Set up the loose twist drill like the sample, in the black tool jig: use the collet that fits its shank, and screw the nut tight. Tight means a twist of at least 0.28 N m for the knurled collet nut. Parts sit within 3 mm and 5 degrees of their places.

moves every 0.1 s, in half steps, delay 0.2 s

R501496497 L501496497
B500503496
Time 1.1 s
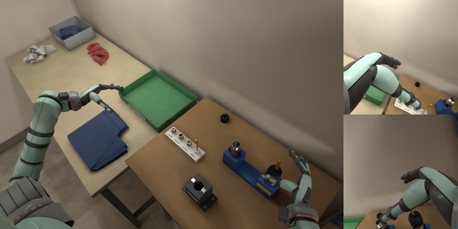C549 R551642319458528586585480548081t513490603i518589604m503590605e524676214 L434628381589541481478502402081t513510603i518411604m503411605e355657320

B498511484
R497498499 B497522469
B497531456
B496539445
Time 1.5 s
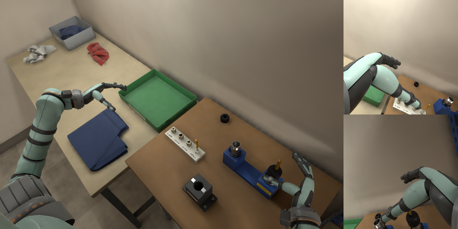C549 R553642315462527589588480544081t513490603i518589604m503590605e518676213 L439627383588542477473502404081t513510603i518411604m503411605e355657328

B495545436
B496549432
B496549431
B496546434
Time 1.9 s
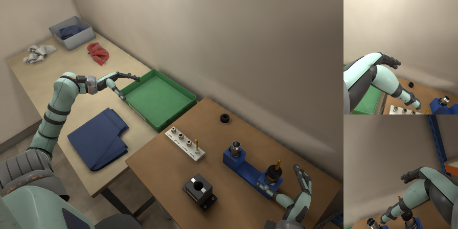C549 R548641308480528594594480526081t513490603i518589604m503590605e497676213 L449627396582541460456502410081t513510603i518411604m503411605e359657356

B496542441
B496535450
B497526463
B498516478
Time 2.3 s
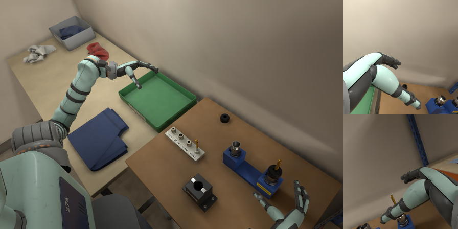C549 R545641301497528596598480509081t513490603i518589604m503590605e477676215 L463628406573541446440502420081t513510603i518411604m503411605e367657382

hold
hold
hold
hold
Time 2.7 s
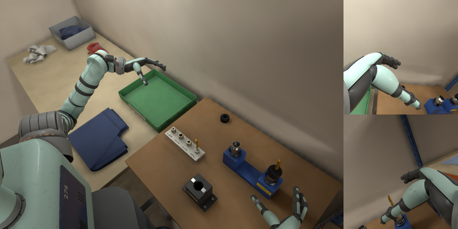C549 R544642298501528596598480505081t513490603i518589604m503590605e473676216 L467627407571541443437502422081t513510603i518411604m503411605e369657387

hold
hold
hold
hold
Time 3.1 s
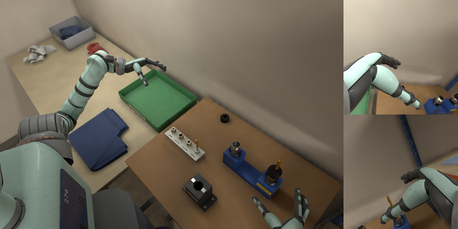C549 R544642299501528596598480505081t513490603i518589604m503590605e473676217 L467628407571541443437502422081t513510603i518411604m503411605e369657387

hold
hold
hold
Li501500500m501500500
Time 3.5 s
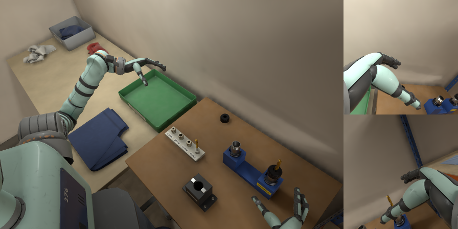C549 R544642298501528596598480505081t513490603i518589604m503590605e473676217 L467627407571541443437502422081t513510603i518411604m503411605e369657387

Li502500500
Lm502500500
hold
hold
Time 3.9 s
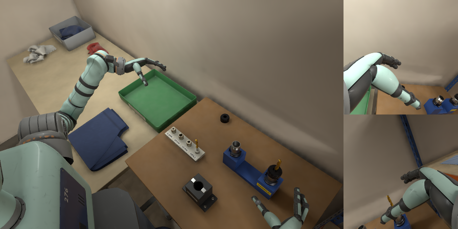C549 R544642299501528596598480505081t513490603i518589604m503590605e473676217 L467628407571541443437502422081t513510603i520411604m505411605e369657387

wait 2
L518504483503498505500t500497501i500506501m500504500
L538512463507494512500t500491501i500512501m500509500
L555516451510492517500t500489501i500514501m500512500e528486527
L566520442512490521500t500488500i500512500m500512500e545480536
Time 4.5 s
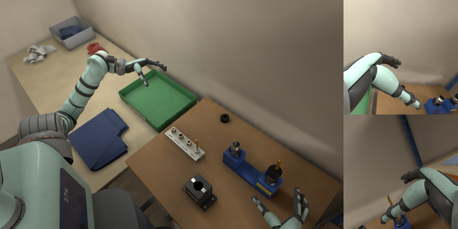C549 R544642298501528596598480505081t513490603i518589604m503590605e473676217 L470629404571544445438501422081t513509604i520414605m505412605e371656389

L571522436513490522500t500489500i500504500m500511500e559472544
L571522436513490522500t500495500i500504500m500505500e574466546
L570522437512490523500i501500500m500501500e589466544
L570522437512490523500t500493500i500504500m500502500e606466537
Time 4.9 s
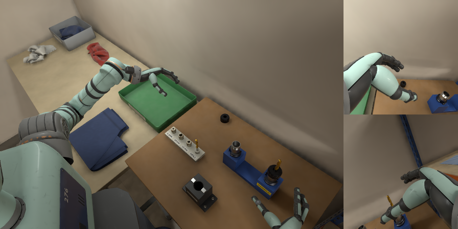C549 R544642298501528596598480505081t513490603i518589604m503590605e473676217 L485635392566560454444499417056t513495605i520427606m505427605e384651398

L571522436514490524500t500498500i500501500e622470525
L571522436514490524500t500494500i500503500m500504500e631478508
L572522438513490522500t500501500i500500499m500501500e635486489
L572522438513490522500i500499500e634492471
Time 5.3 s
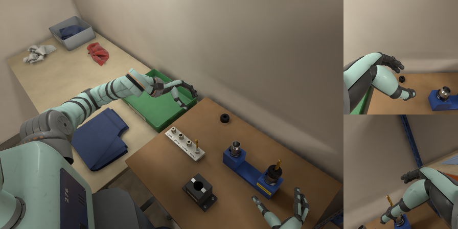C549 R544642299501528596598480505081t513490603i518589604m503590605e473676217 L500641379557575466451498413049t513491605i520430606m505429605e410645403

L571522436514490524500i500499500
L570524437513490522500
L560538445510492517500
L550552456507494512500
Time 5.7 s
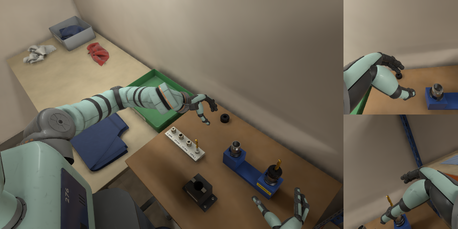C549 R544642298501528596598480505081t513490603i518589604m503590605e473676217 L517648366545587479459499409050t513491605i520429605m505429605e438643394

L533556473504498507500
L517554490
L508538498
L502520499
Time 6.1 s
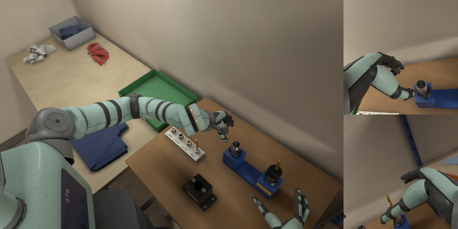C549 R544642298501528596598480505081t513490603i518589604m503590605e473676217 L527660358538591485462501407050t513492605i520429605m505429605e445646386

L499510498
L499504498
L499500498
hold
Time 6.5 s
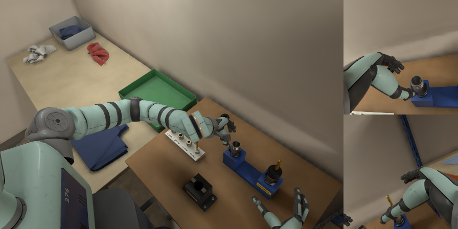C549 R544642298501528596598480505081t513490603i518589604m503590605e473676217 L528665358538591485462500408050t513492605i520429605m505429605e445647385

hold
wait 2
L497494499
L495494499
hold
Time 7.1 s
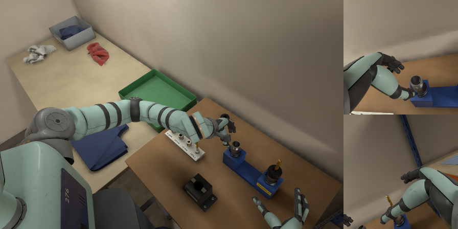C549 R544642298501528596598480505081t513490603i518589604m503590605e473676217 L528665358538591485462500408050t513492605i520429605m505429605e445647385

L497496499
hold
hold
L507516496t500495500i500505500m500505500
L516538492
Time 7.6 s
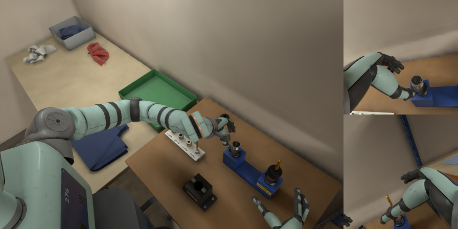C549 R544642298501528596598480505081t513490603i518589604m503590605e473676217 L528664358538591485462500408050t513492605i520429605m505429605e445647386

L519546493i500505500m500505500
L519546493499498498500t500497500i500502500m500502500e506504490
L516538495t501488498i500506499m500506498
L510526497t500498500i500501500m500502500
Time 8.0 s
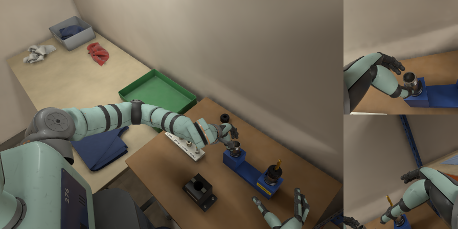C549 R544642298501528596598480505081t513490603i518589604m503590605e473676217 L532675357538591485462500407040t513487605i520434605m505434605e446649383

L503512498t500501500m500500501
Lm500498501
hold
hold
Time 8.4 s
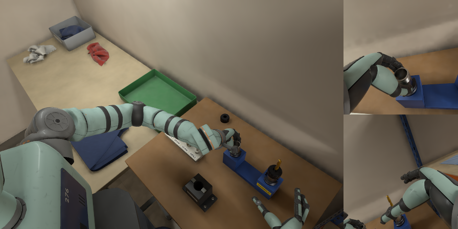C549 R544642298501528596598480505081t513490603i518589604m503590605e472676217 L534678356539591484463500407037t513485604i520436605m505436606e446650382

Lt500495500i500505500m500505500
hold
Lt500494500i500505500m500505500
Lt500495500i500505500m500505500
Lt500501500i500505500m500501500
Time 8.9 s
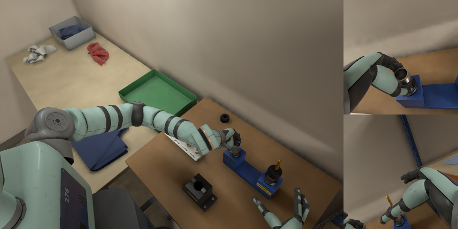C549 R544642298501528596598480505081t513490603i518589604m503590605e472676217 L534678356539591484463500407029t513482605i520440605m505440606e446650382

Lt500501500i500505500
Lt500494499i500502500m500504499
Lt501483496i499506498m500508497
Lt502475493i498509497m499512496
Lt501481494i499508497m499509496
Lt501481495i499509498m500510497
Lt501482495
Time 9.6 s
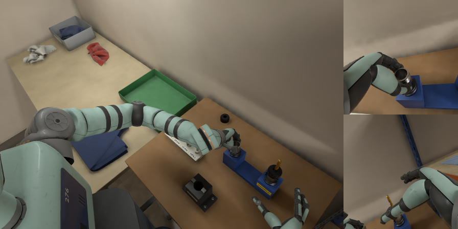C549 R544642298501528596598480505081t513490603i518589604m503590605e472676217 L534678356539591484463500407024t513479604i520443605m505441605e446650382

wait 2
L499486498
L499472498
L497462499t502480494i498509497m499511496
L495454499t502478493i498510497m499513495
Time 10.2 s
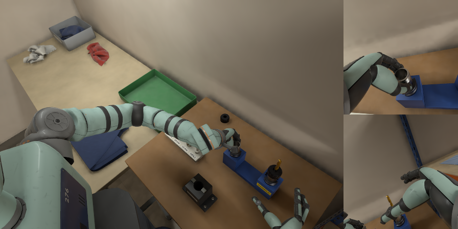C549 R544642298501528596598480505081t513490603i518589604m503590605e473676217 L534677356538591484463500407024t513479604i520444606m506441606e447649382

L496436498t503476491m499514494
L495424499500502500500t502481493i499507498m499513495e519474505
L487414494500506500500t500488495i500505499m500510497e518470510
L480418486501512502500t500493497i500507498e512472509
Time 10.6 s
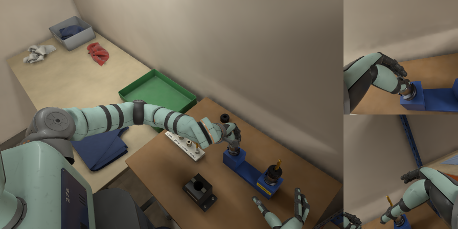C549 R544642298501528596598480505081t513490603i518589604m503590605e472676217 L534666356539591484462500407000t515461599i518453603m505451602e449646383

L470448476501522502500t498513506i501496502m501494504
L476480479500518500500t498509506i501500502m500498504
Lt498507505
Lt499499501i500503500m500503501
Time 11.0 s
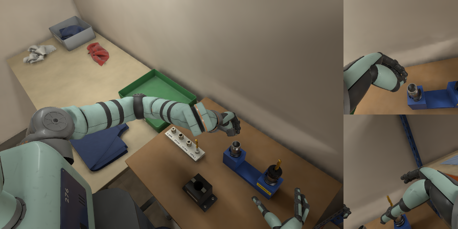C549 R544642298501528596598480505081t513490603i518589604m503590605e472676217 L529652353537591480452500412000t514463601i519452604m505453603e449642385

Lt500498500i500503500m500500501
L498504501500498500500t500508500i500493500m500492500
L499514505500496500500t500515500i500487500m500486500
L498522508500496500500t500519500i500485500m500483500
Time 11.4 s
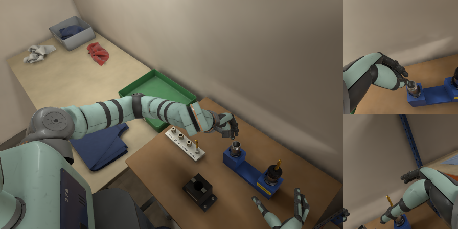C549 R544642298501528596598480505081t513490603i518589604m503590605e472676217 L529653352536591480451500413000t513466604i520454605m505453606e449643385

L498524508500496500500i500487500
L499522510500496500500i500492500m500493500
L499522510500494500500
L498524508500494500500
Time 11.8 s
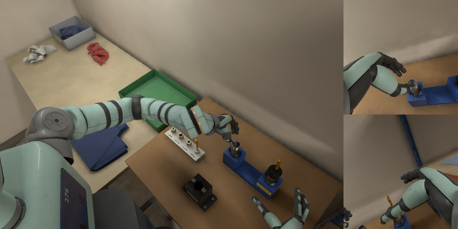C549 R544642298501528596598480505081t513490603i518589604m503590605e472676217 L529658354537591481454500411035t512484604i520438605m505436606e447645385

L500522507502496499500
L500522507500496500500
L500524507500496500500
L503524505500496500500
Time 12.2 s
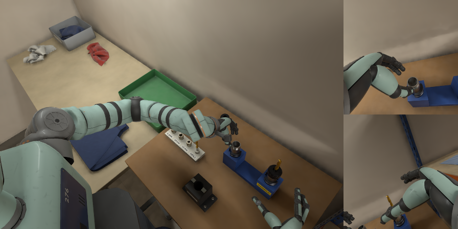C549 R544642298501528596598480505081t513490603i518589604m503590605e472676217 L530664356538591483457500410039t512486604i520435605m505435605e445647385

L505526504500496500500
L509532499
L511536496
L512534493
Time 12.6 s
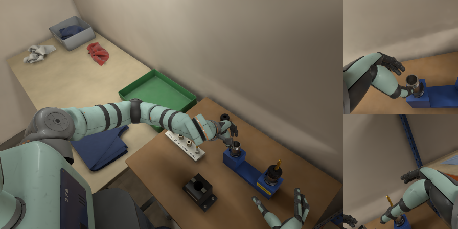C549 R544642298501528596598480505081t513490603i518589604m503590605e472676217 L531670358538591484460500408039t512486604i520435605m505435605e445649384

L510530494e508502493
L507520496e505498497
hold
hold
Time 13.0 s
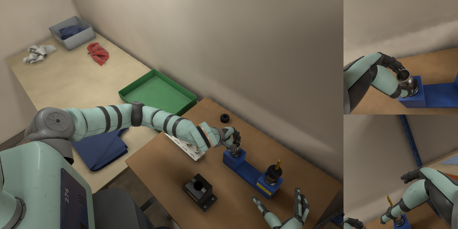C549 R544642298501528596598480505081t513490603i518589604m503590605e473676217 L534678357538591484460500408039t512486604i520435605m505435605e446650382

hold
Lt500498500i500501500m500501500
Lt500494500i500505500m500505500
hold
Li500505500m500505500
Lt500499500i500505500m500505500
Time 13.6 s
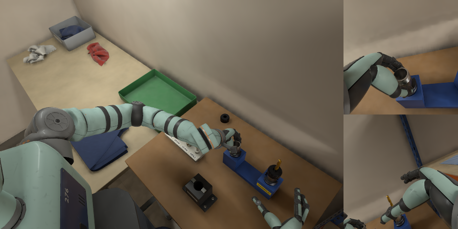C549 R544642298501528596598480505081t513490603i518589604m503590605e472676217 L534679356538591484460500408033t512483604i520438605m505437605e446650382

Lt500501500i500505500m500505500
Li500505500m500501500
Lt500498500i500501500m500502499
Lt501486497i499505498m500506497
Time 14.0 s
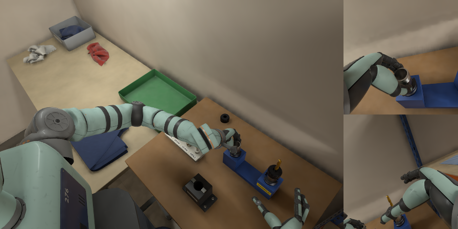C549 R544642298501528596598480505081t513490603i518589604m503590605e472676217 L534679357538591484460500408028t512483604i520444606m505441606e446650382

Lt502476493i498510497m500511496
Lt502479494i499509497
Li499510498
hold
Li499510497
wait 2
L497488499
L497476499
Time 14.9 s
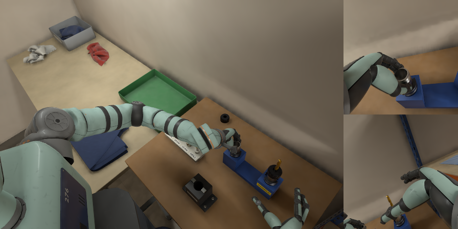C549 R544642298501528596598480505081t513490603i518589604m503590605e472676217 L534679356538591484460500408024t513480604i521444605m506442605e446650382

L499466498t502478493i498510497m499511496
L497456499t503476492i498511496m499513495
L496442498t503473490i498512496m499514494
L496430498t504473490i498513496e517478501
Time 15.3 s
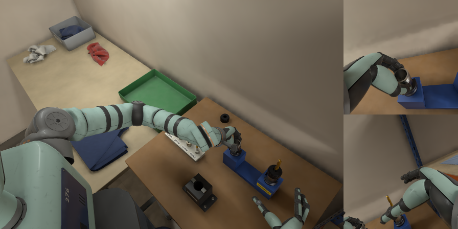C549 R544642298501528596598480505081t513490603i518589604m503590605e472676217 L534674356538591483460500408024t512480604i520445605m506442605e447649382

L492416495500502500500e519472505
L487406489500508500500e517470506
L472430477500518500500e503482512
L457466467500530500500
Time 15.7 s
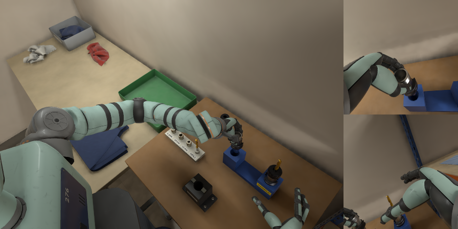C549 R544642298501528596598480505081t513490603i518589604m503590605e472676217 L533659356538591483459500409024t512479604i521445605m505442605e450644383

L450488463500534500500
L449494461500536500500
L450498460500536500500
L451498462500536500500
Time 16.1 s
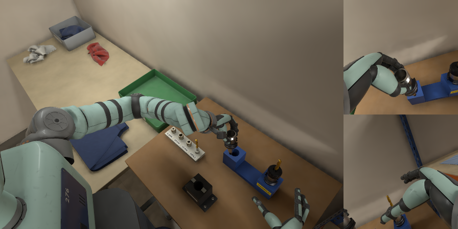C549 R544642298501528596598480505081t513490603i518589604m503590605e472676217 L524652348533591475440500420024t512479604i521445605m505442605e445644388

L451498462501538502500
L450498460499538503500
L452496459498536501500
L452496459500536500500
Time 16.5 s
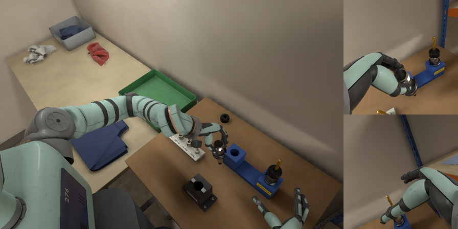C549 R544642298501528596598480505081t513490603i518589604m503590605e472676217 L514653340525591468420501440024t512479604i521445605m505442605e439646391

L451496462500536500500
L451498462498534501500
L459502466498530501500
L467506473500524500500
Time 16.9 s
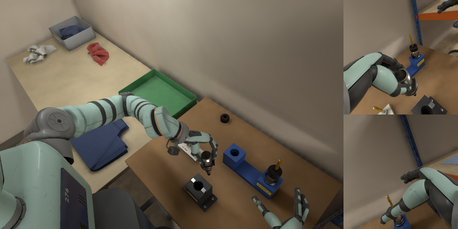C549 R544642298501528596598480505081t513490603i518589604m503590605e472676217 L503653331516591462407501463024t512479604i521445605m505442605e434647393

L480510482500516500500
L490512492
L496510498
L497504499
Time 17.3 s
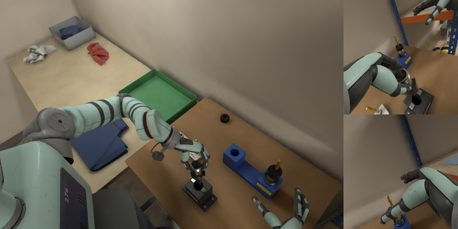C549 R544642298501528596598480505081t513490603i518589604m503590605e472676217 L497655326510591460402501478024t512479604i521445605m505442605e431650393

hold
hold
L499502498502496503500
L499510498506494506500
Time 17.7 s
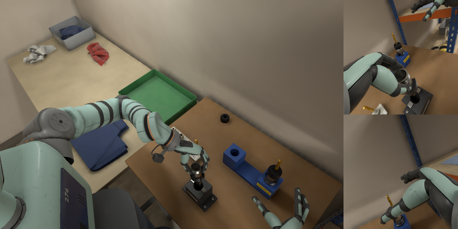C549 R544642298501528596598480505081t513490603i518589604m503590605e472676217 L497657326509591460402500478024t512479604i521445605m505442605e430650393

L498520497506494506500
L498532497505494504500
L499542498t505473490
L497548499
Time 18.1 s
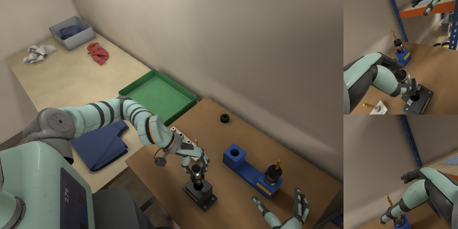C549 R544642298501528596598480505081t513490603i518589604m503590605e472676217 L497662326508593463403498474024t512479604i521445605m505442605e431652391

L496544500
L497532499
L497520499
L497512499
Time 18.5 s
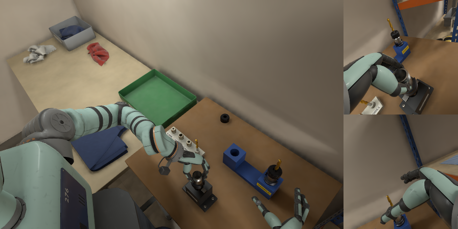C549 R544642298501528596598480505081t513490603i518589604m503590605e472676217 L497672326507593464404497473024t513479604i521445605m505442605e426657389

L497508499
L497508499
L497506499
L497506499
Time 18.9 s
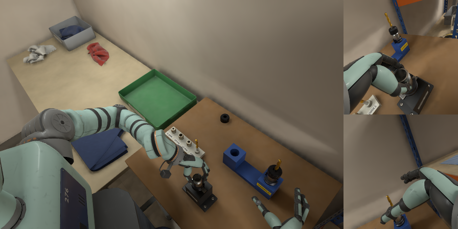C549 R544642298501528596598480505081t513490603i518589604m503590605e472676217 L497677326507593464404497473024t513479604i521445605m505442605e424659388

L497506499
hold
hold
L498498501
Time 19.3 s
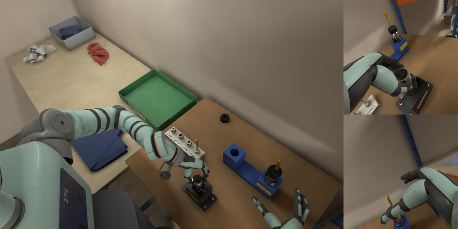C549 R544642298501528596598480505081t513490603i518589604m503590605e472676217 L497677326508593464404498473023t514480604i521445605m506443605e423659388

L498494501
hold
L499496503
Lt501473490m499513496
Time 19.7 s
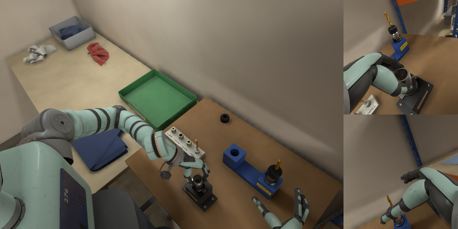C549 R544642298501528596598480505081t513490603i518589604m503590605e473676217 L497677326508593464404497473023t515480604i521445605m506443605e424659388

L499498503
L498498501
L497498499
L495500496
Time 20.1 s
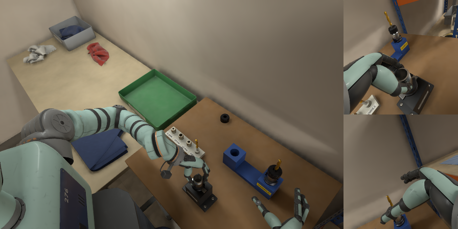C549 R544642298501528596598480505081t513490603i518589604m503590605e472676217 L498677326508593464404497473023t514480604i521445605m505443605e423659388

hold
L493500497
L492500495
L496500498
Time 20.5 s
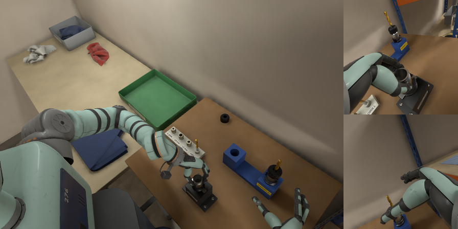C549 R544642298501528596598480505081t513490603i518589604m503590605e473676217 L497677326508593464404498473023t514479604i521445605m505443605e423659388

L498502501
L498504501
L498506501
Lt501473490i497514495
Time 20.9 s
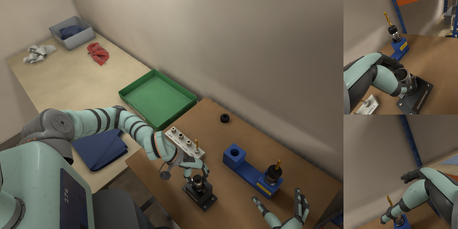C549 R544642298501528596598480505081t513490603i518589604m503590605e472676217 L497677326508593464404498473024t514479604i521445605m505442605e423659388

L498508501
hold
L498508501
hold
hold
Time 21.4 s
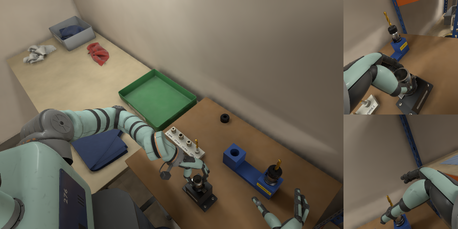C549 R544642298501527596598480505081t513490603i518589604m503590605e473676217 L497677326508593464404498473024t514480604i520445605m505443605e423659388

L498500501
L498496501t499473490
L499496503501496502500
L500496504500492500500
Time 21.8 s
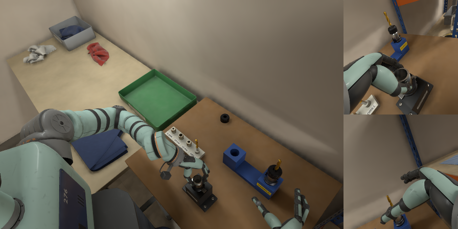C549 R544642298501528596598480505081t513490603i518589604m503590605e473676217 L497677326508593464404497473024t514480604i520445605m505443605e424659388

L499498503500490500500
L498496501500492500500
L497494499500500500500
L496494498500506500500
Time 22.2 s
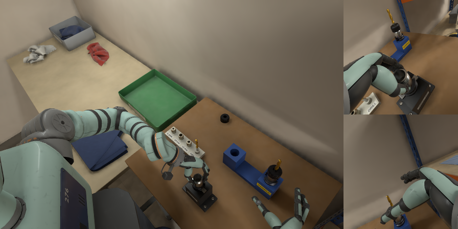C549 R544642298501528596598480505081t513490603i518589604m503590605e473676217 L498677326509593464406497467023t510479604i519445605m505442606e424660387

L495496496t505474491m500515494
L494496494
L492494495502498499500
L492494495502494499500
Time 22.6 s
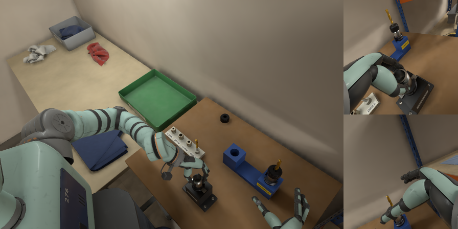C549 R544642298501528596598480505081t513490603i518589604m503590605e473676217 L497678326508593464405497470023t510479604i519445605m505442606e424660387

L496496498499500498500
L498498501500508500500
L498500501500508500500
L500500500498506501500
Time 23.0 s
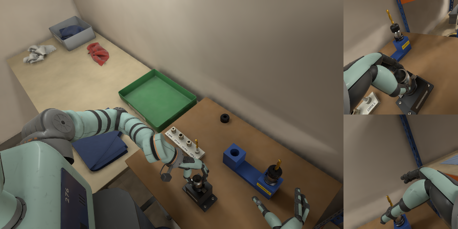C549 R544642298501528596598480505081t513490603i518589604m503590605e472676217 L497678326509593465405498470024t510479604i519445605m505442606e423660387

L500500500
L497500499500502500500
L497500499
hold
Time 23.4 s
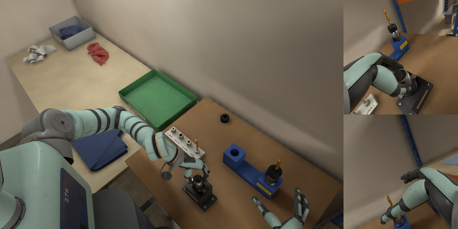C549 R544642298501528596598480505081t513490603i518589604m503590605e472676217 L497678326507593464404497473023t511479604i519445605m505442606e423659388

hold
L497502499t502486496i499507498m500508497
L497500499t499500500i500501500m500501500
Lt500501500i500499500m500499500
Lt500502500i500499500m500499500
Lt500502500i500498500m500498500
Lt500502500i500497500m500497500
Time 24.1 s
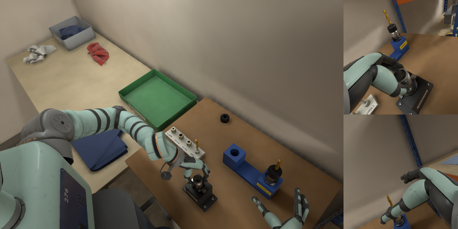C549 R544642298501528596598480505081t513490603i518589604m503590605e473676217 L497679326507593464404497473028t511482604i520443605m505440606e423660388

Lt501506500i500492500m500493499
Lt501504500i500493500m500495499
Li500496500m500498499
hold
L497478499t501500500
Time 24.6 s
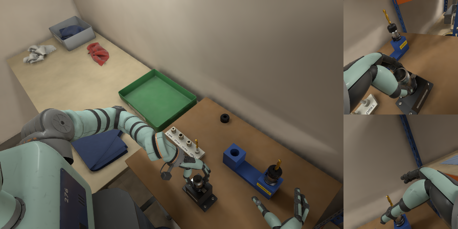C549 R544642298501528596598480505081t513490603i518589604m503590605e473676217 L497679326507593464404497473039t512486604i520435605m505434605e423660388

L497450499
L496438516500492500500
L489442539500482500500
L482464560499474498500
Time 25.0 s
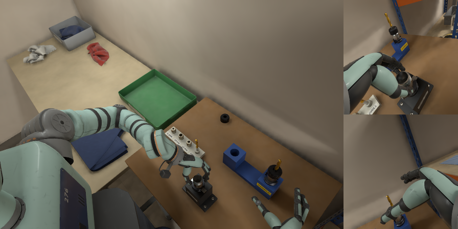C549 R544642298501528596598480505081t513490603i518589604m503590605e473676217 L497672326508593464404497472039t513486604i520435605m505435605e426656390

L479490573498468497500
L477504579499466498500
L477506582501466497500
L477508579501466497500
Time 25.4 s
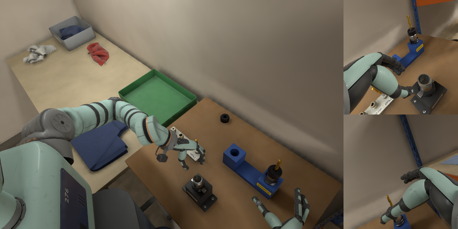C549 R544642298501528596598480505081t513490603i518589604m503590605e472676217 L494666340517592465412498453039t513486604i520435605m505435605e416652396

L479508578501464497500
L479508578499464498500
L479510578499464498500
L478524576501466497500
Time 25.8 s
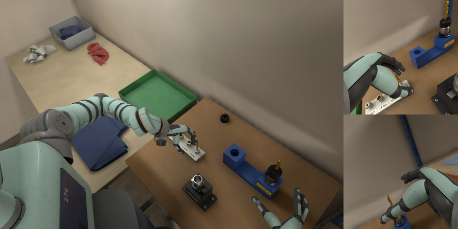C549 R544642298501528596598480505081t513490603i518589604m503590605e473676217 L490668359527592470427499431039t513486604i520435605m505435605e403650400

L480542572501468497500
L484552559501474497500
L487554540502480499500
L491544524500488500500
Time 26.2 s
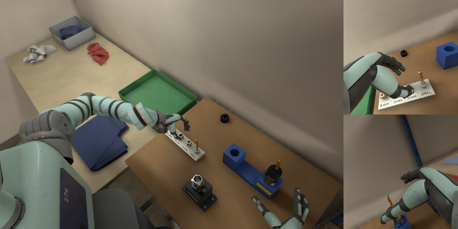C549 R544642298501528596598480505081t513490603i518589604m503590605e473676217 L486676376535591477446499416039t513486604i520435605m505435605e391650399

L496526512500494500500
L496512505502496499500
L497504502
hold
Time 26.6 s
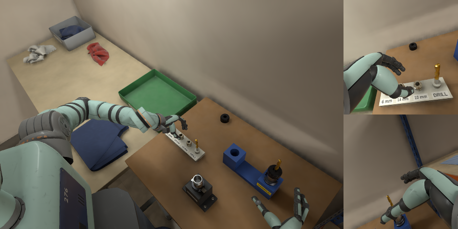C549 R544642298501528596598480505081t513490603i518589604m503590605e473676217 L485684381537591480453499412039t513486604i520435605m505435605e388653397

hold
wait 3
L500498496
hold
hold
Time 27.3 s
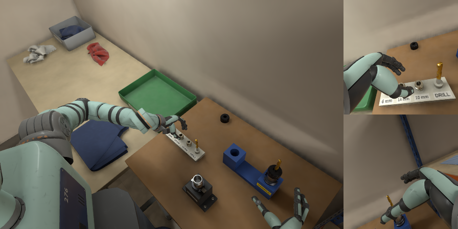C549 R544642298501528596598480505081t513490603i518589604m503590605e473676217 L484685381537591480454500411039t513486604i520435605m505435605e388653397

L508516493t500499500i500501500
L517538490
L520546490t500492499i500504499m500504499
L519546489t500498500i500502500m501502500
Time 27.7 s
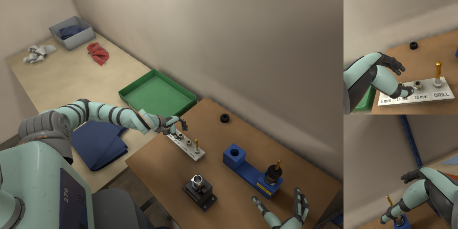C549 R544642298501528596598480505081t513490603i518589604m503590605e473676217 L486688380537591480454500411038t513486604i520436605m505435605e390656395

L514538489t500496500i500503500
L509526492t501487498i499507499m500506499
L504512495t500499500i500501500m500501500e508504498
Lt501491498i500505499m500505499e505498501
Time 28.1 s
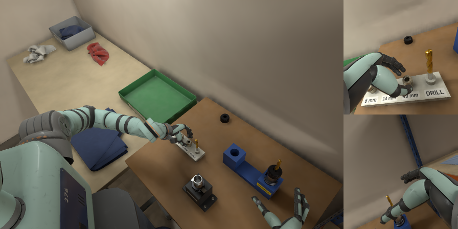C549 R544642298501528596598480505081t513490603i518589604m503590605e473676217 L490698379537591480454500411031t513482604i520439605m506437605e392660391

Lt499507501i501497501m500498501
Lm500499501
hold
Li500498500
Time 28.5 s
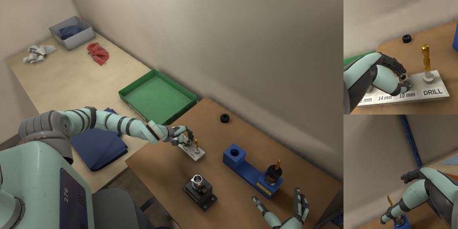C549 R544642298501528596598480505081t513490603i518589604m503590605e473676217 L490699378537591481454500411024t513477603i520442605m505440605e393660391

Lt500496501i500506500m500505500
Li500506500
Lt500495500m500505500
Lt500494500i500506500m500505500
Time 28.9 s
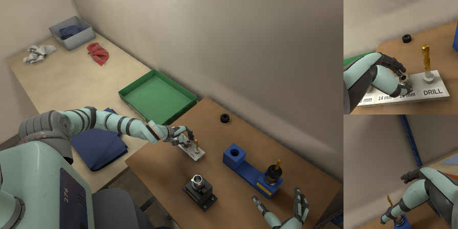C549 R544642298501528596598480505081t513490603i518589604m503590605e473676217 L490699378537591481454500411027t512481605i520442606m505441605e393660391

Lt500494500i500506500m500505500
Li500506500m500505500
Lt501496499i499502499m500502499
Lt501491497i499504498m500503498
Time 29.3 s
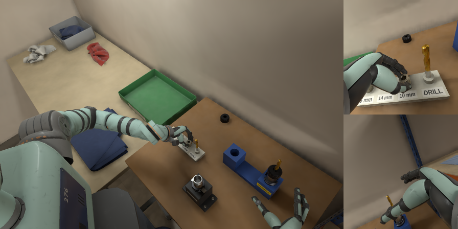C549 R544642298501528596598480505081t513490603i518589604m503590605e473676217 L490699378537591481454500411017t512476605i521447606m505446606e393660391

Lt502486495i498505497m500505497
Li499506498
Lt501487496i499508498m499507498
L499496498
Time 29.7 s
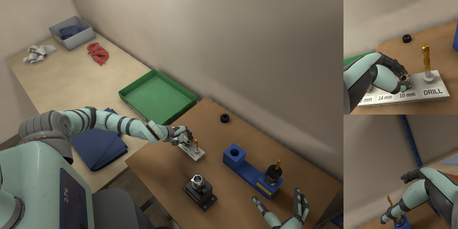C549 R544642298501528596598480505081t513490603i518589604m503590605e473676217 L490699378537591481454500411016t513475604i520447605m506446605e393660391

hold
hold
L499476498
L498454497
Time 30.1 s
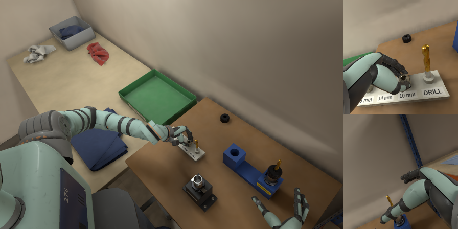C549 R544642298501528596598480505081t513490603i518589604m503590605e473676217 L491699378537591480454500411015t513475604i521448606m505447605e393660391

L500436496
L500422493e519484516
L501408490500502500500e527478521
L502402485500504500500e535478519
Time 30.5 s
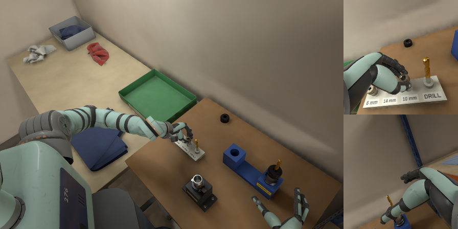C549 R544642298501528596598480505081t513490603i518589604m503590605e473676217 L491688378538591480454500411015t513475604i521448606m505447606e395658394

L505408465501510502500e548484513
L508420439502518503500e562490507
L511446417502524503500
L514468403502528503500
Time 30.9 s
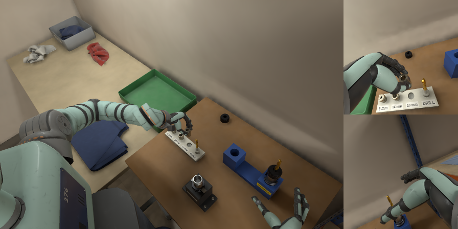C549 R544642298501528596598480505081t513490603i518589604m503590605e473676217 L491669372536591479449500414015t513475604i521448606m505447606e405654397

L513476397502530503500
L513478397501530502500
L513480397501530502500
L512482400502530503500
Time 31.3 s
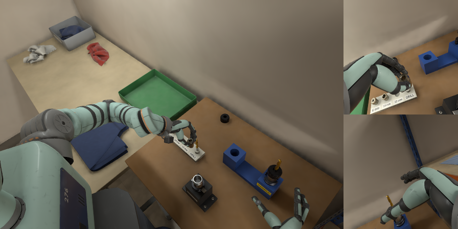C549 R544642298501528596598480505081t513490603i518589604m503590605e473676217 L494662351529592474432500427015t513475604i521448606m505447606e421657391

L510494415502526503500
L507508433501520502500
L502512457500514500500
L501508478
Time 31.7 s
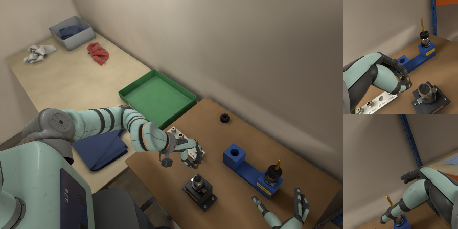C549 R544642298501528596598480505081t513490603i518589604m503590605e472676217 L497661331521593471419500442015t513475604i521448606m505447606e434658383

L499504491498502501500
L497502495498502501500
hold
hold
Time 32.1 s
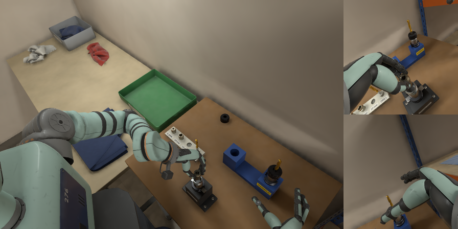C549 R544642298501528596598480505081t513490603i518589604m503590605e472676217 L497663326519593470416499446015t513475604i521448606m505447606e434659382

hold
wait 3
L497498502
hold
L497496499
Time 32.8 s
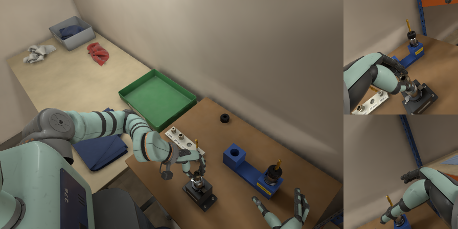C549 R544642298501528596598480505081t513490603i518589604m503590605e472676217 L497664326519593469416499446015t513475604i521448606m505447606e434659382

hold
L499498498502500499500
L499502498504500500500
L498508497506500499500
L496514498506500499500
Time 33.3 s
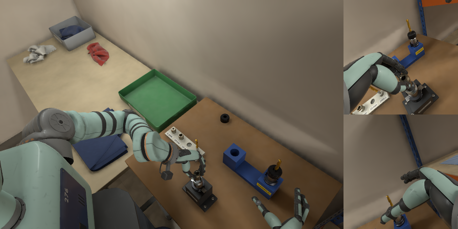C549 R544642298501528596598480505081t513490603i518589604m503590605e472676217 L497664326519594471416500446015t513475604i521448606m505447606e434659382

L496518498504500500500
L496520498
L497516499502500499500t500488496m501507497
L498508501
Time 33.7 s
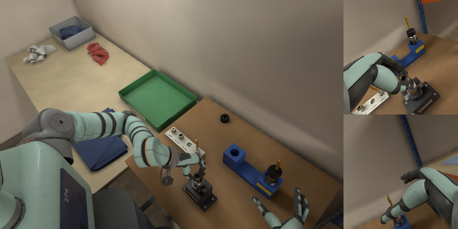C549 R544642298501528596598480505081t513490603i518589604m503590605e472676217 L497668326519595474416502446015t513475604i521448606m505447606e432661381

hold
hold
hold
L499496498t501493499i499503499m500503499
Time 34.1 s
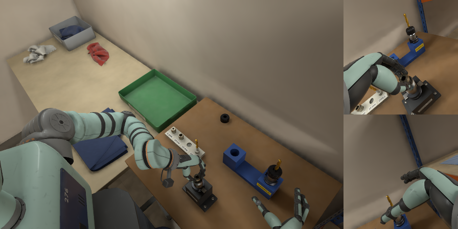C549 R544642298501528596598480505081t513490603i518589604m503590605e472676217 L497670326520595474416503446015t511476604i521449606m506447605e432661382

Lt501500500i500499500m499500500
Lt500501500m500499500
L497496499t500501500i500498500m500498500
Lt500502500i500498500m500498500
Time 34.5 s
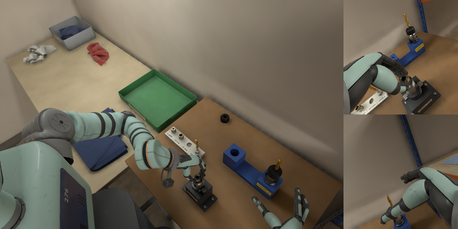C549 R544642298501528596598480505081t513490603i518589604m503590605e472676217 L497670326520595474416503446018t512477605i521448606m506446606e432661381

Lt500502500i500497500m500497500
Lt500508500i500490500m500491500
Lt501513500i500485500m500487500
Lt501517500i499482500m500484500
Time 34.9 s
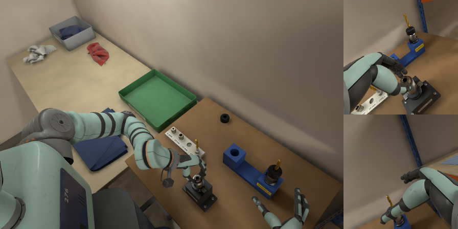C549 R544642298501528596598480505081t513490603i518589604m503590605e472676217 L497670326520595474416503446025t511480605i521444606m506442606e432661381

Li499486500m500487500
hold
Lm499496499
hold
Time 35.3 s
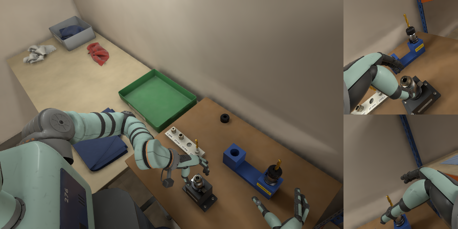C549 R544642298501528596598480505081t513490603i518589604m503590605e473676217 L497670326520595474416503446058t512496605i520426606m506425606e432661381

L498482501t500497500i500503500m500504500
L500458504i500502500m500504500
L510456524502494503500i500503500
L524476556504488507500i500499500m500501500
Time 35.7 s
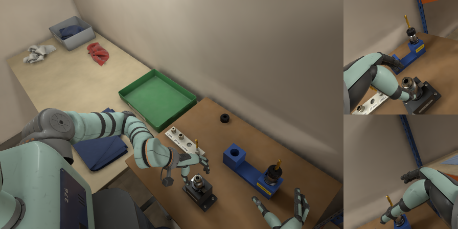C549 R544642298501528596598480505081t513490603i518589604m503590605e473676217 L497666327520595474416503446056t512495605i520427606m506427605e434660381

L533492578504484507500t500494500i500501500m500503500
L536500588507482508500t500501500i500498500m500501500
L537502590507480508500t500496500i500501500m500503500
L537502590507480508500t500502500m500499500
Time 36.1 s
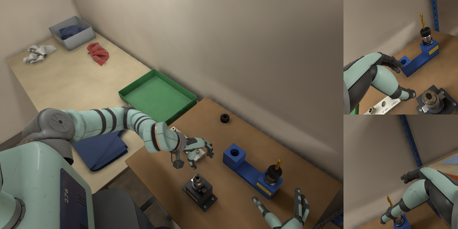C549 R544642298501528596598480505081t513490603i518589604m503590605e473676217 L504663342517596480422500437051t513491605i520427606m505429605e434655386

L537502590509482507500
L536502588509482507500
L536504588507480508500
L537504590507480508500
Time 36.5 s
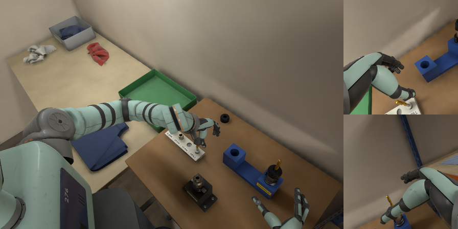C549 R544642298501528596598480505081t513490603i518589604m503590605e472676217 L513664363513598486432499427052t512493605i520428606m505429605e434650391

L539506589509482507500
L537512585509482507500
L535524582506482506500
L533538578506484506500
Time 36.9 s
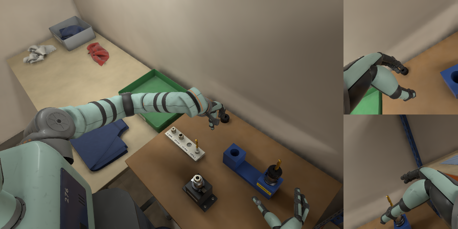C549 R544642298501528596598480505081t513490603i518589604m503590605e472676217 L522667383508599492443498418052t512493605i520428606m505429605e438645392

L532548577508484505500
L532552574508484505500
L529556569508486505500
L528560562508488505500
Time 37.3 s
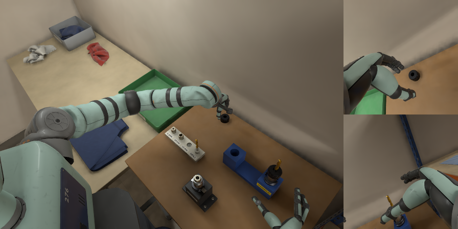C549 R544642298501528596598480505081t513490603i518589604m503590605e472676217 L529677400503600496454498411052t512493605i520428606m505429605e443643390

L521560546507490503500
L510558524
L502548508
L499530498
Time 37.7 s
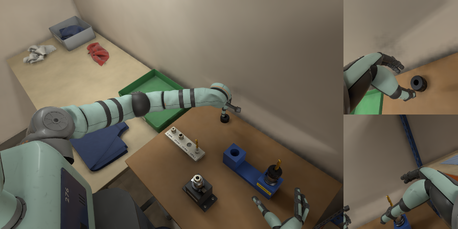C549 R544642298501528596598480505081t513490603i518589604m503590605e472676217 L534691411500600499461499408052t512493605i520428606m505429605e450642385

L498514497
L498506497
L499502498
hold
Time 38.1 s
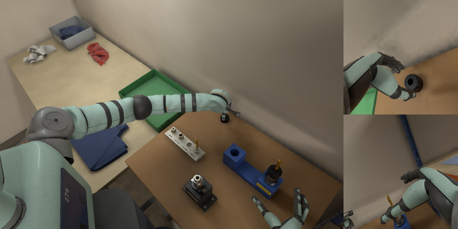C549 R544642298501528596598480505081t513490603i518589604m503590605e472676217 L534696411500600500461500408052t512493605i520428606m505429605e450643384

hold
L496496498
hold
hold
L497510499t500498500i500503500m500502500
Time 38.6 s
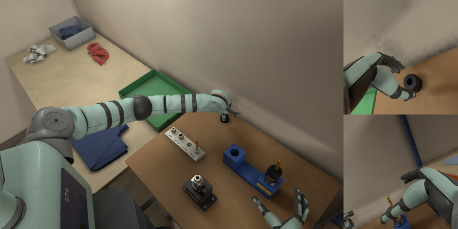C549 R544642298501528596598480505081t513490603i518589604m503590605e472676217 L534697411500600500461500408052t512493605i520428606m505429605e450643384

L496524498t500497500i500500499
L496528498t500499500
L497526499t500499500i500499500
L497514499t500494499i500503500m500503499
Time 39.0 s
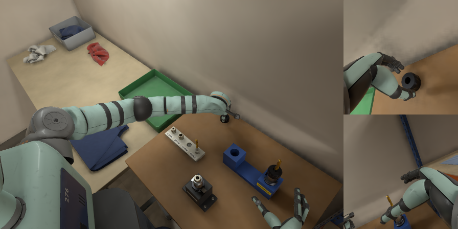C549 R544642298501528596598480505081t513490603i518589604m503590605e472676217 L534700411500600500461500408049t513491605i520429605m505430605e450645382

L496502498t500499500i500502500m500501500
Lt500495500i500504500m500503500
Lt500503500i501500500m500498500
Lt500498500i500503500m500502500
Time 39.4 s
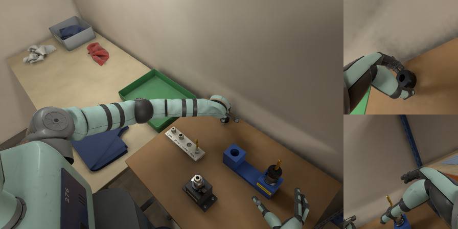C549 R544642298501528596598480505081t513490603i518589604m503590605e472676217 L534704411500600500461500408045t513489604i520430605m505432605e451645381

Lt500496500i500505500m500505500
Lm500505500
Lt500496500i500505500m500505500
Lt500501500i500501500m500501500
Lt500495499i500502499m500502499
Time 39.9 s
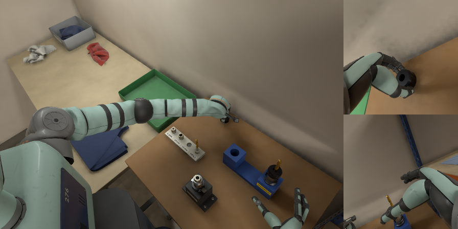C549 R544642298501528596598480505081t513490603i518589604m503590605e472676217 L534704411500600500461500408038t513486605i520436605m505436605e451645381

Lt501489498i499504499m500504499
Lt501485497i499506499m500506498
hold
Li499507500m500507499
hold
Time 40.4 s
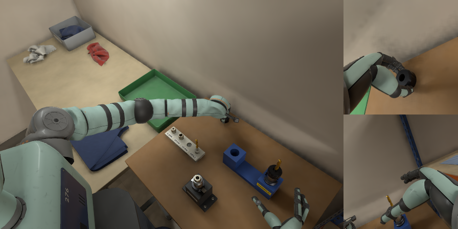C549 R544642298501528596598480505081t513490603i518589604m503590605e472676217 L534704411500600500461500408036t513484604i520436605m505436605e451645381

hold
Lm500507498
L497492499
L497470495e498490513
L495442491e492484521
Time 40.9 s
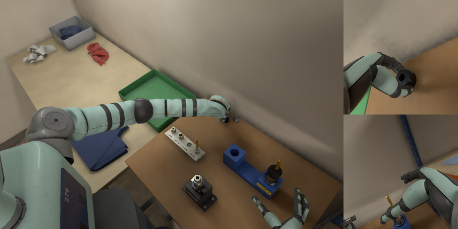C549 R544642298501528596598480505081t513490603i518589604m503590605e472676217 L534703411500600500461500408036t513484604i520436606m505436605e451645381

L493416488500502500500
L490400480
L481400460500506500500
L472406438500512500500
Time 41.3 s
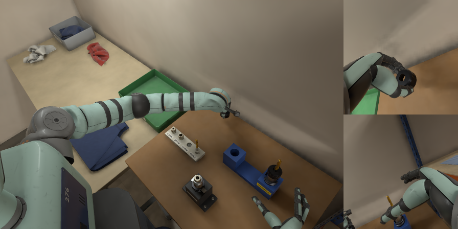C549 R544642298501528596598480505081t513490603i518589604m503590605e472676217 L533687409501600501460501409036t513484604i520436606m505437605e447642387

L466418420498516501500e482502513
L462430409499516503500e488506507
L459436404499518503500e496510498
L458442402499518503500e501514490
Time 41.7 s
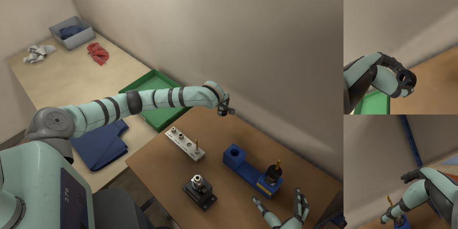C549 R544642298501528596598480505081t513490603i518589604m503590605e472676217 L526670392501600501450501413036t513484604i520436606m505437605e442643390

L456454396499518503500e506514483
L454468392498520501500e509512483
L455478389500520500500e512480504
L454488388499520503500e523440523
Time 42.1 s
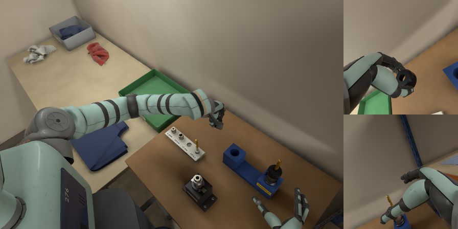C549 R544642298501528596598480505081t513490603i518589604m503590605e472676217 L516660370502600500438501422036t513484604i520436606m505437605e442646388

L452492389499522503500e534414526
L451494392499520503500e545406513
L452496396498518504500e552408494
L456498403497518502500e553420480
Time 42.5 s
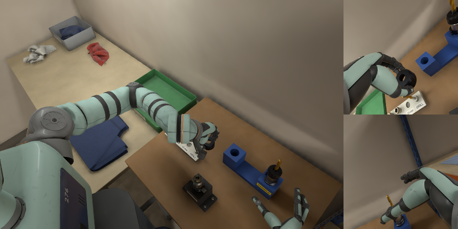C549 R544642298501528596598480505081t513490603i518589604m503590605e472676217 L506660346502600501426502432036t513484604i520436606m505437605e450630392

L464510421498516501500e546442472
L472520442499512503500e533474473
L483518464
L490510480498504501500
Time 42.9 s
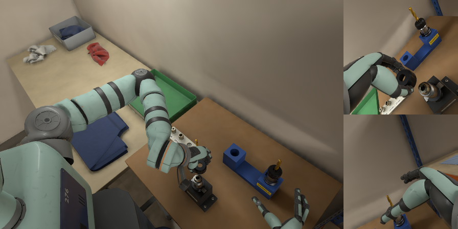C549 R544642298501527596598480505081t513490603i518589604m503590605e472676217 L499663329501600501419502441036t513484604i520436606m505437605e460618386

L494504490t499487498i500507498
L494500494
L496498498498500501500
hold
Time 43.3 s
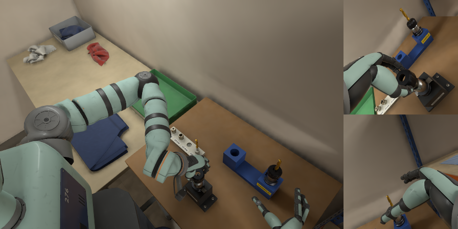C549 R544642298501528596598480505081t513490603i518589604m503590605e472676217 L497665326501600501418501443036t512485604i520437605m505437605e461619385

hold
L497504499t502486498
L497510499
L497512499
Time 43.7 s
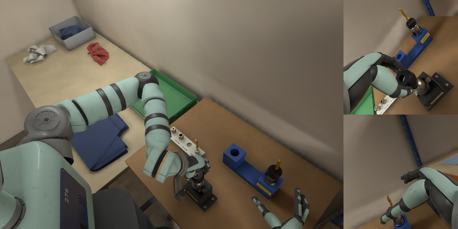C549 R544642298501528596598480505081t513490603i518589604m503590605e472676217 L497665326500600500418500443036t511485604i521437605m505437605e461619385

L496514500
L496514500
L498510501
L498504501502500499500
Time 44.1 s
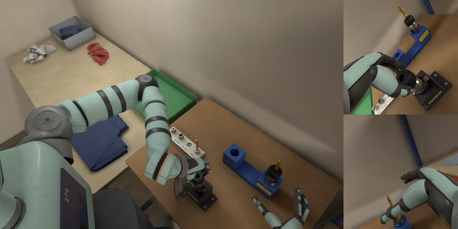C549 R544642298501528596598480505081t513490603i518589604m503590605e472676217 L497669326500600500418500443035t512485605i521437605m505437605e460622385

hold
Lt503486497
hold
L497498499500508500500
L496498498498546501500
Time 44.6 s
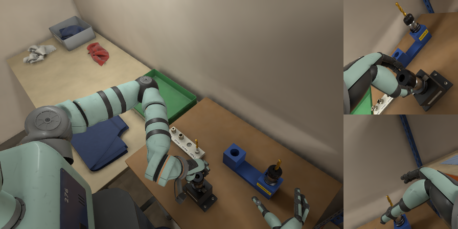C549 R544642298501528596598480505081t513490603i518589604m503590605e472676217 L497670326500600501418501443036t512485605i521437605m505437605e460623384

L498498497498586501500
L497498499499604498500
L497498499499608498500
L496500498499610498500
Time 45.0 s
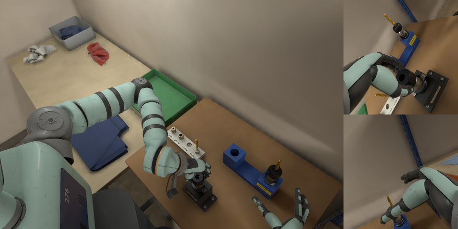C549 R544642298501528596598480505081t513490603i518589604m503590605e472676217 L497670326499600500401499483035t513484604i520436605m505437605e447630394

L496500498500610500500
L498498497500610500500
L498498497497608499500
L498498497496608500500
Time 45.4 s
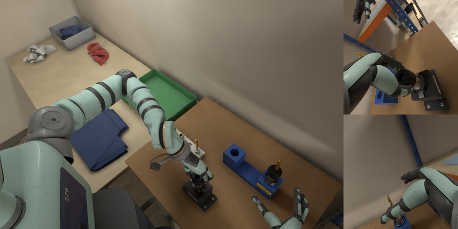C549 R544642298501528596598480505081t513490603i518589604m503590605e472676217 L497670326500600502421498562035t513484604i520436605m505436605e439623402

L498498497498608501500e540510474
L498496497500608500500
L495498496499608503500t500487498
L495498496501608502500
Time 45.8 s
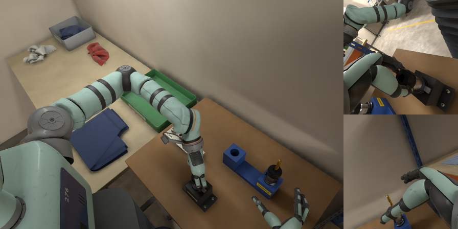C549 R544642298501528596598480505081t513490603i518589604m503590605e472676217 L497670326501600501492499600035t514484604i520436605m505436605e446624397

L495498496501610502500
L495498496503610501500
L496496498503602501500
L496496498503562501500
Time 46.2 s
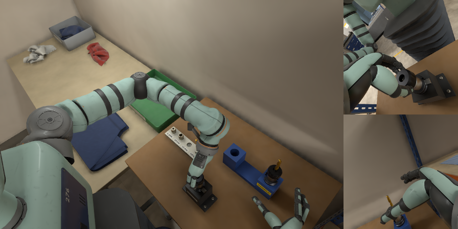C549 R544642298501528596598480505081t513490603i518589604m503590605e472676217 L497670326501600499568500573036t513485604i520437605m505437605e460622384

L496496498503520501500
hold
L496498500
L496498500500502500500t499489498i499504499m500503499
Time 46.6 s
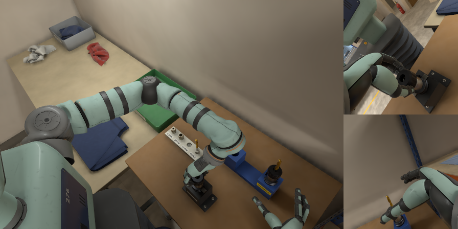C549 R544642298501528596598480505081t513490603i518589604m503590605e472676217 L497670326500600500590500543036t514486605i521438605m505438605e465620379

L496498498500504500500t500496500i500501500m500501500
L496498498502498499500t500501500i500499500m500499500
L497498499502460499500t500501500i500499500
L497498499500416500500t500501500i500498500m500498500
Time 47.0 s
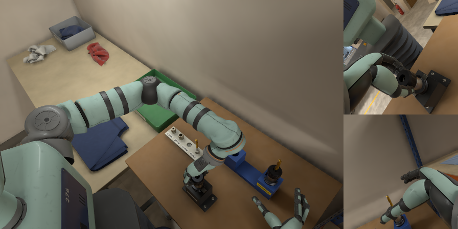C549 R544642298501528596598480505081t513490603i518589604m503590605e472676217 L497670326501600499591500542037t514487605i520437605m505438605e465620379

L496498500500398500500t500501500i500498500m500498500
L497498502498394501500t501500500m500498500
L497498502498392501500
L498496501500392500500
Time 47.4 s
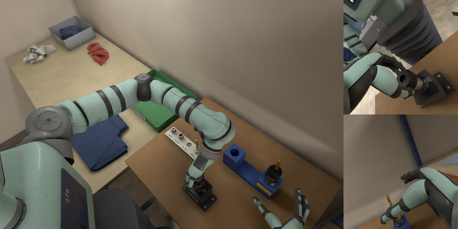C549 R544642298501528596598480505081t513490603i518589604m503590605e472676217 L497670325501600501550499586042t513489605i521435605m505436605e453624391

L499496498499392498500t500499500m500499500
L499498498499392498500t499499500
L497498499497392499500
L496498498497394499500i500499501e480508510
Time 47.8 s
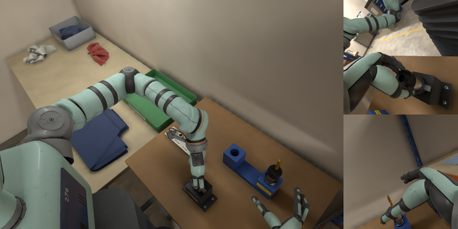C549 R544642298501528596598480505081t513490603i518589604m503590605e472676217 L497671326500600502471498596042t514489605i521435605m505434605e441621401

L498496497499394498500
L501496497501392497500
L500496500501390497500
L499496498501390497500
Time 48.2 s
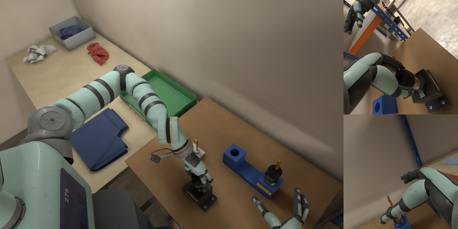C549 R544642298501528596598480505081t513490603i518589604m503590605e473676217 L497671326499600501411498545042t513488605i521433606m505433605e441625400

L499494498501392497500
L501494497502400496500
L501494497502438496500
L499494498503478498500
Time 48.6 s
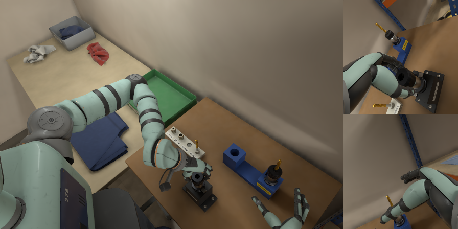C549 R544642298501528596598480505081t513490603i518589604m503590605e473676217 L497671326499600499406499465042t513488605i521433606m505434605e455626388

hold
hold
L498498501500504500500t500497500i499504500m500502501
L499498498500506500500t500495500i499506500m500504501
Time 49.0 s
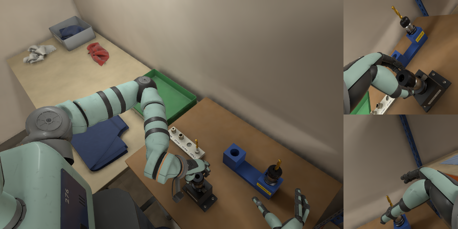C549 R544642298501528596598480505081t513490603i518589604m503590605e472676217 L497670326500600500414500449042t513488605i521433606m505434605e458624386

L499496498500512500500t500495500i500506500m500505501
L497496499500522500500t500499500i500501500m500503500
L497498499500552500500t500495499i500504499m500502499
L496498498500586500500t500489498i499506499m500504498
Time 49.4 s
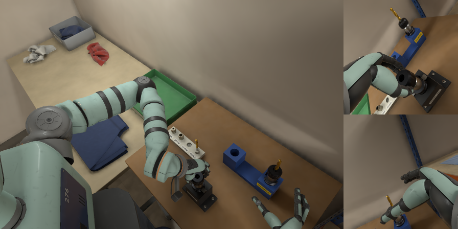C549 R544642298501528596598480505081t513490603i518589604m503590605e473676217 L497670326500600500411500455037t513486605i520437606m505436606e456626388

L495498499499600498500t500485497i499508498m500506497
L496498500499604498500m500507498
L497498499500604500500
L499496498500604500500t500488498
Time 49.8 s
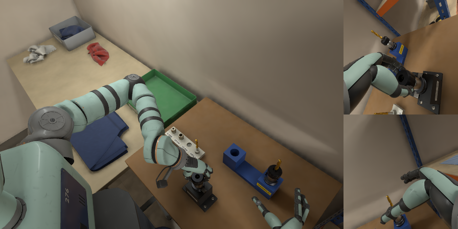C549 R544642298501528596598480505081t513490603i518589604m503590605e472676217 L497671326500600501401499517036t513484604i520437606m505436605e442627399

L499496498497604499500
L499496498497602499500
L499496498498602501500e527502484
L499496498499602503500
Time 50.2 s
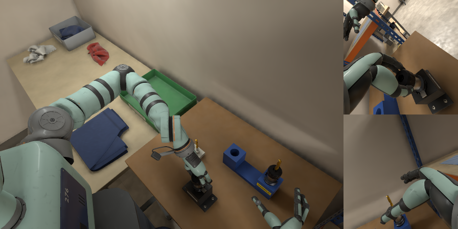C549 R544642298501528596598480505081t513490603i518589604m503590605e473676217 L497671326501600501443499582035t513485604i520437605m505436605e440621402

L498496497498602501500
L498496497498604501500
L498496497501604502500
L497496495501604502500
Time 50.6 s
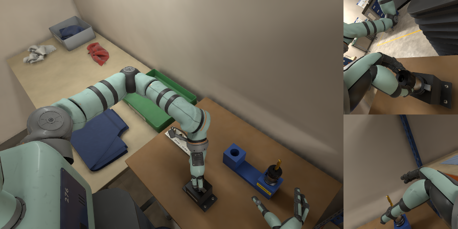C549 R544642298501528596598480505081t513490603i518589604m503590605e472676217 L497671326501600500517500598035t514485605i520438605m505437605e450623394

L497496495501602502500t499486497
L496496498503596501500
L496496498503560501500
hold
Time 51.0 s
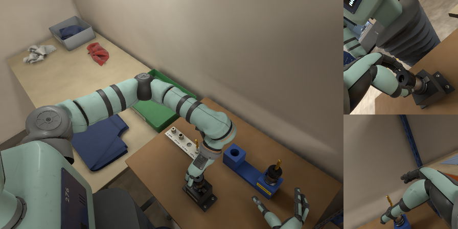C549 R544642298501528596598480505081t513490603i518589604m503590605e472676217 L497671326501600499581500558036t514486605i520438605m505437605e463620381

L496496498500504500500
Lt497486497i499506499
hold
Lt498489498i499504499m501504499
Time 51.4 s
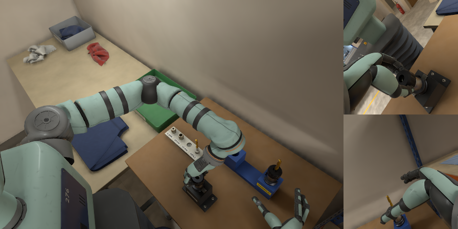C549 R544642298501528596598480505081t513490603i518589604m503590605e472676217 L497671326501600499590500543036t514486604i520438605m505437605e465619379

L498496497503504501500t500496500i500501500m500501500
L498496497502500499500t501500500i500499500m500499500
L496496498500460500500t501501500i500499500
L496498498500416500500t500502500i500498500m500498500
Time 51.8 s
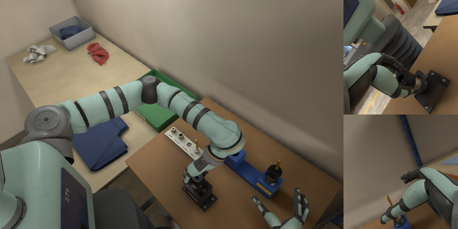C549 R544642298501528596598480505081t513490603i518589604m503590605e472676217 L497671326501600500591499541037t514486604i520437605m505437605e465619379

L497498499500398500500i500498500
L497496502497394499500t501500500m500498500
L497496502497392499500
L498498501497392499500
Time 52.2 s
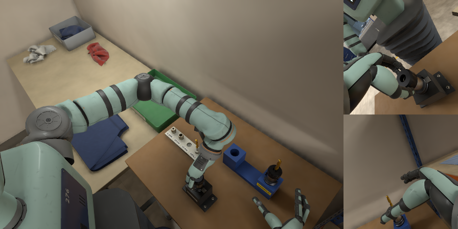C549 R544642298501528596598480505081t513490603i518589604m503590605e472676217 L497671325500600501550499587042t513489605i520435605m505435605e453623391

L499498498499392498500t500499500i500499500
L499496498499394498500t499499500
L497498499497394499500i500499500
L496498498497394499500
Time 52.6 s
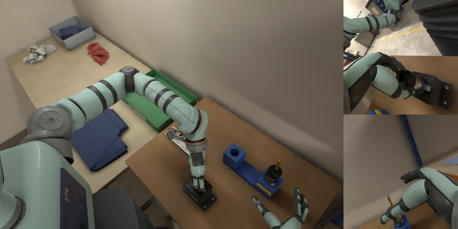C549 R544642298501528596598480505081t513490603i518589604m503590605e472676217 L497671326500600502470499595042t514489605i520435605m505434605e441620401

L498496497499394498500
L499496498499392498500
L499496498499390498500
L499496498501392497500
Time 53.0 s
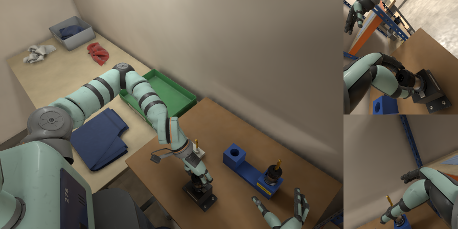C549 R544642298501528596598480505081t513490603i518589604m503590605e473676217 L497671326499600500411499545042t513488604i520434605m505434605e441623400

L499496498502392499500
L499496498503400498500
L501494497505438497500
hold
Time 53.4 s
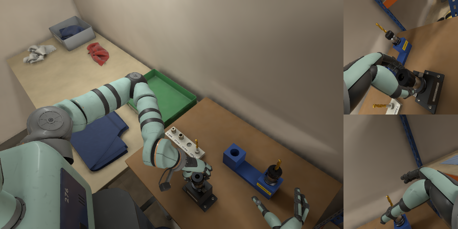C549 R544642298501528596598480505081t513490603i518589604m503590605e473676217 L497671326499600498406499465042t513488604i520434605m505434605e455625389

hold
hold
hold
hold
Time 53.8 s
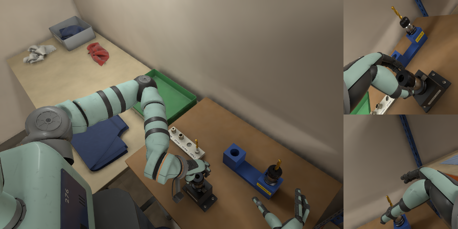C549 R544642298501528596598480505081t513490603i518589604m503590605e472676217 L497670326501600500414501449042t513488604i520434605m505434605e458623386

L499498498500502500500t499495500i500505500m500505500
L497498499500506500500
L497498499500512500500t500495500i500505500m500505500
L497498499500522500500t500499500i499500500m500501500
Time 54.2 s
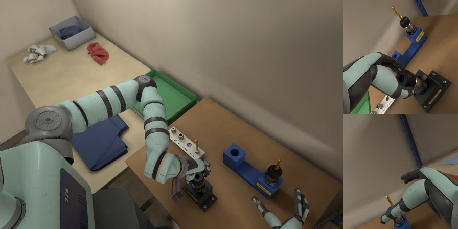C549 R544642298501528596598480505081t513490603i518589604m503590605e472676217 L497671326501600500413501450039t513487605i520436605m505435605e458624386

L496498500498552501500t500493499i499502500m500503499
L495498499498586501500t500488498i499505499m500505498
L497498499500600500500t500486497i500507499m500507498
L497498499499604498500
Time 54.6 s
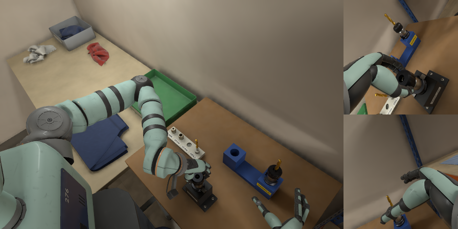C549 R544642298501528596598480505081t513490603i518589604m503590605e472676217 L497671326499600500402499478037t514485605i520436605m505436606e449627394

L497498499499604498500t499487498i500508499m500508498
L497498499499604498500
L499496498498602501500
L499496498498602501500
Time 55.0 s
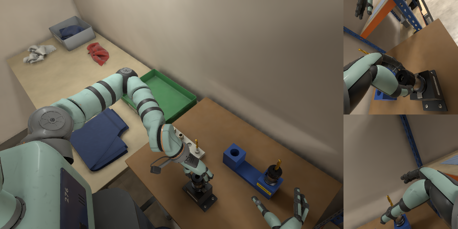C549 R544642298501528596598480505081t513490603i518589604m503590605e472676217 L497671326500600501416499554035t513484604i520437605m505436605e439622402

L500496500498602501500e526506485
L499496498498602501500
L499496498498604501500
L498496497500604500500
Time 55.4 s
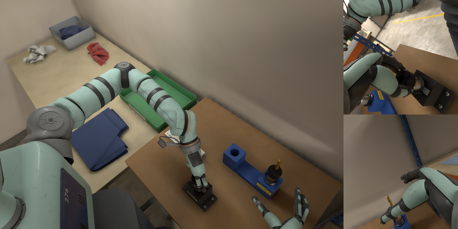C549 R544642298501528596598480505081t513490603i518589604m503590605e473676217 L497671326501600501478499598035t513485605i521438605m505437605e444621399

L498496497501602502500
L498496497501604502500
L498496497501604502500
L497496495503596501500
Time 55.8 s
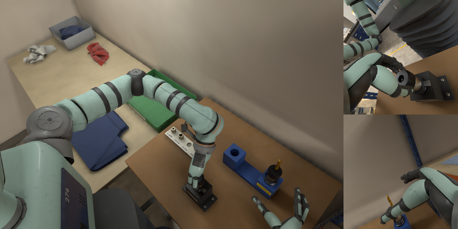C549 R544642298501528596598480505081t513490603i518589604m503590605e473676217 L497671326501600500554500584035t513485605i520438605m505437605e457621388

L497496495502560499500
hold
L496496498501504502500
Lt498485497i499506499m501506499
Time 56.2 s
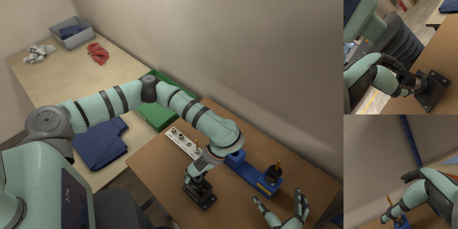C549 R544642298501528596598480505081t513490603i518589604m503590605e472676217 L497671326501600500590499543035t514486605i521438605m505438605e465619380

hold
hold
L496496498500504500500t499491499i499503500m500504499
L496496498500500500500t500499500i500501500m499501500
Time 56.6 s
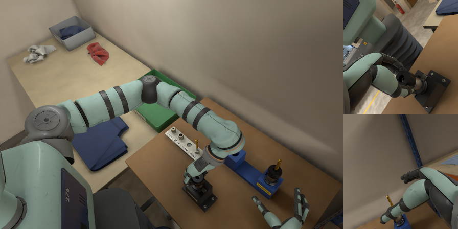C549 R544642298501528596598480505081t513490603i518589604m503590605e472676217 L497671326500600500590500543036t513486605i520438605m506437606e465619379

L496498498500460500500t500501500i500499500m499499500
L496498498500416500500t500501500i500498500m500498500
L497498499500398500500t500501500i500498500m500497500
L497498502500394500500t501501500i500497500
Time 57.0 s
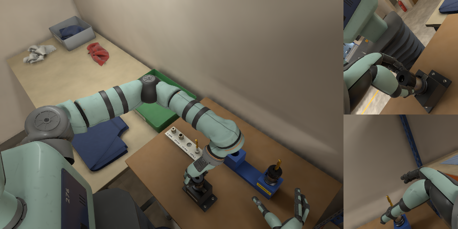C549 R544642298501527596598480505081t513490603i518589604m503590605e473676217 L497671325501600500580499560039t513488605i521437606m505437606e460621385

L497496502498392501500t501501500
L497496499497392499500
L499496498499394498500t500499500i500499500
L499498498499394498500
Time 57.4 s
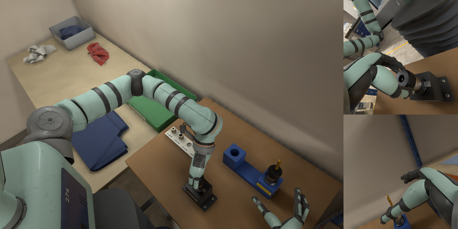C549 R544642298501528596598480505081t513490603i518589604m503590605e473676217 L497671326500600501511499599043t514489605i521434606m505434606e446622397

L499498498497392499500t499499500
L496498498497394499500
L496498498499394498500
L499496498499392498500
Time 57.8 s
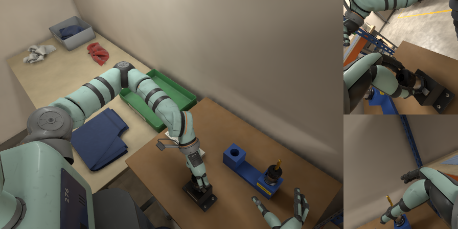C549 R544642298501528596598480505081t513490603i518589604m503590605e473676217 L497671326500600501435499576042t513489605i521434606m505434606e440619402

L501494497499390498500
L499496498501390497500
L499496498502392499500
L499496498502400499500
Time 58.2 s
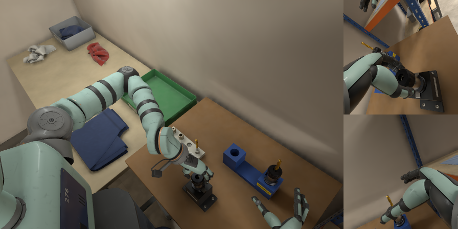C549 R544642298501528596598480505081t513490603i518589604m503590605e473676217 L497671326499600499400499504043t513489605i521434606m505433606e448625395

L501494497505440497500
L499494498505480497500
L498496501502496499500
hold
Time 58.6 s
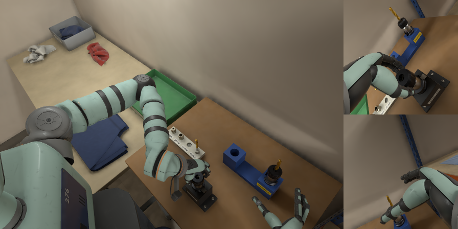C549 R544642298501527596598480505081t513490603i518589604m503590605e473676217 L497671326501600500414501450043t513489605i521434606m505434606e458623386

Lt500497500i499503500m500504500
L497498499500502500500t500495500i499506500m500506500
L497498499500506500500t500495500
L497498499500512500500t500499499i500501499m500501499
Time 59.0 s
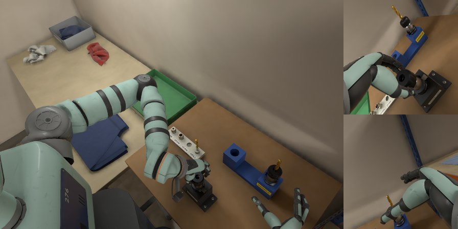C549 R544642298501528596598480505081t513490603i518589604m503590605e473676217 L497671326501600500414501449040t513488605i520435606m505435606e458623386

L496498498500522500500t500494499i500503499m500503498
L496498498501554502500t500488498i500505499m500505498
L497498499501586502500t500487498i500506499m500507498
L496498500500600500500t500487498i499507499m500508498
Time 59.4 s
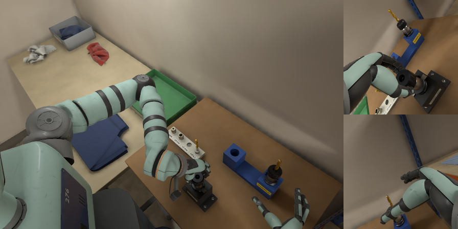C549 R544642298501528596598480505081t513490603i518589604m503590605e473676217 L497671326500600500407500463037t513486604i520436605m505436605e453625391

L497496499499604498500t500487498i499507499
L497498499497604499500
L497498499498604501500
L497496499497604499500
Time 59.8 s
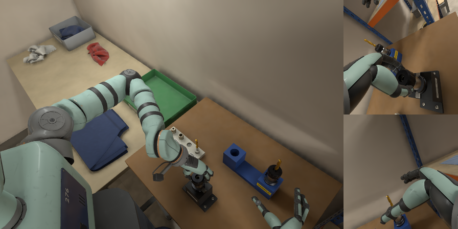C549 R544642298501528596598480505081t513490603i518589604m503590605e473676217 L497671326499600501407499537036t513485604i520437605m505436605e441623401

L497496499497602499500
L499496498500600500500
L499496498500602500500
L499496498498604501500
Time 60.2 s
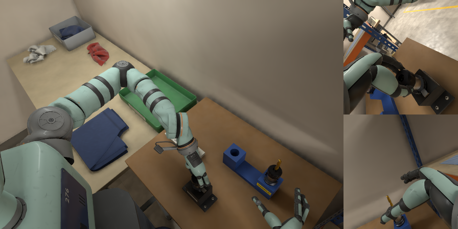C549 R544642298501528596598480505081t513490603i518589604m503590605e473676217 L497671326501600501460499592036t513485605i520437605m505436605e442618401

L498498497499604503500
L498496497501602502500
L496496498501602502500
L495496496501604502500
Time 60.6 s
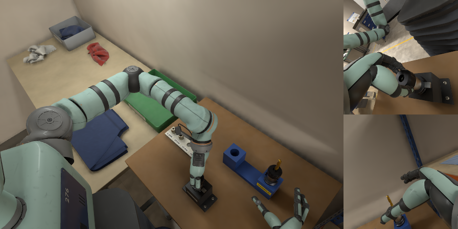C549 R544642298501528596598480505081t513490603i518589604m503590605e473676217 L497671326501600500537500593036t514485605i520437605m505437605e454620391

L496496498503596501500t499486497
L498496497502560499500
hold
hold
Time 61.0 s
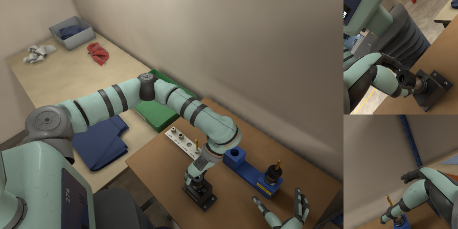C549 R544642298501528596598480505081t513490603i518589604m503590605e472676217 L497671326500600499589500546036t514486605i520438605m505438605e465618380

hold
L497498499503504501500t498489498i500504499m500504499
L496496498503500501500t499496500i500501500m500502500
L496496498500460500500t500501500i500499500m500499500
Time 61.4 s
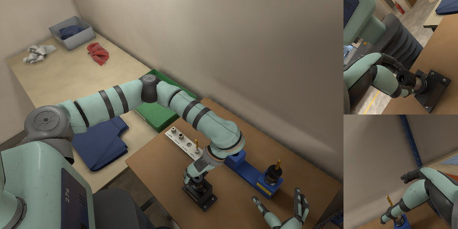C549 R544642298501528596598480505081t513490603i518589604m503590605e472676217 L497671326501600500591500542036t514486605i520438605m505438605e465618379

L496498498500416500500t500501500i500498500
L496496500500398500500t501501500i500498500m500498500
L497496502499394498500t501501500i500498500m500497500
L498498501497392499500
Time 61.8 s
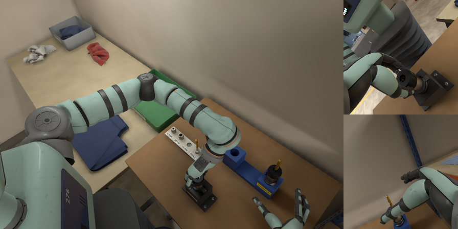C549 R544642298501527596598480505081t513490603i518589604m503590605e472676217 L497671325500600501566499575040t513489605i520436605m505437605e457620388

L498498501497392499500
L500496500499394498500t500499500i500499500m500499500
L499496498499394498500t499499500i500499500
L496498498499394498500
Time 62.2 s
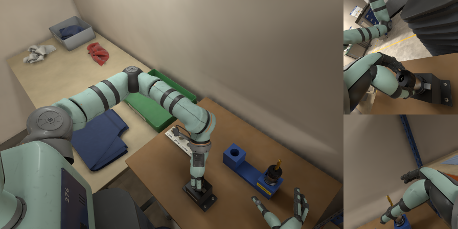C549 R544642298501528596598480505081t513490603i518589604m503590605e473676217 L497671326500600501490499600042t514489605i520435605m505434605e444619399

L496498498499394498500
L499498498497392499500
L499496498499392498500
L500494500501392497500
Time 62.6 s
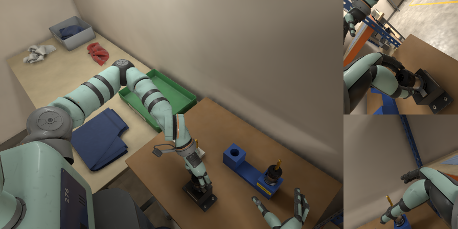C549 R544642298501528596598480505081t513490603i518589604m503590605e473676217 L497671326499600501421498562042t513488605i520434605m505434605e441619402

L502496499501392497500
L499496498501392497500
L499494498503400498500
L501494497505438497500
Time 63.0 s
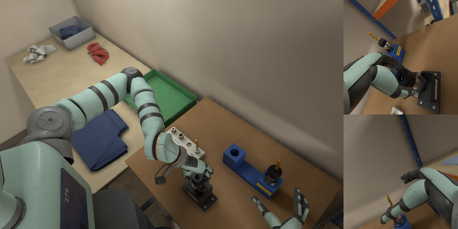C549 R544642298501528596598480505081t513490603i518589604m503590605e473676217 L497671326499600498401499484042t513488605i520434605m505434605e452623392

hold
hold
hold
hold
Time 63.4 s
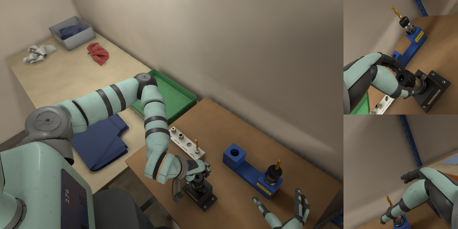C549 R544642298501527596598480505081t513490603i518589604m503590605e473676217 L497671326501600500414501449042t513488605i520434605m505434605e459621386

hold
L499498498500502500500t500495500i500505500m500505500
L497498499500506500500
L497496499500512500500t500495500i500505500m500505500
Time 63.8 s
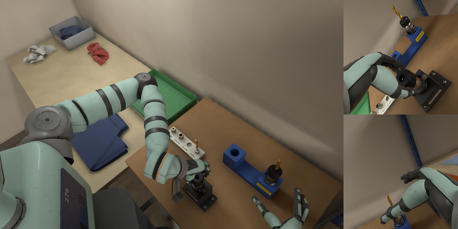C549 R544642298501528596598480505081t513490603i518589604m503590605e473676217 L497671326501600500414501449042t513488605i520434605m505434605e459621386

L497496499500522500500t500497500i500501500m500501500
L496498500500552500500t500492499i499503500m500503499
L496498500500586500500t500487497i499505499m500505498
L497498499500600500500t500486497i499507499m500507498
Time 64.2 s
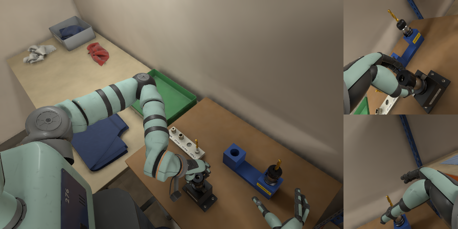C549 R544642298501528596598480505081t513490603i518589604m503590605e473676217 L497671326500600500407500463038t513486605i520436605m505436606e454624391

L497498499499604498500t499485497i499509498m500508498
L497498499498604501500
L497498499498604501500t499486498
L497498499497602499500
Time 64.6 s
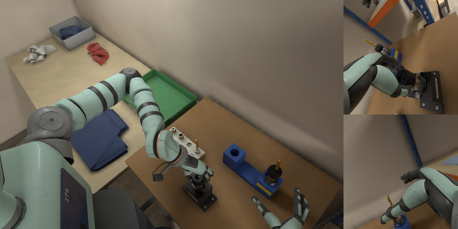C549 R544642298501528596598480505081t513490603i518589604m503590605e473676217 L497671326500600501407499537035t513484604i520437605m505436605e441621401

L499498498497602499500
L500496500500602500500
L499496498500602500500t501485497i500507499
L499498498499602503500
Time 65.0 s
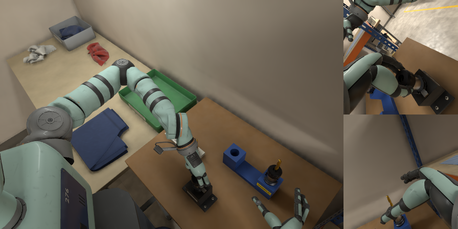C549 R544642298501528596598480505081t513490603i518589604m503590605e473676217 L497671326501600501460499592036t513485605i520438605m505437605e443616401

L498498497499604503500
L498496497501604502500
L497496495501604502500
L497496495501604502500
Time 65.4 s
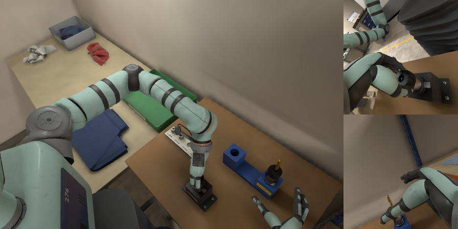C549 R544642298501528596598480505081t513490603i518589604m503590605e473676217 L497671326501600500536500593035t513485605i520438605m505437605e455619391

L498496497501596502500
L498496497502560499500
Lt498485497
hold
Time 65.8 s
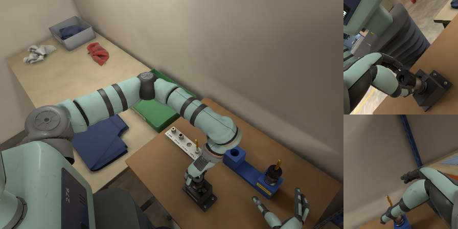C549 R544642298501528596598480505081t513490603i518589604m503590605e472676217 L497671326500600499589500546036t514486605i521438605m505438605e465617380

hold
L496498498501504502500t498488498i499505499m500505499
L496498498501500502500t500496500i500502500m500502500
L496496498500460500500t501500500i500499500m500499500
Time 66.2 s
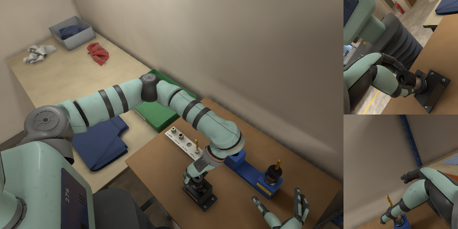C549 R544642298501528596598480505081t513490603i518589604m503590605e473676217 L497671326501600500591499542036t514486605i521438605m505438605e465617379

L496496498500416500500t501501500i500498500m500499500
L497498499500398500500t501501500i500498500m500498500
L497498502499394498500t501501500i500497500m500497500
L497498502497392499500t501501500i500498500
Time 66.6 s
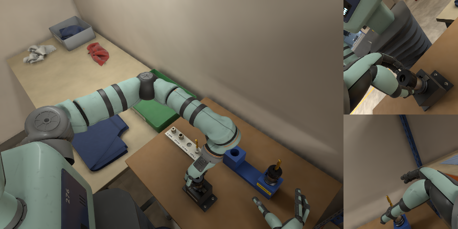C549 R544642298501527596598480505081t513490603i518589604m503590605e473676217 L497671325500600501566499575039t513488605i521436605m505437605e458619388

L497498499497392499500t500501500
L499496498499394498500t499500500m500499500
L499496498499394498500t499499500
L497498499497394499500
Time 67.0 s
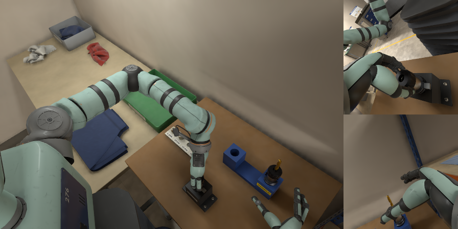C549 R544642298501528596598480505081t513490603i518589604m503590605e473676217 L497671326500600502490499600043t514489605i521434605m505434605e444618400

L496498498497394499500t499499500i499499500
L496498498499392498500
L499496498499392498500m501500500
L502496499499392498500
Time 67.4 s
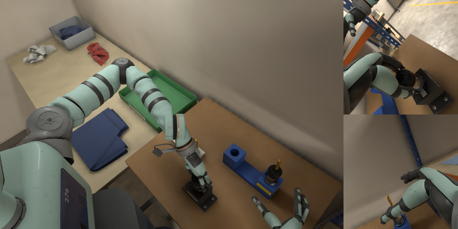C549 R544642298501528596598480505081t513490603i518589604m503590605e473676217 L497671326499600501421499562042t513488605i520434605m505434605e441617402

L502496499501392497500
L499496498503392498500
L499496498503400498500
L501494497503438498500
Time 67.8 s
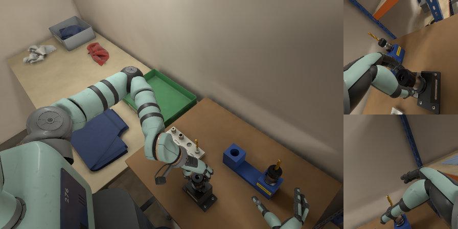C549 R544642298501528596598480505081t513490603i518589604m503590605e473676217 L497671326499600499401499484042t513488605i520433605m506433605e453622392

L499494498503478498500
hold
hold
hold
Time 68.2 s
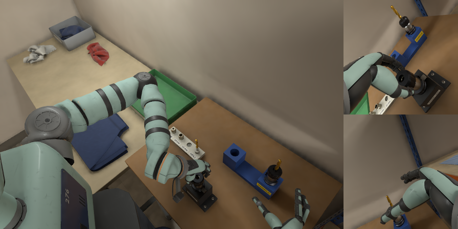C549 R544642298501527596598480505081t513490603i518589604m503590605e473676217 L497671326501600500414500449042t513488605i520433605m506434605e459620386

hold
L499498498500504500500t500495500i500505500m500505500
L499498498500506500500
L497498499500510500500t500495500m500505500
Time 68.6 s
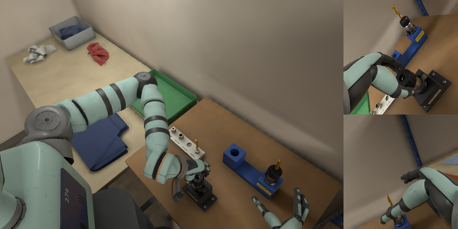C549 R544642298501528596598480505081t513490603i518589604m503590605e473676217 L497671326501600500414501449042t513488605i520433605m506434605e459620386

L497496499500522500500t500498499i501500500m500501499
L497498499500554500500t500493499i500502500m500503499
L497498499500586500500t500488497i500505499m499506498
L496498500500600500500t500485497i499507499m500507498
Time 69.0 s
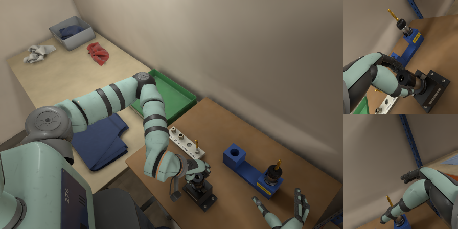C549 R544642298501528596598480505081t513490603i518589604m503590605e473676217 L497671326500600500407500463038t513486605i520436605m506436605e454623391

L496498500499604498500
L497498499499604498500t499487498i499507499m500508498
L497498499498604501500
L497496499498604501500
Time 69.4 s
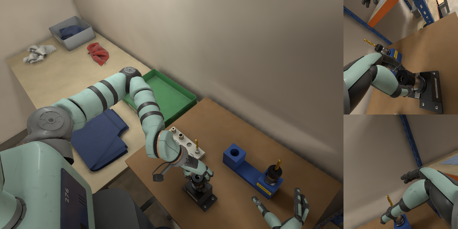C549 R544642298501528596598480505081t513490603i518589604m503590605e473676217 L497671326500600501407499537036t514484604i520436605m505436605e441620401

L500496500497602499500
L500496500498600501500
L499496498498602501500
L499496498498604501500
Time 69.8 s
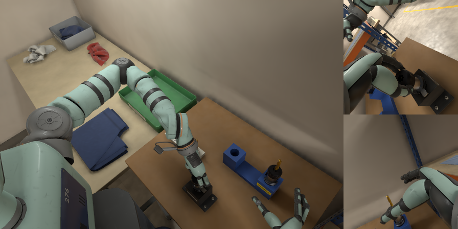C549 R544642298501528596598480505081t513490603i518589604m503590605e473676217 L497671326500600501460499592036t513485605i520437605m505436605e443615401

L498496497500602500500
L500496496500602500500
L497496495501604502500
L497496495503604501500
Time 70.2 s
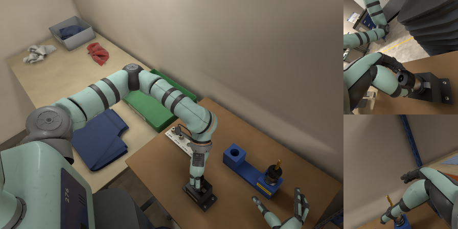C549 R544642298501528596598480505081t513490603i518589604m503590605e473676217 L497671326501600500536500593036t514485605i520437605m505437605e455619391

L497496495503596501500
L497496495501560502500t498485497
L498496497501522502500
hold
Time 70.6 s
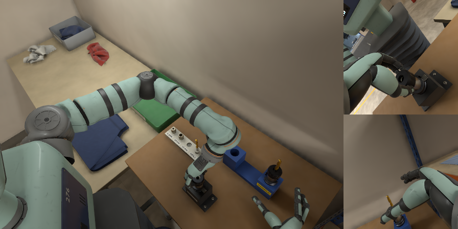C549 R544642298501528596598480505081t513490603i518589604m503590605e472676217 L497671326501600500589500546036t514486605i520438605m505437605e465617380

hold
L496498498502504499500t498489498i499504499m501505499
L496496498502500499500t499496500i500501500m500502500
L497496495500460500500t500501500i500499500m500499500
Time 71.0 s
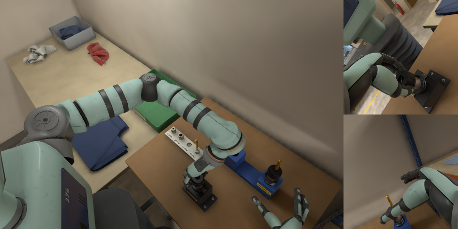C549 R544642298501528596598480505081t513490603i518589604m503590605e472676217 L497671326501600500591500542036t514486605i520438605m505437605e466617379

L498498497500416500500t500501500i500499500
L496498500498398501500t500501500i500498500m500498500e444508562
L497496502498394501500t501501500i500498500m500497500
L497496502499392498500i500498500
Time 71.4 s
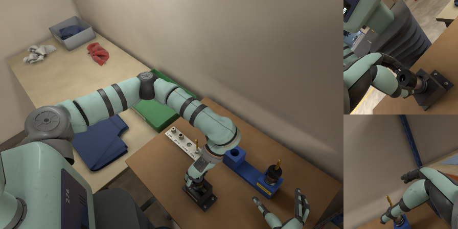C549 R544642298501527596598480505081t513490603i518589604m503590605e472676217 L497672325501600501566499575039t513488605i520437605m505437605e458618388

L497498499499392498500
L499496498497394499500i500499500
L499498498497394499500t499499500i500499500
L497498499499394498500
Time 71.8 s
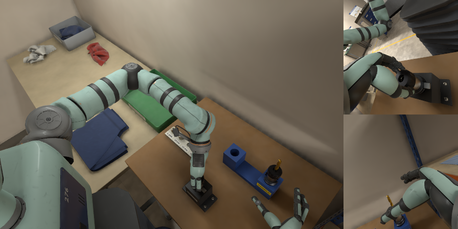C549 R544642298501528596598480505081t513490603i518589604m503590605e472676217 L497671326500600502491499600042t514489605i520435605m505434605e445616399

L496498498499398498500
L498496497499398498500
L499496498499394498500
L500496500499390498500
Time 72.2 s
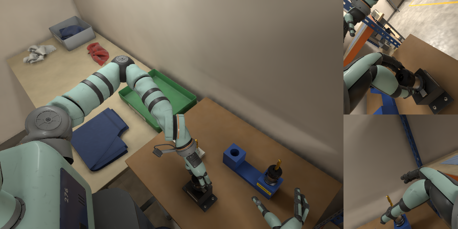C549 R544642298501528596598480505081t513490603i518589604m503590605e472676217 L497672326499600501423499563042t513488605i520434605m505433605e442615402

L500496500501390497500
L499496498502392496500
L499496498503398498500
L501494497503434498500
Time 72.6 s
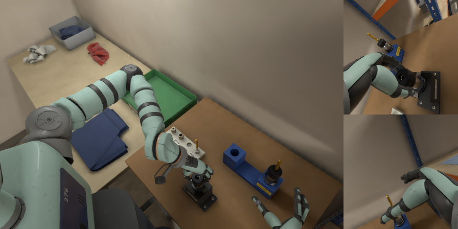C549 R544642298501528596598480505081t513490603i518589604m503590605e472676217 L497672326499600499401499486042t513488605i520433605m505433605e453621392

hold
hold
hold
hold
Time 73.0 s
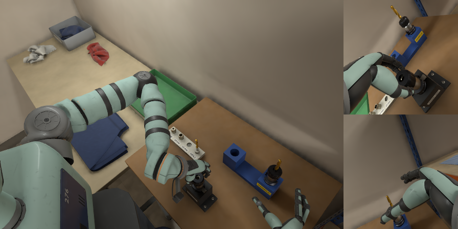C549 R544642298501527596598480505081t513490603i518589604m503590605e472676217 L497671326501600500414500449042t513488605i520433605m505434605e459619386

hold
L499498498500502500500t500495500i500505500m500505500
L497498499500506500500
L497496499500512500500t500495500i500505500m500505500
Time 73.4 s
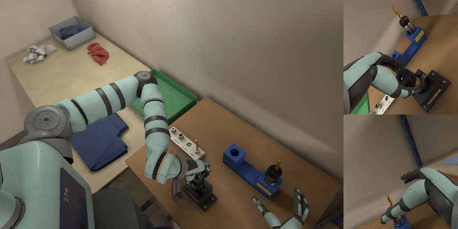C549 R544642298501528596598480505081t513490603i518589604m503590605e472676217 L497671326501600500414501449042t513488605i520434605m505434605e459619386

L497496499500522500500t500497500i500501500m500501500
L496498500500552500500t500492499i499503500m500503499
L496498500500584500500t500486497i499506499m500505498
L497498499500600500500t500485497i499507499m500507498
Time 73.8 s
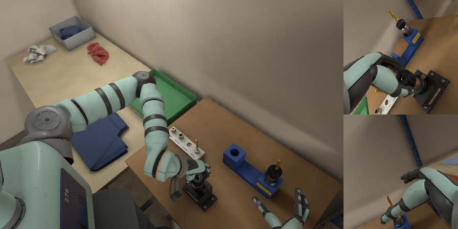C549 R544642298501528596598480505081t513490603i518589604m503590605e472676217 L497671326500600500407500463038t513486605i520436605m505436606e454622391

L497498499500604500500t500485497i499509499m500508498
L497498499500604500500
L497498499498604501500t499486497
L497498499498604501500
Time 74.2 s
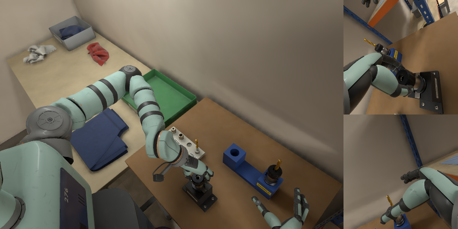C549 R544642298501528596598480505081t513490603i518589604m503590605e472676217 L497672326500600501407499536036t514484605i520436606m505436605e442618401

L497498499497602499500
L499498498498602501500
L499498498498602501500
L499496498498604501500
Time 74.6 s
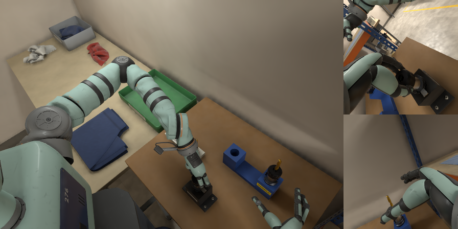C549 R544642298501528596598480505081t513490603i518589604m503590605e472676217 L497672326501600501460499592036t513485605i520437606m505436605e444614401

L498496497501604502500
L498496497501602502500
L498496497501602502500
L497496495501604502500
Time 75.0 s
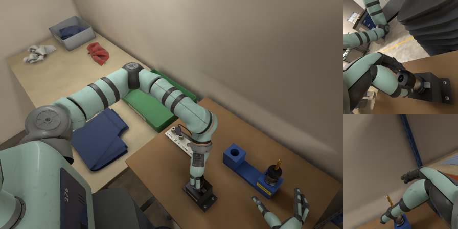C549 R544642298501528596598480505081t513490603i518589604m503590605e472676217 L497672326501600500537499593036t513485605i520437606m505437605e455617391

L497496495503598501500
L498496497502560499500
hold
hold
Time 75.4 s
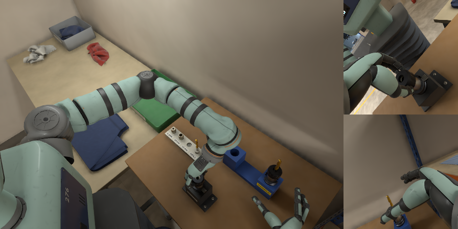C549 R544642298501528596598480505081t513490603i518589604m503590605e472676217 L497672326501600500589500546036t513486605i520438606m505437605e465616380

hold
L496498498501506502500t499488498i500505499m500504499
L496496498501502502500t500496500i500502500m500502500
L496496498500460500500t500501500i500499500m500499500
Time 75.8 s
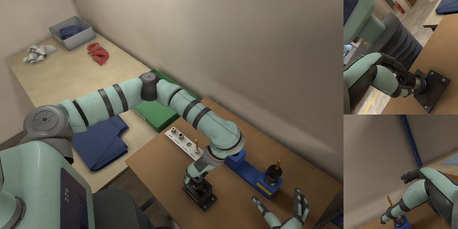C549 R544642298501528596598480505081t513490603i518589604m503590605e472676217 L497672326501600500591500542036t513486605i520438606m505437605e466616379

L496498498500416500500t500501500i500498500m500499500
L497498499500398500500t500501500i500498500m500498500e445504563
L497496502499394498500t501501500i500497500m500497500
L497496502499394498500t501501500
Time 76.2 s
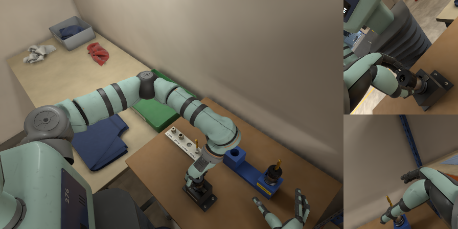C549 R544642298501527596598480505081t513490603i518589604m503590605e472676217 L497672325500600501567499575040t513488605i520436606m505437605e458617388

L497498499497394499500
L499498498497394499500t500499500i500498500
L500498500500394500500i500499500
L497498499500396500500t499499500
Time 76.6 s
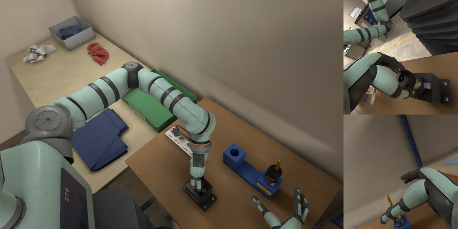C549 R544642298501528596598480505081t513490603i518589604m503590605e472676217 L497672326500600501491499600043t514489605i520434606m505434605e445614399

L495496496497400499500
L498496497499398498500m501500500
L499496498501394497500
L500496500500392496500
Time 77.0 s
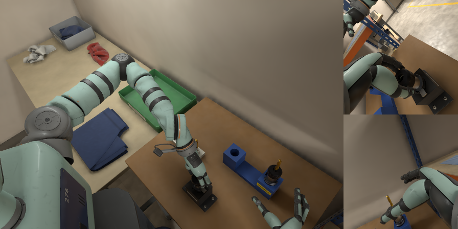C549 R544642298501528596598480505081t513490603i518589604m503590605e473676217 L497672326499600501424498565043t513488605i520433606m505433605e442613402

L500496500500392496500
L499496498501394497500
L501496497502400499500
L501496497503436498500
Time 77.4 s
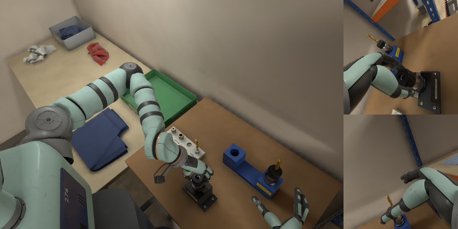C549 R544642298501528596598480505081t513490603i518589604m503590605e473676217 L497672326500600499401499489043t513488605i520433606m506433605e453619393

L499496498506476499500
hold
hold
L498496501500500500500
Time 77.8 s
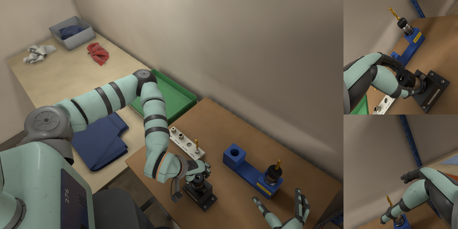C549 R544642298501527596598480505081t513490603i518589604m503590605e472676217 L497672326500600500413500452043t513488605i520433606m506433605e460617386

hold
Lt500495500i500506500m500505500
L497498499500504500500
L497498499500508500500t500495500i500506500m500505500
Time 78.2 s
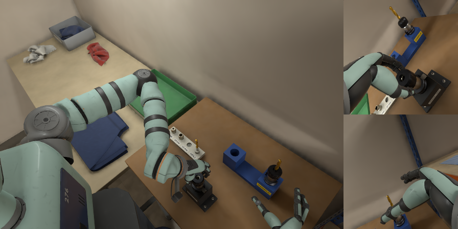C549 R544642298501528596598480505081t513490603i518589604m503590605e472676217 L497671326500600500413500452043t513488605i520433606m506433605e460617386

L497498499500514500500t500497499i500502499m500501499
L497498499500534500500t500492499i499505499m499503499
L497498499500568500500t501487497i499507498m499505498
L497498499500592500500t501485497i499508498m500506498
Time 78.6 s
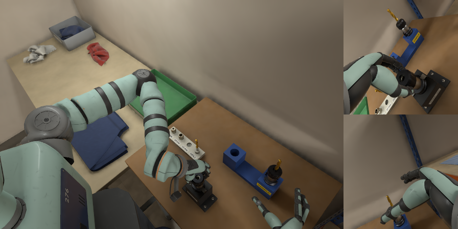C549 R544642298501528596598480505081t513490603i518589604m503590605e472676217 L497671326500600500408500460038t513487605i520436606m506436605e456619389

L496498500500600500500m500507499
L496498498499602498500
L496498498498604501500t500487498i499509499m500507499
L496498498498602501500
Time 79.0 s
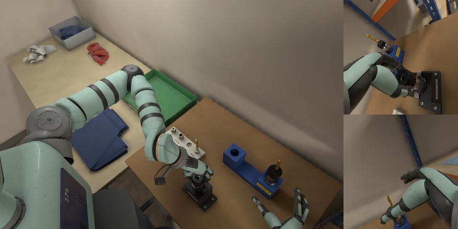C549 R544642298501528596598480505081t513490603i518589604m503590605e472676217 L497672326500600501404499527036t513485604i520436605m505436605e443618400

L497498499498602501500
L497498499498600501500
L499498498498600501500
L499498498498602501500
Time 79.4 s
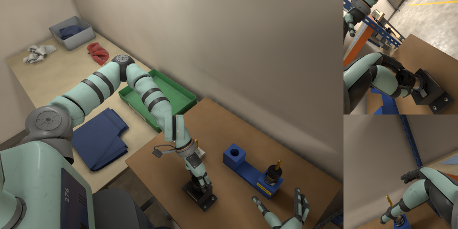C549 R544642298501528596598480505081t513490603i518589604m503590605e472676217 L497672326500600502451499587036t513485604i520437605m505437605e443611401

L496498498498602501500
L496498498501602502500
L498496497501602502500
L496496498501602502500
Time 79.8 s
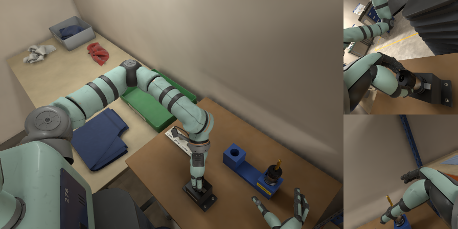C549 R544642298501528596598480505081t513490603i518589604m503590605e472676217 L497672326501600500526500597036t513485604i520437605m505437605e453616393

L496498498503604501500
L496498498503584501500t499485497i500507499m500505498
L496496498503542501500
hold
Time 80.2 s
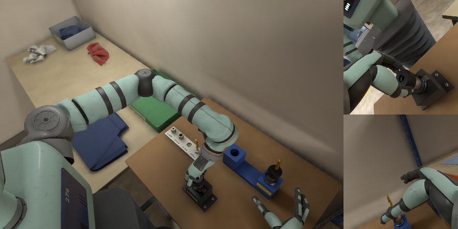C549 R544642298501528596598480505081t513490603i518589604m503590605e472676217 L497672326500600499585500552036t514486605i520437605m505438605e465615380

hold
Lt498488498i499506499m500504499
L496494498t500496500i500502500m500502500
Lt501500500i500499500m500499500
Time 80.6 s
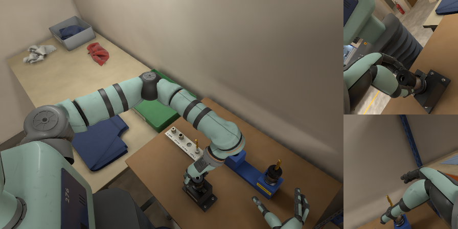C549 R544642298501528596598480505081t513490603i518589604m503590605e472676217 L497672326500600500590500543036t513486605i521438605m505438605e466615379

Lt501501500
Lt500501500i500498500m500498500
Lt500502500i500497500m500497500
Lt500502500i500497500m500497500
L498486501
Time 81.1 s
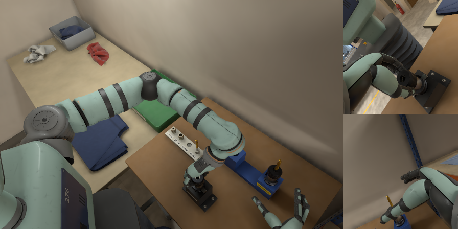C549 R544642298501528596598480505081t513490603i518589604m503590605e472676217 L497671326500600500590500543040t514489605i521436606m505436605e466615379

L498460501
L497448507499490498500t499500500i500498500m500499500
L498464520497470499500t499499500
L499484533497456499500i499499500e466490544
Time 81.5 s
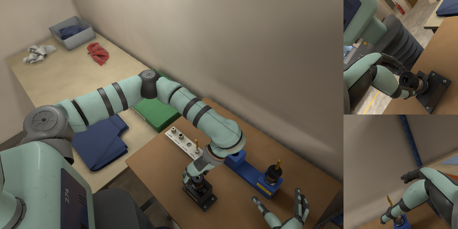C549 R544642298501528596598480505081t513490603i518589604m503590605e472676217 L497666326501600500590499544044t514490605i521433606m505434605e465611381

L498496536496452500500
L498500536496450500500
L499500533496448500500
L498500532496448500500
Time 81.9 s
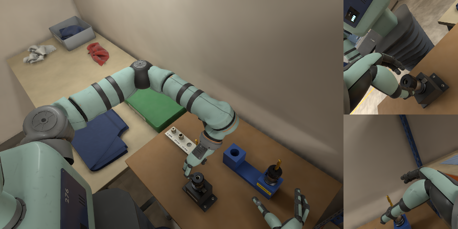C549 R544642298501528596598480505081t513490603i518589604m503590605e472676217 L497663333501600498571501571044t513489605i520432606m505433605e456610391

L500500531497448499500
L500500531497450499500
L499500529496450500500
L499500529496448500500
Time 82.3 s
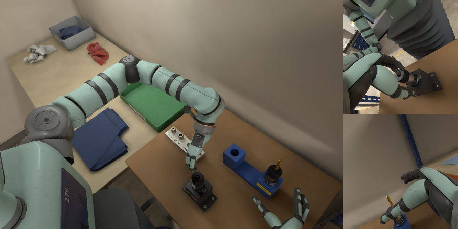C549 R544642298501528596598480505081t513490603i518589604m503590605e472676217 L498664340503600496537503593044t513489605i520432606m505433605e445611400

L500498531496448500500e451488527
L499498529496450498500
L499500529496450498500
L499500529496450500500
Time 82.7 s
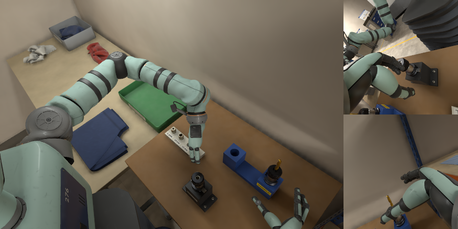C549 R544642298501528596598480505081t513490603i518589604m503590605e473676217 L498664347504600494498506600044t513489605i520432606m505433605e434609406

L499500529496448500500
L500500531497448499500
L500500531497450499500
L499500533497450499500
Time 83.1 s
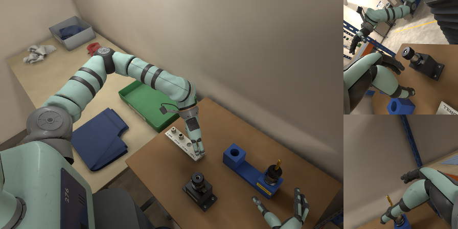C549 R544642298501528596598480505081t513490603i518589604m503590605e473676217 L498665354507600494459509591044t513489605i520432606m505433605e423606410

L499502533497448499500
L499510533497448499500
L499524533497450499500
L499532529497454499500
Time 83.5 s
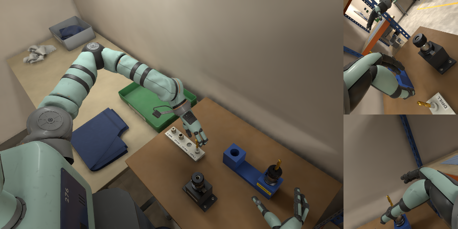C549 R544642298501528596598480505081t513490603i518589604m503590605e473676217 L498666361509599495427511568044t513489605i520432606m505433605e416602411

L499532522497462499500
L500524516499470498500
L499514510499480498500
L500506504500488500500
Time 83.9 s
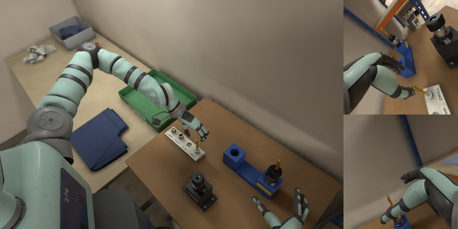C549 R544642298501528596598480505081t513490603i518589604m503590605e473676217 L499673368511599495410512541044t513489605i520432606m505433605e413605412

L498504501
L499500498502498499500
L499498498
hold
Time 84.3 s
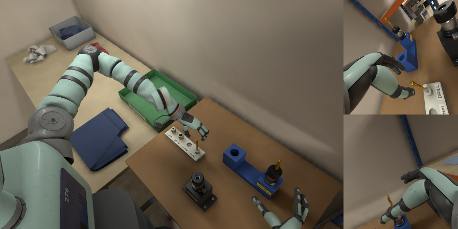C549 R544642298501528596598480505081t513490603i518589604m503590605e473676217 L499675369512599496407512534044t513489605i520432606m505433605e413606412

hold
L497520499t500496500i500504500m500504501
L496544498t500490500i500510500m500510501e511522498
L498552497498500501500t500488500i500512500m500511500e514530496
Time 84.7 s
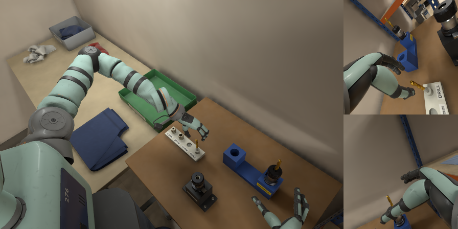C549 R544642298501528596598480505081t513490603i518589604m503590605e473676217 L499677369512599496407512534043t513489605i520433606m505433605e413608412

L499552498t500495499i500502499m500502499
L499544498t500499500i500502500m500503500
L498532497t500497500i500503500m500502500
L496514498t500495499m500504499
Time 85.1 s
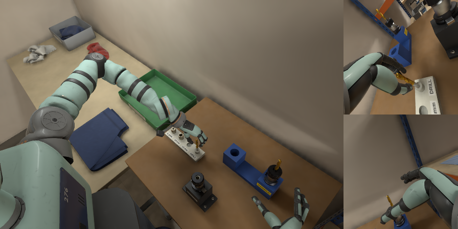C549 R544642298501528596598480505081t513490603i518589604m503590605e472676217 L499689369511599495407512533027t513480604i520440605m505441605e415615411

L496502498t500498500i500502500m500502500
Lt500498499i500502499m500502499
Lt500494499i500503499m500503499
Lt500499500i500501500m500501500
Lt500496499i500503500m500502500
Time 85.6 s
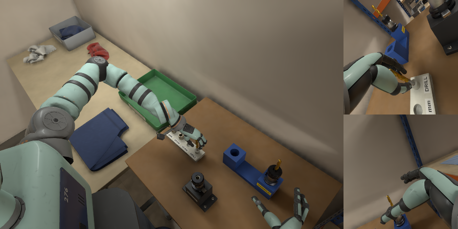C549 R544642298501528596598480505081t513490603i518589604m503590605e472676217 L498691369511599495407512533019t513477604i520445605m505445605e415617411

L501496497t500503501i500499501m500498501
Li500499500
hold
hold
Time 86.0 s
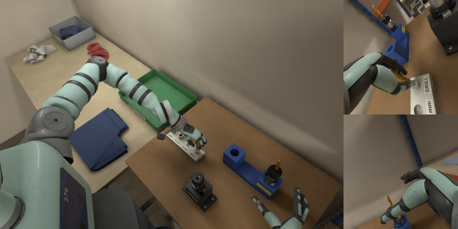C549 R544642298501528596598480505081t513490603i518589604m503590605e472676217 L499691369511599495407512533018t513476604i520446605m505445605e415617411

Lt500495500i500504500m500505500
hold
Lt500494500i500504500
Lt500495500i500505500m500505500
Lt500495500i500505500m500505500
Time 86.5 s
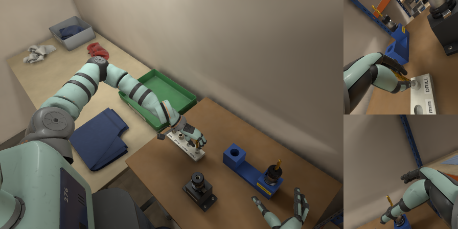C549 R544642298501528596598480505081t513490603i518589604m503590605e472676217 L499691369511599495407512533010t513472605i520449605m505449605e415617411

Lt500495500i500505500m500505500
Lt499500500i500505500m500501500
Lt500498499i500501500m500501499
Lt500493498i499502499m500503498
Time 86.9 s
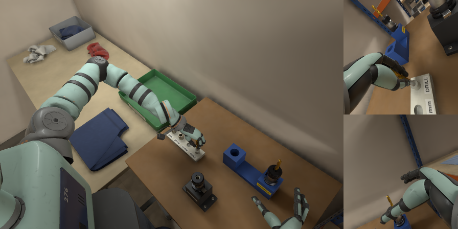C549 R544642298501528596598480505081t513490603i518589604m503590605e472676217 L499691369511599495407512533004t513469605i520453606m505453606e415617411

Lt501490497m500504498
Li499503498
Lm500505498
hold
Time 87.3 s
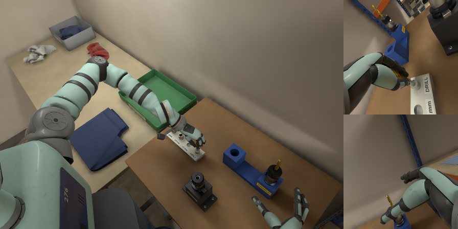C549 R544642298501528596598480505081t513490603i518589604m503590605e472676217 L499691369511599495407512533002t513468605i520453605m505452605e415617411

hold
L500478496
L500458496
L498450497
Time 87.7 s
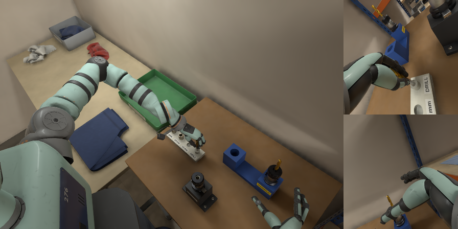C549 R544642298501528596598480505081t513490603i518589604m503590605e472676217 L499690369511599495407512533002t514468605i520454605m505453605e415616411

L498446497500498500500
L499434494
L500420488500496500500
L500410477500488500500
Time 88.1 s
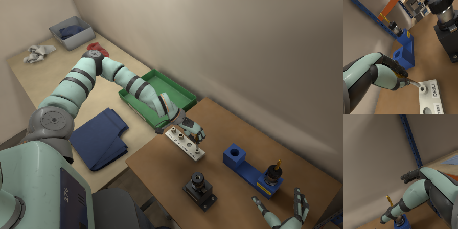C549 R544642298501528596598480505081t513490603i518589604m503590605e472676217 L499678368512599496406512533002t514468605i520454605m505453605e414608412

L501410462501480502500
L502426450499474503500
L502442441500468500500
L504450437500466500500
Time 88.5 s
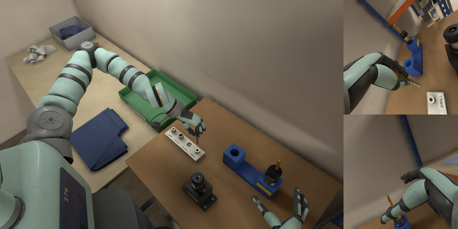C549 R544642298501528596598480505081t513490603i518589604m503590605e472676217 L499660361511599497402511519002t514468605i520454605m505453605e415601412

L504456437500464500500
L502466438500464500500e582494474
L501478436500466500500e591494464
L501490439500466500500e595496452
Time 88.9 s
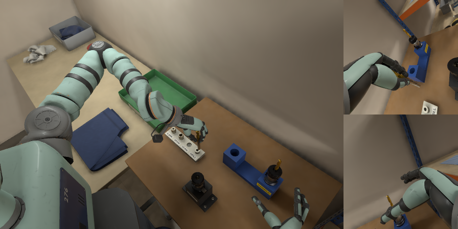C549 R544642298501528596598480505081t513490603i518589604m503590605e472676217 L500651348512599500401512492002t514468605i520454605m505453605e430601408

L501502443502468499500
L501504451502472499500t499492497
L500504461500478500500
L501502474500486500500
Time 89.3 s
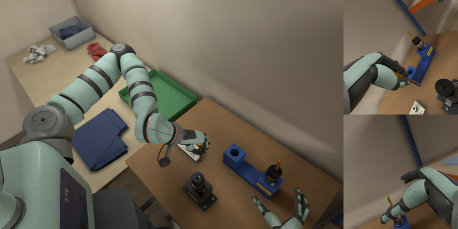C549 R544642298501528596598480505081t513490603i518589604m503590605e472676217 L501651336512599503406512469002t514468605i520454605m505453605e449600397

L499500487500492500500
L496498493500496500500
L497498495500498500500
hold
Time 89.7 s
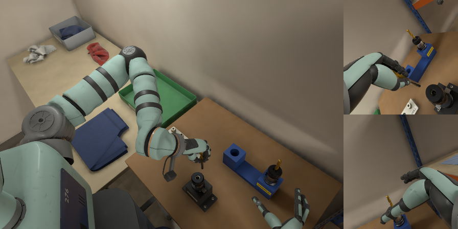C549 R544642298501528596598480505081t513490603i518589604m503590605e472676217 L501652332511599504408512462002t513468604i520454605m505453605e455599392

hold
L491498489499500503500
L482500478500500504500
L481502472500500504500
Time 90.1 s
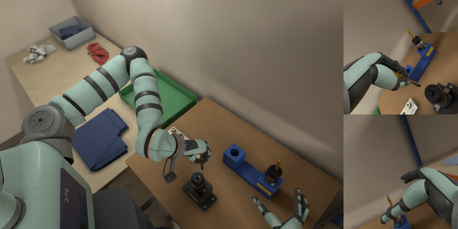C549 R544642298501528596598480505081t513490603i518589604m503590605e472676217 L500652331510599504408511461002t513468604i520454605m505453605e456599391

L483502475500500504500
L488504484500500504500
L494508494
L497508499
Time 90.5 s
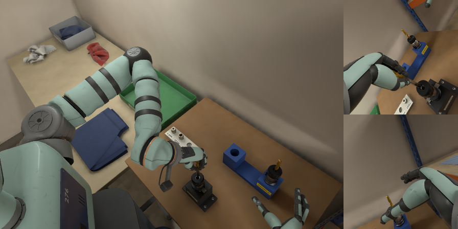C549 R544642298501528596598480505081t513490603i518589604m503590605e472676217 L497653326507600504408508461002t513468604i520454605m505453605e460597387

L496504500
L496502500
L497504499
L499504498
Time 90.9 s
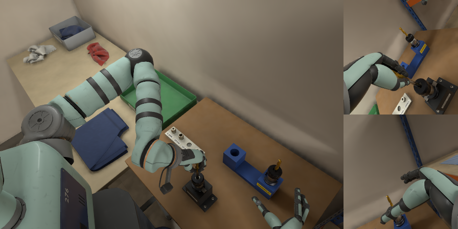C549 R544642298501528596598480505081t513490603i518589604m503590605e472676217 L497655326507600504408508461002t513468604i520454605m505453605e460599387

L499502498
L497502499
L497502499
L497500499
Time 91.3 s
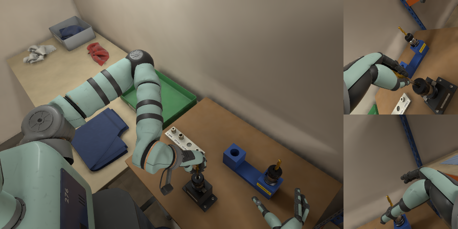C549 R544642298501528596598480505081t513490603i518589604m503590605e472676217 L497656326507600504408508461002t513468604i520454605m505453605e460600387

hold
hold
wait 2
L497498502
hold
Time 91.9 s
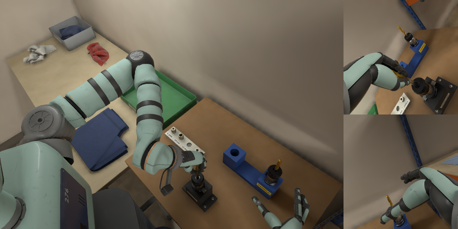C549 R544642298501528596598480505081t513490603i518589604m503590605e472676217 L497657326507600504408508461002t513468604i520454605m505453605e460600387

hold
hold
L497508499i500502500
L497518499
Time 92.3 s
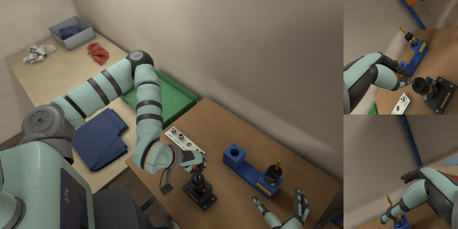C549 R544642298501528596598480505081t513490603i518589604m503590605e472676217 L497657326507600504408508461002t513468604i520454605m505453605e460600387

L497522499
L497522499
L497520499
L497516499
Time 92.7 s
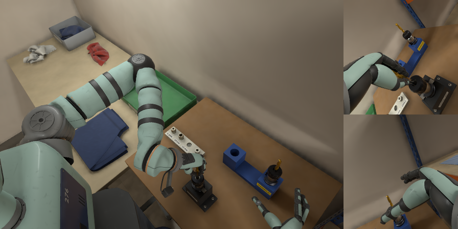C549 R544642298501528596598480505081t513490603i518589604m503590605e472676217 L497662326506600504408508461002t514467604i520454605m505453605e460604387

L497510499
hold
hold
Lt499495498m500504498
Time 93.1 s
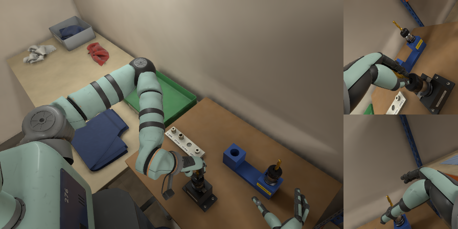C549 R544642298501528596598480505081t513490603i518589604m503590605e472676217 L497664326507600504408508461002t513468604i520454605m505453605e461606387

L498496501t500498500i500501500m500501500
Lt500501500i500499500m500499500
L497494499499500498500t500501500i500498500m500498500
L497496499492498498500t500501500i500497500m500498500
L498500501485496495500t500502500i500497500m500497500
L498500504479496492500t500506500i500494500m500494500
L496502505473494490500t499512500i500489500m500490500
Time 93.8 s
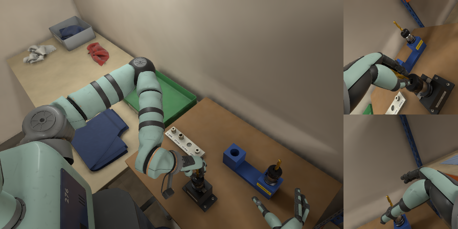C549 R544642298501528596598480505081t513490603i518589604m503590605e472676217 L497664326508600500409507460006t514470605i521451606m505451606e459608389

L496502505471494490500t499516500i500485500m500486500
L495502503469494491500t499516500i499484500m500485500
L495504503472494491500
L497504502473494490500
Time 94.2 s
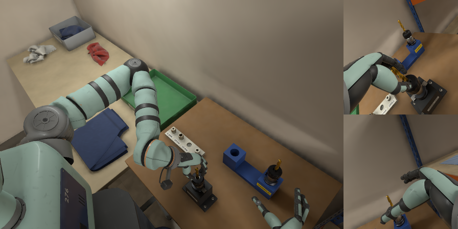C549 R544642298501528596598480505081t513490603i518589604m503590605e472676217 L497665326515597480411505455030t513482605i521439606m506439606e450613396

L498502501477496493500
L498504501483498494500
L497514499488498496500
L497522499
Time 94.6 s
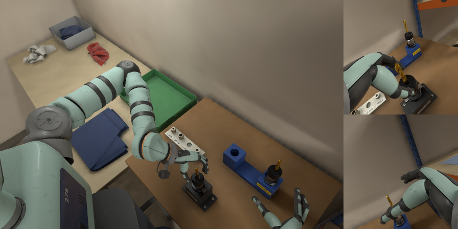C549 R544642298501528596598480505081t513490603i518589604m503590605e473676217 L497666326521591463413501451046t512490605i520431606m506431606e442618401

L497522499
L497520499
hold
L499502498
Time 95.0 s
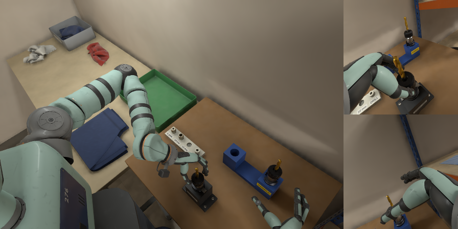C549 R544642298501528596598480505081t513490603i518589604m503590605e473676217 L497671326523589460413500450047t512490605i520431606m506431606e440623401

hold
hold
Lt500495500i500502500m500503500
Lt500493500i500504500m500505500
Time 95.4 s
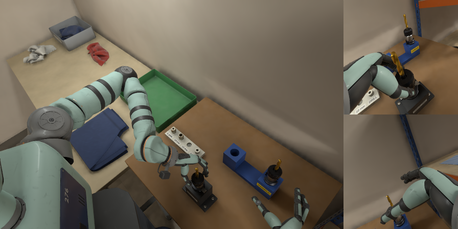C549 R544642298501528596598480505081t513490603i518589604m503590605e472676217 L497672326523589460413500450047t512490605i520431606m506431606e440623401

Li500505500m500505500
Lt500495500i500505500m500506500
Lt500501500i500505500m500501500
Lt501493499m500504499
Lt502478495i499510498m500510497
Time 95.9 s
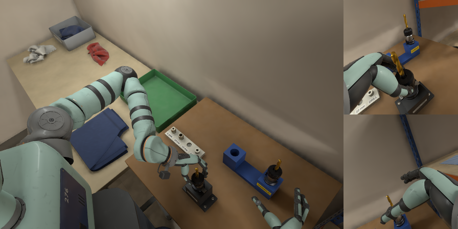C549 R544642298501528596598480505081t513490603i518589604m503590605e472676217 L497672326523589460413500450038t513486605i520436606m506435606e440623401

Lt503465488i499516496m499517494
Lt504462485i498518495m499518493
L497496499t504462485i498519495m499520493
hold
Li498520495
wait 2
L497496499500508500500
L498496501500516500500
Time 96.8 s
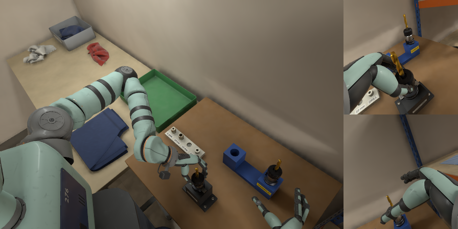C549 R544642298501528596598480505081t513490603i518589604m503590605e472676217 L497672326523589460413500450034t513483605i520437606m505437605e440623401

L498496501498524501500
L500496500500532500500
L500496500500536500500
L500496500500538500500e487464513
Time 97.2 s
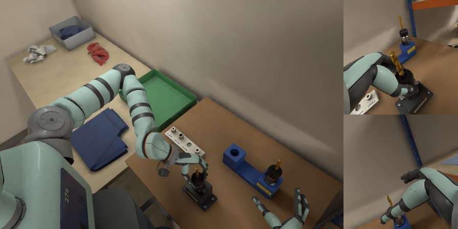C549 R544642298501528596598480505081t513490603i518589604m503590605e472676217 L497672326516589457407500463034t514483605i520437606m505437605e437619403

L499496498499538498500t502463484
L499496498498536501500
L499498498498536501500
L499498498500536500500
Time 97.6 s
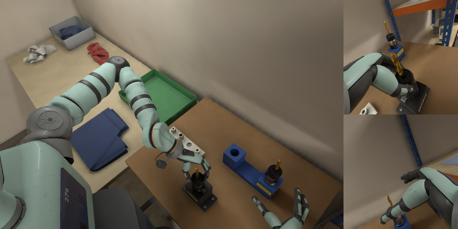C549 R544642298501528596598480505081t513490603i518589604m503590605e472676217 L497672326504589454400500491034t513483605i520437606m505436605e435612406

L499496498500536500500
L498496497500538500500
L497498495500538500500
Re503498501 L499498498501536502500e546424468
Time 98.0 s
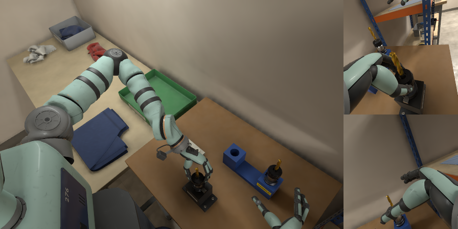C549 R544642298501528596598480505081t513490603i518589604m503590605e472676217 L497672326491589454402500519034t513483604i519436606m505436605e437603405

L502498499503534501500e524474486
L501496497502532499500
L497496495500536500500
L497496495500540500500
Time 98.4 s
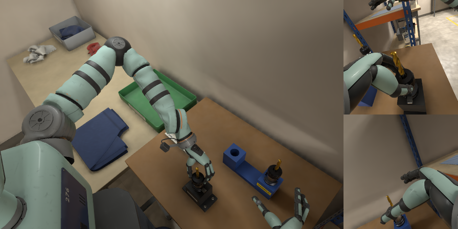C549 R544642298501528596598480505081t513490603i518589604m503590605e473676217 L498672327480589459410500543034t515484605i519436606m504437605e442598402

L497496495498540501500t499463485i499520494m501518494
L496496493498538501500
L494496494500526500500
hold
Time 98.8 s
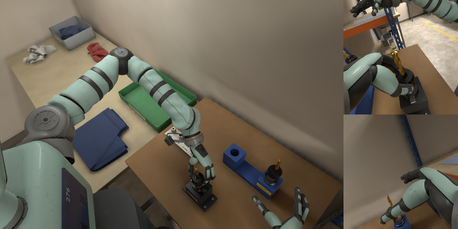C549 R544642299501528596598480505081t513490603i518589604m503590605e473676217 L498672327469589465425500566034t516483605i520437606m504438605e443608402

hold
Lt496463485
L496496498500500500500
hold
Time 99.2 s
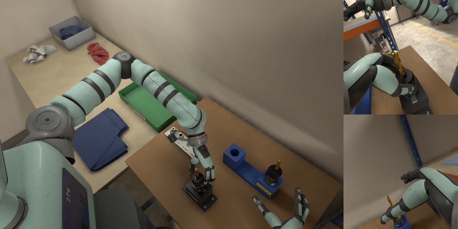C549 R544642298501528596598480505081t513490603i518589604m503590605e473676217 L498672327467589467430500571034t516483605i520437605m504438605e443609401

L496496498
hold
L499496498500500500500
Lt495463485
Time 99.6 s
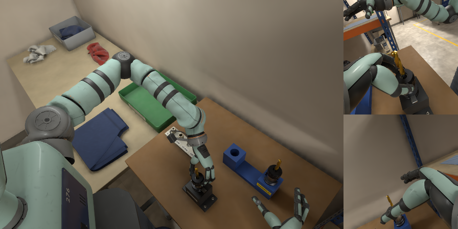C549 R544642298501528596598480505081t513490603i518589604m503590605e473676217 L498672327468589467429501570034t516484605i520437605m504438605e443609401

L496496498
hold
hold
Lt497478494i499511498m501510498
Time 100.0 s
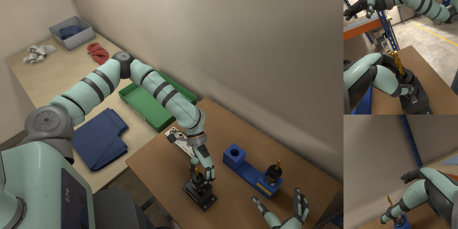C549 R544642298501528596598480505081t513490603i518589604m503590605e473676217 L498672327468589467428501570034t515484605i520437605m504438605e443609402

Lt500498500i500501500m500501500
Lt500501500i500499500m500499500
Lt500501500i500498500m500498500
Lt499501500i500498500m500498500
Lt499502500i500498500m500498500
Lt499508499i500494500m501493500
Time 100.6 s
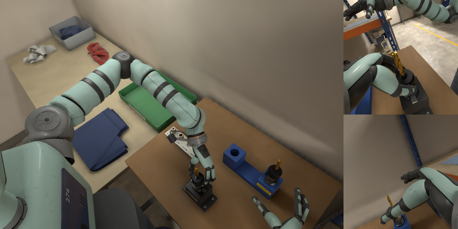C549 R544642298501528596598480505081t513490603i518589604m503590605e473676217 L498672327468589467429501570039t516486605i520435605m504436605e443609401

Lt498506499i500495500m501492500
Lt498503500i500498500m501495500
Lt498499500m501500500
Lm501503500
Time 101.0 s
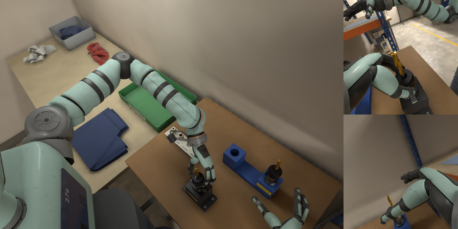C549 R544642298501528596598480505081t513490603i518589604m503590605e473676217 L498672327468589467429501570050t514492604i520430605m505429605e443609401

hold
Lt500499500m500502500
hold
hold
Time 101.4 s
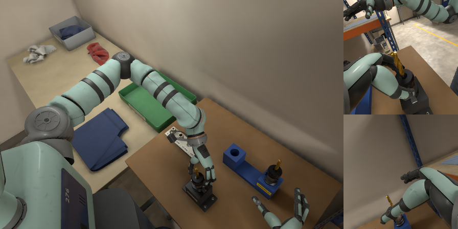C549 R544642298501528596598480505081t513490603i518589604m503590605e473676217 L498672327468589467429501570047t513491604i520431605m505431605e443609401

Lt500495500i500505500m500505500
hold
Li500505500m500505500
Lt500496500i500506500m500505500
Lt500501500m500499500
Lt500489498i499506499m500505499
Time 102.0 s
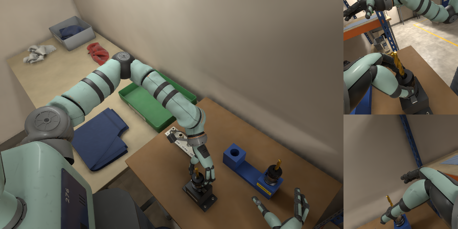C549 R544642298501528596598480505081t513490603i518589604m503590605e473676217 L498672326468589467429501570038t513487605i521437606m505436605e443609401

L497498499t502475493i498511497m499512496
Lt502470491i498514496m499515495
Lt502474493i498512497m500512496
Lt502474493i499514497m500514496
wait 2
L496496498500510500500
L495496496501522502500
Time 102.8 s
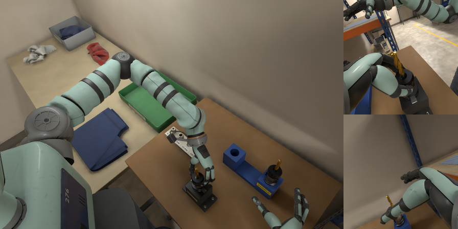C549 R544642298501528596598480505081t513490603i518589604m503590605e473676217 L498672326468589467429501570035t513485604i521438605m505437605e443609401

L495496496500530500500t502472492i498515497
L495496496500534500500t501468489i498517496m500515495
L494496494500538500500t500465487i498519495m500517494
L494496494500540500500t499463485
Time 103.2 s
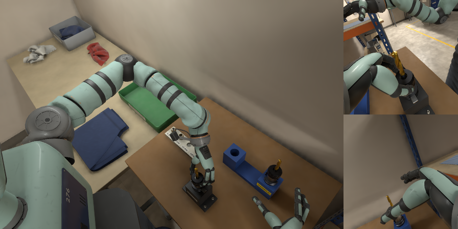C549 R544642298501528596598480505081t513490603i518589604m503590605e473676217 L498672326463589473442500581035t516484605i520437605m505438605e447612399

L498494497500538500500t498464486
L498494497502536499500
L497494499502524499500t495464485
hold
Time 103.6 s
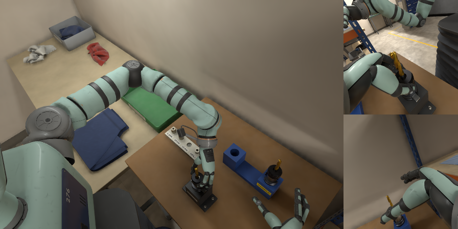C549 R544642298501528596598480505081t513490603i518589604m503590605e473676217 L497672326457589483466501594032t518484605i520440605m504438604e453615394

L501496502501502502500
hold
L498498501500500500500t494465486i498515496m501518494
hold
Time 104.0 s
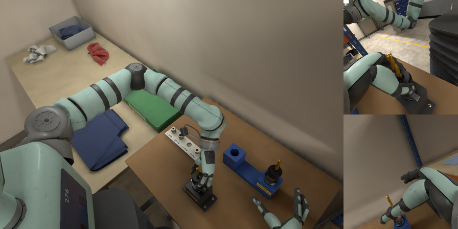C549 R544642298501528596598480505081t513490603i518589604m503590605e473676217 L497672326456589486472501596031t518483604i520441605m504437604e453615393

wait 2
Lt494470489i498512496m500516495
Lt496487497i499505499m500507499
Lt500501500i500499500m500500501
Lt500501500i500499500m500499500
Lt500501500i500499500m500499500
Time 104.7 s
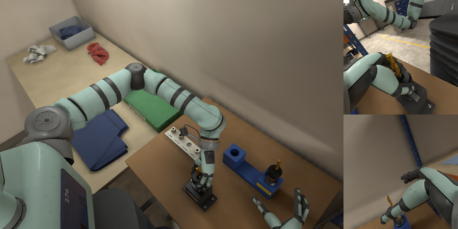C549 R544642298501528596598480505081t513490603i518589604m503590605e473676217 L497672326456589486472501596032t517483604i521440605m505437605e453615393

Lt499501500i500499500m500498500
Lt499504500i500497500m500496500
Lt497508500i499492500m500491500
Lt496506500i499491500m500493500
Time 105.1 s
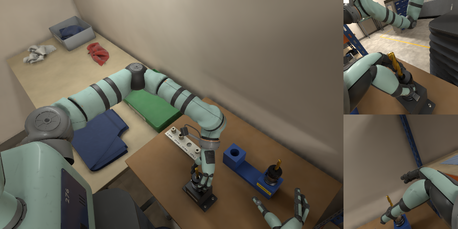C549 R544642298501528596598480505081t513490603i518589604m503590605e473676217 L497672326456589486472501596038t518486605i521438605m505434605e453615393

Lt496502500i499495500m500497500
Li500499500m500502500
Li500502500m500504500
Lt499499500
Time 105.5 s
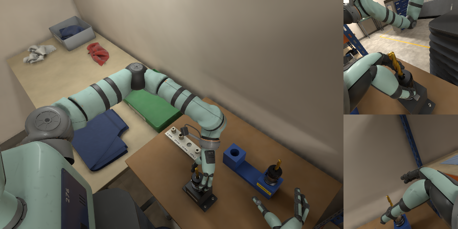C549 R544642298501528596598480505081t513490603i518589604m503590605e473676217 L497672326456589486472501596050t514491605i520430605m505428605e453615393

hold
hold
L500496500503484501500
L500494500503468501500
L497496502500464500500
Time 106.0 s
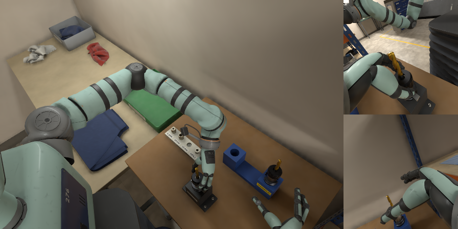C549 R544642298501528596598480505081t513490603i518589604m503590605e473676217 L497672326456589486470501596047t513490605i520432605m505431605e452615394

L497498502499464498500
L497498502499478498500
L497496499
hold
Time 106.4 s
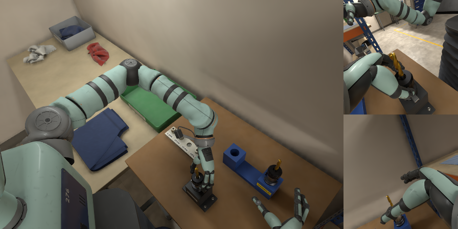C549 R544642298501528596598480505081t513490603i518589604m503590605e473676217 L497672326461589476447500585046t513490605i520432605m505431605e447613399

L499498498500500500500
Lt500498500i500503500m500503500
Lt500495500i500505500m500505500
Li500505500
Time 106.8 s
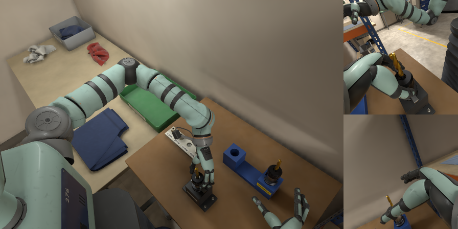C549 R544642298501528596598480505081t513490603i518589604m503590605e473676217 L497672326461589475446500584046t513490605i520432605m505431605e447613399

Lt500496500i500505500m500505500
Lt500496500i500505500m500499500
Lt500494499i500503499m500503499
Lt501480495i499509498m500510497
Lt503468489i498515496m500516495
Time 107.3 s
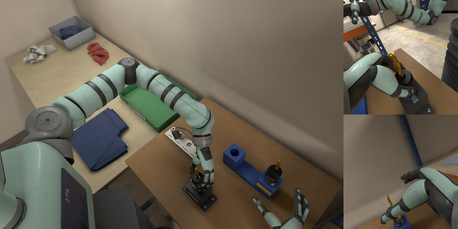C549 R544642298501528596598480505081t513490603i518589604m503590605e473676217 L497672326461589475446500584038t513486605i520437605m505434605e447613399

L499496498t502474493i498512498m500513497
Lt501475493i498514497m500515496
hold
Lt501474492m499514496
Lt501472491m499514496
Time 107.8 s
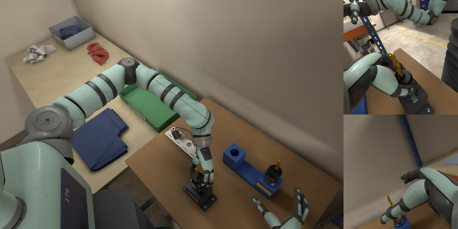C549 R544642298501528596598480505081t513490603i518589604m503590605e473676217 L497672326461589475446500584034t514484604i520439605m506436605e447614399

Lt502467488i498516496m499517495
L499496498500508500500t503464486i498518495m500519494
L499496498500516500500
L499496498500526500500t502464486
L501496497500534500500t501468488i498516495m499517494
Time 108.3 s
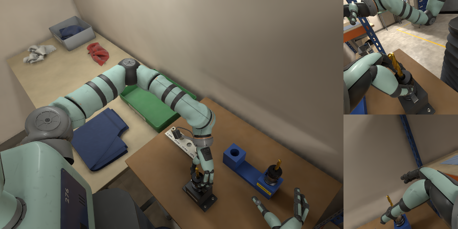C549 R544642298501528596598480505081t513490603i518589604m503590605e473676217 L497672326460589477451501587034t515484604i520439605m505436605e448614398

L501496497501536502500t500464486i498518495m499518494
L498496497503536501500
L498496497502538499500t497464485
L498496497500538500500m501516495e532514467
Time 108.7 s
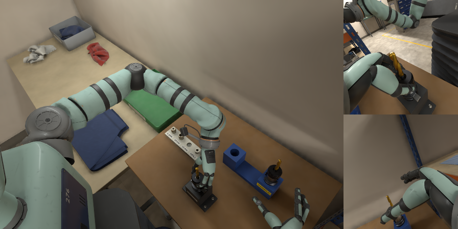C549 R544642298501528596598480505081t513490603i518589604m503590605e473676217 L497672326455589488475500597033t518484605i519439605m504438604e454616392

L499496498500538500500
L499496498503536501500t494465485
L502496499503522501500
Lt494469487i499513496m501519493
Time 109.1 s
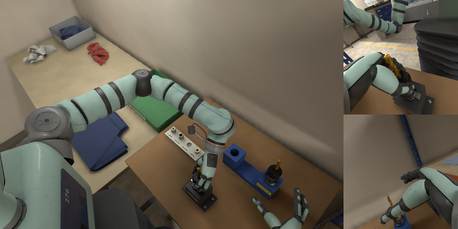C549 R544641298501528596598480505081t513490603i518589604m503590605e473676217 L497672326454589500502501600028t518480604i519443605m504437605e460618386

hold
hold
Lt493470487
L502498499500500500500
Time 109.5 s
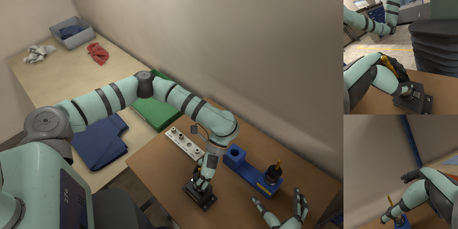C549 R544641298501528596598480505081t513490603i518589604m503590605e473676217 L496672326454589502505500600025t517479604i520444604m506437605e461618385

hold
L503498498i499509497
hold
Lt497479493i499506498m499514495
Lt498494499i499501500m500504499
Lt500501500i499499500m500499500
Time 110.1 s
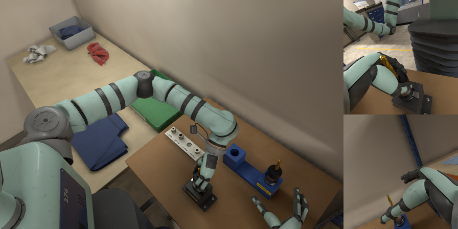C549 R544642298501528596598480505081t513490603i518589604m503590605e473676217 L496672326454589502506501600024t516478603i521446604m506437605e461618385

Lt499501500i500498500m500499500
Lt499501500i500498500m500498500
Lt498502500i500498500m500498500
Lt498507500i499494500m500494500
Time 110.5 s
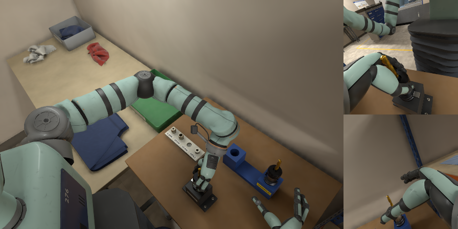C549 R544642298501528596598480505081t513490603i518589604m503590605e473676217 L496672326454589502506501600030t517481604i521443604m507435605e461618385

Lt496510500i499489500m499492500
Lt495510500i499488500m499495500
Lt496506500m499499500
Lt499501500i500498500m499503500
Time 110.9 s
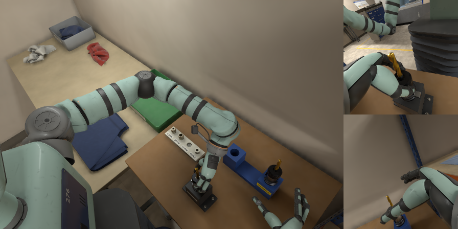C549 R544642298501528596598480505081t513490603i518589604m503590605e473676217 L497672326454589502506501600047t514490604i520433605m506428605e461618385

Lt500498500
hold
Lm500501500
hold
L499498498500494500500
L500496500500474500500e479516520
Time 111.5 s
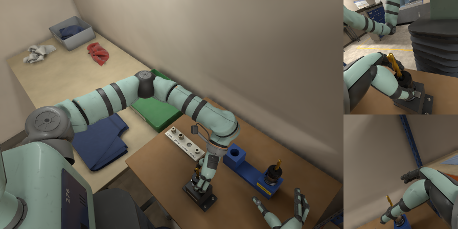C549 R544642298501528596598480505081t513490603i518589604m503590605e473676217 L497672326454589502505501600047t513490604i520431605m505431605e461618385

L502496503502456499500
L499496505500448500500
L496496505500446500500
L497498502500446500500
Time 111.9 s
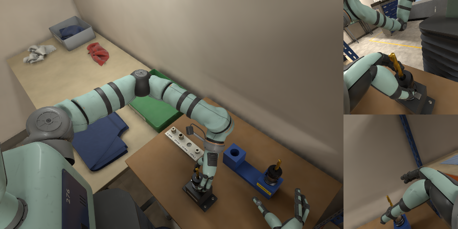C549 R544642298501528596598480505081t513490603i518589604m503590605e473676217 L497672326455589489477500597047t513490604i520431605m505431605e454620392

L497498502499446498500
L497498502499446498500
L496498500500450500500
L497496499500470500500
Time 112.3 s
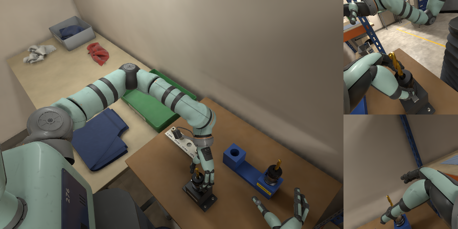C549 R544642298501528596598480505081t513490603i518589604m503590605e473676217 L497672326463589472439500579047t513490604i520431605m505431605e444618400

L497496499
hold
R499498498
Lt500496500i500504500m500503500
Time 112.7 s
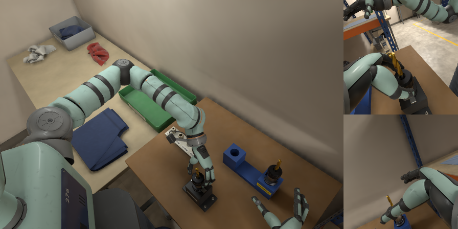C549 R544642298501528596598480505081t513490603i518589604m503590605e473676217 L497672326467589468429500571047t513490604i520431605m505431605e441616402

Lt500495500i500505500m500505500
Lt500495500i500505500m500505500
Lt500496500i500504500m500501500
Lt500496501i500500501m500499500
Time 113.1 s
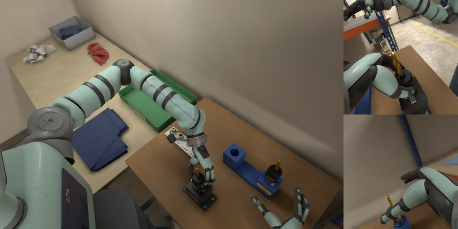C549 R544642298501528596598480505081t513490603i518589604m503590605e473676217 L497672326467589468429500571040t513486604i520435605m505434605e441617402

hold
Lt500493499i499504500m500505499
Lt502479494i499512498m500513497
Lt503467487i498518495m500519494
Lt503466486i498519495m499519493
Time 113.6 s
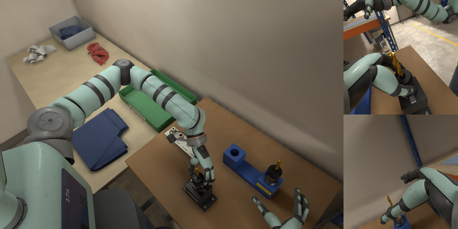C549 R544642298501528596598480505081t513490603i518589604m503590605e473676217 L497672326467589468429500571035t513483604i520436605m505434605e441617402

Lt503465486i498520495m499521493
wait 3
L499498498500502500500
L499498498500508500500
L499498498500516500500
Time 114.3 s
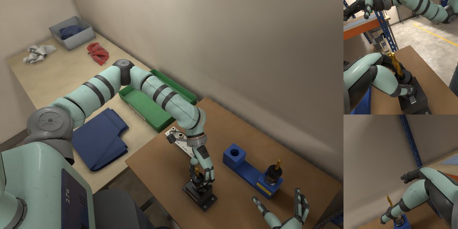C549 R544642298501528596598480505081t513490603i518589604m503590605e473676217 L497672326467589468430500571034t513483604i520438605m505436605e441617402

L499496498500524500500
L499496498500530500500
L501496497500532500500
L499496498500534500500t500464484i498518495m501518494
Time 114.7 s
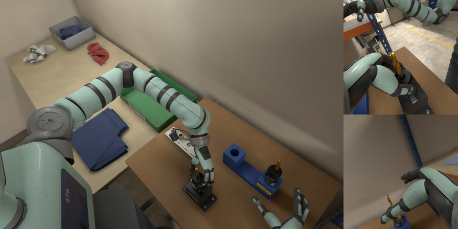C549 R544642298501528596598480505081t513490603i518589604m503590605e473676217 L497672326462589474443500582033t516483605i520438605m504437605e444619399

L499496498500534500500
L498496497500534500500t496464484m501517495
L496494498501536502500
L499494498501536502500t494465485i498516496
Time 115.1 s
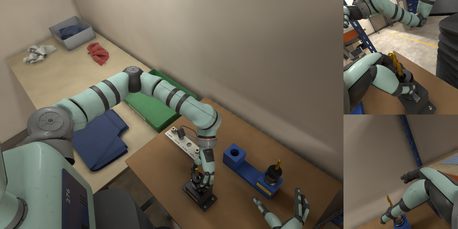C549 R544642298501528596598480505081t513490603i518589604m503590605e473677217 L497672326457589483465501594031t519482604i520439605m504437604e450621395

L502496499503534501500t494467486i498514496m501519494
L504498500502534499500t495466485i498515496m500524492
L506498499502534499500
L508496498503532501500
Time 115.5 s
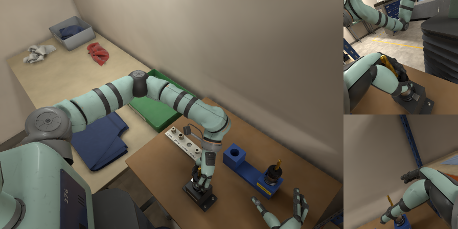C549 R543641298501528596598480505081t513490603i518589604m503590605e473676217 L496672326454589495491501600023t518476603i520445604m506437605e456622389

L511496498503520501500t500470486i498512496m499521492
hold
L512496497
hold
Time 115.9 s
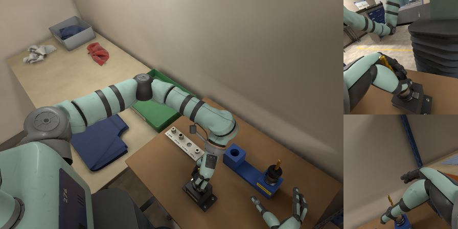C549 R543641298501528596598480505081t513490603i518589604m503590605e473676217 L496672326454589502506501600017t520472603i519448604m505438605e460622385

L502498499500500500500
hold
Lt496474486i499512495m500523491
hold
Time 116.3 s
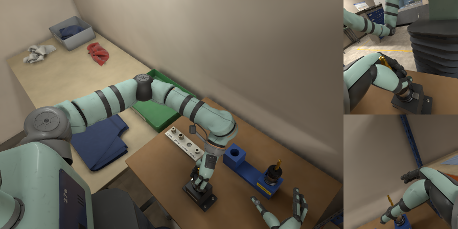C549 R544642298501528596598480505081t513490603i518589604m503590605e473676217 L495672326454589501507502600012t523469602i519450604m504439605e459622386

hold
L500498500500500500500
Lt495482490i498510496m499520492
Lm499518492
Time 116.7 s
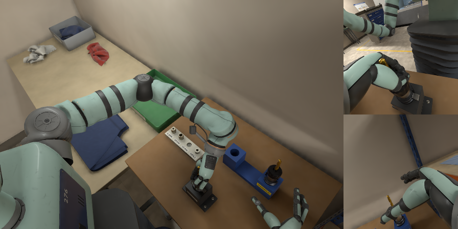C549 R544641298501527596598480505081t513490603i518589604m503590605e473676217 L495672325454589501507503600000t522457597i519454602m506446604e459622386

Li498509497
Lt495486491m497518492
Lt497490493i499508498m497516493
Lt495506501i500497501m499505497
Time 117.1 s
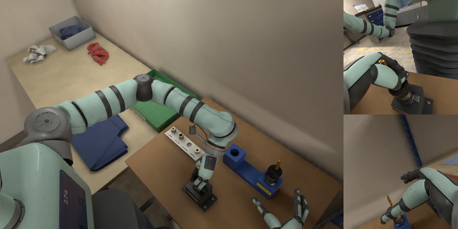C549 R544641298501527596598480505081t513490603i518589604m503590605e473676217 L494672325454589501507503600000t523456597i518453603m506447605e459622386

Lt491527505i502483503m502492499
L507502508t491534506i501481503m500484500
Lt489536506i501480502m500483500
Lt488538505i501490500m500489501
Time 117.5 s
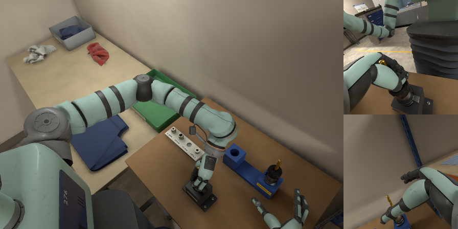C549 R544641298501527596598480505081t513490603i518589604m503590605e473676217 L495671325454589501507503600009t524462597i519440606m505441604e459622386

Lt486542504m500496500
Lt483544503
Lt481544500i500500499m500501500
Lt477544497
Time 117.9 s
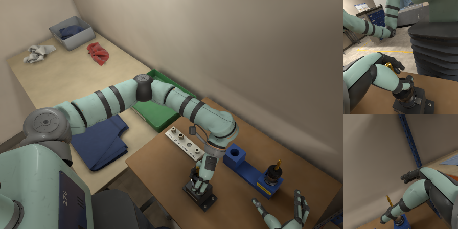C549 R544641297501527596598480505081t513490603i518589604m503590605e473676217 L495670324454589500506503600031t526474600i520430606m505430605e460621386

Lt474545495
Lt472540495i500501500
Lt495495500i500501500
Lt507477505
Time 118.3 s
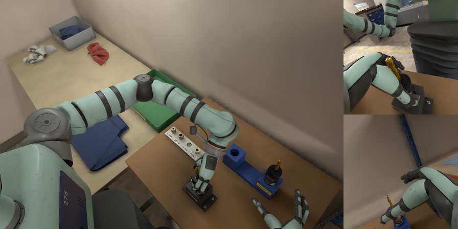C549 R544642299501528596598480505081t513490603i518589604m503590605e473676217 L496673326453589501506503600072t504516599i520431606m505431605e459622386

Lt511476505
L493494492502498499500t508484502
L493494492504498500500
hold
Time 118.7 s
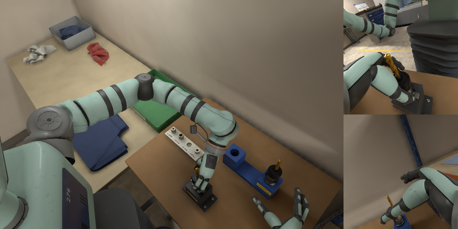C549 R544642298501527596598480505081t513490603i518589604m503590605e473677217 L495672325454589501506502600049t511493604i520431606m505431605e459622386

hold
hold
hold
L504496500502472499500
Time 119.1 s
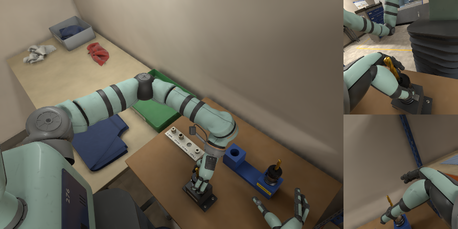C549 R544642298501528596598480505081t513490603i518589604m503590605e473676217 L495672325454589502506501600046t513490604i520431606m505431605e459621386

L510496501502444499500
L505496504500438500500
L499496505498442501500
L497498502498464501500
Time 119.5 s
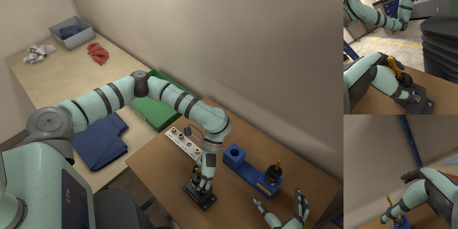C549 R544642298501528596598480505081t513490603i518589604m503590605e473676217 L497672325456589488473499596047t513490604i520431606m505431605e452621393

L497498499499488498500
hold
L499496498500500500500
Lt500498500i500503500m500503500
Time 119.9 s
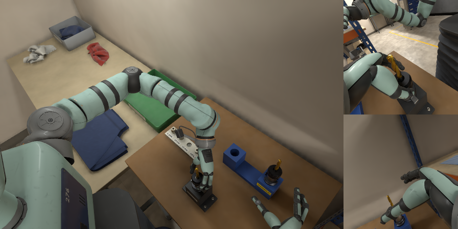C549 R544642298501528596598480505081t513490603i518589604m503590605e473676217 L496672325458589481458500591046t513490604i520431606m505431605e448621396

Lt500495500i500505500m500505500
L497498499
Lt500495500i500505500m500505500
Lt500501500i500506500m500505500
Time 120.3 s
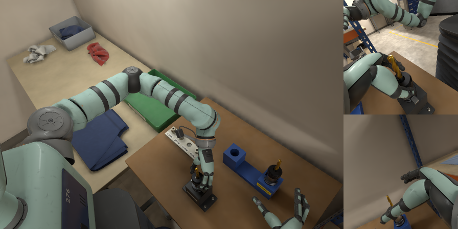C549 R544642298501528596598480505081t513490603i518589604m503590605e473676217 L496672325458589481458500591040t513487604i520435606m505435605e448621396

Li500506500m501500500
Li500506500m500499500
Lt500499500i500502500m500501500
Lt501485498i499506498m500507498
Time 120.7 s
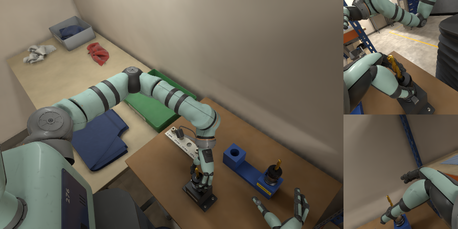C549 R544642298501528596598480505081t513490603i518589604m503590605e473676217 L497672325458589481458500591038t513489604i520441606m506436605e448621396

Lt502476495i499510497m500512497
Lt501480496i499509497m500510497
Lt501478495i499510497m499511497
Lt501475494i498512497m499513496
Lt501474493
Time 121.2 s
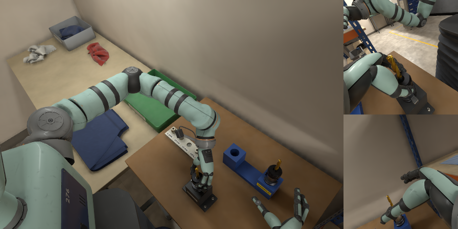C549 R544642298501528596598480505081t513490603i518589604m503590605e473676217 L496672325458589481458500591033t514485604i520443605m506438605e448621396

Lt501472492i498514496m500516495
Lt501471491i498514496
L500496500500502500500i498515496
L500496500500510500500t501470490i498515495m499517494
L499496498500520500500t502467488i498517494m499518493
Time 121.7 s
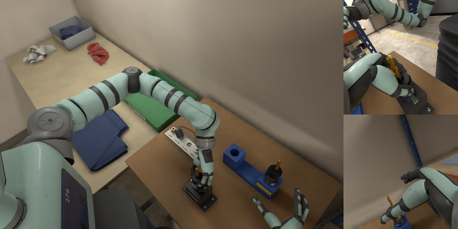C549 R544642298501528596598480505081t513490603i518589604m503590605e473676217 L496672325458589481458500591031t514485604i520443605m506438605e448621396

L499498498500528500500t502464486i498518494m499520493
L501498497500534500500t501464486
L501498497500538500500
L501498497502538499500t499467486i497515494m499523491
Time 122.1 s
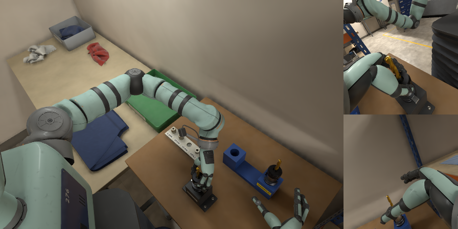C549 R544642298501528596598480505081t513490603i518589604m503590605e473676217 L496672325455589487473501596028t516482604i520445605m505439605e453622392

L503496498502536499500
L508496498503530501500
L510496497503518501500t497470487i499511496m501522491
L508496498
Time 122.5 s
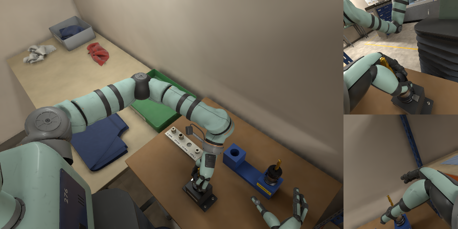C549 R543641298501528596598480505081t513490603i518589604m503590605e473676217 L495672325454589499500501600019t517477603i519451604m503440605e459622386

hold
Lt499470486i498511495m498518493
Lt498470486i497513495m496520492
L503498498500500500500
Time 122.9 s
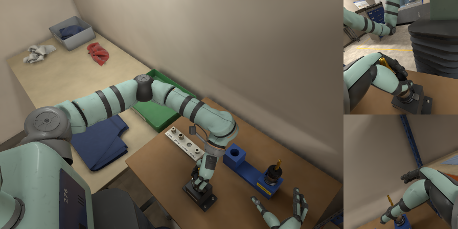C549 R543641299501528596598480505081t513490603i518589604m503590605e473676217 L495672326454589502505501600011t520472602i520455603m508443605e460622385

hold
Lt497484491i498512494m501520491
Li499514494
Lt497483491
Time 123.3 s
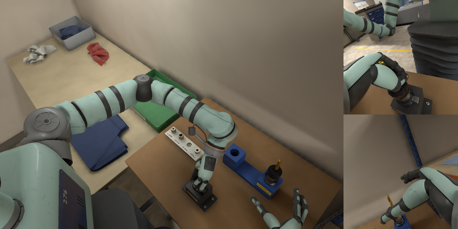C549 R544641297501527596598480505081t513490603i518589604m503590605e473676217 L494672324453588502506501600000t520459598i518457603m502448604e459622385

Lt497483489i496515493m500519491
Lt498486491i499514494m500517493
Lt499495496i500506498m500507497
Lt500503499i499499501m499499500
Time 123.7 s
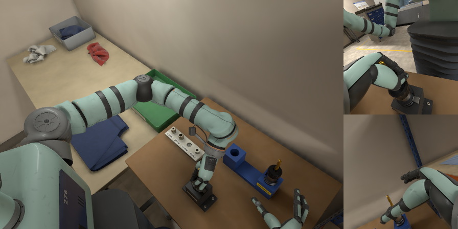C549 R544641298501527596598480505081t513490603i518589604m503590605e473676217 L494671324453588502506501600000t521458599i518455605m505449605e460622385

L504500507t498504499i498498500
Lt498505500i499497500m498499499
Lt497506501i499497500m499499499
Lt496511504i500493501m499497499
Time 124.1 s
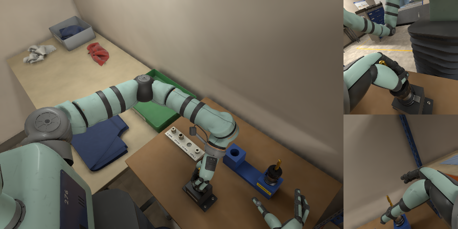C549 R544642298501527596598480505081t513490603i518589604m503590605e473676217 L495672325454589502506501600000t523458596i518452606m506445606e460622385

Lt492524508i501488501m499491499
Lt488537508i501483500m499484498
Lt486541507i501485499m500487499
Lt485543504i501491499m501494500
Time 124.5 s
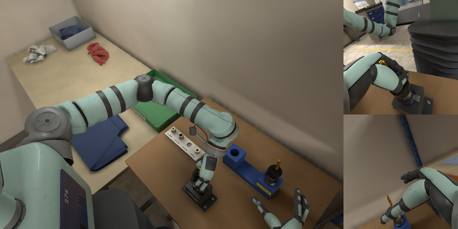C549 R544642298501527596598480505081t513490603i518589604m503590605e473676217 L495672324454589502505501600008t524461597i518443607m505440605e460622385

Lt482544502m501500501
Lt479543499i501499500
Lt476542497
Lt474542495
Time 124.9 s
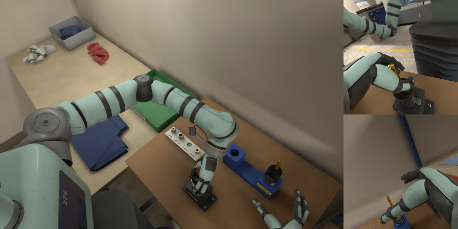C549 R544641297501527596598480505081t513490603i518589604m503590605e473676217 L495670323453588501504501600033t526476602i519431606m505430605e460622385

Lt472540494
Lt470539494
Lt468537493
L504512519502498496500t466534493
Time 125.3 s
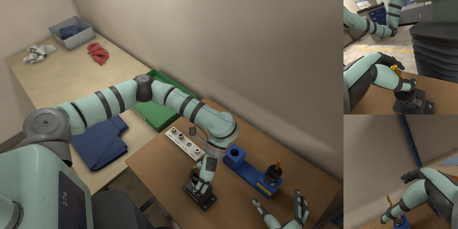C549 R544641297501527596598480505081t513490603i518589604m503590605e473676217 L495670323453588501504501600034t526478604i520431606m506431605e460622385

L509512518502480496500t465532493
L511512519502460496500t464530493
L510512520502450496500t464527492
L505512520501448495500t465524492
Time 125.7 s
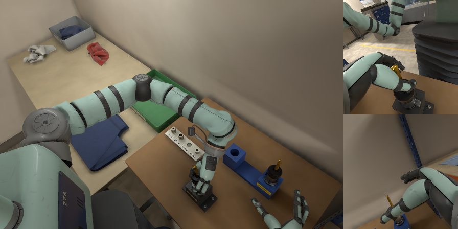C549 R543641297501527596598480505081t513490603i518589604m503590605e473676217 L495670323452588495491500600036t524479604i520431606m506431605e456622389

L504514519500448496500t466521492
L502514520500448496500t469517493
L500516519501448495500t471515494
L498514515500452496500t476509494
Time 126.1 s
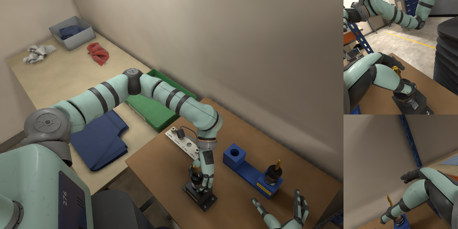C549 R544641297501527596598480505081t513490603i518589604m503590605e473676217 L496669323457588477451499587041t520485604i520431606m506431605e446621398

L496498505498472497500t508496503
Lt517493506
L495496491501500497500t517493505
Lt510495502e503496498
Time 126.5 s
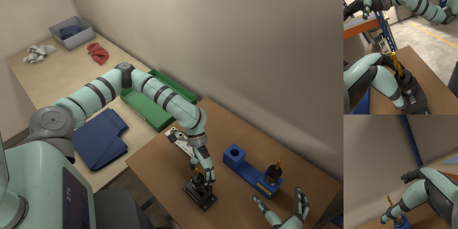C549 R544642299501528596598480505081t513490603i518589604m503590605e473676217 L497672326467588467429500571052t498496601i520431606m506431605e440620402

Lt505497501
Lt502499500
hold
hold
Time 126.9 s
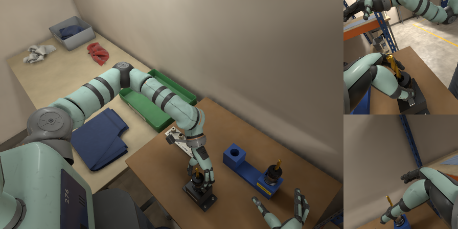C549 R544642298501527596598480505081t513490603i518589604m503590605e473676217 L497672325467589467429500571047t512490605i520431606m506431605e440619402

L498498501
L499498503
L500500504
hold
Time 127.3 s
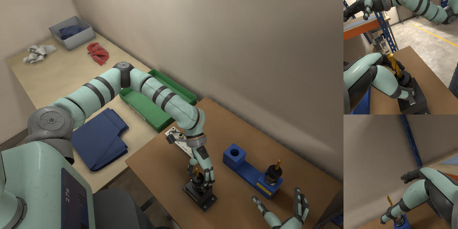C549 R544642298501528596598480505081t513490603i518589604m503590605e473676217 L497672326467589467429500571046t512490604i520431606m506431605e440619402

hold
hold
hold
Lt501496500i500504500m500505500
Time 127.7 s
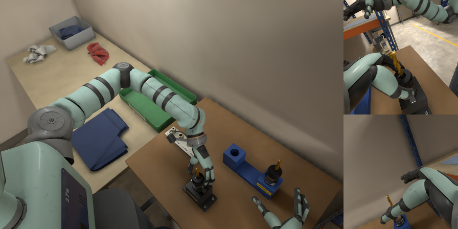C549 R544642298501528596598480505081t513490603i518589604m503590605e473676217 L497672326467589467429500571046t512490604i520431606m506431605e440620402

Lt501495500i500505500
Lm500505500
Lt500496500i500506500m500500499
Lt500496500i500501500
Lt500501500i500502500m500501500
Lt501489498i499507499m500508499
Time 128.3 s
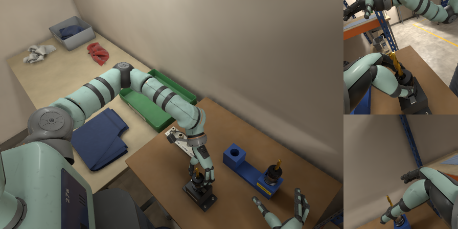C549 R544642298501528596598480505081t513490603i518589604m503590605e473676217 L497672326467589467429500571038t513485605i520435606m506433605e440620402

Lt502476493i498515496m499515496
Lt504464486i498521494m499520493
Lt503465486
Lt503464486i498520495m500519494
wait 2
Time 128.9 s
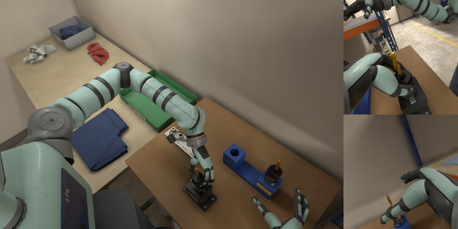C549 R544642298501528596598480505081t513490603i518589604m503590605e473676217 L497672326467589467429500571034t513483604i520438605m505436605e440620402

hold
hold
L499498498500508500500
L499496498500516500500
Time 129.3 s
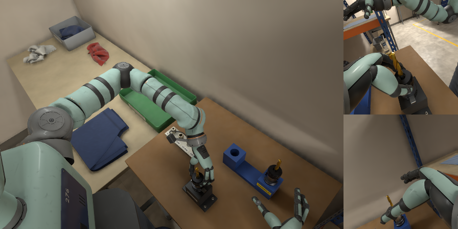C549 R544642298501528596598480505081t513490603i518589604m503590605e473676217 L497672326467589467429500571034t513483604i520438606m506436605e440620402

L499496498500524500500
L501496497500532500500
L500496496500534500500
L498496497500534500500
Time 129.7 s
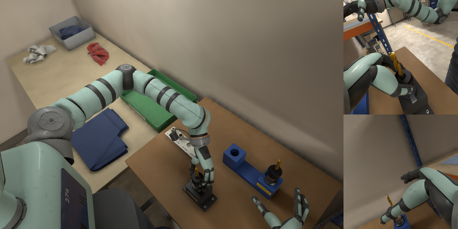C549 R544642298501528596598480505081t513490603i518589604m503590605e473676217 L497672326462589474443500582034t515483605i520438606m506437605e444622399

L499496498500534500500
L498496497500534500500
L498496497500534500500t496464485m500516495
L499496498502534499500
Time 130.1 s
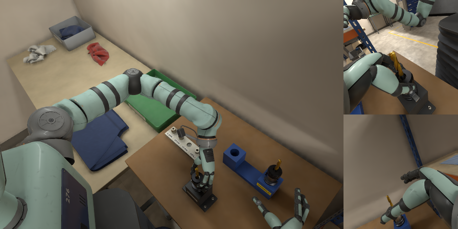C549 R544642298501528596598480505081t513490603i518589604m503590605e473676217 L497672326457589483465501594032t519483605i520440605m505438604e450623395

L502496499502536499500
L503496501503536501500t494466485i498514495m500517494
L504496500503534501500t495466485i498516495m500523493
L506496499503530501500
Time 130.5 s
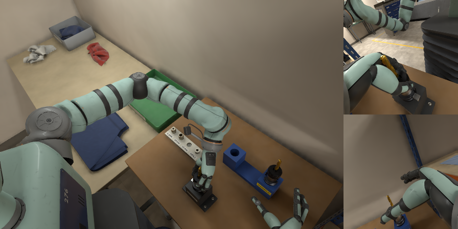C549 R544641298501528596598480505081t513490603i518589604m503590605e473676217 L496672326454589495491501600024t518477603i520444605m505437605e456623389

L506496499503520501500
L511496498t499469485i498514495m498520492
hold
hold
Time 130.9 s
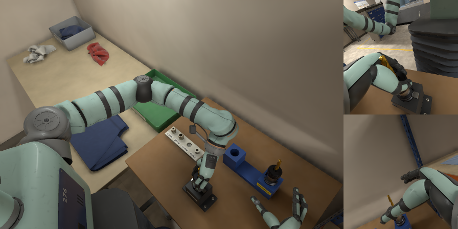C549 R543641298501528596598480505081t513490603i518589604m503590605e473676217 L496672326454589502506501600018t519474603i519448604m507438606e459623385

L503498498500500500500
hold
hold
hold
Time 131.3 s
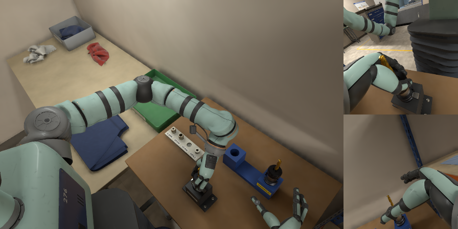C549 R544642298501528596598480505081t513490603i518589604m503590605e473676217 L495672326454589501506502600016t520473603i519450604m506439605e459623385

Lt497484494i499507498m499512497
Lt498499500i500501500m500502500
Lt498503500i500499500m500499500
Lt498503500i500498500m500498500
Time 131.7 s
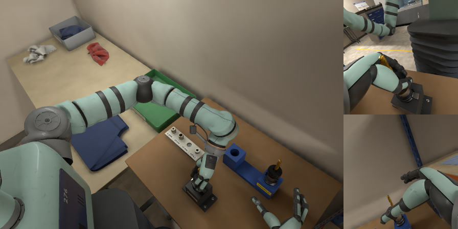C549 R544642298501528596598480505081t513490603i518589604m503590605e473676217 L495672326454589501506502600015t522471603i519449604m506439605e459623385

Lt497503500i500498500m500498500
Lt497503500i499498500m500498500
Lt495510501i500490500m500493500
Lt492515501i500484500m499489499
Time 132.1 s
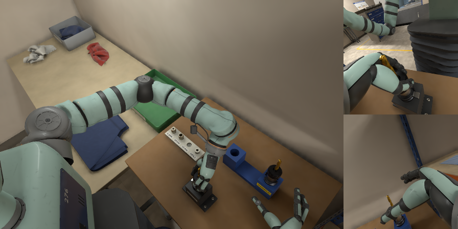C549 R544642298501528596598480505081t513490603i518589604m503590605e473676217 L496672326454589502506501600023t522476603i520446605m506436606e459623385

Lt490517501i499483500m499492500
Lt490513500m499498500
Lt496504500i500498500m500503500
Lt500498500i501503500m500505500
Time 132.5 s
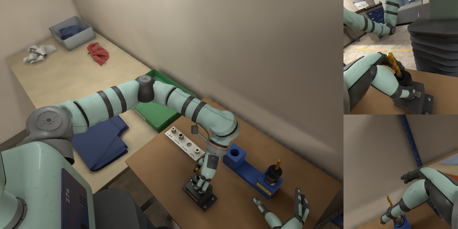C549 R544642298501528596598480505081t513490603i518589604m503590605e473676217 L497672326454589502506501600053t513493604i519428605m505427605e459623385

hold
Lt502497500
hold
hold
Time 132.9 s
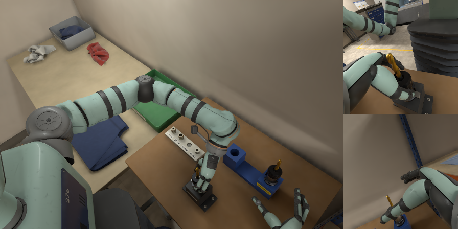C549 R544642298501528596598480505081t513490603i518589604m503590605e473676217 L496672326454589502506501600047t513491604i520431605m505431605e459623385

L501496502502476499500
L504496502503452501500
L500496504500446500500
L498496504499446498500
L497496502500446500500
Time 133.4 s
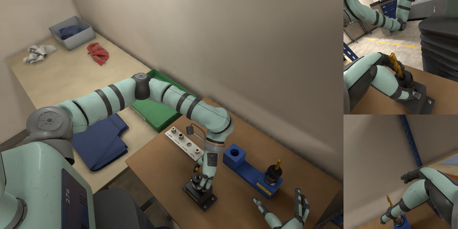C549 R544642298501528596598480505081t513490603i518589604m503590605e473676217 L497672326455589490478499598047t513491604i520431605m505431605e453623391

L497498502498446501500
L497498502497446499500
L497498502499450498500
L496498500500470500500
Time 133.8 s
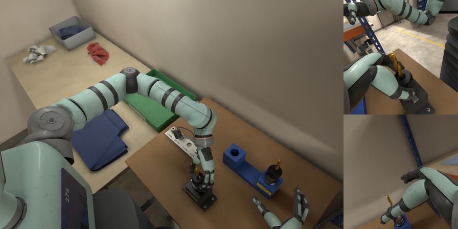C549 R544642298501528596598480505081t513490603i518589604m503590605e473676217 L497672326463589472440500580047t513491604i520431605m505432605e443623400

L497498499500490500500
hold
hold
hold
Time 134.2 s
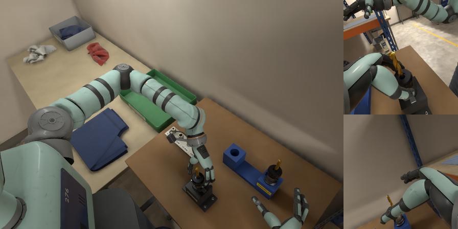C549 R544642298501528596598480505081t513490603i518589604m503590605e473676217 L497672326467589467429500571047t513491604i520431605m505432605e439621402

hold
L496498500500474500500e487482510
L494498501500446500500
L492496502502438499500
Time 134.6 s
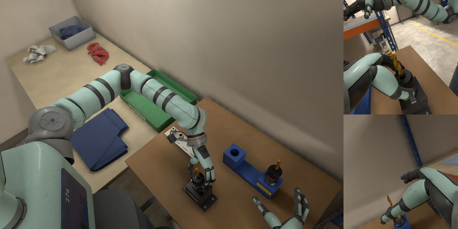C549 R544642298501528596598480505081t513490603i518589604m503590605e473676217 L497672326470589465424500565047t513491604i520431605m505432605e438620403

L493496500500440500500e477490512
L493498497500440500500
L495498499500438500500
L497498499499438498500
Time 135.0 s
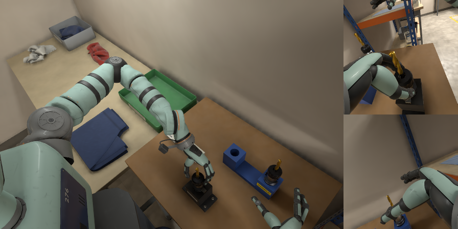C549 R544642298501528596598480505081t513490603i518589604m503590605e473676217 L497672326488589456403499524047t513491604i520431605m506431605e432617406

L497498499501438497500
L496498500502436499500
L496496498502440499500
L498496497502464499500
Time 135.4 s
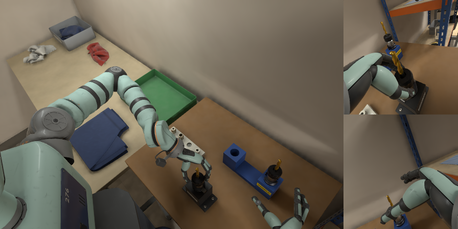C549 R544642298501528596598480505081t513490603i518589604m503590605e473676217 L497672326510588454403499477047t513491604i520431605m505431605e430629404

L499498498
hold
hold
Lt500497501i500503501m500503500
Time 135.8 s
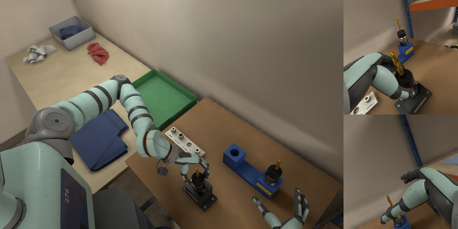C549 R544642298501528596598480505081t513490603i518589604m503590605e473676217 L497672326518589457408500462047t513491604i520431605m505431605e432633402

L497498499500498500500t500495501i500505501m500505500
Lt500495500i500505500m500505500
Lt500496500i500503500m500500499
Lt500496500i500500499m500499500
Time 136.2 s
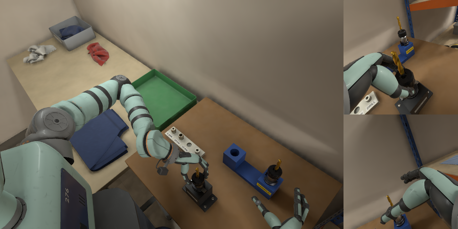C549 R544642298501528596598480505081t513490603i518589604m503590605e473676217 L497672326518589457408500461041t513487605i520434606m505434606e432633402

Lt499499500
Lt500488498i499508499m500508499
Lt502475493i498516497m499515496
Lt504465486i498521495m499520493
hold
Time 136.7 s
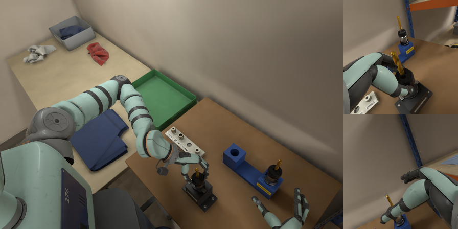C549 R544642298501528596598480505081t513490603i518589604m503590605e473676217 L497672326518589457408500461035t513483604i520436605m505435605e432633402

Lt504465486i498520495m500519494
Lt503465486
L499496498
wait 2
L499496498
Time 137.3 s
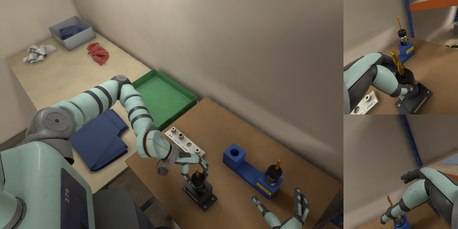C549 R544642298501528596598480505081t513490603i518589604m503590605e473676217 L497672326518589457408500461034t513483604i521437605m505436605e432633402

hold
hold
L499496498500508500500
L499496498500518500500
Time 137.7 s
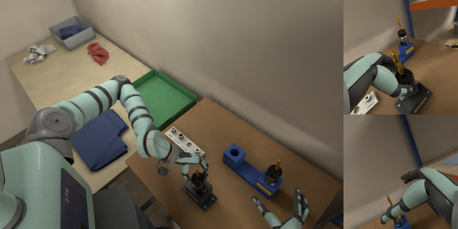C549 R544642298501528596598480505081t513490603i518589604m503590605e473676217 L497672326518589457408500461034t513482604i521437605m505436605e432633402

L499496498500524500500
L499496498502528499500
L499496498500530500500
L498496497500530500500e497468511
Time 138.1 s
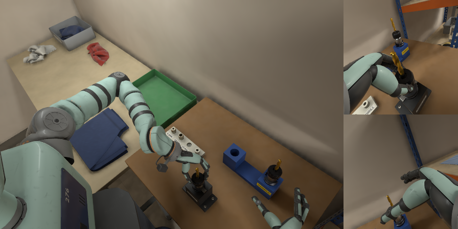C549 R544642298501528596598480505081t513490603i518589604m503590605e473676217 L497672326510589455403500477034t515483605i521437605m505436605e430629404

L498494497499530498500
L500494496498530501500
L497494495498532501500t496464485i498520495m501516496
L497494495500530500500
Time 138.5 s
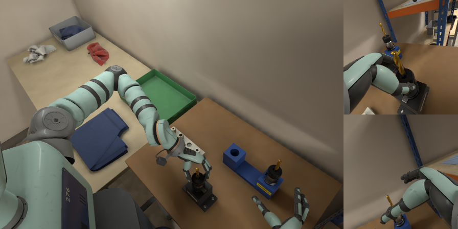C549 R544642299501528596598480505081t513490603i518589604m503590605e473676217 L497672327501589454400500498033t519483605i520437605m504438604e430624406

L498494497500520500500t494464485
hold
Lt495466485i498516495m500518493
hold
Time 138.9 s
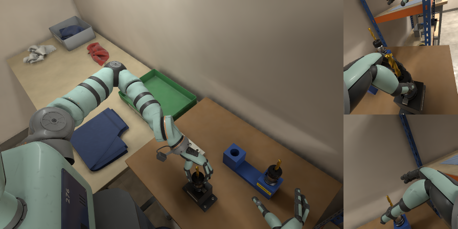C549 R544642298501527596598480505081t513490603i518589604m503590605e473676217 L497672325495589454401501512031t517481604i521440605m505436605e431620406

Lt498474491i498511497m500515495
Lt498491498i499504499m500505499
L498496504t500501500i500499500m500499501
Lt500501500i500498500m500498501
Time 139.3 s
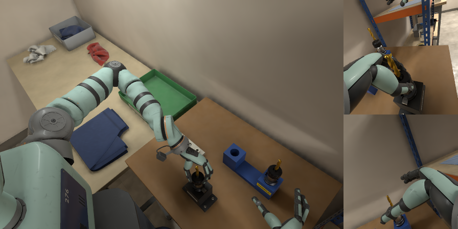C549 R544642298501528596598480505081t513490603i518589604m503590605e473676217 L497672326495589454401500512031t517482604i521440605m505436605e431620406

Lt500501500i500498500m500498500
Lt499501500i500498500m500498500
Lt499505499i500495500m500495499
Lt497508499i499492500m501493499
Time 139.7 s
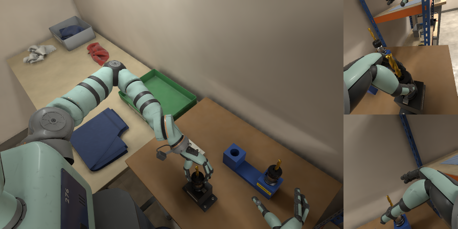C549 R544642298501528596598480505081t513490603i518589604m503590605e473676217 L497672326495589454401500512038t517485605i521437605m504433606e431620406

Lt496507500i498492500m501495500
Lt497503500i499497500m501499500
Lt498500500i500501500m500503500
Lt499498500m500504500
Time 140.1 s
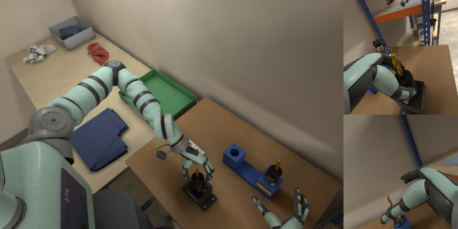C549 R544642298501528596598480505081t513490603i518589604m503590605e473676217 L497672326494589454401500512051t514492604i520429605m505428605e431620406

hold
Li500501500
hold
L498494501t500503500i500497500m500497500
L500474512t500507500i500493500m500493500
L502448522
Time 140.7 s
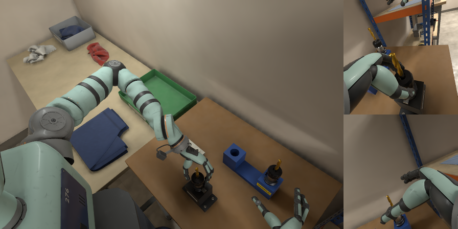C549 R544642298501528596598480505081t513490603i518589604m503590605e473676217 L497672326494589454401500513046t513490604i520431605m505431605e431619406

L499428533
L492418537
L472416531
L453422523
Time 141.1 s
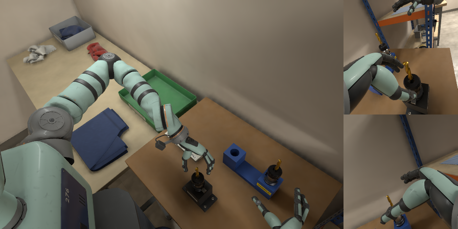C549 R544642298501528596598480505081t513490603i518589604m503590605e473676217 L497660332495589454401500512059t513497604i520425605m505425605e425607409

L447438513
L449454505
L463470501
L478484499
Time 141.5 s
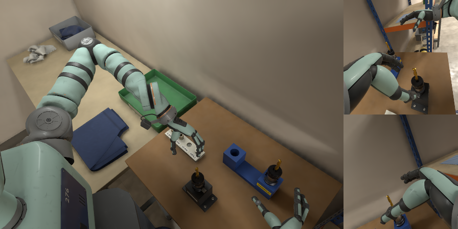C549 R544642298501528596598480505081t513490603i518589604m503590605e473676217 L488645337495589454401501512060t513497604i520424605m505425605e413595411

L487490498
hold
hold
hold
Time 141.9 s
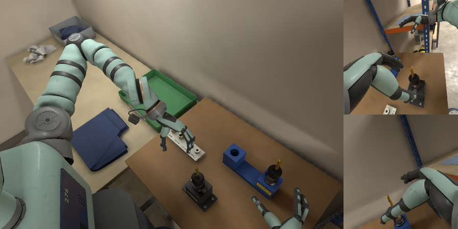C549 R544642298501528596598480505081t513490603i518589604m503590605e473676217 L483642338495589454401500512060t513497604i520424605m505425605e410593411

hold
hold
hold
hold
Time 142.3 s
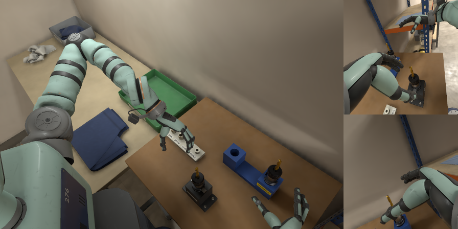C549 R544642298501528596598480505081t513490603i518589604m503590605e473676217 L483642337494589454401500513060t513497604i520424605m505425605e410593411

hold
hold
hold
hold
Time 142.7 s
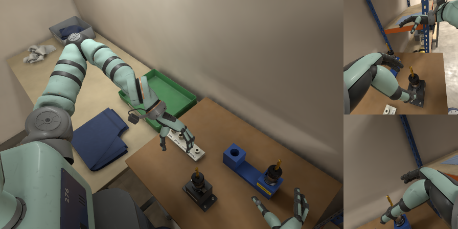C549 R544642298501528596598480505081t513490603i518589604m503590605e473676217 L483642338494589454401500513060t513497604i520424605m505425605e410593411

done
